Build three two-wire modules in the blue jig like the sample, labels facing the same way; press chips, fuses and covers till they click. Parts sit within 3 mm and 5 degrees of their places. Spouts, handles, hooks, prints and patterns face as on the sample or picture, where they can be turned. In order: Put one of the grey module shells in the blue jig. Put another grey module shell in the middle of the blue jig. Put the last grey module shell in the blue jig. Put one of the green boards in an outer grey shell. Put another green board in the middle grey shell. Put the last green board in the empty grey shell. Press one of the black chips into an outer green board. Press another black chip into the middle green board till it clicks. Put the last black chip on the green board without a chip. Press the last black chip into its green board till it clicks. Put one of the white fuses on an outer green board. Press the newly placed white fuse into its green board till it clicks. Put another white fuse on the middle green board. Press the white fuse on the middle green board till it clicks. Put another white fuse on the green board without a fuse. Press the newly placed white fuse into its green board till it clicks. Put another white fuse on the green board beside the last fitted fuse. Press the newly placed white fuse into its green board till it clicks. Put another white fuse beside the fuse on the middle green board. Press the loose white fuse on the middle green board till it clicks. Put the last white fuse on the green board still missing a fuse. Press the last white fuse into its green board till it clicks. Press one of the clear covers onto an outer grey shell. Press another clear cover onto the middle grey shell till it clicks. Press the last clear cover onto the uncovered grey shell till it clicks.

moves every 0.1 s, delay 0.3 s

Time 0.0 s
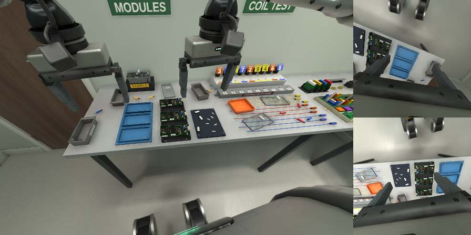C547 R522548317500600500404500473110e592503305 L456549305500600500404500473110e397505264

hold
B505500497
B517500489
B533499479
B546499471
B552499467
B552499467
L501500500 B547498470
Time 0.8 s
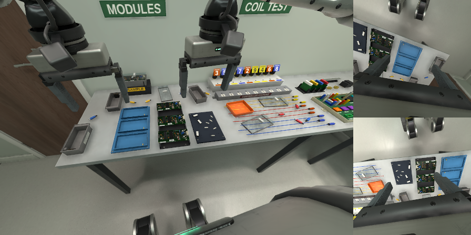C547 R522548317500600500404500473110e592503305 L455549305500600500404500473110e397505264

B536499477
B520500487
L499499497
hold
hold
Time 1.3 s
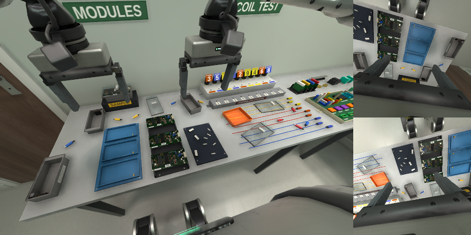C548 R522548317500600500404500473110e592503304 L456549305500600499404500473110e397505264

L500500501
hold
hold
L491506496
L481514491
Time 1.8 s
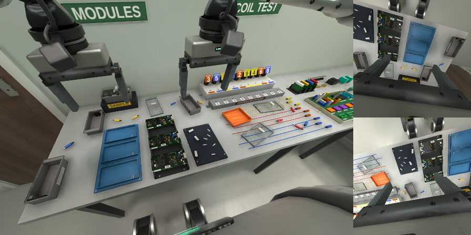C547 R522548317500600500404500473110e592503305 L455549305500600500404500473110e397505264

L471521486
L465525483500500500472
L462527482
L461528482
L461528482
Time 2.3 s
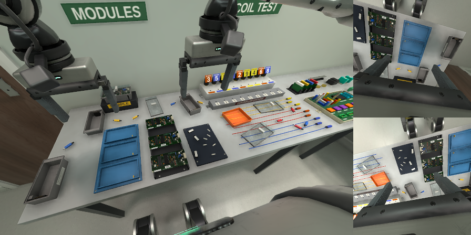C547 R522548317500600500404500473110e592503305 L442559299500600500404500473090e388511255

L461528482500499500500e482515460
L461528482e485511458
L461529481e489514460
L461529482e492513461
L461529482
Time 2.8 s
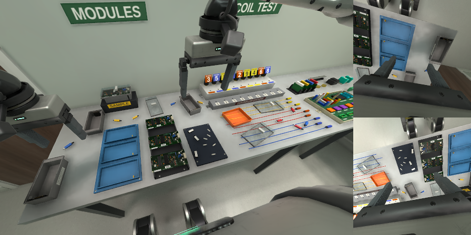C547 R522548317500600500404500473110e592503305 L420575289501600500404501472082e377520233

L462528483
L465528483
L471524486
L480518491
L490510495
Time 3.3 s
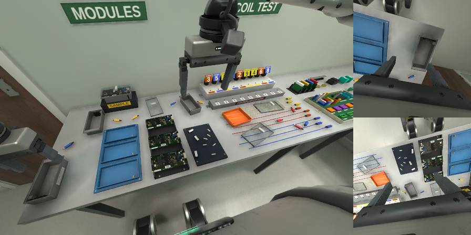C547 R522547317500600500404500473110e592503305 L399590279501600500404501472082e374527213

hold
L500500500
hold
L500502501
L500513500
L500525500
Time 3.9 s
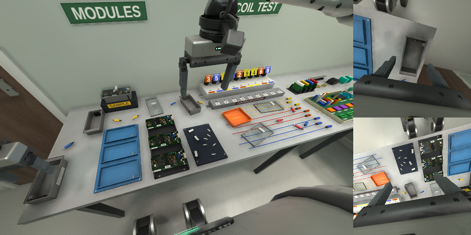C547 R522547317500600500404500473110e592503305 L395594277500600500404500472082e374528209

L500527500500499500500
L500523500
L500516500
L500510500
L499505500
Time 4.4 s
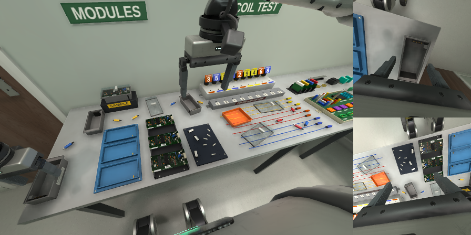C547 R522547317500600500404500473110e592503305 L395605277500600500404500471082e374530211

hold
hold
L500500500500500500492
hold
L500500500500500500492
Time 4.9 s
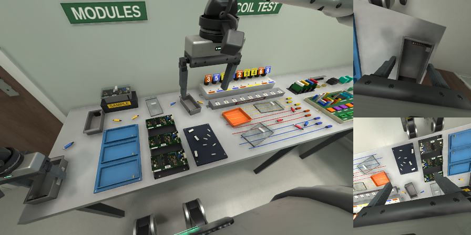C547 R522547317500600500404500473110e592503305 L395608277500600500404500472082e374530212

L500500500500500500492
L500500500500500500492
L500500500500500500492
hold
hold
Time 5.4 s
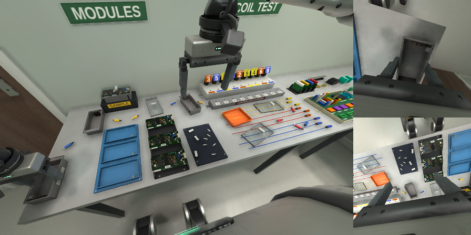C547 R522547317500600500404500473110e592503305 L395608277500600500404500472065e374530212

L500500500500500500492
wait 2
L501489500
L503478503500498500500
L512472514500488500500
L523471525500477500500
L530477532500472500500e501493542
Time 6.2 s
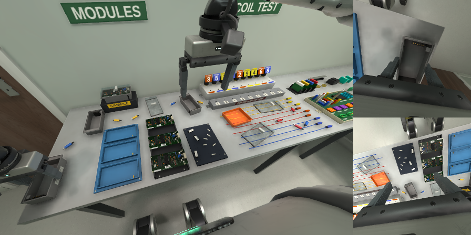C547 R522547317500600500404500473110e592503305 L396603277500600500405500470065e374529211

L532484535500469500500
L533490536500467500500
L533495536500467500500
L534499536500467500500
L534501536501467500500
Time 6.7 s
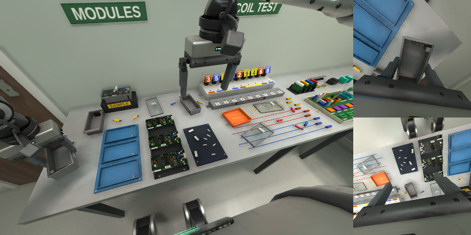C547 R522548317500600500404500473110e592503305 L411593295500600500433500426065e376527233

L533503536501466500500
L533506536501467500500
L532510535501468500500e528504539
L530512533501470500500e529504535
L523514525501477500500
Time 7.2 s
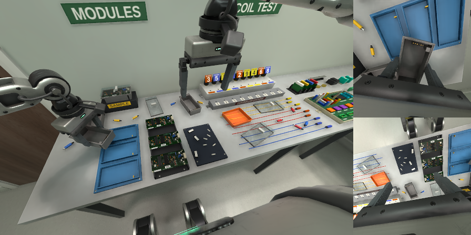C547 R522548317500600500404500473110e592503305 L430594315499600500490499401065e388529258

L514515515501485500500
L506509507501493500500
L501503502
hold
hold
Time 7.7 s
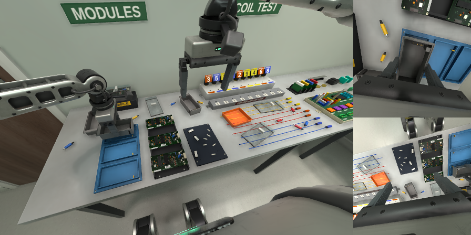C547 R522548317500600500404500473110e592503305 L441601326499600500527501404065e398532270

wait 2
L501504499
L501508499499500500500
L501510499
L500509500
L500507500
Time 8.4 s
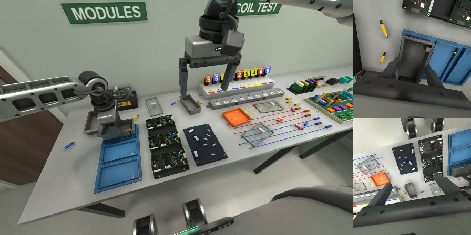C547 R522548317500600500404500473110e592503305 L441603326499600500527500404065e399533270

L500505500
L500504500
hold
L500501501
hold
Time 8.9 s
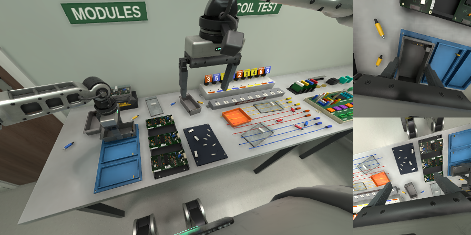C547 R522548317500600500404500473110e592503305 L441607326499600500527500404065e399535270

hold
L500501500500500501510
hold
L500499500
hold
hold
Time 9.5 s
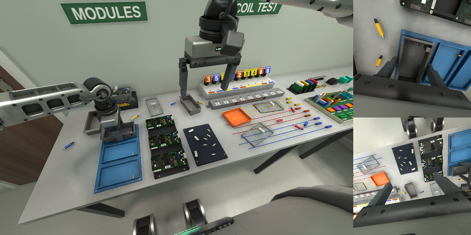C547 R522548317500600500404500473110e592503305 L441607326499600500527500404075e399535270

hold
L499489500
L495479502500497500500
L484477508500480500500
L472480513500463500508
L468485515500460499500
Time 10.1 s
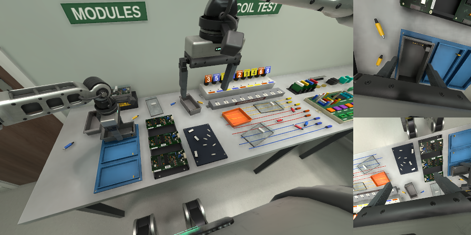C547 R522548317500600500404500473110e592503305 L440602327499600500528500404075e398533270

L470489514500462499500
L471492513500464500500
L472494513500464501500
L471497514500464501500
L472498514501465500500
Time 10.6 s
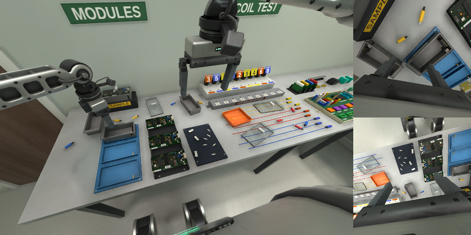C547 R522548317500600500404500473110e592503305 L424594334500600499584500446083e397530268

L472500513501465500500
L473502513500466500500
L478504511500473500500
L484505508501480501500
L491503504501489501500
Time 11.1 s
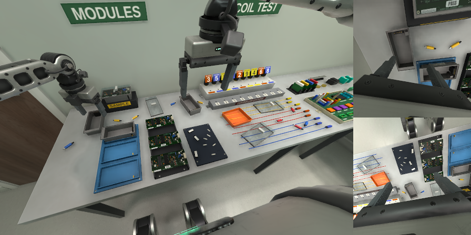C547 R522548317500600500404500473110e592503305 L408593341501600499599500511083e399531271

hold
hold
hold
hold
L501514499
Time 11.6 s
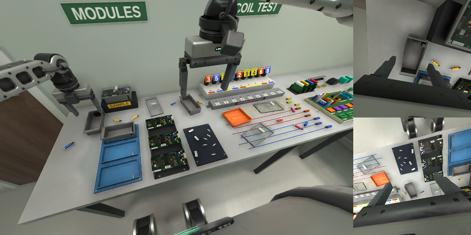C547 R522548317500600500404500473110e592503305 L404595343500600500596500530083e400531272

L502526499
L501528499
L500523499
L500517500
L500510500
L500504500
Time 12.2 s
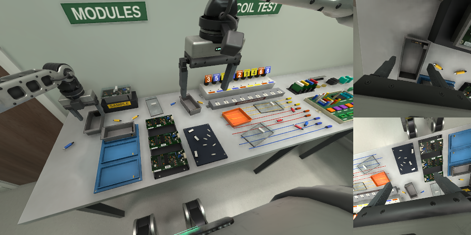C547 R522548317500600500404500473110e592503305 L404604343500600500596500529083e402537272

hold
hold
L500500500500500500472
hold
hold
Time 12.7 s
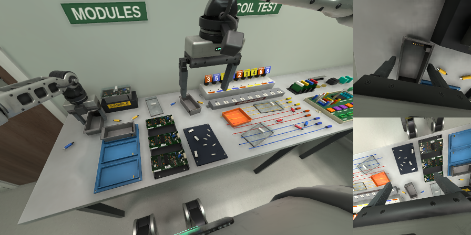C547 R522548317500600500404500473110e592503305 L404608343500600500596500529083e402538272

hold
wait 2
L501490500
L503478498500502500500
L512470490500513500500e486480491
L521467480499524500500
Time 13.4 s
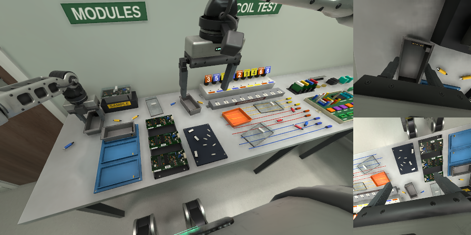C547 R522548317500600500404500473110e592503305 L405608343500600500596500529065e402537272

L527472474499531500500
L531480472500534499500
L532487472500534499500
L532491472499534500500
L532496472499535500500
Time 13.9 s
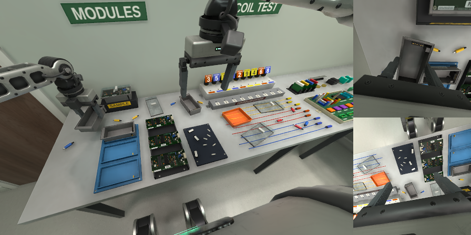C547 R522548317500600500404500473110e592503305 L416592332500600500599500485065e393528265

L532499472500535500500
L532503471500534499500
L532506472499534499500
L530512473499533500500
L528518474500530500500
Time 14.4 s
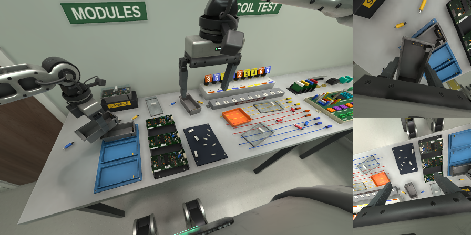C547 R522548317500600500404500473110e592503305 L432590318499600501573501432065e389527260

L520520481500522500500e504507504
L512519490500513500500e504507504
L505512496e502505502
Le500502500
L500499500500500499500
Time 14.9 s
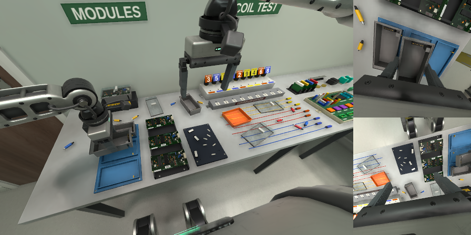C547 R522549317500600500404500473110e592504305 L447600305499600500527501404065e391532262

hold
hold
L500505501500499501500
L500510500
L500511500
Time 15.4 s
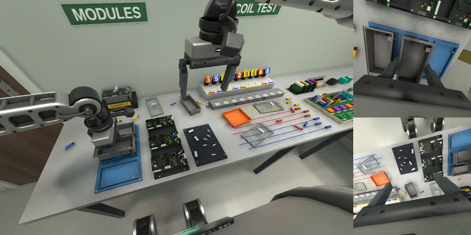C547 R522548317500600500404500473110e592503305 L447601305500600500526500403065e391532262

L499509500
L500507500
L500505500
L500504500
L500503500
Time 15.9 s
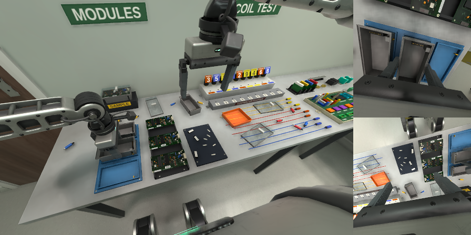C547 R522548317500600500404500473110e592503305 L447606305500600500527500404065e391534262

hold
hold
L500500500500500500500
hold
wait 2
L500500500500500500510
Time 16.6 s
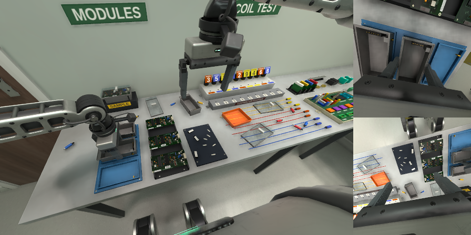C547 R522548317500600500404500473110e592503305 L447607305500600500527500404065e391535262

hold
L500500499500500501500
hold
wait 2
R500505506500509500500 L500489500
R500510513500519500500 L498476500
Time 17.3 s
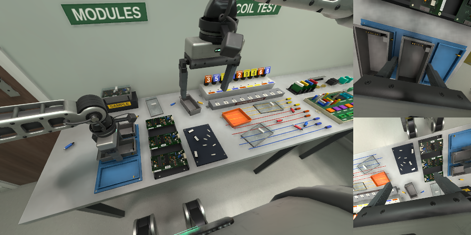C547 R522548317500600500404500473110e592503305 L447607305499600500527500404075e392535262

R499515519500528500500 L489466501500497500500
R499518523500534500472 L479461500499494500500
R499519526500537500500e495503504 L470462500499492500500
R499520527500538500500e494502504 L463467501500491500500
R499520527501539500500 L458474501500489500500
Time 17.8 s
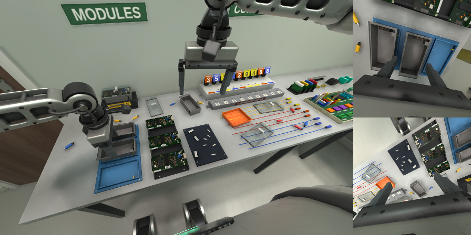C547 R521554325500600500401500513103e591506307 L442593305499600500531500405075e388529259

R499520526501539500500 L454479501500487500500
R499519526500538500500 L452485500500487500500
R499520527500538500500 L451489500500487500500
R499520526501538500500 L450492501500487500500
R499520526501538500500e488505506 L449495501500486500500e493496483
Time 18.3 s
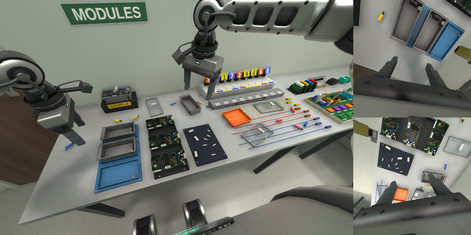C547 R521566342500600500442500581082e586508310 L416579305500600500553500415075e380524244

R499520526500538500500e486505507 L450497501500486501500
R499520527500538500500e485507507 L453499501500487501500
R499521527501539500500 L461501500500490500500
R499521526501539500500 L471502500500493500500
R499521526501538500500 L485501500500496501500
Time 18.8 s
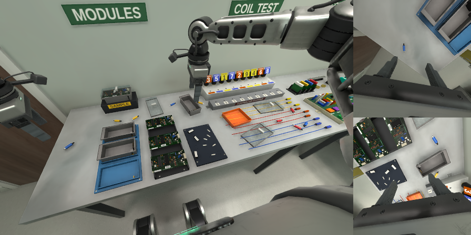C547 R520578356500600499512501599082e579512314 L389577305500600500573500431075e377523235

R499521527501538500500
R499521526500538500500 L500500500
R499521525500536500500
R499519521501530500500
R499515515501522500500
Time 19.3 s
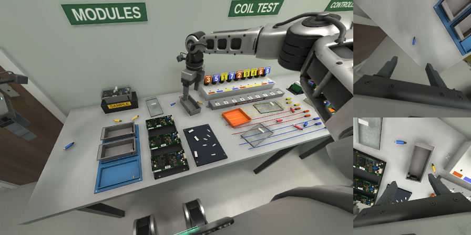C547 R520589369500600499571500571082e568520318 L383577305500600500576500435075e376523234

R500509508501512500500
hold
hold
hold
R500513500
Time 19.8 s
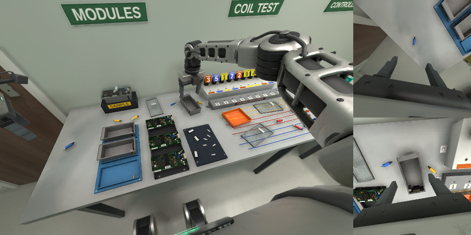C547 R519595376500600500591500542082e560525319 L383577305499600500576500435075e376523234

R500526500500499500500
R500529500
R501523501
R500516500
R500510500
R500504500
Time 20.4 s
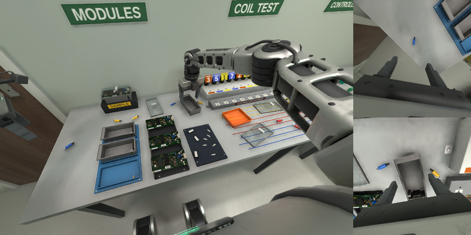C547 R520605376500600500590500543082e558531319 L383577305499600500576500435075e376523234

R500501500
R500500500500500500473
hold
hold
hold
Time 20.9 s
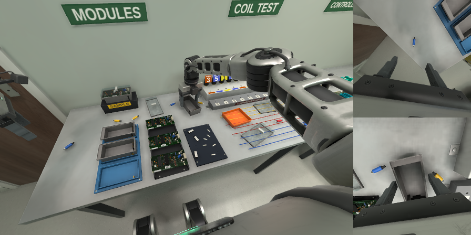C547 R520609376500600500590500543082e558533319 L383577305499600500576500435075e376523234

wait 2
R500488499
R497476496500499500500
R487468484500493500500
R477468470499487500500e510472499
R472472463499484500500
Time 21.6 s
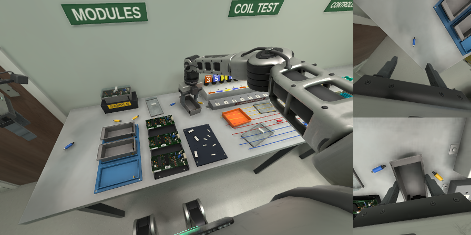C547 R519604376500600501590500544065e560530319 L383577305499600500576500435075e376523234

R470478460499483500500
R470484459500482500500
R469489459500482500500
R468492459499482500500
R468494459499482500500
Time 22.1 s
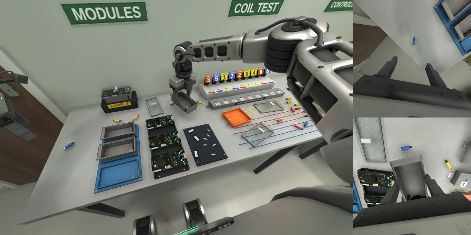C547 R506591358500600500576500565065e563517318 L383577305499600500576500435075e376523234

R469496458500483500500
R469498458500483500500
R468499459499482500500
R469501459499482500500
R469502459500482501500e472497497
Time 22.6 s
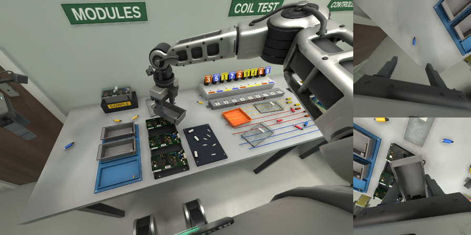C547 R487587333500600501546499589065e555514318 L383577305499600500576500435075e376523234

R469503459500482501500
R469505459500483500500
R469507459500483500500
R469508459500482500500
R469510458500482500500
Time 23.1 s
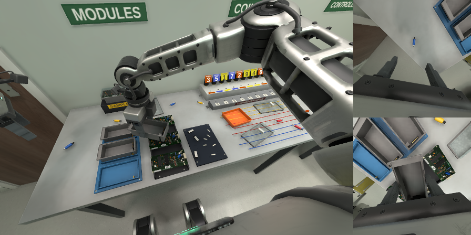C547 R470589310500600500513500599065e538514316 L383577305499600500576500435075e376523234

R469513459500483500500
R471516463499484501500
R479519472499488501500
R487519482500493500500
R494511492500496500500
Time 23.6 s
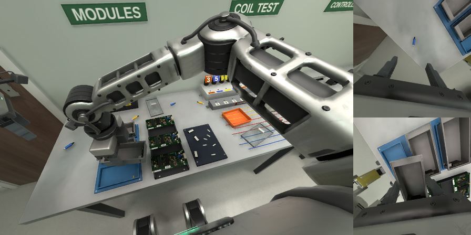C547 R453596287500600500480500598065e518519309 L383577305499600500576500435075e377523234

hold
hold
hold
R499505500
R499509501
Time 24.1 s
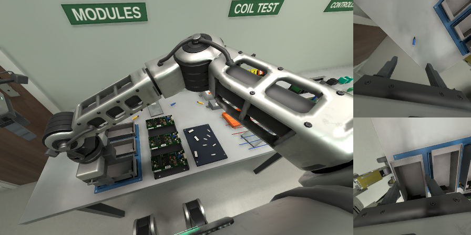C547 R449601283500600500473500596065e514523306 L383577305499600500576500435075e376523234

R499510501
R499509500500500501500
R500507500
R501506500
R500504500
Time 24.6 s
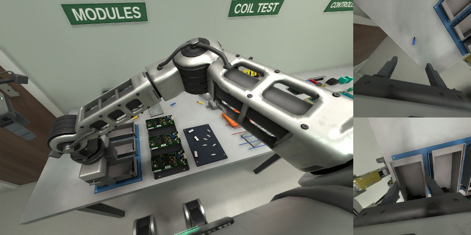C547 R449605283500600500473500596065e513526306 L383577305499600500576500435075e376523234

R500502500
R500501500
hold
hold
R500500500500500500510
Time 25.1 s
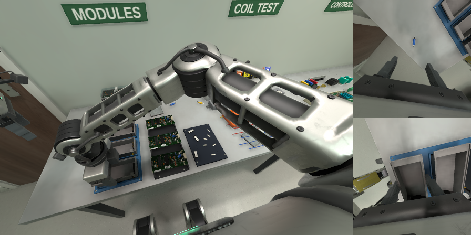C547 R449607283499600500473500596065e513527306 L383577305499600500576500435075e376523234

hold
hold
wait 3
R501487500
R504474502500501500500 L502500501
R516467511500508500500 L511502504500502500500
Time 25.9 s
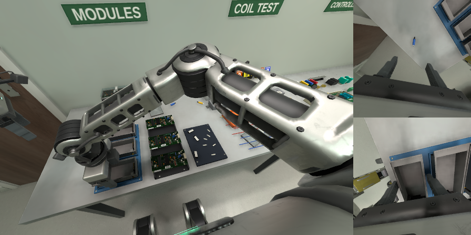C547 R449607283499600500473500596075e513527306 L383577305499600500576500435075e376523234

R530466520500516500500 L523505509500504500500
R539469525500519500500 L535507514500506500500
R542475526500520499500e544476514 L543508516500508500470
R543480527500521499500 L547509518500508500500
R544484528500521500500 L549510519500508499500
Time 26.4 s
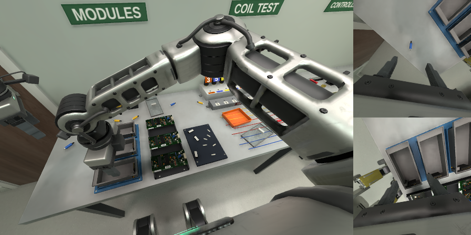C547 R463589292499600501496499600075e527515312 L395580310499600500571500430075e378524239

R545487528499522500500 L549510519500508499500
R546490528499522499500 L548510518500508500500e519499532
R546491529500522499500 L548510518500509500500e522500533
R546492529500522499500 L549509518500509500500
R546494529500522499500 L549510519500508500500
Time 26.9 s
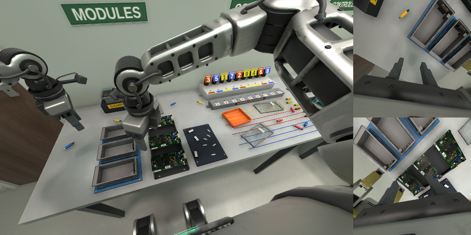C547 R488581307499600500537500593075e554507316 L422585320499600500559500419045e386525256

R546495529500522500500 L548511519501508500500
R546495530500522500500 L548510519501508499500
R546496530500522499500e539499485 L548510518500508499500
R546497529500522499500 L548511518500508500500
R546497529500522500500 L548511518500509500500
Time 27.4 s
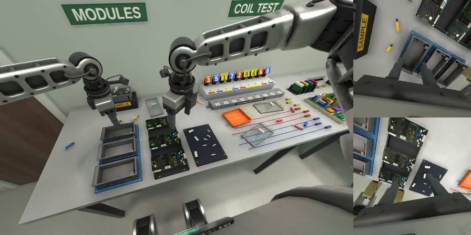C547 R513578324499600500573500569075e581507312 L449591331500600500545500411045e402528273

R546498529500523500500 L547511518501509500500
R546499529500523499500 L545512517501508500500
R546499530500522499500 L536511514500506500500
R546500530500522499500e517504488 L526509510500504500500
R546501529500522500500e513503490 L514505506
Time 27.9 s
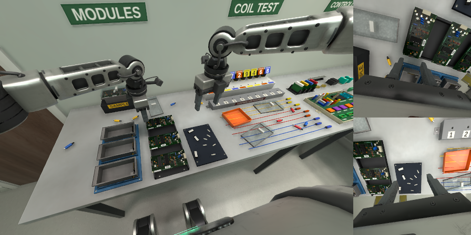C547 R539577340500600500595500531075e598510303 L475597340500600499531499405045e426532286

R544500527501521500500
R536500523501517499500
R526501517500513499500
R514501509500507500500
R504500503
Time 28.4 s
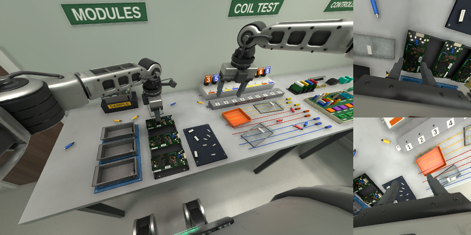C547 R560577354500600500600500497075e605512298 L480599343500600499528500404045e435534288

hold
hold
hold
hold
L500509500500501500500
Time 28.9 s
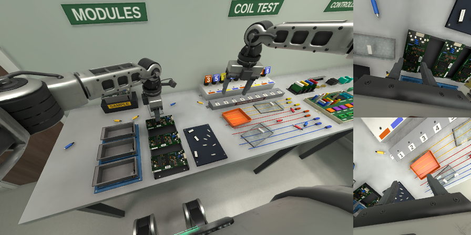C547 R564577356500600500600500490075e606513298 L480599343500600500528500404045e435534288

L500518500
R500500500 L500520500
L500516500
L500512500
L500507500
hold
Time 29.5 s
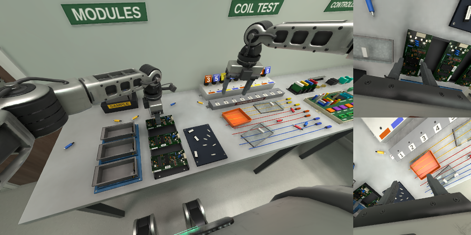C547 R564577356500600500600500490075e606513298 L480606343500600499528500404045e436538287

hold
hold
L500500500500500500480
hold
hold
hold
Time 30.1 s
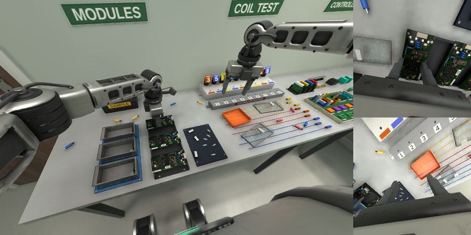C547 R564577356500600500600500490075e606513298 L480608342500600500528500404045e436539287

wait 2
L499491500
L495482498
L480478491
L463480485500501500500
L456484482
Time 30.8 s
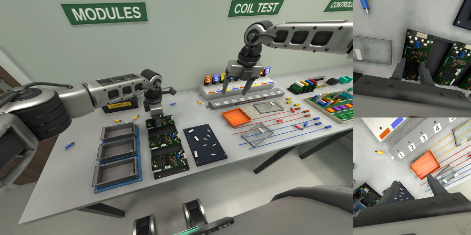C547 R564577356500600500600500490075e606513298 L479605342500600500528500404035e434537287

L456489481
L456494481
L455498481
L456501482
L459503483499501500500
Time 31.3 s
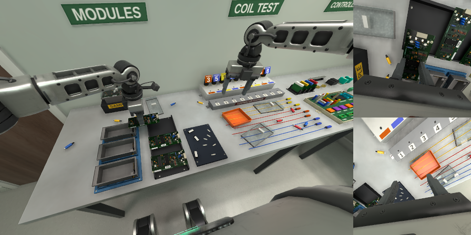C547 R564577356500600500600500490075e606513298 L456597333500600500527500404035e410532278

L467505486e479497482
L477507490
L488504495
hold
hold
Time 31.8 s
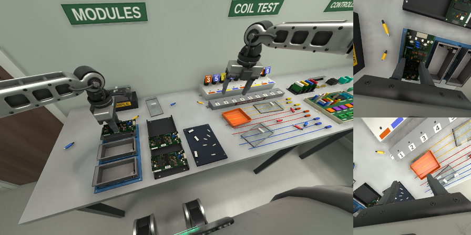C547 R564577356500600500600500490075e606513298 L437599324500600499526500403035e395531267

hold
L502504506503500502500
L503507510504500503500
L502507506503499502500
L500506501
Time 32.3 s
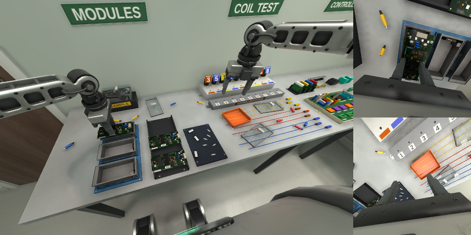C547 R564577356500600500600500490075e606513298 L436600325499600501526501403035e395531267

L502503498500500500500
L504501497
L503503498498500498500
L501504499496500497500
L500503501
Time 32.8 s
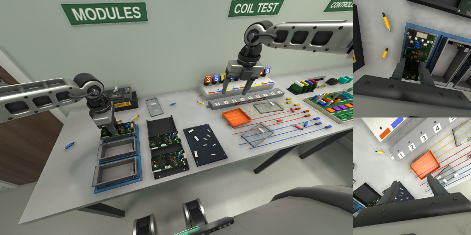C547 R564577356500600500600500490075e606513298 L437602326497600503526504404035e396532268

L499502502
L499501501500500500500
hold
hold
L499500501502500500500
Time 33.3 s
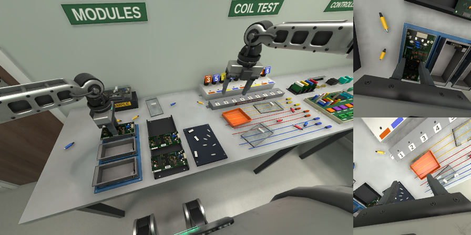C547 R564577356500600500600500490075e606513298 L437603326500600500526500404035e397533268

L500499501503500501510
L500499501503500501505
L499499502
hold
hold
hold
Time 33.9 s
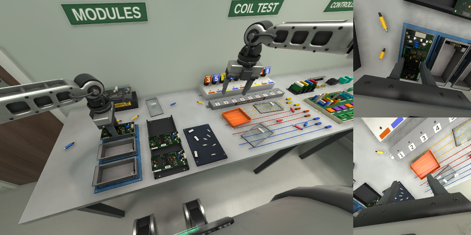C547 R564577356500600500600500490075e606513298 L437603325499600502526502404041e396533268

L499500503500500500484
L499500502
L500500500499500499500
hold
hold
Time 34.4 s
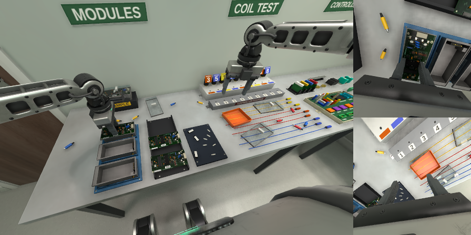C547 R564577356500600500600500490075e606513298 L437603326499600501526501403035e396533268

hold
L501500500503500501500
L501499500505500501500
hold
L500500500501500500500
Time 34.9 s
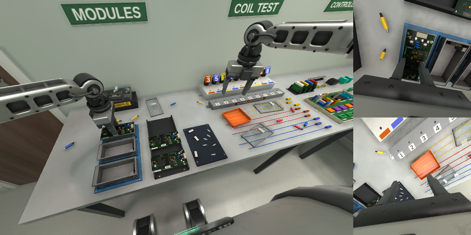C547 R564577356500600500600500490075e606513298 L437603326499600502526502404035e396533268

hold
hold
L500500500500500500510
L500500500500500500505
hold
L500500500
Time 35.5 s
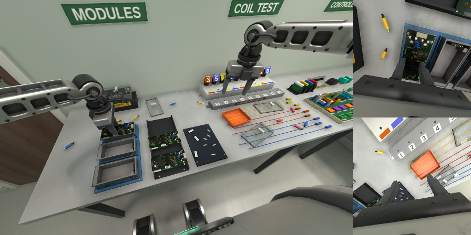C547 R564577356500600500600500490075e606513298 L437602326498600505526505404035e395532267

hold
hold
L502494500
L507487499
L528486495499500500500
L548488491498500499505
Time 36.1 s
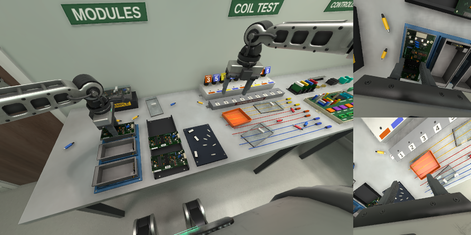C547 R564577356500600500600500490075e606513298 L438601326498600505526505404040e395532267

L554490491
L551493492499500500500
L549496491498500500500
L548498491498500499500
L547502492
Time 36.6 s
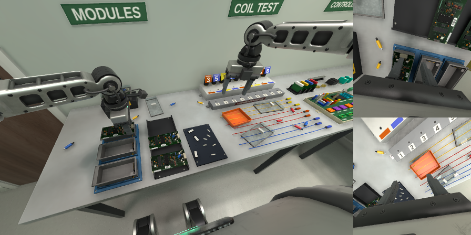C547 R564577356500600500600500490075e606513298 L460595322499600503526503404045e405530276

L545505493499500499500
L535509494
L522511496
L510508498
hold
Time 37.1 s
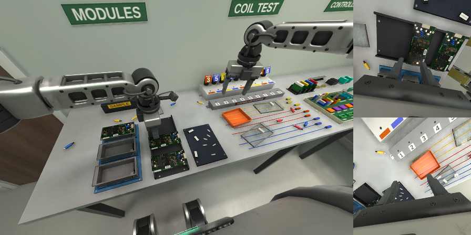C547 R564577356500600500600500490075e606513298 L486598317500600500526500404045e421532284

hold
hold
L500509500499500500500
L500518500
L500520500
L500516500
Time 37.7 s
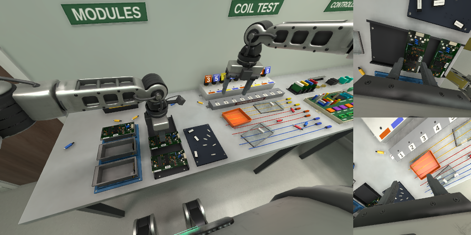C547 R564577356500600500600500490075e606513298 L487600317500600500526500404045e424534285

L501511500
L500507500
hold
hold
L500501500500500500479
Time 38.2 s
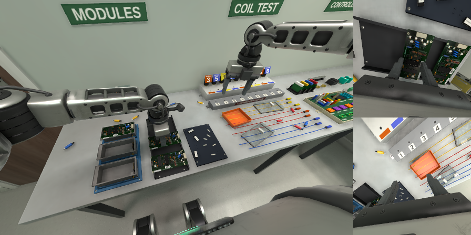C547 R564577356500600500600500490075e606513298 L488608317500600500526500404045e425539285

hold
hold
hold
hold
hold
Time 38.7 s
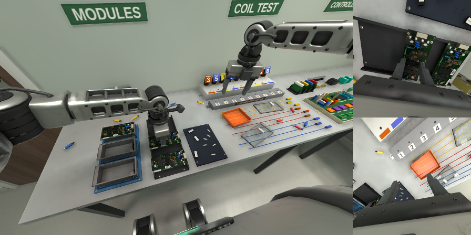C547 R564577356500600500600500490075e606513298 L487608317500600500526500404035e425539285

L499491500
L495482498
L479478494e477483493
L462480488
L454484486
L454489486
L454494486
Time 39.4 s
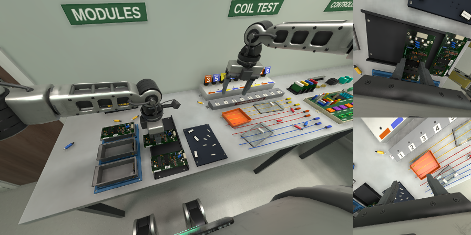C547 R564577356500600500600500491075e606513298 L476600313500600500526500404035e415533281

L453498485
L454500486500499500500
L457502487
L466505489
L476507492
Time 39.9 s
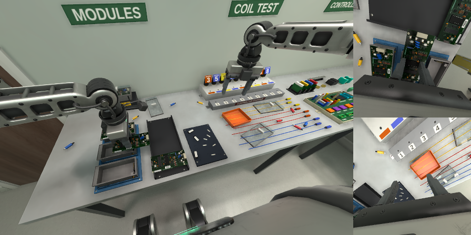C547 R564577356500600500600500490075e606513298 L450597306500600500527500404035e394530266

L488505497
hold
L500500500
hold
L500501501500500501500
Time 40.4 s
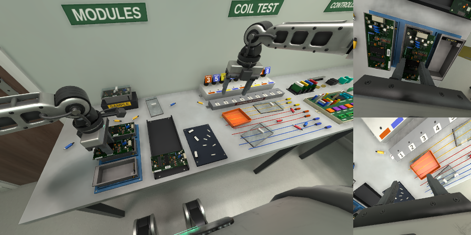C547 R564577356500600500600500490075e606513298 L441600303500600500527500404035e387531257

L502504505502500502500
L504507509504500503500
L502507506
L500505501
L502503498
L504501498
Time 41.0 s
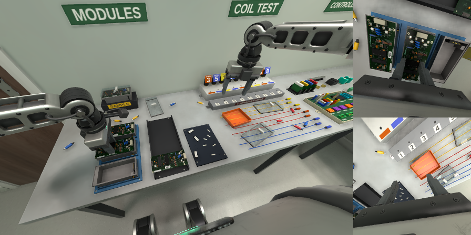C547 R564577356500600500600500490075e606513298 L442602305497600503527504404035e389532259

L503502499498500498500
L501504500496500497500
L500503501
L499502501
hold
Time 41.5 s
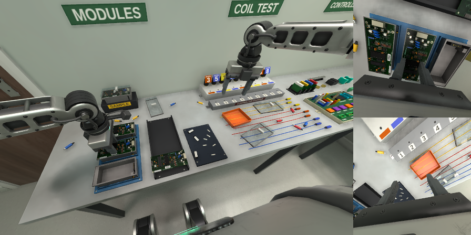C547 R564577356500600500600500490075e606513298 L443603305499600501527501404035e389533260

L499500501
L499500500500500500500
hold
hold
hold
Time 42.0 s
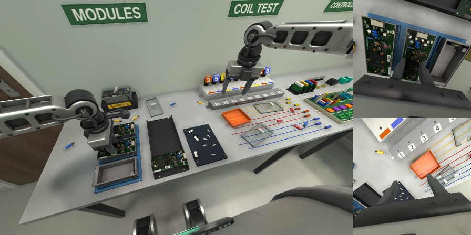C547 R564577356500600500600500490075e606513298 L443603305500600500527500404035e389533259

L500500500501500500500
L500499500503500501500
L500499500504500501500
L500500500503500501510
L500500501502500500505
Le500497500
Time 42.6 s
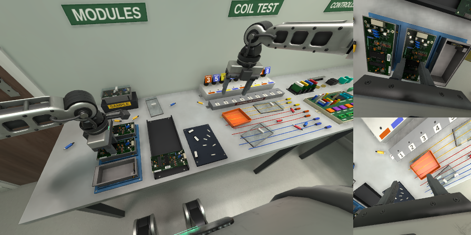C547 R564577356500600500600500490075e606513298 L443603305499600504527504404035e388533259

hold
hold
hold
hold
hold
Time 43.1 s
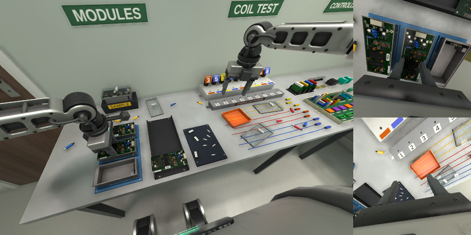C547 R564578356500600500600500490075e606513298 L443603304499600503527504404040e388532259

hold
L499500503499500500484
L499500502498500500500
L500500500498500500500
hold
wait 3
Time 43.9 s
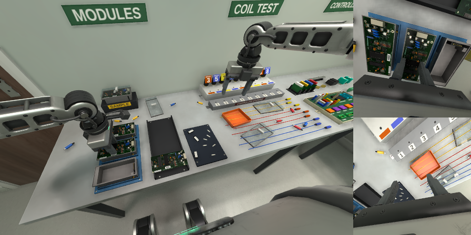C547 R564578356500600500600500490075e606513298 L443603305499600501527501404035e389532259

L500500500502500500500
L500499500504500501500
L500499500503500501500
hold
hold
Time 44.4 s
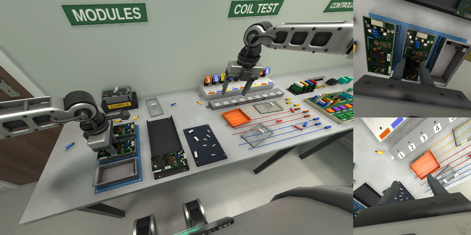C547 R564578356500600500600500490075e606513298 L443603305498600504527505404035e388532259

L500500500500500500510
L500500500500500500505
hold
hold
hold
hold
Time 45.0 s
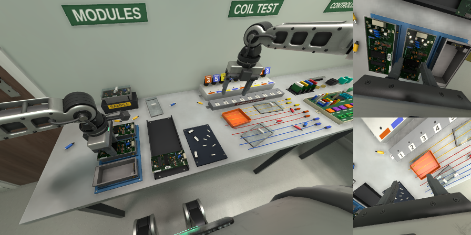C547 R564578356500600500600500490075e606513298 L443603305498600505527505404040e388532259

L502493500
L507487498
L528486494
L549488491499501499505
L554490490498501500500
L550493490498501500500e531497530
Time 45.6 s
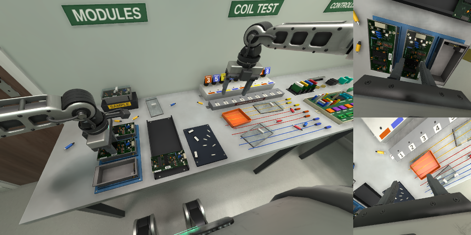C547 R564578356500600500600500490075e606513298 L446600304498600505527505404040e390531261

L549496490498501499500e534498528
L549498491
L548501491499501499500
L544504491499501499500
L534509493499501499500
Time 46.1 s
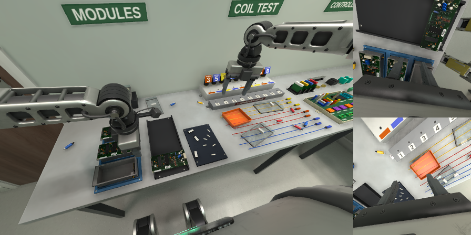C547 R564577356500600500600500490075e606513298 L477595298499600502525502403045e409530278

L523512496
L511508498
hold
hold
hold
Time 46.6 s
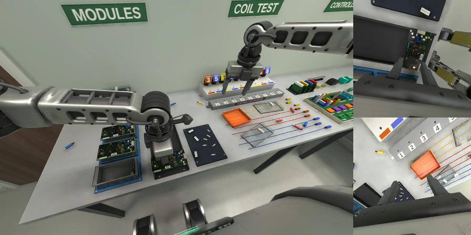C547 R564577356500600500600500490075e606513298 L493599295500600500524500403045e422534284

hold
L500509500
L500518500
L500520500
L500516500
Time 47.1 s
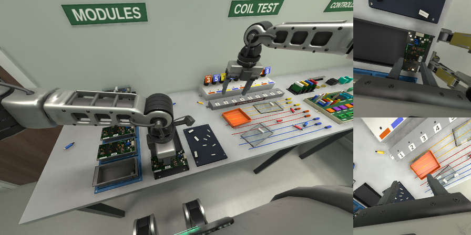C547 R564577356500600500600500490075e606513298 L493602295500600500524500403045e422535284

L500511499
L500506500500500500500
L500503500
hold
L500500500
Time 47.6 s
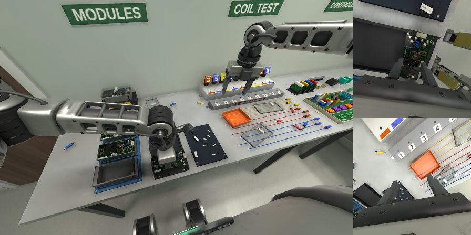C547 R564577356500600500600500490075e606513298 L493608295500600500524500403045e423539284

L500500500500500500479
hold
hold
hold
hold
hold
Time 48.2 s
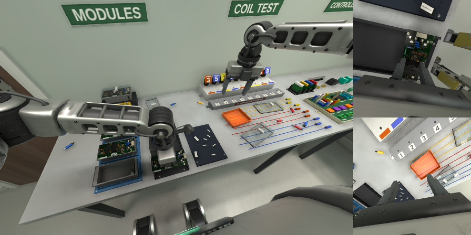C547 R564577356500600500600500490075e606513298 L493609295500600500524500403035e423539284

L499491500
L495481499
L479478494
L462480489
L454485487499499500500
L454490487
L454494487500499501500
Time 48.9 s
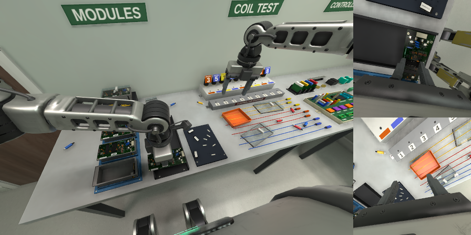C547 R564578356500600500600500491075e606513298 L487601293500600500524500403035e413534280

L453498486e462492466
L454501487500499500500e464493462
L457502488
L466505490499499500500
L477507493
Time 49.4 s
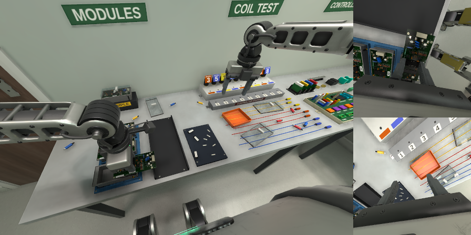C547 R564577356500600500600500490075e606513298 L458597285500600500526500403035e391530262

L488505497
hold
L500500500
hold
L500500501501500501500
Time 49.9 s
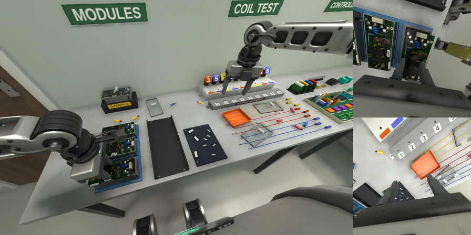C547 R564577356500600500600500490075e606513298 L447599282500600500527500404035e383530251

L502503505503500502500
L504507509504500503500
L502507506
L500505501
L502503499
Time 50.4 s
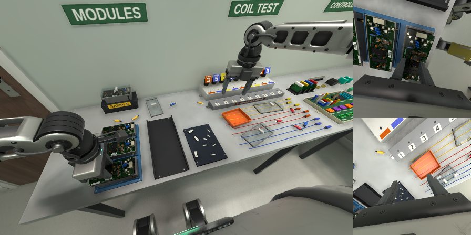C547 R564577356500600500600500490075e606513298 L448601284497600503526504404035e385531253

L504502498
L503502498498500498500
L501504499496500497500
L500503501
L499501501
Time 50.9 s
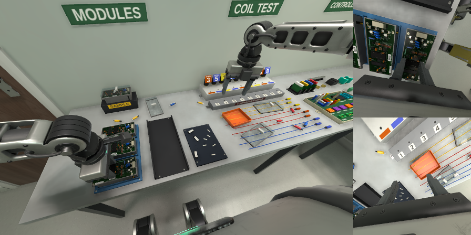C547 R564577356500600500600500490075e606513298 L449603284499600502526502404035e385532254

hold
L499500501
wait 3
L500499500502500501500
L500498500504500501500
hold
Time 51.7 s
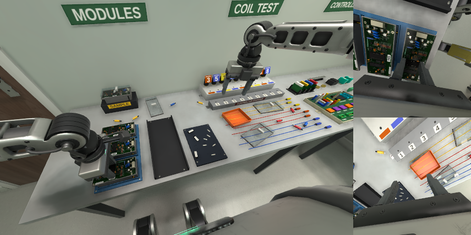C547 R564577356500600500600500490075e606513298 L448603284500600500527500404035e385532254

hold
hold
L500500500500500500510
L500500500500500500505
hold
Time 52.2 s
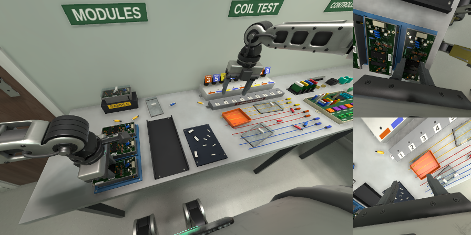C547 R564577356500600500600500490075e606513298 L448603284499600504527504404035e385532253

hold
hold
hold
L502491500
L507483501
L527484506500502500500
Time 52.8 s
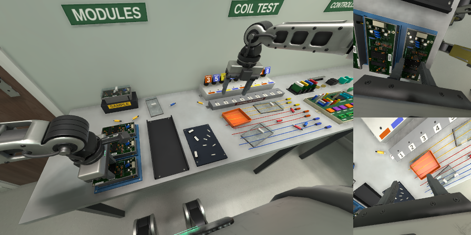C547 R564577356500600500600500490075e606513298 L448603284499600504527504404040e385532253

L547489511499504500496e534495545
L553494513499504500500e541497547
L551498512499503500500
L549501512499503500500
L550502512500504499500
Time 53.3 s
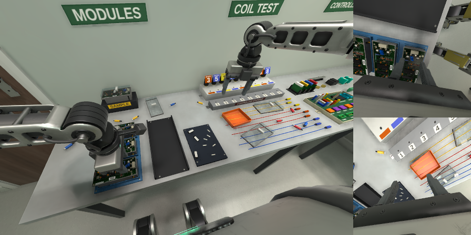C547 R564577356500600500600500490075e606513298 L468595289499600503522503402036e397529269

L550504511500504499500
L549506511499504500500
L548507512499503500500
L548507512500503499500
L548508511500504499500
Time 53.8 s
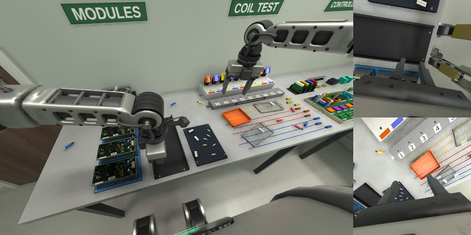C547 R564577356500600500600500490075e606513298 L493597294499600501516501401036e423532285

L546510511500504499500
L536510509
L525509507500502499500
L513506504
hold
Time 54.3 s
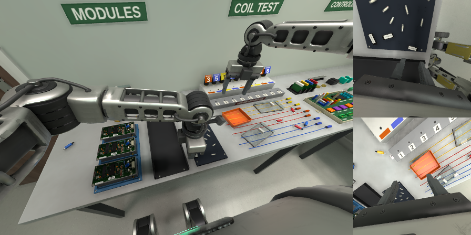C547 R564577356500600500600500490075e606513298 L519602300500600500510500400036e448536289

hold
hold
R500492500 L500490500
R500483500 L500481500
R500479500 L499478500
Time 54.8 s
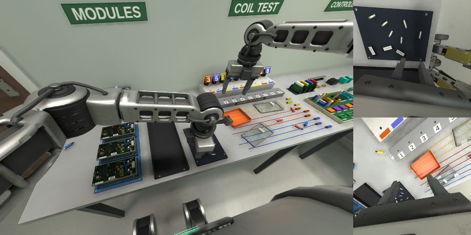C547 R564577356500600500600500491075e606513298 L522603301500600500509500400036e451538289

R500482500 L499479500
R500489500 L500487500
hold
hold
hold
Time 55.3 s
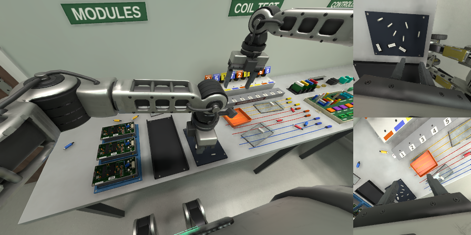C547 R564568356500600500600500491075e606511297 L521593301500600500509500400036e450532289

B505500500
B517500500
B532500500
B540500500
B537500500
B525500500
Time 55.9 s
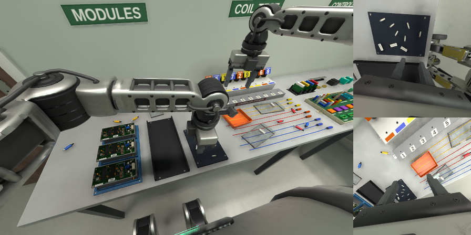C547 R564568356500600500600501491075e605511300 L521593301500600500509500400036e450533292

hold
hold
hold
hold
hold
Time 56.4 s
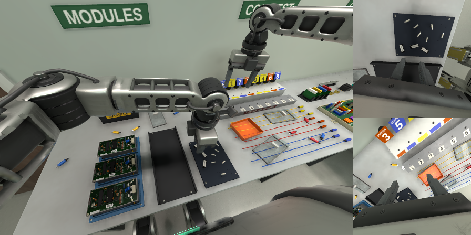C547 R564568356500600500600500490075e606511297 L521593301500600500509500400036e450533289

hold
R493505492500497500500 L498489499
R485512484500493500500 L493479498500499500500
R477518476500490500500 L473477492500492500500
R472522470500487500461 L452479486500486500500
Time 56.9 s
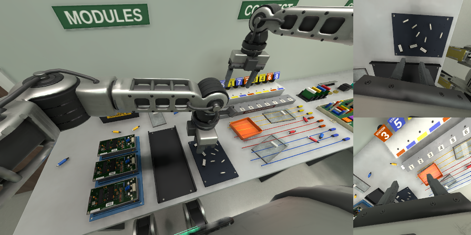C547 R564568356500600500600500491075e606511297 L521593301500600500509500400036e450532289

R469524467500486500500 L444483484500484500500
R469525466500486500500 L445487484500485500500
R469525466500486500500e492501508 L447490484499485500500
R469525466500486500500 L447492484499485501500
R469525467500486500500 L446494484499485501500
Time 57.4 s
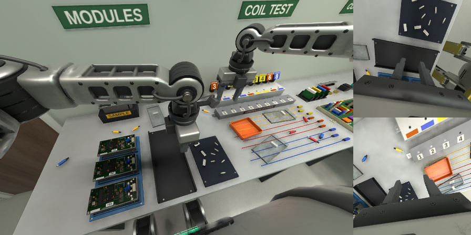C547 R548581339500600500599500516036e606514298 L498581294501600501531500405036e426526286

R469526467499486500500 L446495484499485501500
R470526468499487500500 L446496484500485500500
R472525469500487501500 L446497485500485500500
R477522475500490501500e478505514 L447498484499485501500
R484518483500493500500 L447498484499485501500
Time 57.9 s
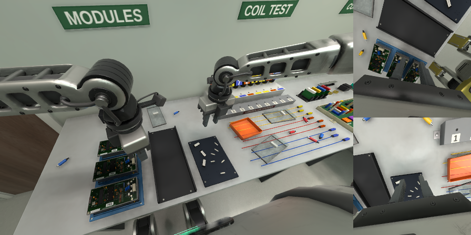C547 R532594322501600500592499539036e597516306 L471578286501600500554500416036e398525269

R492509492500496500500 L446498484499485501500
R498502497 L446499485500485500500
L447500484500485500500e480500435
R500500500 L447500484500485501500e487500437
L447500485500485501500e493502439
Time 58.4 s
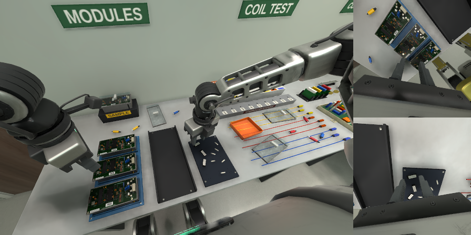C547 R523603312500600500585500552036e589518311 L442576277500600500576500435036e378525238

L446500485499485500500
L446500484499485500500
L447501484500485501500
L448501485500485501500
L450501485500486501500
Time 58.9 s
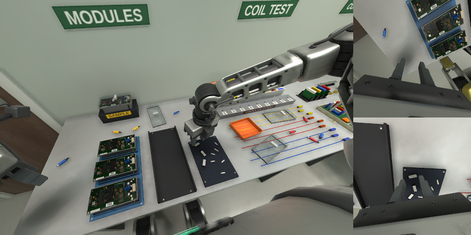C547 R523603312500600500585500552036e589518311 L409576268501600500593499462036e375527204

L458501488500488501500
L469501491500491501500
L483501496500495500500
L494500499
hold
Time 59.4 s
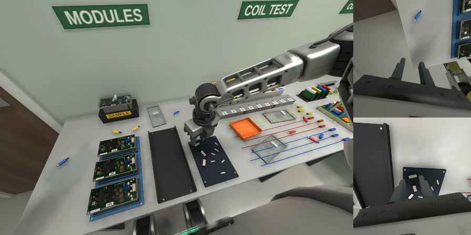C547 R523603312500600500585500552036e589518311 L385577260500600500599500486036e379526188

hold
R500509500
R500517500
R500516500
R500511500
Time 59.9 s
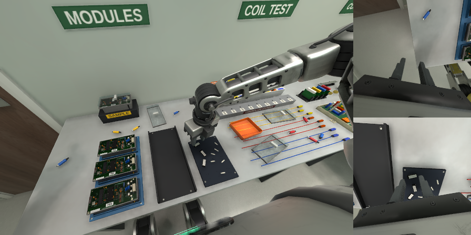C547 R523604312500600500585500552036e588519311 L383577260500600500599500487036e379526188

R500506500
R500503500
hold
hold
R500500500500501500483
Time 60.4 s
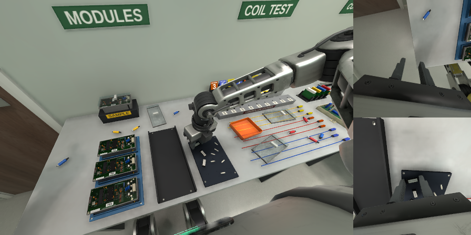C547 R523610312500600500585500552036e587522312 L383577260500600500599500487036e379526188

hold
R500500500500500500500
hold
hold
hold
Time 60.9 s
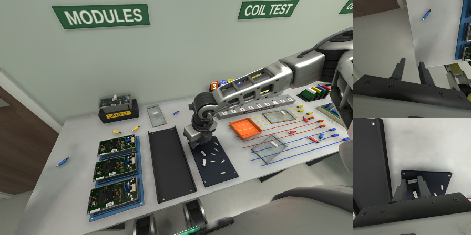C547 R523610312500600500586500552029e587522312 L383577260500600500599500487036e379526188

R499489500
R493478500500498500500
R472476499500487500500
R451479498500477500500
R443483498500474500500e445490515
R444488497500474500500
R445491497500475500500
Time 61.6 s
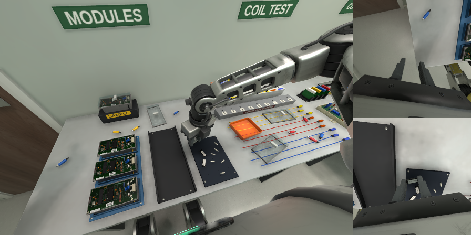C547 R515602312500600500578500563029e578518315 L383577260500600500599500487036e379526188

R445494498500475500500
R445496498500475501500
R445497498500475501500
R445499498500475501500
R445500498501475501500
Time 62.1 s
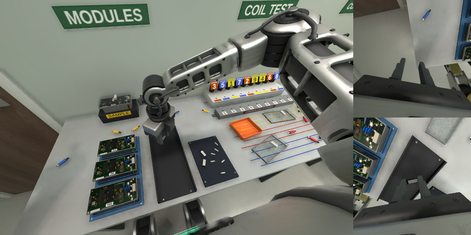C547 R481596310501600500534500594029e548517318 L383577260500600500599500487036e379526188

R446501498501475501500
R448503498500476500500
R457505499500480500500
R469506500501486501500
R484504501501493501500
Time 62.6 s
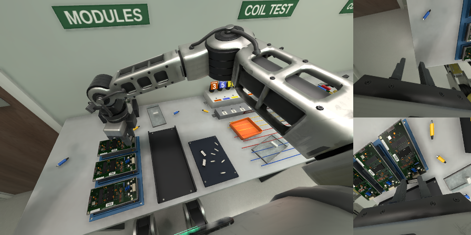C547 R450596309501600500487500599029e520524310 L383577260500600500599500487036e379526188

hold
hold
R501500501500500500500
hold
hold
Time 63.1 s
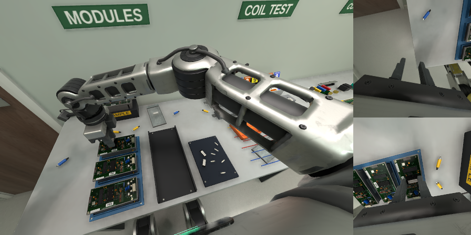C547 R442598308500600500474500597029e512527305 L383577260500600500599500487036e379526188

R500505500
R501510500
R500510500
R500507500500500501500
R500506500
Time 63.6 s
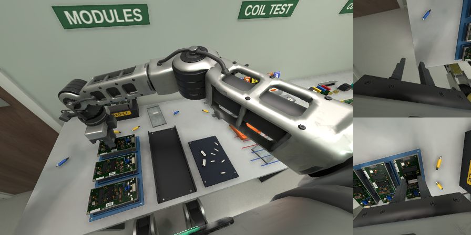C547 R442600308500600500474500597029e512529305 L383577260500600500599500487036e379526188

R500507500
R500510500
R500512500
hold
hold
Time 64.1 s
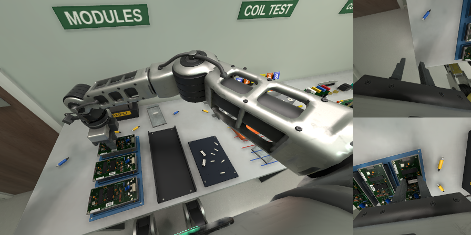C547 R442602309499600500474500597029e512530306 L383577260500600500599500487036e379526188

R500506500
R500502500500500500510
R500500500500500500507
hold
hold
hold
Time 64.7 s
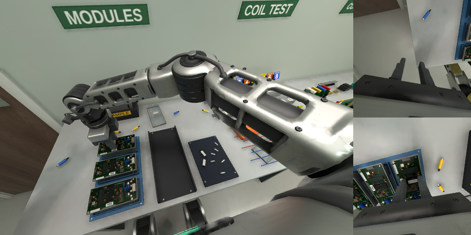C547 R442602309499600500474500597036e512530305 L383577260500600500599500487036e379526188

hold
R503494500
R508489500500503500500
R524489499500522500500
R541493498500541500500e536479520
R546495498500544500500e540480519 Le500503501
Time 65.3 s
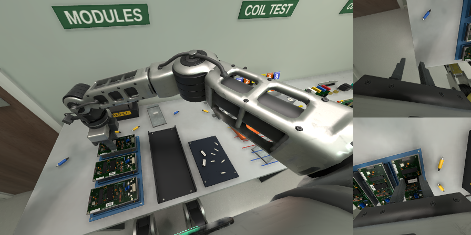C547 R444599308499600500476500597036e514528307 L383577260500600500599500487036e379526188

R543496497500541500500
R540498497499538500500
R540498498499537499500
R540499497499538499500
R540500497500538499500
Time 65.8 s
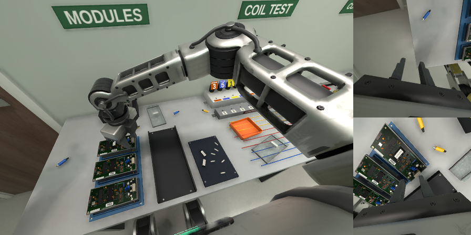C547 R466596307499600501549500587036e535519316 L383577260500600500599500487036e379527188

R540501498500537500500
R540501498500537500500
R540501498500537499500e534491499
R539501498500537499500e533491497
R539502497499537500500e535496495
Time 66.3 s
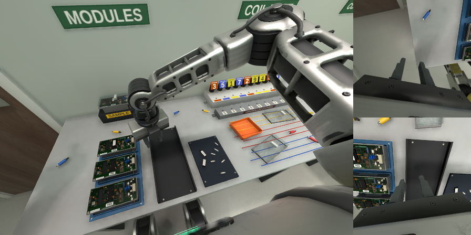C547 R489596306499600501594500533036e555514318 L383577260500600500599500487036e379527188

R539503497499538500500
R540504497500538500500
R540505498500537499500
R539506498500536499500
R537508498500535500500
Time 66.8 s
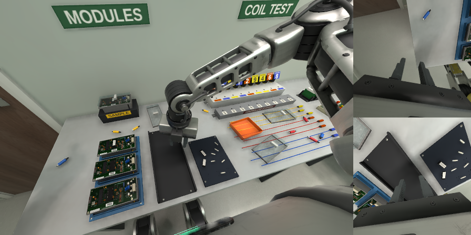C547 R508597304500600500595500470036e575512315 L383577260500600500599500487036e379527188

R531510498500529500500e536517485
R523512498500521500500e526520488
R512508499500512499500e514513494
hold
hold
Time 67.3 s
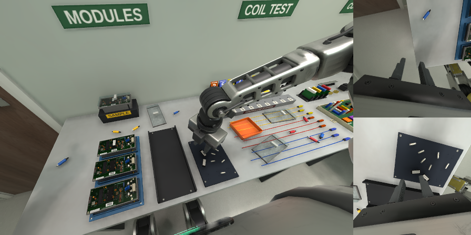C547 R528601303499600500560500420036e595518307 L383577260500600500599500487036e379527188

R500500500
R500501500
R500508500500499500500
R500515500
R500516500e501516501
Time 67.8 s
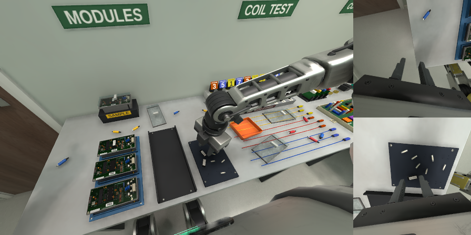C547 R530603303500600500554500416036e596520307 L383577260500600500599500487036e379527188

R500512501e502514500
R500507500e501508500
hold
R500501500
R500500501500499500482
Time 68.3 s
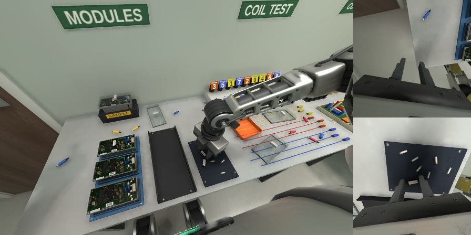C547 R530610303500600500555500416036e596526308 L383577260500600500599500487036e379527188

hold
R500500500
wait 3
R499490499
R494480499500497500500
R478478496500479500500
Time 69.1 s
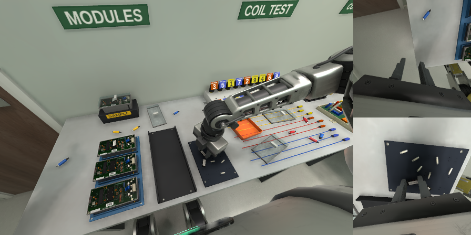C547 R530610303500600500555500417029e596526308 L383577260500600500599500487036e379527188

R461481493500461500500e460487520
R457485492500457500500e452488520
R460489492500460500500e458490516 L500500500
R462492493500463501500e460495512
R462494493499463500500e459497509
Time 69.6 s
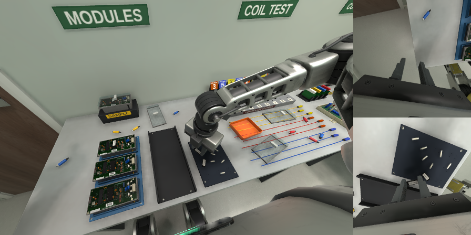C547 R518600301500600500583500444029e582520314 L383576260500600500599500487036e379527188

R462495493500463500500e459497506
R462495493500463501500e460498503
R462496493500463501500
R462497493500463500500
R462499493500462500500
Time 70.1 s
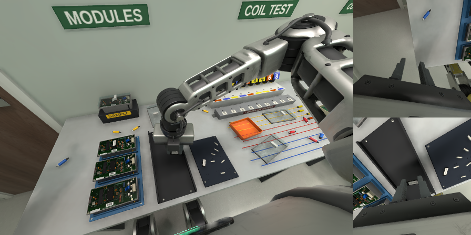C547 R494596296500600500598500521029e559518318 L383577260500600500599500487036e379527188

R462499493500462501500
R462499493500463501500
R463500492500463500500
R462501492500462500500
R462501493500462501500
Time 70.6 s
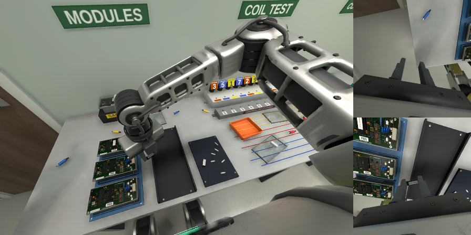C547 R473595292500600500560500580029e538520317 L383577260500600500599500487036e379527188

R463502493500463501500
R464503493500465501500
R470504494500471501500
R479505496500478500500
R489503498500488500500
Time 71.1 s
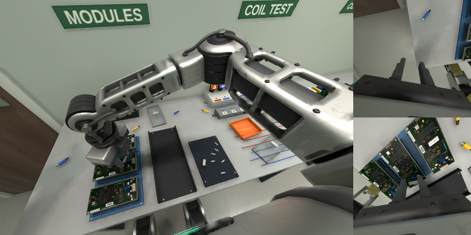C547 R452596288500600500494500600029e519525310 L383577260500600500599500487036e379527188

hold
hold
hold
R500505501500500501500
R500509501
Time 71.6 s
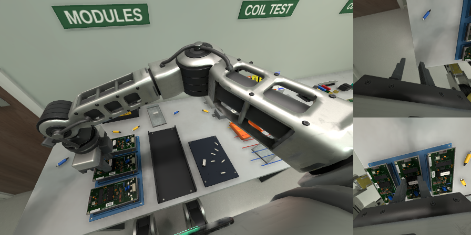C547 R446598287500600500474500596029e514527307 L383577260500600500599500487036e379527188

R500509500
R500507500
R500507500
R500507500
R500510500
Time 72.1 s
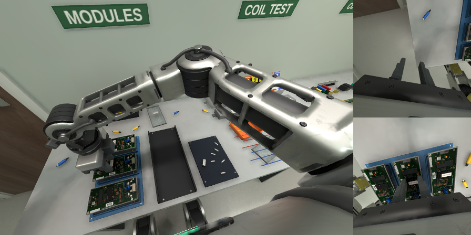C547 R446601287499600500473500596029e514528307 L383577260500600500599500487036e379527188

R500511500
R500512500
hold
hold
R500513500
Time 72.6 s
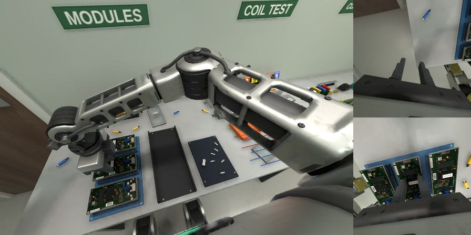C547 R446601287498600501474499596029e514529307 L383577260500600500599500487036e379527188

R500515500
hold
R501515500
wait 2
R501508500
R501502500499499498510
R501500500499499498507
R501501501500500499500
hold
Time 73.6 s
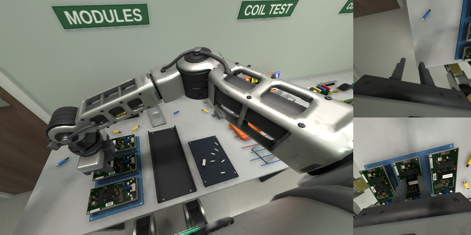C547 R446601287499600500473499596039e514528307 L383577260500600500599500487036e379527188

hold
hold
hold
R502500501
R503499501500501499482
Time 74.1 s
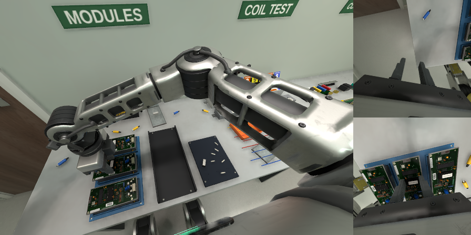C547 R446601287499600500473499596036e514528307 L383577260500600500599500487036e379527188

R503499501
hold
hold
hold
hold
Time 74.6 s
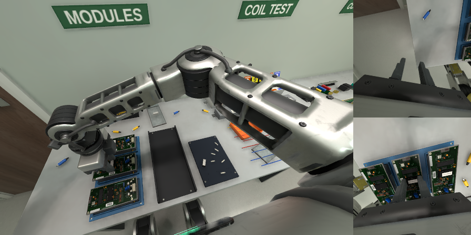C547 R448601288500600500474500596029e515528307 L383577260500600500599500487036e379527188

hold
R499501500
R499505500
R500509500
R501510500
R501513500
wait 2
R500507500
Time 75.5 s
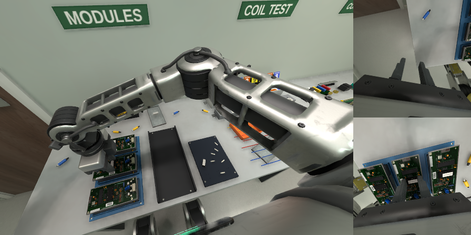C547 R447602288500600500474500596029e514529307 L383577260500600500599500487036e379527188

R500502500500500500510
R500501500500500500507
R500500500
hold
hold
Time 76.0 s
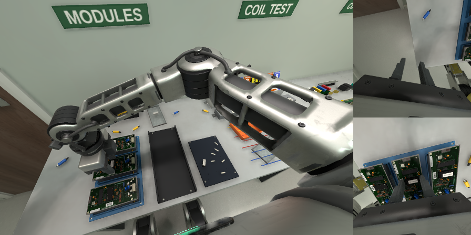C547 R447602287500600500474500596036e515529307 L383577260500600500599500487036e379527188

hold
R500491500
R500483500
R500481500
R500483500
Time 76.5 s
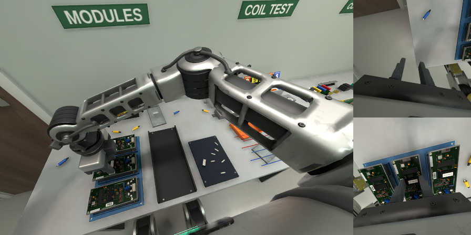C547 R447600287500600500474500596036e515528307 L383577260500600500599500487036e379527188

R501490501
R500496501
hold
hold
B498500500
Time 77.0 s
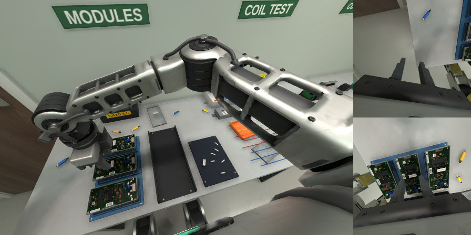C547 R447593288500600500474500596036e516524307 L383577260500600500599500487036e379527188

B490500500
B475500500
B463500500
B460500500
B468500500
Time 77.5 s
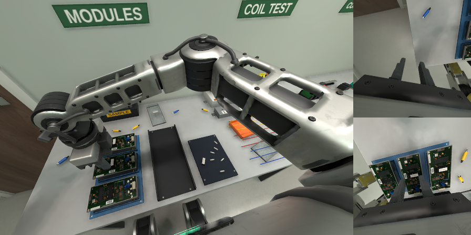C547 R447593288500600500474500596036e515524309 L383577260500600500599500487036e378527190

R500501501 B484500500
hold
R499501502500500500500
hold
R500500499
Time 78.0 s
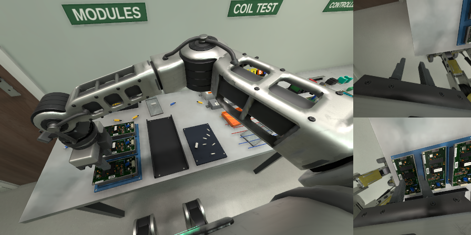C547 R447593288500600500474500596036e516524307 L383577260500600500599500487036e379527188

hold
hold
hold
R503499501
R510498503500501500500
R532499509500506500500
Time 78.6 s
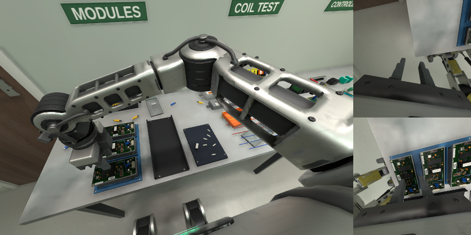C547 R447593288500600500474500596036e515524307 L383577260500600500599500487036e379527188

R554502516500511500500
R559504517500513500500
R554505515500511500500
R550505514499510499500
R549506515499510499500
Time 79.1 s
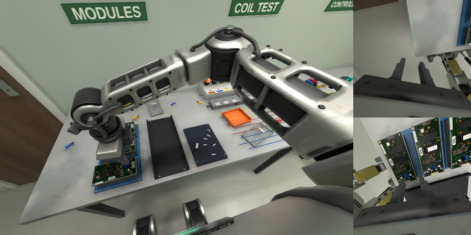C547 R470594294499600501489499599036e534522316 L383577260500600500599500487036e379527188

R550507515500510499500
R550507514500510499500
R549507514500510500500
R548508514500510500500e549499491
R548509514500510499500
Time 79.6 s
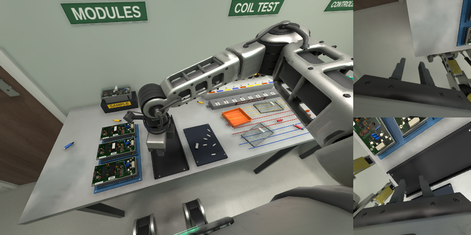C547 R498597302500600500508500600036e562522319 L383577260500600500599500487036e379527188

R546509513500509499500
R538509510500507500500
R527508507500505500500
R513505505
hold
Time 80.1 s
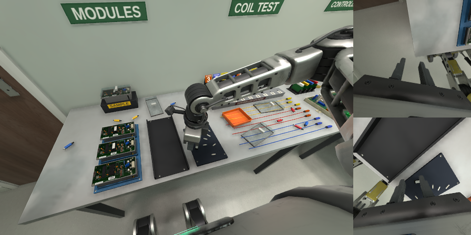C547 R520602309499600500524500597036e588523311 L383577260500600500599500487036e379527188

R500500500
hold
R500501500
R500508500500501499500
R501516500
R501516501
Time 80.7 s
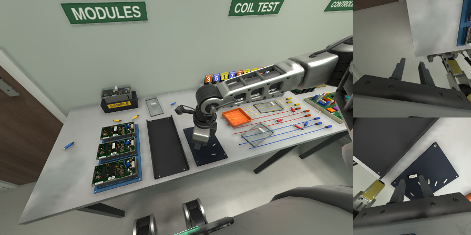C547 R523603310500600500526500597036e591524310 L383577260500600500599500487036e379527188

R500511501
R499506500
R500503500
R500501500
hold
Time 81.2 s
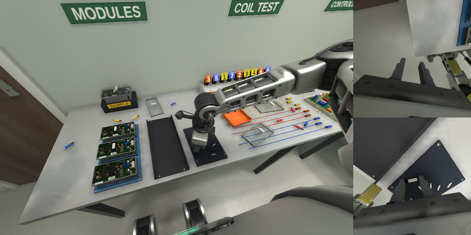C547 R523610310501600500527500596036e590527311 L383577260500600500599500487036e379527188

R500500500500501500482
hold
hold
hold
hold
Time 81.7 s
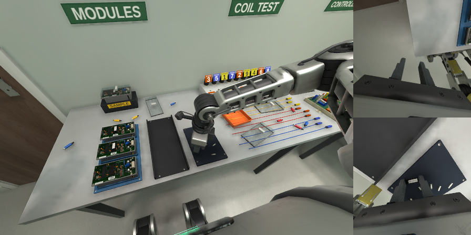C547 R524610310501600500527500596029e590527311 L383577260500600500599500487036e379527188

hold
R499489499e500491500 Le500500501
R493479498500499500500
R474476491500494500500
R455478485499490500500
R448483482499489500500
R449488482500489500500e444494513
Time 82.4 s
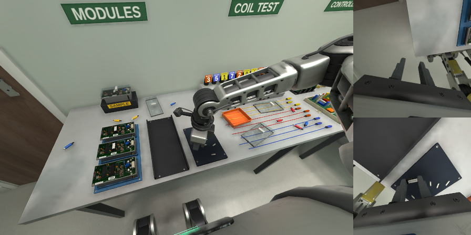C547 R518603308500600500524500597029e586523313 L383577260500600500599500487036e379527188

R449491482500489500500e446495509
R449493483500490501500e447500504
R449496482500490501500e448501500
R449497482500489501500
R449499482500489500500
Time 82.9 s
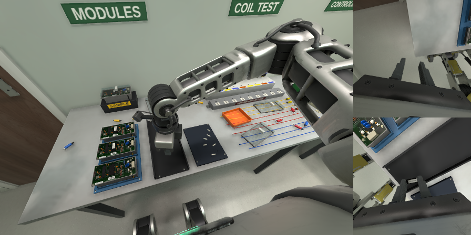C547 R490596298501600500503500600029e556521319 L383577260500600500599500487036e379527188

R449500483500489500500
R449501483500490501500
R451503483500490501500
R461505487500492501500
R472506491501494501500
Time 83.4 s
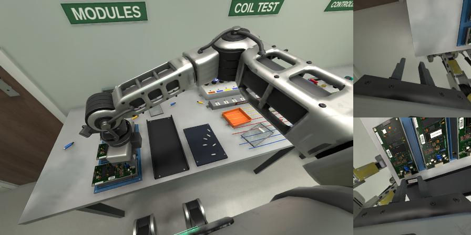C547 R461595288501600500483500598029e527524313 L383577260500600500599500487036e379527188

R485504496
R496502499500499500500
hold
hold
hold
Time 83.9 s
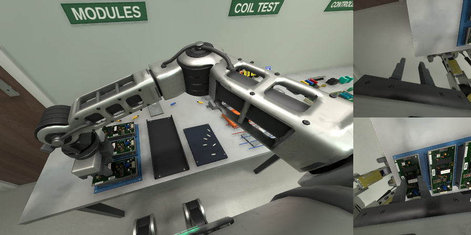C547 R448598284501600500473500596029e514527307 L383577260500600500599500487036e379527188

hold
R500505501
R501509501500500501500
R501509500
R500506500
R499507500
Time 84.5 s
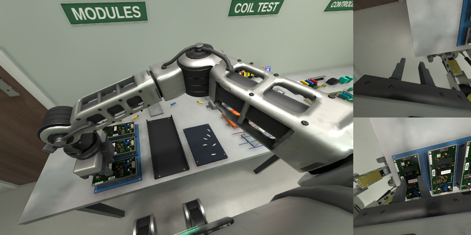C547 R449600284500600500473500596029e515528307 L383577260500600500599500487036e379527188

R500510500
R500511500
R501513501
hold
R501512500
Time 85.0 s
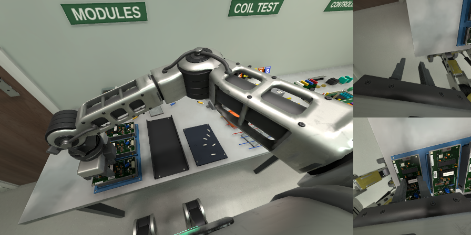C547 R448602284499600499473500596030e515529307 L383577260500600500599500487036e379527188

hold
hold
R501506500
R501501500501500499510
R501500500501500499507
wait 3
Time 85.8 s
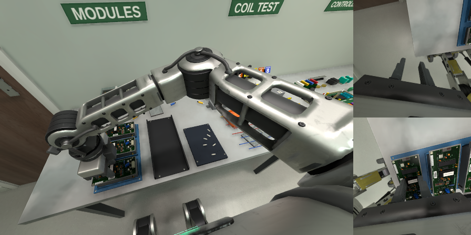C547 R449602284500600500473500596039e515529307 L383577260500600500599500487036e379527188

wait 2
R500494500
R499490502
R497493510
R495499516
R496503512
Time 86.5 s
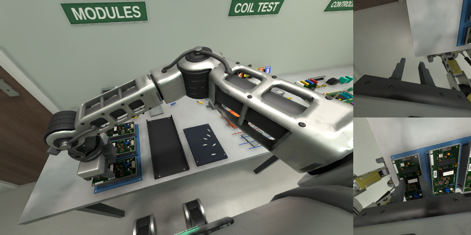C547 R449600284500600501473499596036e515527307 L383577260500600500599500487036e379527188

R499506504
R500510500
R500512500
R500514500
R500516500
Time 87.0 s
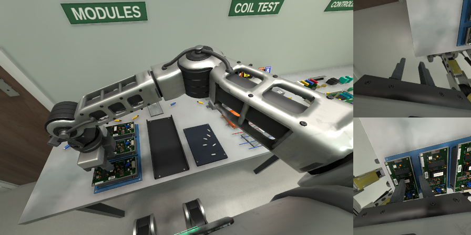C547 R447601289500600500473500596036e515529307 L383577260500600500599500487036e379527188

R500517500
hold
hold
R500506500
R500497500
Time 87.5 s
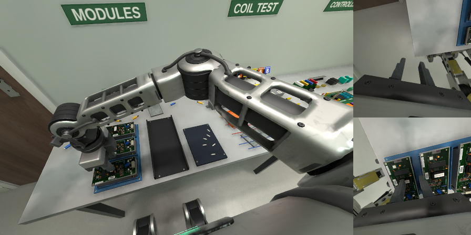C547 R447601289500600499473501596036e514530307 L383577260500600500599500487036e378527188

R502491501
R509487502
R531491508500502500500
R552495515500503500478
R558498516500503500500
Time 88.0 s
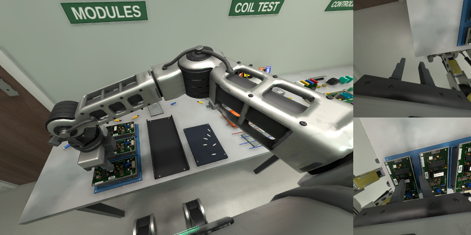C547 R448598289500600500473500596036e517527308 L383577260500600500599500487036e379527188

R554500514500502500500
R551502513500502500500
R551503513500503499500e549494507
R551504513e549494503
R550504513500502500500e551496499
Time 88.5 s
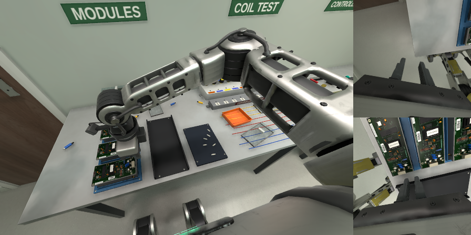C547 R478597297499600500478499598014e544523318 L383577260500600500599500487036e379527188

R550505513499503500500
R549505513
R549506513500502499500
R549506513500503499500
R549507513500503499500
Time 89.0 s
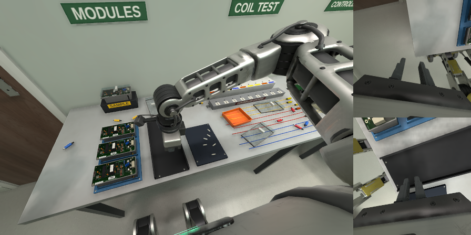C547 R503599304499600500482500598014e573521317 L383577260500600500599500487036e379527188

R546508512e542500478
R538508509500502499500
R527507507
R514505504
R504502502500500500500
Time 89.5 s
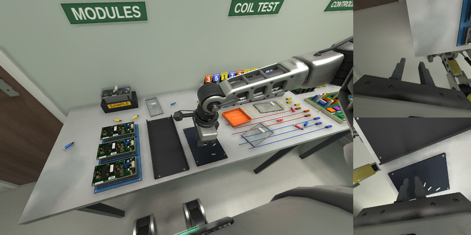C547 R530604311500600500487500599014e598523306 L383578260500600500599500487036e379527188

hold
hold
hold
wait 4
R500507501500498500500
R500514501500496500500
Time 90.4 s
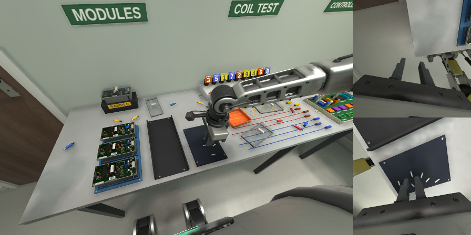C547 R534605312500600500487500599014e601524304 L383578260500600500599500487036e379527188

R500514500500497500500
R500510500
R500506500
R500503500
hold
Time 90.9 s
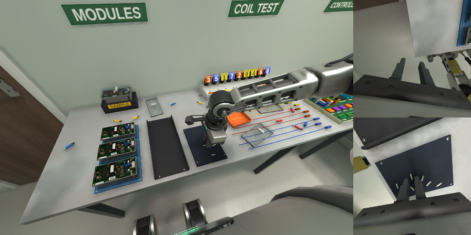C547 R534610312500600500483500599014e600526305 L383578260500600500599500487036e379527188

hold
R500500500500500500493
hold
hold
hold
hold
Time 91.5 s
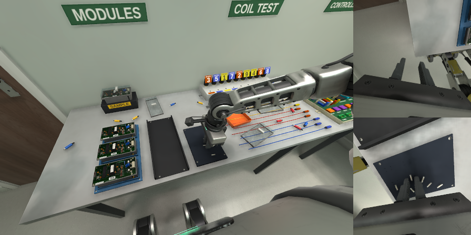C547 R534611312500600500483500599005e600527305 L383578260500600500599500487036e379527188

R500501500
hold
hold
R500501500500500500495
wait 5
R498491500
R494481501500498500500
R476477507500486500500
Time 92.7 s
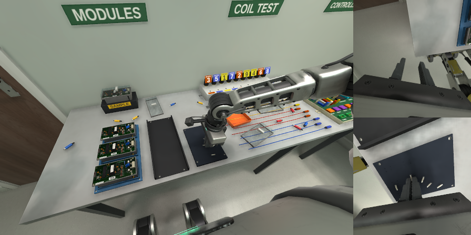C547 R534611312500600500483500599003e600527305 L383578260500600500599500487036e379527188

R457478512500474500500e462486523
R450483514500471500500e453487524
R450487513500472500500
R451490513500472500500
R451493513500471500500
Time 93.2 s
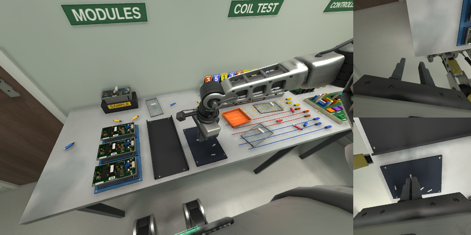C547 R518600317500600500453500589003e586520312 L383577260500600500599500487036e379527188

R451495513500471501500
R450496514500472501500
R450497514501472500500
R450498513501471500500
R450499513500471501500
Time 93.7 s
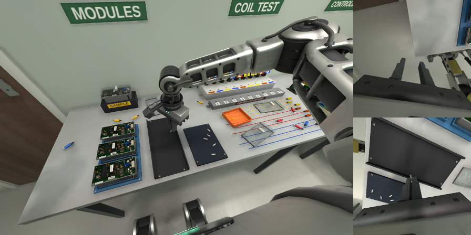C547 R491595324500600500414501552003e560521319 L383577260500600500599500487036e379527188

R451501514500471501500
R451502515501471501500
R453503514501473500500
R462505511501478500500
R473506508501484501500
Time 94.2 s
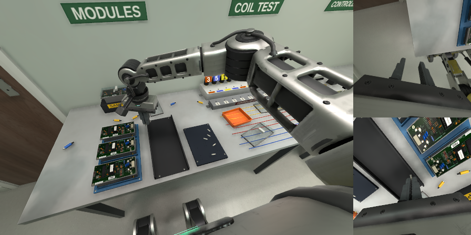C547 R463595331500600500400500499003e532526315 L383577260500600500599500487036e379527188

R487504505501491501500
R497501503
hold
hold
R500500500
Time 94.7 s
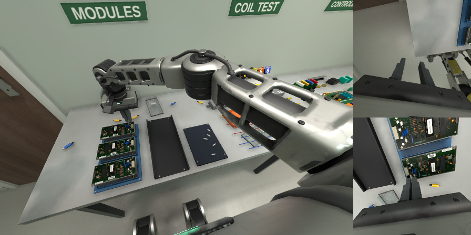C547 R450597335500600500404500473003e517531308 L383577260500600500599500487036e379527188

hold
R500503500
R500507500
R500509500
R500507500
R500505500
R500504500
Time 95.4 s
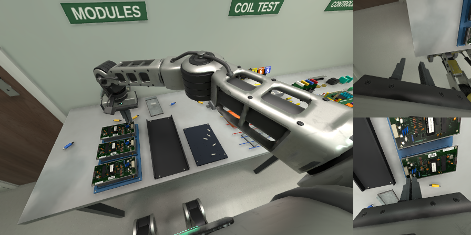C547 R450599335500600500404500474003e516532308 L383577260500600500599500487036e379527188

hold
hold
hold
R501500500500500500512
hold
hold
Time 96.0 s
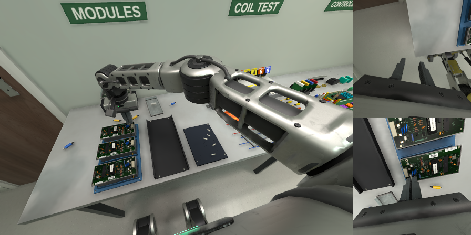C547 R450601335500600501404500474003e516533308 L383577260500600500599500487036e379527188

hold
R500499500
hold
hold
hold
R500497500
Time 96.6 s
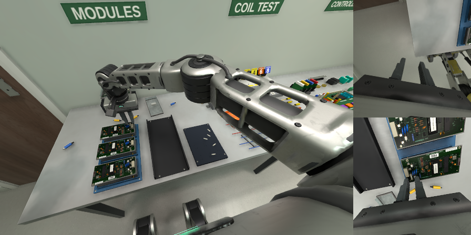C547 R451601335500600501404500474015e517532308 L383577260500600500599500487036e379527188

R501495500
R507496502
R513499503
R511503502
R504506501
R500508500
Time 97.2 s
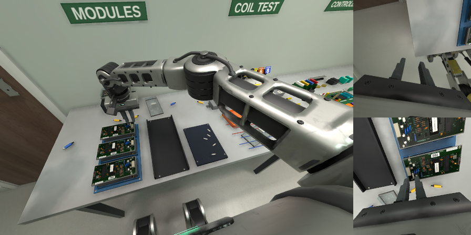C547 R454599336500600501404500474015e520531310 L383577260500600500599500487036e379527188

R500510500
R500511500
R500513500
R500513500
hold
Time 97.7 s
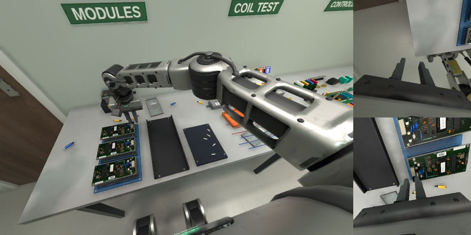C547 R454601336499600501404499474015e521532311 L383577260500600501599500487036e379527189

hold
R501504500
R501496500
R503493499
R509492498500499499500
R529494497500494499500
R549496494500489500500e554485520 Le500499500
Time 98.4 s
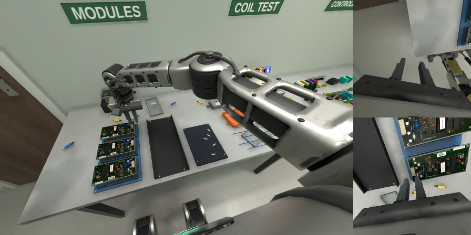C547 R455600335500600500404500474015e522531311 L383577260500600500599500487036e379527188

R557497493500487500500
R556498492499487500500
R555500492499487500500
R555500493500487500500
R554500493500487499500
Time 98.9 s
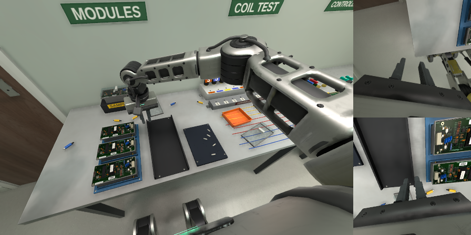C547 R476598333500600501409500458015e548525319 L383577260500600500599500487036e379527188

R554501493499488499500
R554503493499488499500
R554504493500488500500e550496484
R553505493500488500500
R552506493499488499500
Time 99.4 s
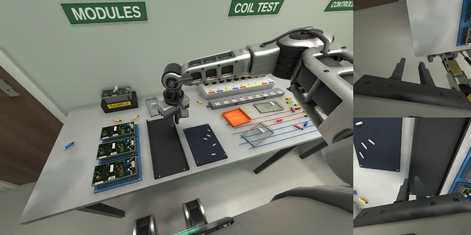C547 R506598329500600500422500438015e577523316 L383577260500600500599500487036e379527188

R545509494499490499500
R533512495500492500500
R520511497500495500500
hold
R502501500
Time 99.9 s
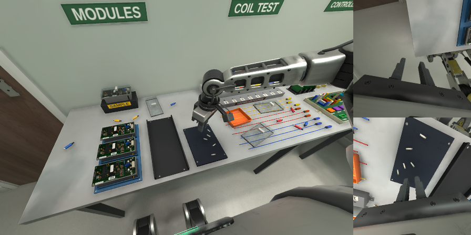C547 R533602326500600500436500423015e600525305 L383577260500600500599500487036e379527188

hold
hold
R499508501500502499500
R499515501500504500500
R499515500
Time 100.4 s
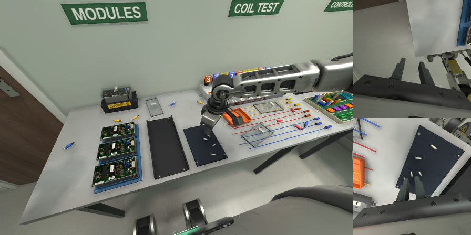C547 R537604325500600500439500421015e601525303 L383577260500600500599500487036e379527188

R500511500
R500506500
hold
R500501500
R500501500500500499485
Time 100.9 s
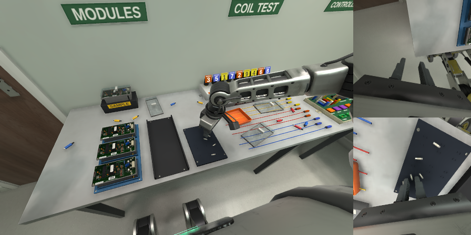C547 R536611325500600500436500423015e600528304 L383577260500600500599500487036e379527188

R500500500
R500500500500500500500
hold
hold
hold
R499489500
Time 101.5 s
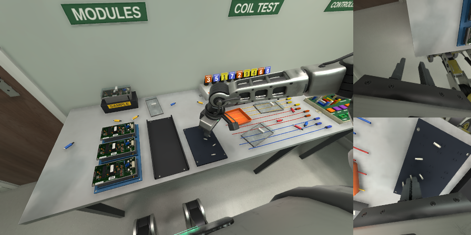C547 R536611325500600500436500423003e600528305 L383577260500600500599500487036e379527188

R493478499500501500500
R472475496500506500500e482489512
R451478494500511500500e463488523
R444482493500512500500
R445487492500512500500
R446492493500512500500
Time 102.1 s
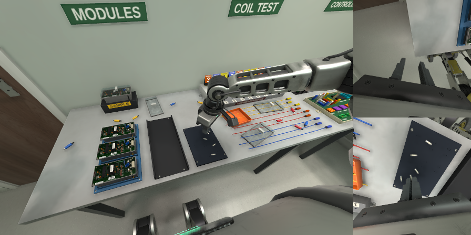C547 R525600324500600500430500429003e592523310 L383576260500600500599500487036e379527188

R445494493500512500500
R445495493500512501500
R446497492500512501500e447498505
R446499493500512500500e447499501
R445499493500512500500
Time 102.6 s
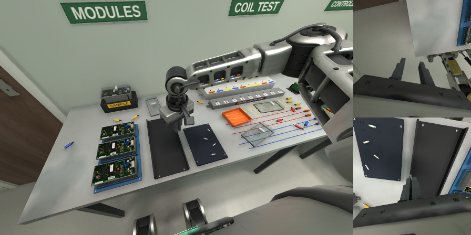C547 R494595319501600500415501447003e564522319 L383576260500600500599500487036e379527188

R446501492500512501500
R448503493501511501500
R458505495501509501500
R469506497500507501500
R484504499
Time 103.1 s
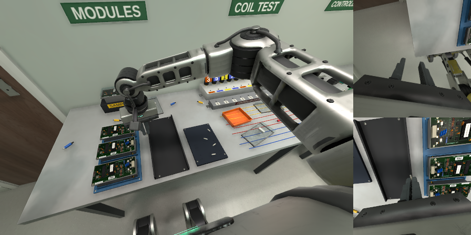C547 R464596315501600499405501468003e534525316 L383576260500600500599500487036e379527188

hold
R500500500501500500500
hold
hold
R501504501
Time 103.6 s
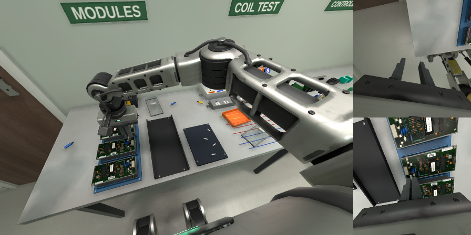C547 R456597314500600500403500474003e526527313 L383576260500600500599500487036e379527188

R501508500
R501509500
R500506500
R500504500
R500503500
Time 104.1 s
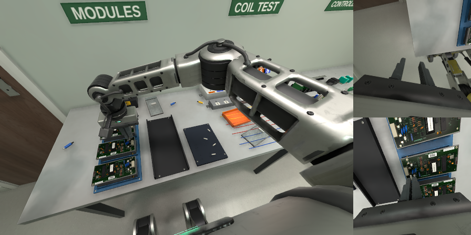C547 R456600314500600500403500474003e526528313 L383576260500600500599500487036e379527188

hold
hold
hold
R500501500500500500512
R500500500
hold
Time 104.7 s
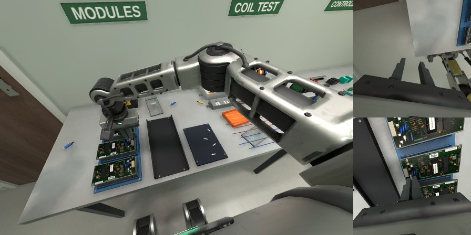C547 R456601314500600500403500474003e526529313 L383576260500600500599500487036e379527188

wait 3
R500497500
R501494501
R507496502
R513499502
R510503501
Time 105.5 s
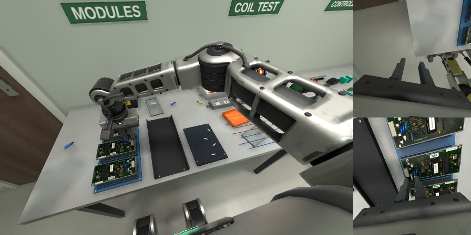C547 R456600314500600500403500474015e526528313 L383576260500600500599500487036e379527188

R503506501
R500508500
R500509500
R500511499
R501513500
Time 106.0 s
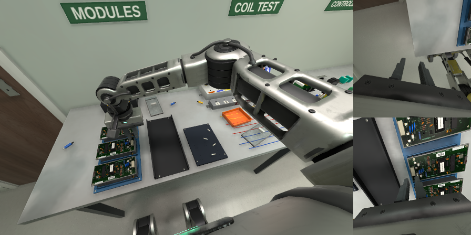C547 R460601315500600500403500474015e530528314 L383576260500600500599500487036e379527188

R501513500
hold
hold
R501504500
R501496499
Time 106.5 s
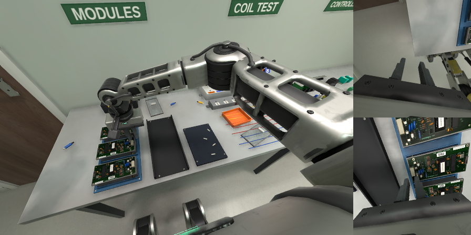C547 R459601315499600500403499474014e530529315 L383577260500600500599500487036e379527189

R503491499
R510487498500503499500
R533490495500519500500
R556495491500536500500
R562499490500539500500
R557501491500535500500
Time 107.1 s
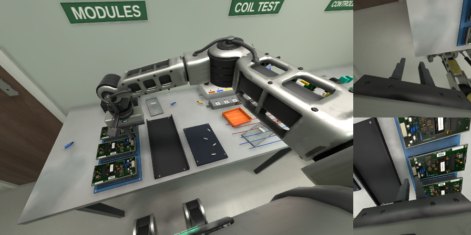C547 R467597314500600500401500486015e537525317 L383576260501600500599500487036e379527188

R554502491500533500500e549491499
R554503491500532499500
R553504491499532499500
R553505491499532500500
R553506491500532500500
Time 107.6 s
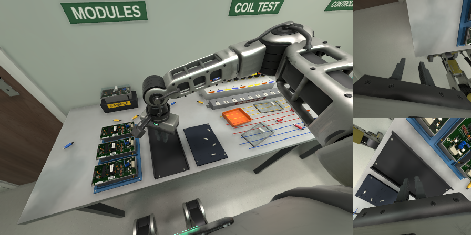C547 R495597309500600500411500546015e566520318 L383577260500600500599500487036e379527188

R553507491500532499500
R552508492500531499500
R549508492500529499500
R540508493500524499500
R529508495500518500500e525502477
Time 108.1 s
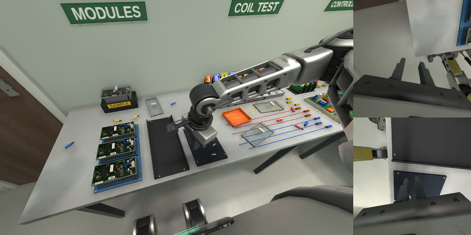C547 R528601304500600500459500591015e596523307 L383577260500600500599500487036e379527188

R516505498500510500500e513500487
hold
hold
hold
R500508500500501500500
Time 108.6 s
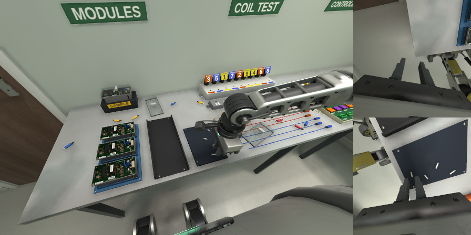C547 R541604302500600500486500599015e609525297 L383577260500600500599500487036e379527188

R500515500500502500500
R500515500
R500511500
R500506500
hold
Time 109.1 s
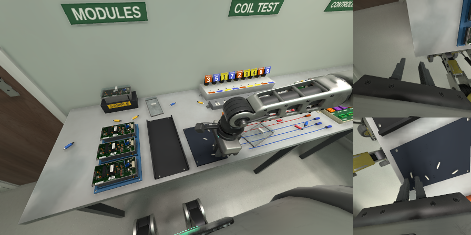C547 R541608302500600500488500599015e608527298 L383577260500600500599500487036e379527188

R500501501
R500500501500500500485
hold
hold
hold
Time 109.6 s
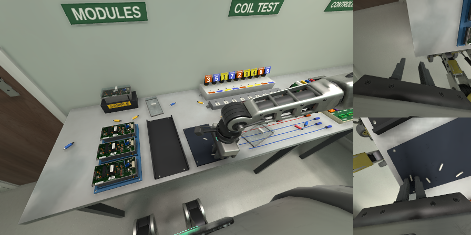C547 R541611302500600500488500599003e607528298 L383577260500600500599500487036e379527188

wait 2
R498490500
R493479499500498500500
R474476496500484500500
R453478495500469500500e455485535
R445482495499465499500 Le500500500
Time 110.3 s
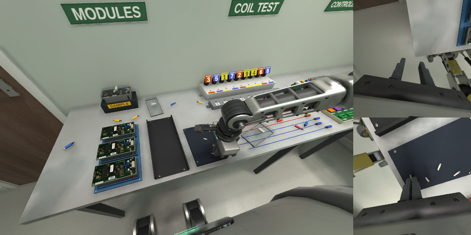C547 R540606302500600500487500599003e607526298 L383577260500600500599500487036e379527188

R446487494499466500500
R446491494500466501500
R446494494500466501500
R446495494500467501500
R446497494500467501500
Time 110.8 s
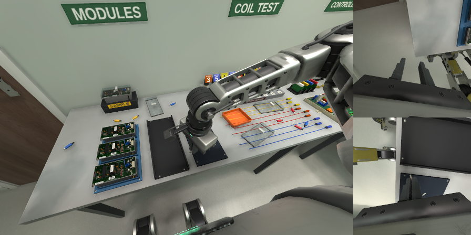C547 R511597299501600500431500572003e578520315 L383577260500600500599500487036e379527188

R446499494500466500500
R446500494500466500500
R446501495500466501500
R449503495500467501500
R459505496500473501500
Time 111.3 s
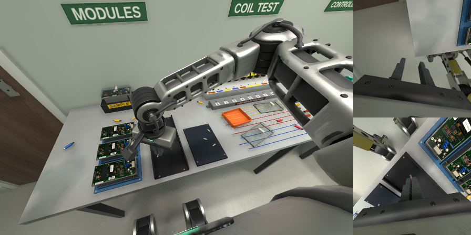C547 R478596295501600500400501510003e546521318 L383577260500600500599500487036e379527188

R470506497500481500500
R484504499500490500500
hold
hold
hold
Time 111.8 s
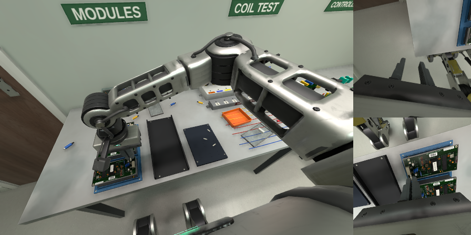C547 R461598293501600500404501473003e528525314 L383577260500600500599500487036e379527188

hold
hold
hold
R501500500
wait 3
R500505500
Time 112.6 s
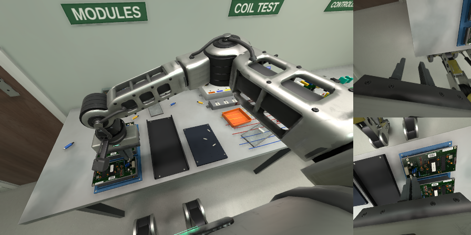C547 R462598293501600500404500473003e528525314 L383577260500600500599500487036e379527188

R500509500
R500508500
R500506500
R500504500
R500503500
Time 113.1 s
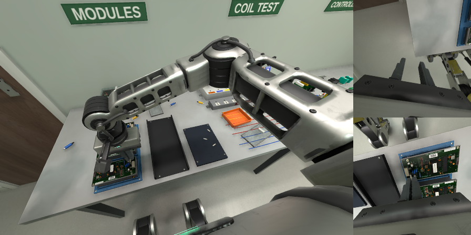C547 R462600293501600500404500473003e528527314 L383577260500600500599500487036e379527188

hold
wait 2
R500501500500500500512
R500500500
hold
hold
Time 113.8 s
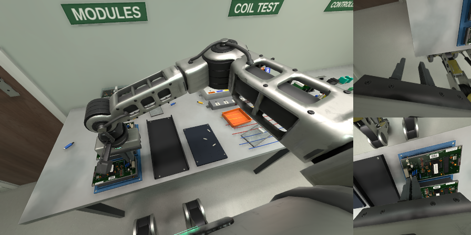C547 R462601293500600500404500473003e528527314 L383577260500600500599500487036e379527188

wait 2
R500497501
R501494501
R508496501
R514500502
R510503502
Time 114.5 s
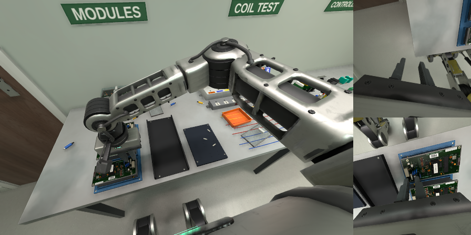C547 R462600293500600500404500473015e528526314 L383577260500600500599500487036e379527188

R503505501
R500508500
R500509500
R500510500
R500512500e496502499
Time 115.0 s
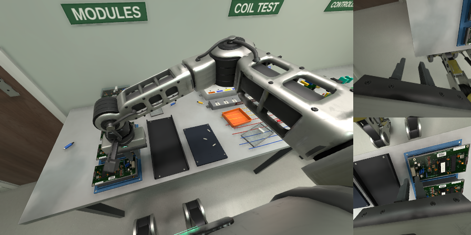C547 R466601294500600500404500473015e532527315 L383577260500600500599500487036e379527188

R501512500e497502499
R501512500
hold
hold
R501504500
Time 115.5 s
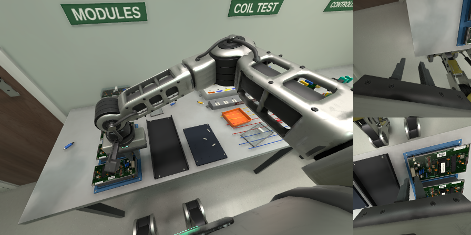C547 R465601294499600500404499473014e532526316 L383577260500600500599500487036e379527188

R501497500
R502494500
R508493502501504500500
R526496510501522500500
R544498516500540500500
R548500516500543500500
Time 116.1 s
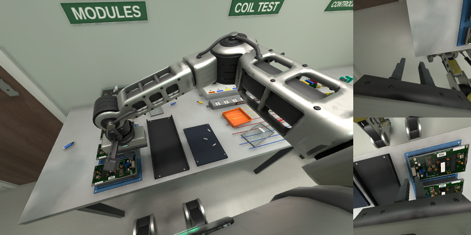C547 R469599295500600500402500480015e534524316 L383577260500600500599500487036e379527188

R543501515500539500500
R539501514500536500500
R540502514500535499500
R540502514500535499500
R540502514500536500500e543496493
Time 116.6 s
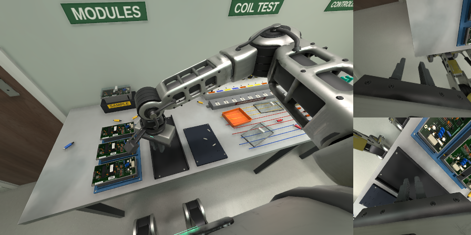C547 R493599303500600500415500552015e558522319 L383577260500600500599500487036e379527188

R540503513500536500500
R540503514500535500500
R540504514499535499500
R540504514500535499500
R540505513500534500500
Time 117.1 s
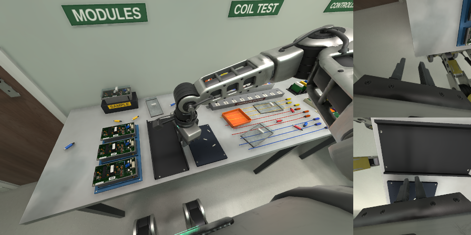C547 R513601310500600500461500592015e582523314 L383578260500600500599500487036e379527188

R538505512500532500500
R530506511500527499500
R522506508500519499500
R512504504500510500500
hold
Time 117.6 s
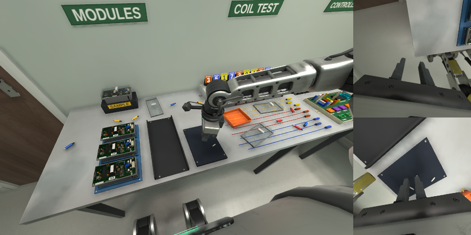C547 R535604318500600500525500597015e601525304 L383578260500600500599500487036e379527188

hold
hold
hold
hold
R499499500
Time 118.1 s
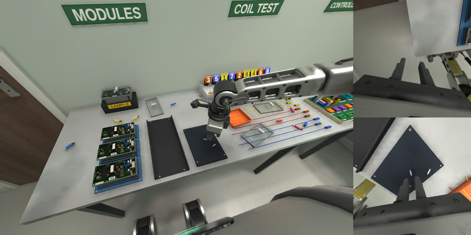C547 R537605318500600500530500595015e603526302 L383578260500600500599500487036e379527188

hold
R499500500
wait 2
R500508500
R500515499e495502503
R500515499
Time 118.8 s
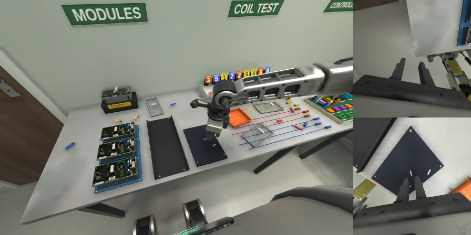C547 R536605319500600500530500595015e603526302 L383578260500600500599500487036e379527188

R500510500
R501506500
R500503500
hold
hold
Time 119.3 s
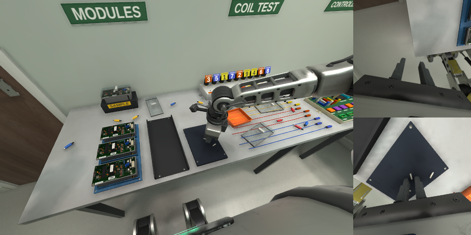C547 R537610318500600500530500595015e601527304 L383577260500600500599500487036e379527188

R500500500500500500485
hold
hold
hold
hold
hold
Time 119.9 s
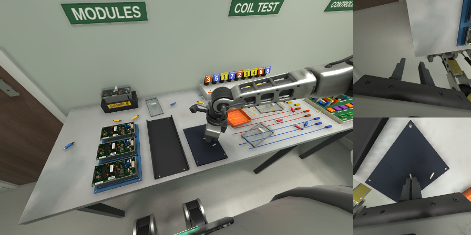C547 R536611318500600500530500595003e601527304 L383577260500600500599500487036e379527188

R499490500
R495480497500501500500
R479477489500508500500
R462479481500515500500
R456483478500518499500
R457487478500518500500e460493521
R457491478500517500500
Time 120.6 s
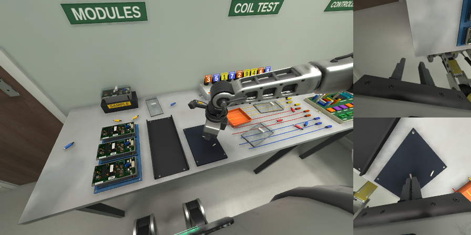C547 R527601314500600500541500591003e596524307 L383577260500600500599500487036e379527188

R457493478500517500500
R458495478500517501500
R458496479500517501500
R458498479500517500500
R457499478499517500500e450501503
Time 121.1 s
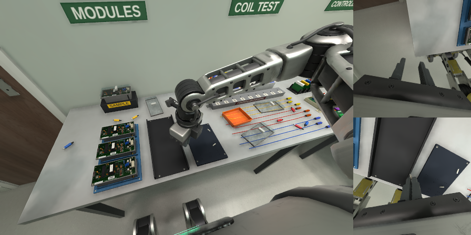C547 R506596303501600500566500575003e571522317 L383576260500600500599500487036e379527188

R457499478500517501500
R458500479500517501500
R459502479500517501500
R460503480500516501500
R467505484500513500500
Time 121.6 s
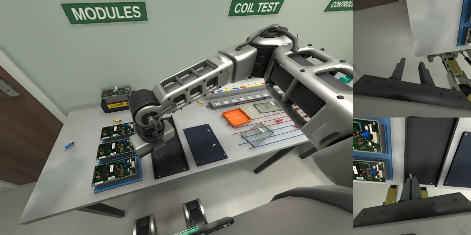C547 R480596289500600500588500547003e544524318 L383577260500600500599500487036e379527188

R477506488500509500500
R488503494500505501500
hold
R500500500
hold
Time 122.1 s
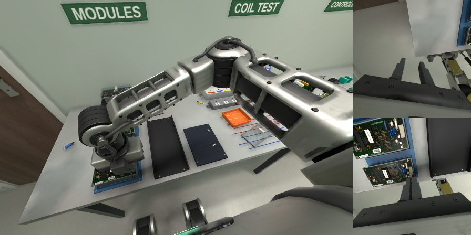C547 R465598282500600500596500528003e528527314 L383577260500600500599500487036e379527188

hold
hold
R500505500
R500509500
R500508500
R500506500
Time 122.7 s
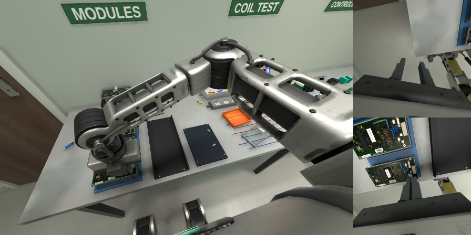C547 R464599281499600500596501527003e527527314 L383577260500600500599500487036e379527188

R500504500
R500503500
hold
hold
R500502500
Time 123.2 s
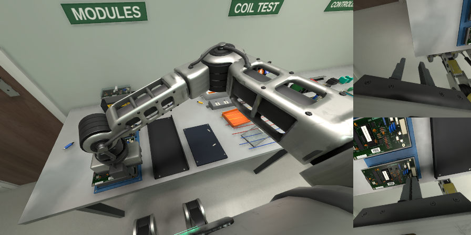C547 R464601282499600500596501527003e527529314 L383577260500600500599500487036e379527188

R500501500500500500512
R500500500
hold
hold
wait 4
R500497500
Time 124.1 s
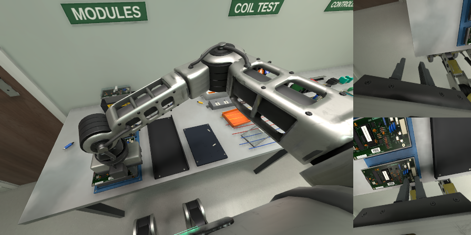C547 R465601281499600500596501527015e527529314 L383577260500600500599500487036e379527188

R501495500
R507496503
R513499505
R510503503
R503506501
R500508500
R500509500
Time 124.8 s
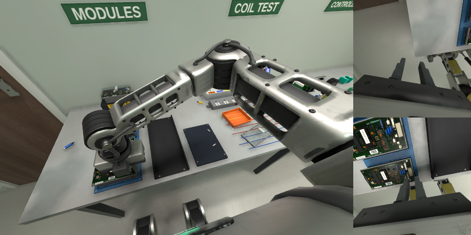C547 R468600283499600500596501527015e531528315 L383577260500600500599500487036e379527188

R501510500
R501512500
R501512500
hold
hold
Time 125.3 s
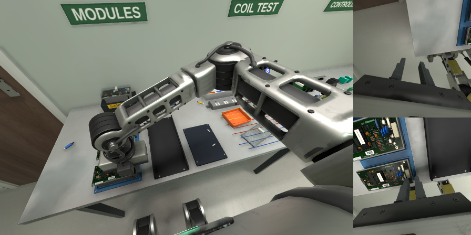C547 R468602283498600500596502527014e531529315 L383577260500600500599500487036e379527188

R501504500
R501497500
R503494501
R509493503500502499500
R529495511500515499500
R550498520500527500500e551491511
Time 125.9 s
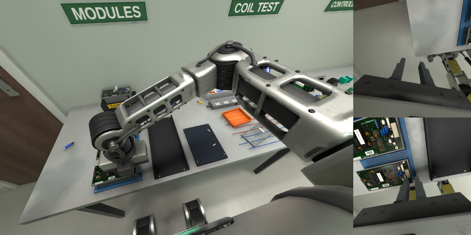C547 R469600283499600500596501527015e532528315 L383577260500600500599500487036e379527188

R555500522500528500500
R550501519500525500500
R546502518500524499500
R546503518500523499500
R546503518500523499500
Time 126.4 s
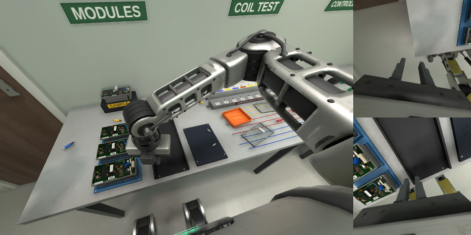C547 R489599291499600500600501491015e556525319 L383576260500600500599500487036e379527188

R547503517500523499500e553498486
R546503518500523500500e552498481
R546504518500523500500e549499477
R545505518500523499500
R543505516500521499500
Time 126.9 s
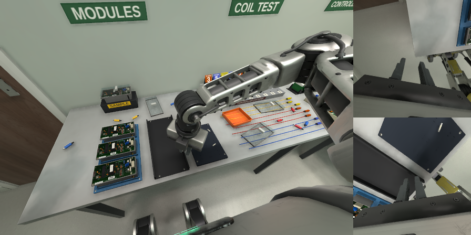C547 R515600301500600500586500448015e586525312 L383577260500600500599500487036e379527188

R535507513500517499500
R525507510500512500500
R512504505500507500500
R503501501
hold
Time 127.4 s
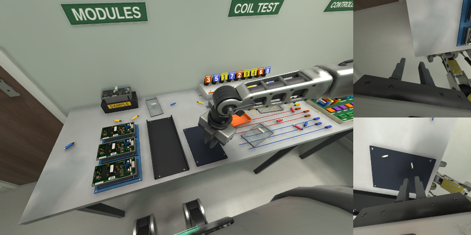C547 R537604310500600500560500420015e606527299 L383577260500600500599500487036e379527188

hold
R500508500500499500500
R499515500
R499515500
R500511500
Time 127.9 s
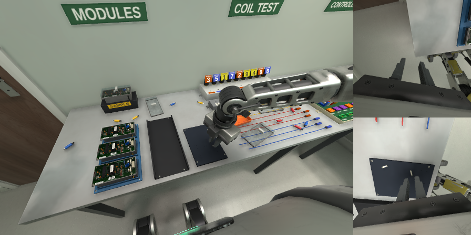C547 R539607310500600500557500418015e607527299 L383577260500600500599500487036e379527188

R500506500
hold
hold
R500500500500499500485
hold
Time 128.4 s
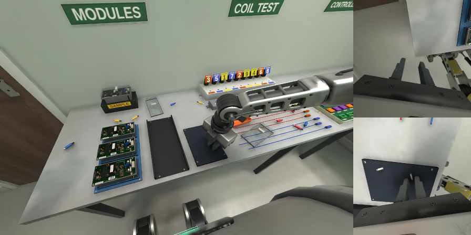C547 R539611310500600500557500418015e605529300 L383577260500600500599500487036e379527188

hold
hold
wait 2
R499490500
R493479500500499500500
R473475497500489500500e479487518 Le500501500
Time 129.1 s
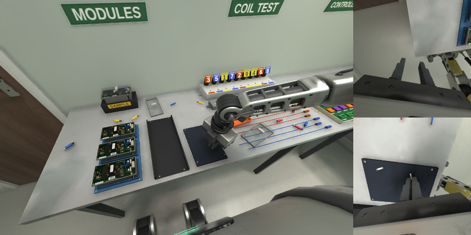C547 R539610310500600500558500419003e605529300 L383577260500600500599500487036e379527188

R452477495500478500500e458486531
R444483494500475500500e447490533 Le499501500
R445487494500476500500
R446491495500476500500
R446494495500476500500
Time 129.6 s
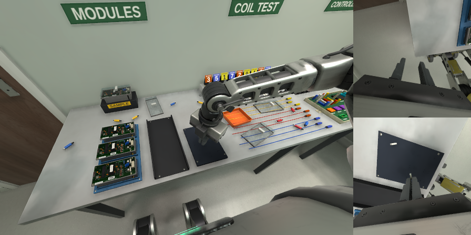C547 R521599308500600500577500437003e590523310 L383577260500600500599500487036e379528188

R445496494500476501500
R445497494500476501500e446500507
R445498495500476501500e444501502
R445499495500476501500e447503498
R446502494500477500500e448507494
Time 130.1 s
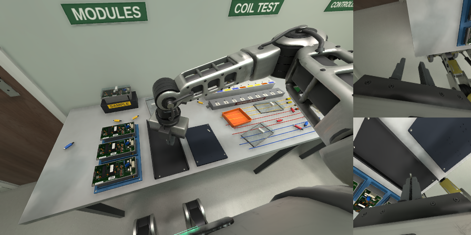C547 R491596305501600500598499478003e559523319 L383577260500600500599500487036e379528188

R449503495500478500500e450506490
R458505496500481501500 Le499499500
R470506498500486501500
R485504499
R495502500
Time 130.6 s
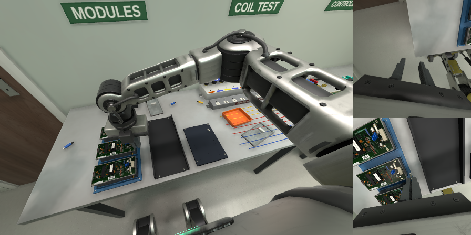C547 R463596302501600500598499520003e532525315 L383576260500600500599500487036e379527188

hold
R501500501500500500500
R501500500
hold
hold
R500505500
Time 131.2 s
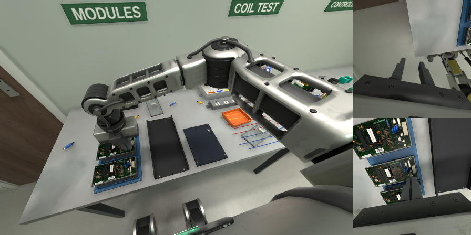C547 R459598302500600500597500526003e528526314 L383577260500600500599500487036e379527188

R500509500
R500509500
R500506500
R500504500
R500503500
hold
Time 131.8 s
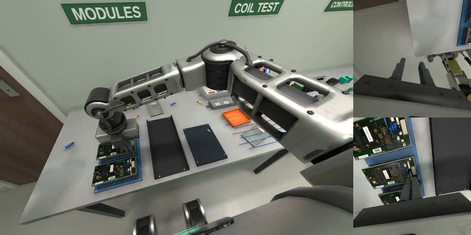C547 R459601302500600500597500526003e527528314 L383577260500600500599500487036e379527188

hold
R500502500
R500501500500500500512
R500500500
hold
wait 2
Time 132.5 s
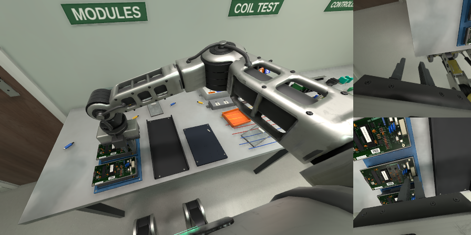C547 R459601302500600500597500526015e527528314 L383577260500600500599500487036e379527188

hold
R500497500
R502495500
R508496503
R512499506
R509503504
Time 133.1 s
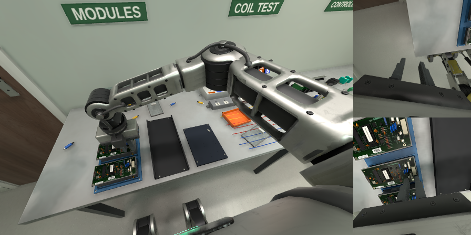C547 R459600302500600500597500526015e528528314 L383577260500600500599500487036e379527188

R503506502
R500508500
R500509500
R500511500
R500513500
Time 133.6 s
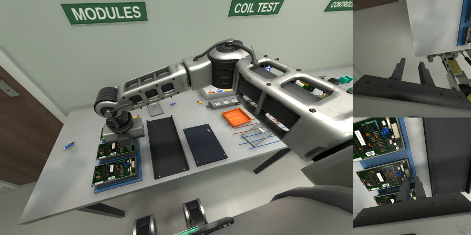C547 R462601304500600500597500526014e531528315 L383577260500600500599500487036e379527188

R501513500
hold
hold
hold
R501515500
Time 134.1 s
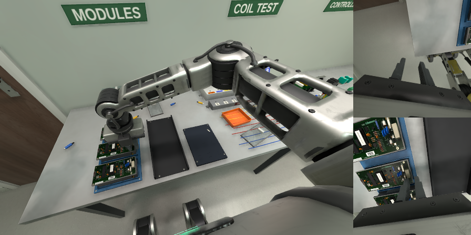C547 R462602304499600500597501526014e531528316 L383577260500600500599500487036e379527189

R501517500
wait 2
R501506500
R501497500
R503493500
R510492503500499499500
R534494511500495500500
R556496518500491500500
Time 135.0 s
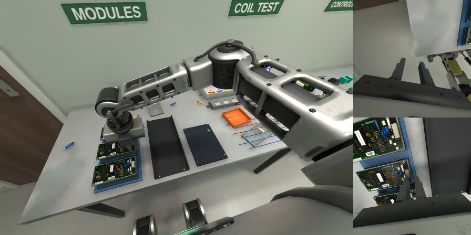C547 R463600304500600500597500526015e532527315 L383577260500600500599500487036e379527188

R561497519500490500500
R556499517500491500500
R552500516500492499500
R551500516500492499500
R551501516500492500500
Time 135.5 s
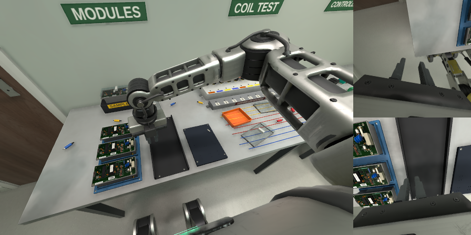C547 R489598312499600500592500540015e559524319 L383577260500600500599500487036e379527188

R552502516500492500500
R552503517500492499500
R551504516500492499500
R550506516500492500500
R547508515500493500500e533502478
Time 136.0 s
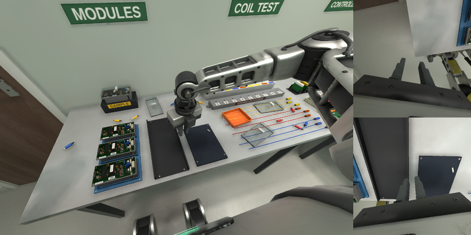C547 R515598320500600500585500552015e587524312 L383577260500600500599500487036e379527188

R538511512500495499500e524500483
R526512508500496499500
R513508504
R504503501
R500500501500500500500
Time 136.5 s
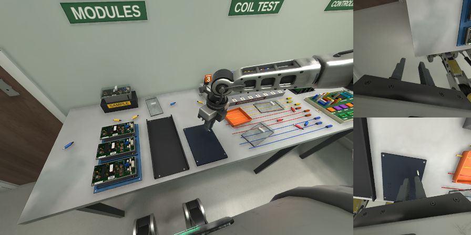C547 R540604328500600500578500563015e603525302 L383577260500600500599500487036e379527188

hold
hold
R500508499500499500500
R500515499
R500515500500499500500
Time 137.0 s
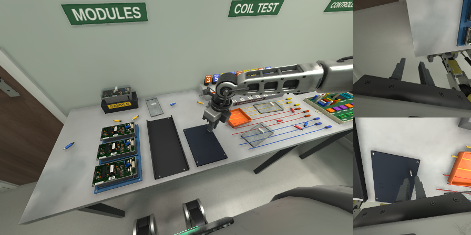C547 R541605329500600500578500563015e604526302 L383577260500600500599500487036e379527188

R500511500
R500506500
hold
hold
R500500500500500500485
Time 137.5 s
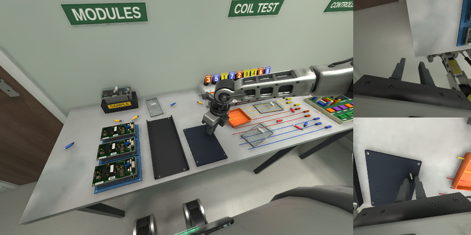C547 R541611328500600500577500564015e603528302 L383577260500600500599500487036e379527188

hold
hold
hold
hold
hold
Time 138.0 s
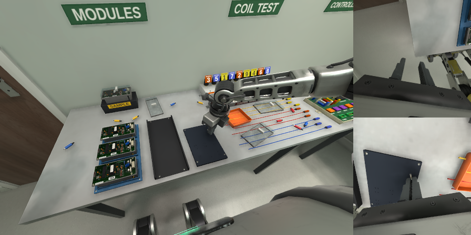C547 R541611328500600500577500564003e603528302 L383577260500600500599500487036e379527188

R499490500
R494480500500501500500
R474477499500504500500
R454479497500506500500
R447483497500507500500e460491525
R448487497500508500500e456492523
R449491497500508500500e454497520
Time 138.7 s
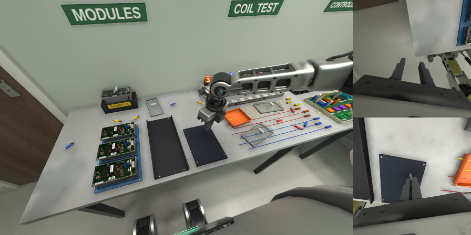C547 R530602328500600500580500560003e596525307 L383577260500600500599500487036e379527188

R448493497500507500500e453498517
R448495497500507501500e452499513
R448496497500507501500
R447497497500507500500
R447498497500507500500
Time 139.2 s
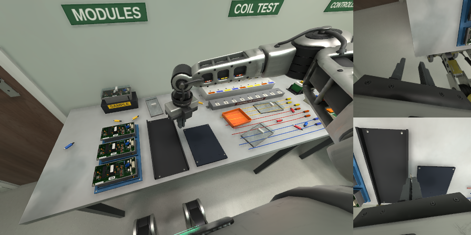C547 R499596326500600500588500547003e570522318 L383577260500600500599500487036e379527188

R448500497501507501500
R449501497501508501500
R449502497500508500500
R451503497500507500500
R460505497501505501500
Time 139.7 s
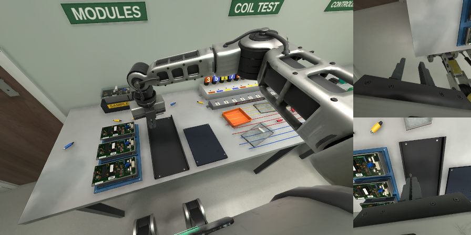C547 R472595324500600500594500535003e542525318 L383577260500600500599500487036e379527188

R471505499501504501500
R485504500
hold
hold
hold
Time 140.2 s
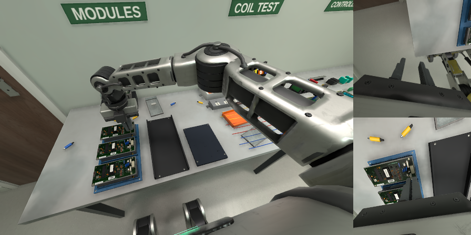C547 R453598323500600500597500526003e523529312 L383577260500600500599500487036e379527188

hold
hold
hold
R501500501
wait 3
R500505500
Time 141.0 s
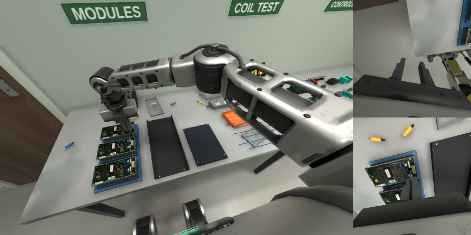C547 R453598323500600500596500526003e523529312 L383577260500600500599500487036e379527188

R500509500
R499509500
R499506500
R500504500
R500503500
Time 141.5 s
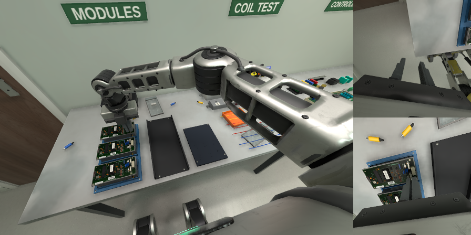C547 R453600323500600500596500526003e523530311 L383577260500600500599500487036e379527188

hold
hold
R500502500
R500501500500500500512
R500500500
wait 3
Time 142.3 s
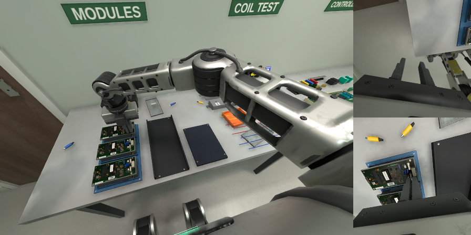C547 R453601323500600500596500526015e523531311 L383577260500600500599500487036e379527188

hold
R500497500
R502495500
R508496502
R512500504
R509503504
R503506501
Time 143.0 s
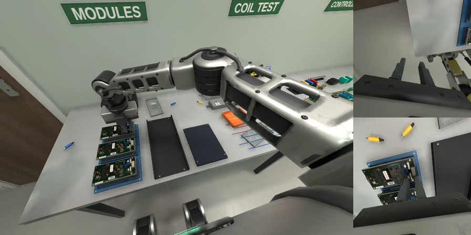C547 R454600323500600500596500526015e525530312 L383577260500600500599500487036e379527188

R500510500
R500512500
R501516500
R501519500499500499500
R501520500
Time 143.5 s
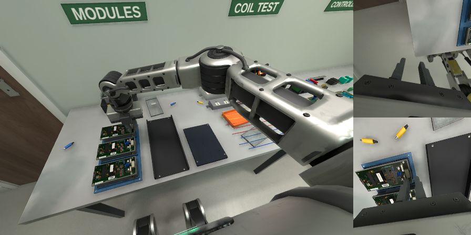C547 R457601325499600501596501526015e527531314 L383577260500600500599500487036e379527188

hold
hold
R501508500
R501496500
R500487499
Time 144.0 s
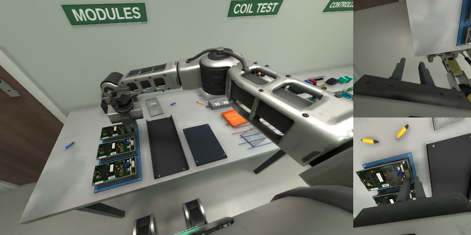C547 R456602325498600500596502526015e527531314 L383577260500600501599500487036e379527189

R500479499
R500480500
R500486500
R500492500
hold
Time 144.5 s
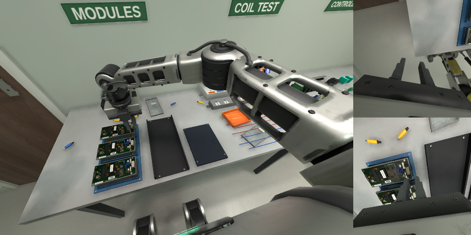C547 R457594324500600500596500526015e527527314 L383577260500600500599500487036e379527188

hold
hold
B505500500
B517500500
R500501501 B532500500
B540500500
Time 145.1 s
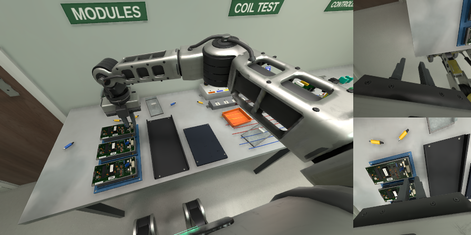C547 R457592325500600500596500526015e527526314 L383577260500600500599500487036e379527188

B539500500
B527500500
B511500500
hold
hold
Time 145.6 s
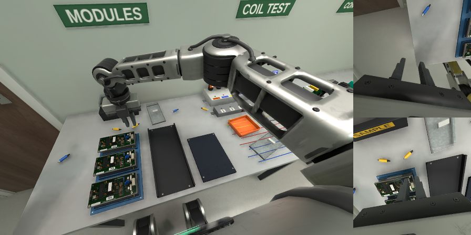C547 R457593324500600500596500526015e527526314 L383577260500600500599500487036e379527189

hold
hold
hold
R501498501
R503496505500504500500
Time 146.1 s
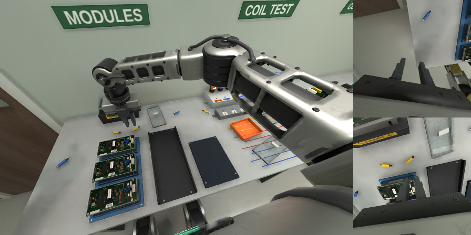C547 R457592324500600500596500526015e527526314 L383577260500600500599500487036e379527188

R511498518500524500500
R520501530500545500515
R521503531500547500500
R518503528500541500500
R517505526500539500500
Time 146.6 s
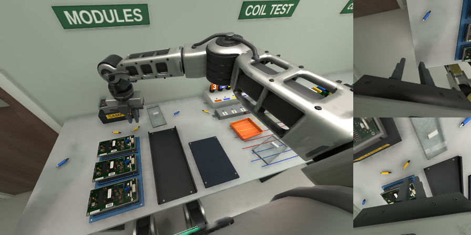C547 R463592334500600500598500482030e531525315 L383577260500600500599500487036e379527188

R517506526500538500500
R517507526500537500500
R516507525500536500500
R514508521500530499500
R510508515500522499500
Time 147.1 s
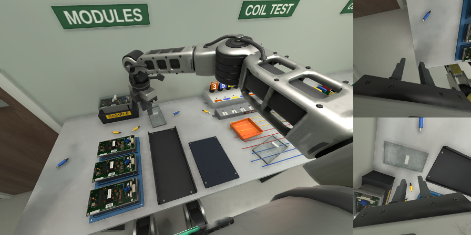C547 R472594347500600500566500425030e536527317 L383577260500600500599500487036e379527188

R505505507501511500500
R502502502
R500500501500500500500
hold
hold
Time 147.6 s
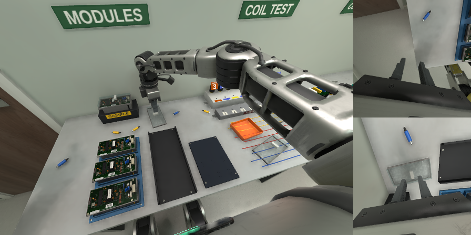C547 R476598354500600500537500407030e537529317 L383577260500600500599500487036e379527188

hold
hold
R500500499
hold
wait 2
R501509499
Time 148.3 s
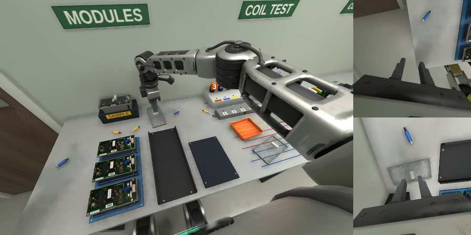C547 R476598354500600500537500407030e537529317 L383577260500600500599500487036e379527188

R501519499
R501521500
R500518500
R500512500
R500507500
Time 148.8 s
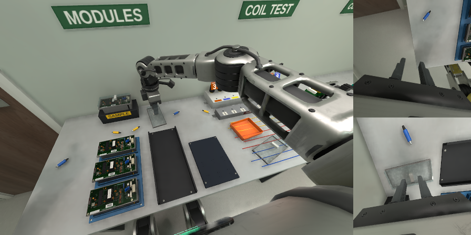C547 R477604353500600500537500407030e536532316 L383577260500600500599500487036e379527188

R500503500
hold
hold
R500500500500500500470
hold
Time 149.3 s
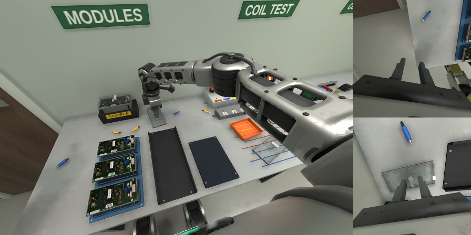C547 R477608353500600500537500407030e536534316 L383577260500600500599500487036e379527188

hold
hold
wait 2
R501490499
R503480494500498500500
R507471479500490500500
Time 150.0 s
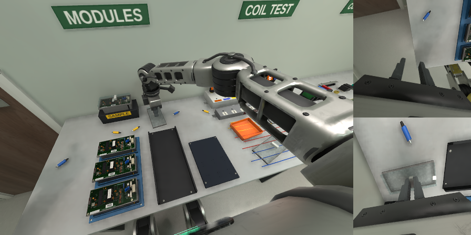C547 R477608353500600500537500407010e536534316 L383577260500600500599500487036e379527188

R509468464500480500500
R498470458500472500500
R484476458499466500500
R473483461499463499500
R467489463500463499500
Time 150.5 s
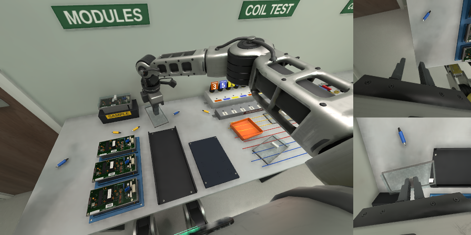C547 R479595342500600501556501417010e546524318 L383577260500600500599500487036e379527188

R464494465500463500500
R463498467500463500500
R462503469500463500500
R461507471500464501500
R468512478500472501500
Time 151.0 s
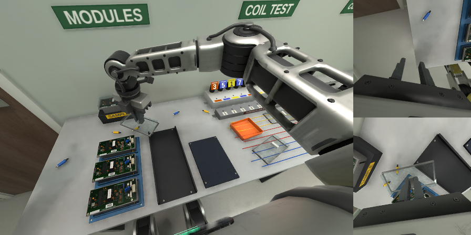C547 R463588321501600500596500473010e531522315 L383577260500600500599500487036e379527188

R478514485500481500500
R489510493500490500500
hold
hold
hold
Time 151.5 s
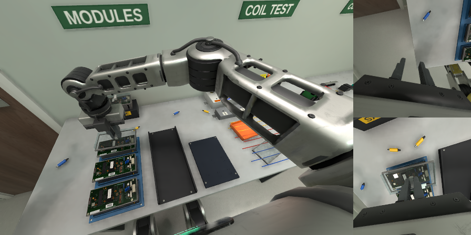C547 R446593309501600500597499525010e517527308 L383577260500600500599500487036e379527188

hold
hold
R500505497
R500510495500499500500
R500511496
R500509498
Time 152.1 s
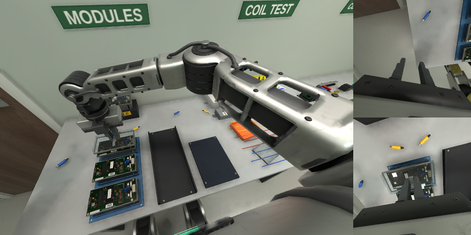C547 R446593309500600501597500525010e517527308 L383577260500600500599500487036e379527188

R500510500
R500512500
R500515500500500500500
R500518500
R500519500
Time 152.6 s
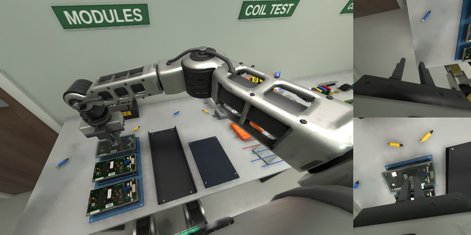C547 R446598308500600500596500526010e516530308 L383577260500600500599500487036e379527188

hold
hold
R500510500
R500502499500500500512
R500500499
R500498500
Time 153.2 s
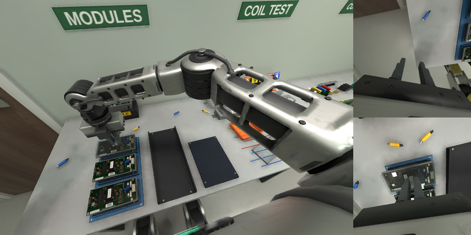C547 R446598308500600500596500526010e516530308 L383577260500600500599500487036e379527188

hold
hold
hold
R502492500
R509485500
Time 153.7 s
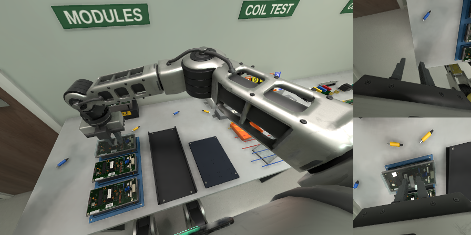C547 R446598307500600500596500526022e517529308 L383577260500600500599500487036e379527188

R532486501500499500500
R555490501500497500508
R562492501500497500500e558486520
R558495500499497500500e553487513
R556498500499497499500e551492508
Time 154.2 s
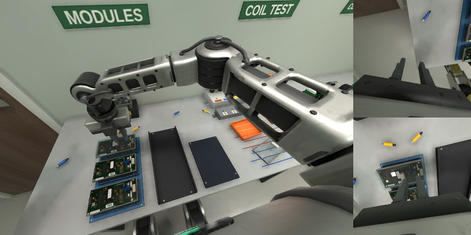C547 R459592308500600501596500528030e530524315 L383577260500600500599500487036e379527188

R556499500500497499500
R556499500500497499500
R555500501500497499500
R555501501499497499500
R555501500499497500500
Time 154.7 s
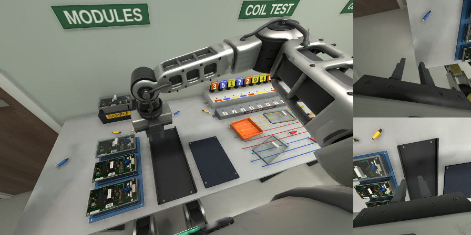C547 R490590308499600501594500534030e560520319 L383577260500600500599500487036e379527188

R555502500500497500500
R554502501500498499500e553499476
R554502501500498499500e553500470
R554502500500497499500e553504464
R555503500500497499500e548507459
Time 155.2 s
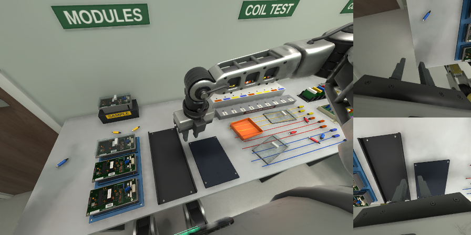C547 R521591308499600500592500538030e591520309 L383577260500600500599500487036e379527188

R554503500499497499500
R554503501500497500500
R554504501500498500500
R554504501500498499500
R555504501500497499500
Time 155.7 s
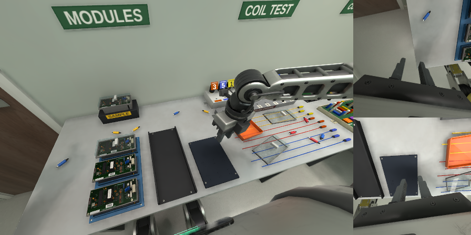C547 R551593309499600500590500544030e618525285 L383577260500600500599500487036e379527188

R555504500500497500500
R554505500500497500500e510512451
R553506501500497499500e505512460
R551506501500497499500
R542506500
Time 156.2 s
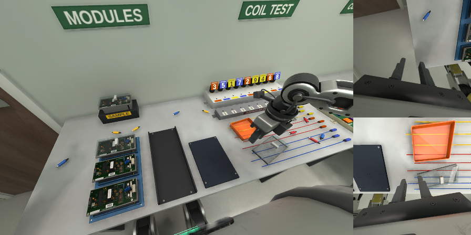C547 R581595309499600500588501548030e629531255 L383577260500600500599500487036e379527188

R530506500500498500500
R516504501
R505501501
R500500500500500499500
hold
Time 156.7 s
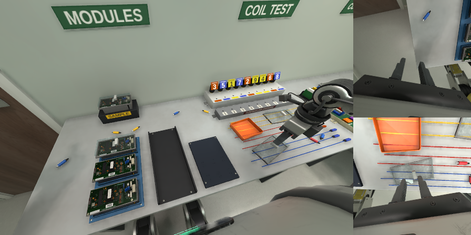C547 R601598309499600500586501551030e630533243 L383577260500600500599500487036e379527188

R500502500
R500510501
R501518502
R501520502e500501505
R500517501
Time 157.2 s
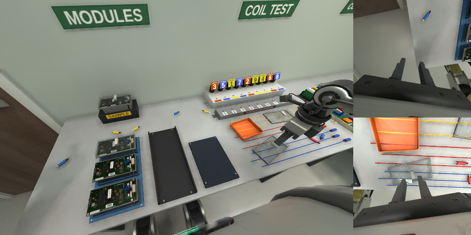C547 R601601309500600500586500551030e630533244 L383577260500600500599500487036e379527188

R500512500
R500508499
R500503500
hold
R500500500500500500470
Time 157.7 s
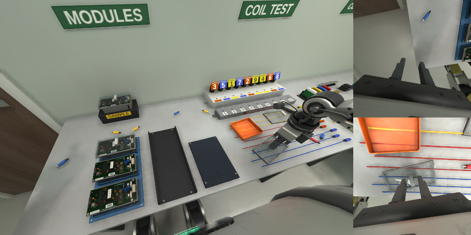C547 R601608310500600500586500551030e630533246 L383577260500600500599500487036e379527188

hold
hold
hold
hold
hold
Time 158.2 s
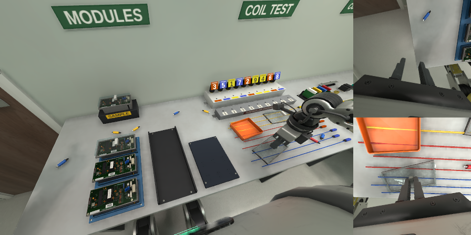C547 R601608310500600500586500551010e630533246 L383577260500600500599500487036e379527188

R499488500
R494476500
R476471497500501500500
R457472494500503500500e499502513
R449477493500503500500
R448483493500502500500
R447488492499502500500
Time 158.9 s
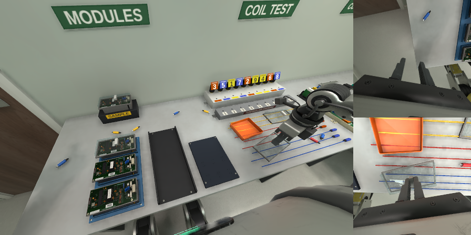C547 R594598309500600500587500550010e630533248 L383577260500600500599500487036e379527188

R446490492499503500500
R446493492500503501500
R446494492500503501500
R445495493500503501500
R445497493500504501500e461483558
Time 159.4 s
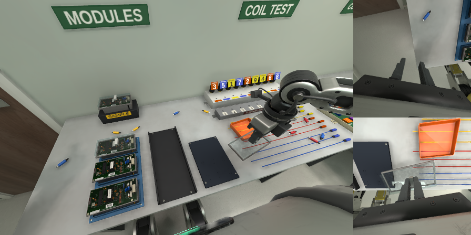C547 R562590304501600500589499546010e625527271 L383577260500600500599500487036e379527188

R446498492500504501500e454483554
R446498492500503500500e448486550
R445499493500503500500e441491545
R445500493500503501500e440493536
R445501493500503501500
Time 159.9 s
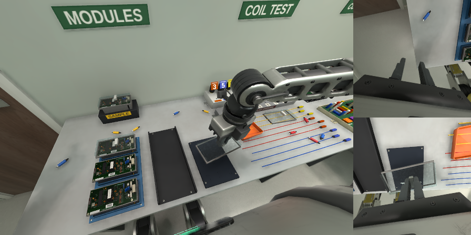C547 R535588300501600500591500540010e602519302 L383577260500600500599500487036e379528188

R445501493500503501500
R445501493500503500500
R446502493500503500500
R446503492500502501500
R446503492500502501500
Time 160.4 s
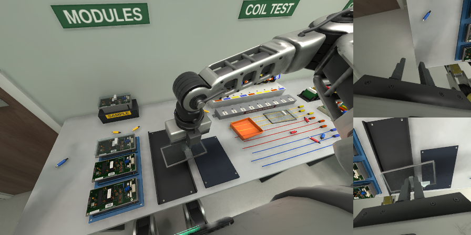C547 R501588295501600500594499535010e567517318 L383576260500600500599500487036e379527188

R446504493500503501500
R445505493501503501500
R446505494501503501500e450504487
R449506494500502500500
R458507495500502500500
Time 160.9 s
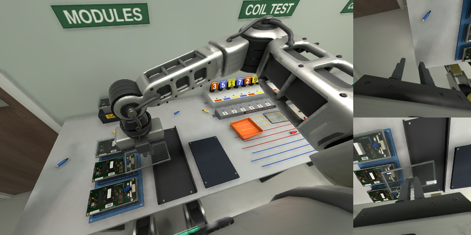C547 R474590291501600499595500530010e536521316 L383576260500600500599500487036e379527188

R470507497
R485504500
hold
R500500502
R500500501
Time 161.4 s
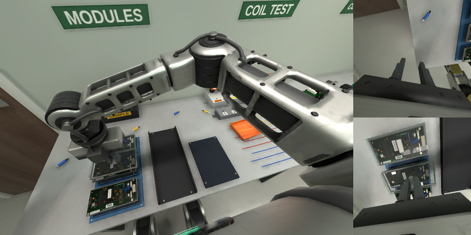C547 R451594288501600500596499527010e518524309 L383577260500600500599500487036e379527188

R500501500
R501506498500500501500
R502511496
R501510497
R500508498
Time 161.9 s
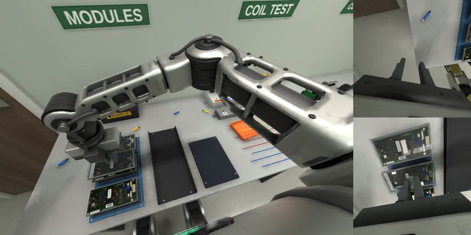C547 R451595288500600500596500527010e518525309 L383577260500600500599500487036e379527188

R500510499
R500512500
R499515500
R499518500
R499519500
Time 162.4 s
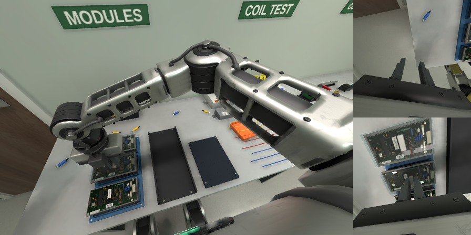C547 R451599287500600500596501527010e518527309 L383577260500600500599500487036e379527188

hold
hold
R499510500
R499503500500500500512
R499501500
hold
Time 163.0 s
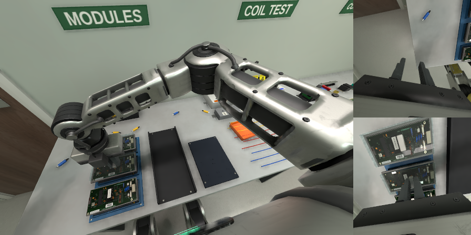C547 R451599287500600500596500526010e518527309 L383577260500600500599500487036e379527188

R500500500
hold
hold
R502491501
R507482503500502500500
R527481510500513500500
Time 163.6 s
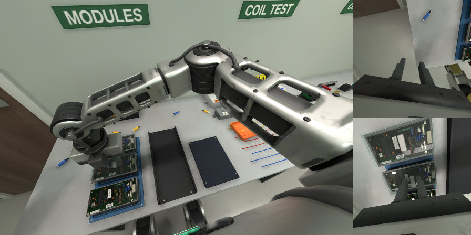C547 R451599287500600500596500526022e518527309 L383577260500600500599500487036e379527188

R547484517500525500508
R554488519500528500500
R552492519500526500500
R550495518499525499500
R551496518499525499500
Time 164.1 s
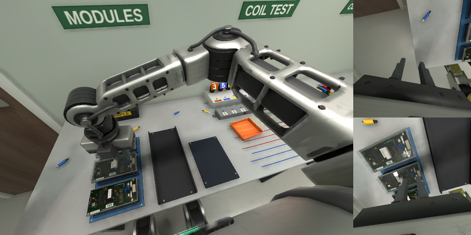C547 R468590293499600500600501497030e536520316 L383577260500600500599500487036e379527188

R551497518500526499500
R550498518500525499500
R550500518500525499500e554497492
R550500518500525500500e554498487
R550500518500525500500e553499482
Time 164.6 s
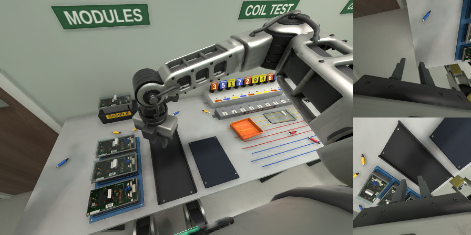C547 R494588302499600500589501455030e566517318 L383577260500600500599500487036e379527188

R550501518500525499500e549501479
R550502518500525499500
R550501518500524499500
R550502518500524499500
R549502518500525500500
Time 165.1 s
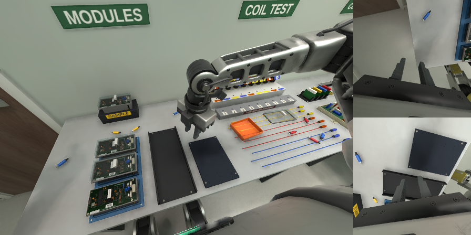C547 R521588312499600500558501418030e595518307 L383577260500600500599500487036e379527188

R550503518500525500500
R550503518500525499500
R550503518500525499500
R550503518500525500500
R549504518500524500500
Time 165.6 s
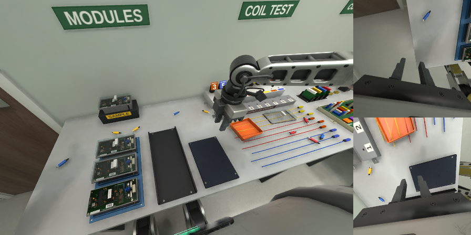C547 R549589322499600500513500401030e615523289 L383577260500600500599500487036e379527188

R549504518500524499500
R549504518500525499500
R550504518500525500500
R550504518500525500500
R549504518500525499500
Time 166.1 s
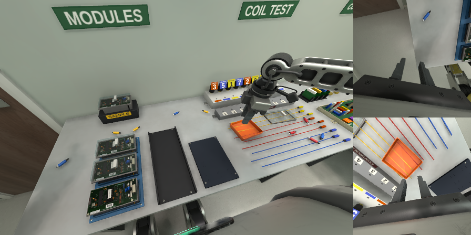C547 R577591332500600500466500406030e623526276 L383577260500600500599500487036e379527188

R549505518501524499500
R549505519501524499500
R549505518500525500500
R549506518500525500500
R549506518500524499500
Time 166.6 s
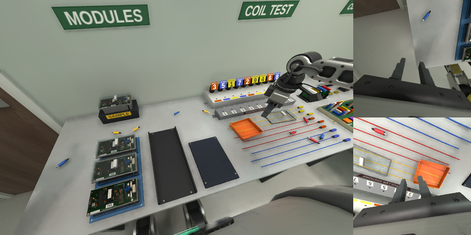C547 R605594342500600500426500432030e624527274 L383577260500600500599500487036e379527188

R546506517500523499500
R538507514501519499500
R527506511501513499500
R514503507501507500500
R504501503
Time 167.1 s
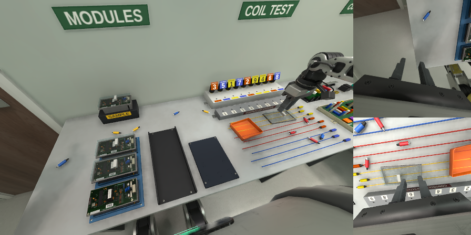C547 R631597352500600500404500472030e620528283 L383577260500600500599500487036e379527188

R501500500500500499500
hold
hold
R500510501
R501520502
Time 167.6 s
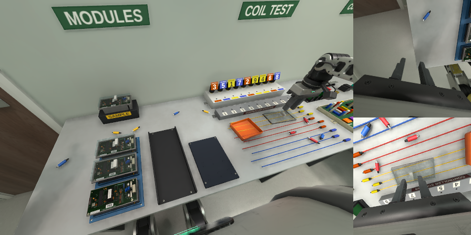C547 R637598354500600500402500481030e618529286 L383577260500600500599500487036e379527188

R501521502
R500517501500499500500
R499512501
R500507500
R500503500
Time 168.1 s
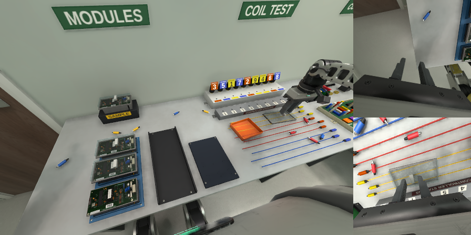C547 R637606355500600500402500481030e616532288 L383577260500600500599500487036e379527188

R500501500
hold
R500500500500500500470
hold
hold
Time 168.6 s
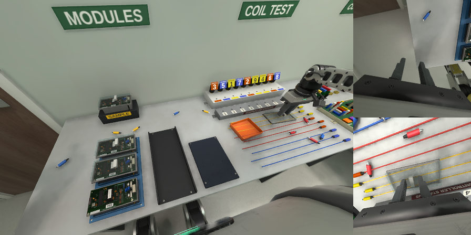C547 R637608355500600500402500480030e615532289 L383577260500600500599500487036e379527188

hold
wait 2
R499489499
R496477497500497500500
R482473491500482501500
R468476484499467500500
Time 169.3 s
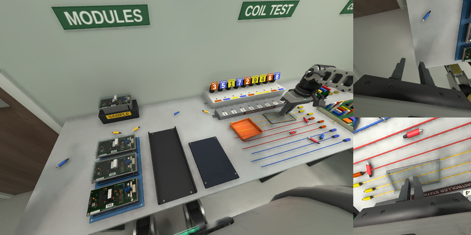C547 R637607354500600500402500480010e616532288 L383577260500600500599500487036e379527188

R462479481500461500500
R462481481500461501500
R463485481499461500500
R462488482499461500500
R462489482499462501500
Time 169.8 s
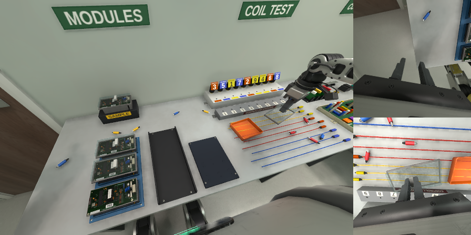C547 R621594346500600501428501431010e624528275 L383577260500600500599500487036e379527188

R463490481500462501500
R463491481500462500500
R463492481499462500500
R462493482499462500500
R462494481500462501500
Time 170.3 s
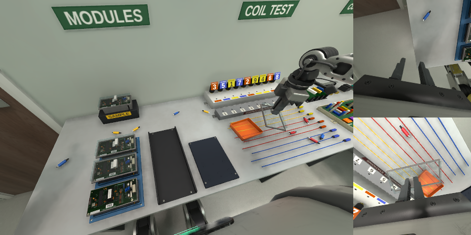C547 R600588336501600501494501400010e626528269 L383577260500600500599500487036e379527188

R463494481500463501500
R463495481499463500500
R463495482499462500500
R463495482500462501500
R463496482500462501500
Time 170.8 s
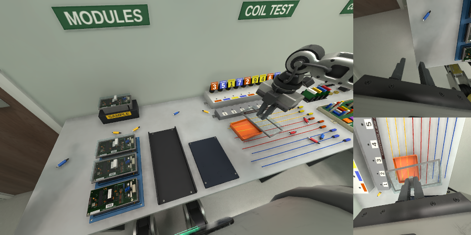C547 R581584327500600500556500417010e626527270 L383577260500600500599500487036e379527188

R463496482500462500500e491495519 Le499500500
R463497482500462500500e489493522 Le499500500
R463497481500463500500e486494524
R463498481499463500500e483495527
R462497482499462500500
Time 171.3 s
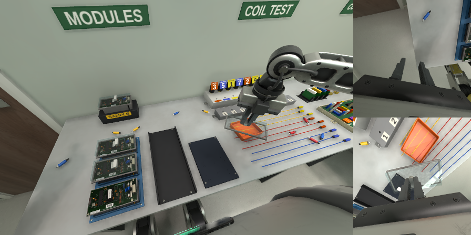C547 R559583315500600501599500484010e621526280 L383578260500600500599500487036e379528188

R463497482500462501500
R463498481500463501500
R463499481500463500500
R463499481499462500500e464492531
R463500482499462500500
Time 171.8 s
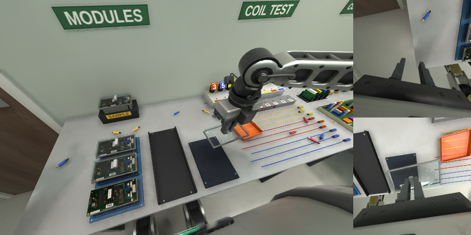C547 R538581305500600500584500554010e609523296 L383577260500600500599500487036e379528188

R463500482500463501500
R463500482500463501500
R463500482500462500500
R462501481500462500500
R462501481500462501500
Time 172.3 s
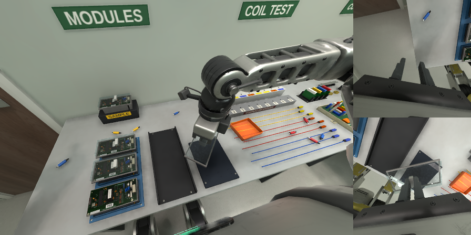C547 R519581295500600500533500594010e587520312 L383577260500600500599500487036e379528188

R463501482500462501500e452499509
R464502482499463500500e452497505
R463503482499463500500 Le499498500
R463504482500462501500
R463504481500462501500
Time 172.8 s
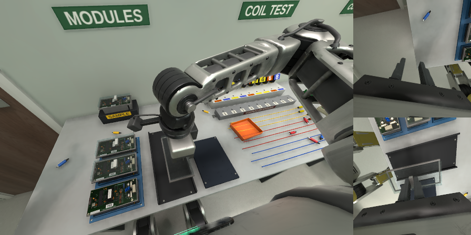C547 R497581284501600500455500589010e559520319 L383577260500600500599500487036e379528188

R463505481500462500500
R463506482500462500500
R463508482500462501500
R463511482500462501500
R464513482500463500500
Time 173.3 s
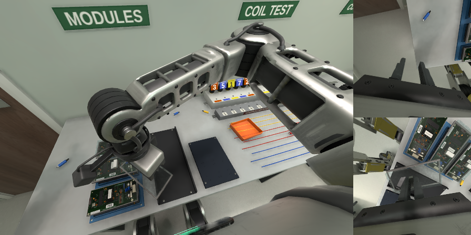C547 R476585274501600500407501536010e534523316 L383578260500600500599500487036e379528188

R470516485500469500500
R480520489500478501500
R489515495500488501500
R496506498
hold
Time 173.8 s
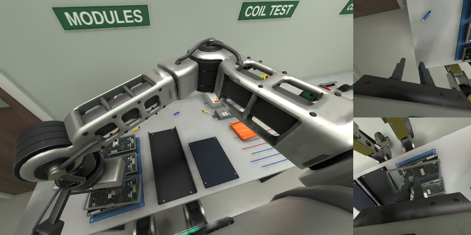C547 R460592265501600500402501479010e516528308 L383578260500600500599500487036e379528188

hold
R500505503
R499510506
R499510504
R500508501
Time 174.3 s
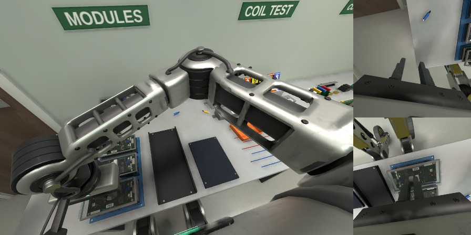C547 R458595265500600500404500473010e515529307 L383578260500600500599500487036e379528188

R500509500
R500511500
R500513500
R500516500
hold
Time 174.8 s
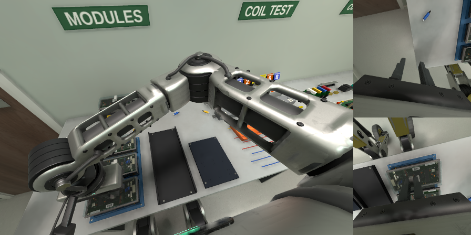C547 R457599266500600500404500473010e515532307 L383578260500600500599500487036e379528188

hold
R500509500
R500502500500500499512
R500500500
hold
hold
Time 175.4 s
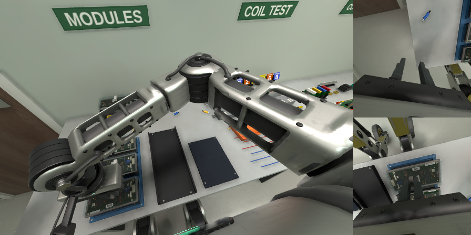C547 R457599266500600500404500473010e515531307 L383578260500600500599500487036e379528188

hold
hold
R501488500
R503475500
R512466501
R523463502500500500538
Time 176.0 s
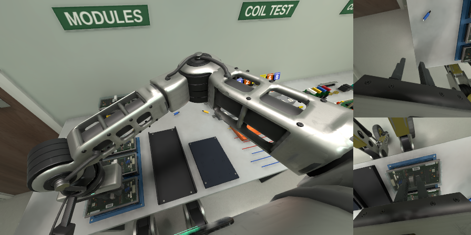C547 R457599266501600500404501473022e515530307 L383577260500600500599500487036e379528188

R535467502
R543475502
R547485502
R547492502
R540498502
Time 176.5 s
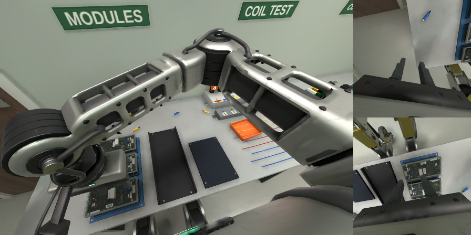C547 R472580267500600500404500473060e527521313 L383578260500600500599500487036e379528188

R530501501
R516502500
hold
hold
hold
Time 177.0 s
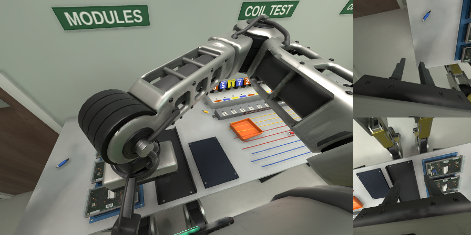C547 R490578268500600500404500473060e542519318 L383578260500600500599500487036e379528188

hold
hold
hold
hold
hold
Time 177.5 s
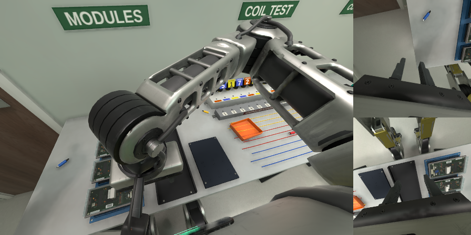C547 R491578268501600500404501473060e542520318 L383578260500600500599500487036e379528188

hold
hold
hold
hold
hold
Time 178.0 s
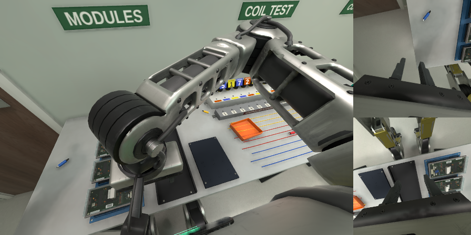C547 R491578268501600500404501473060e542520318 L383578260500600500599500487036e379528188

done
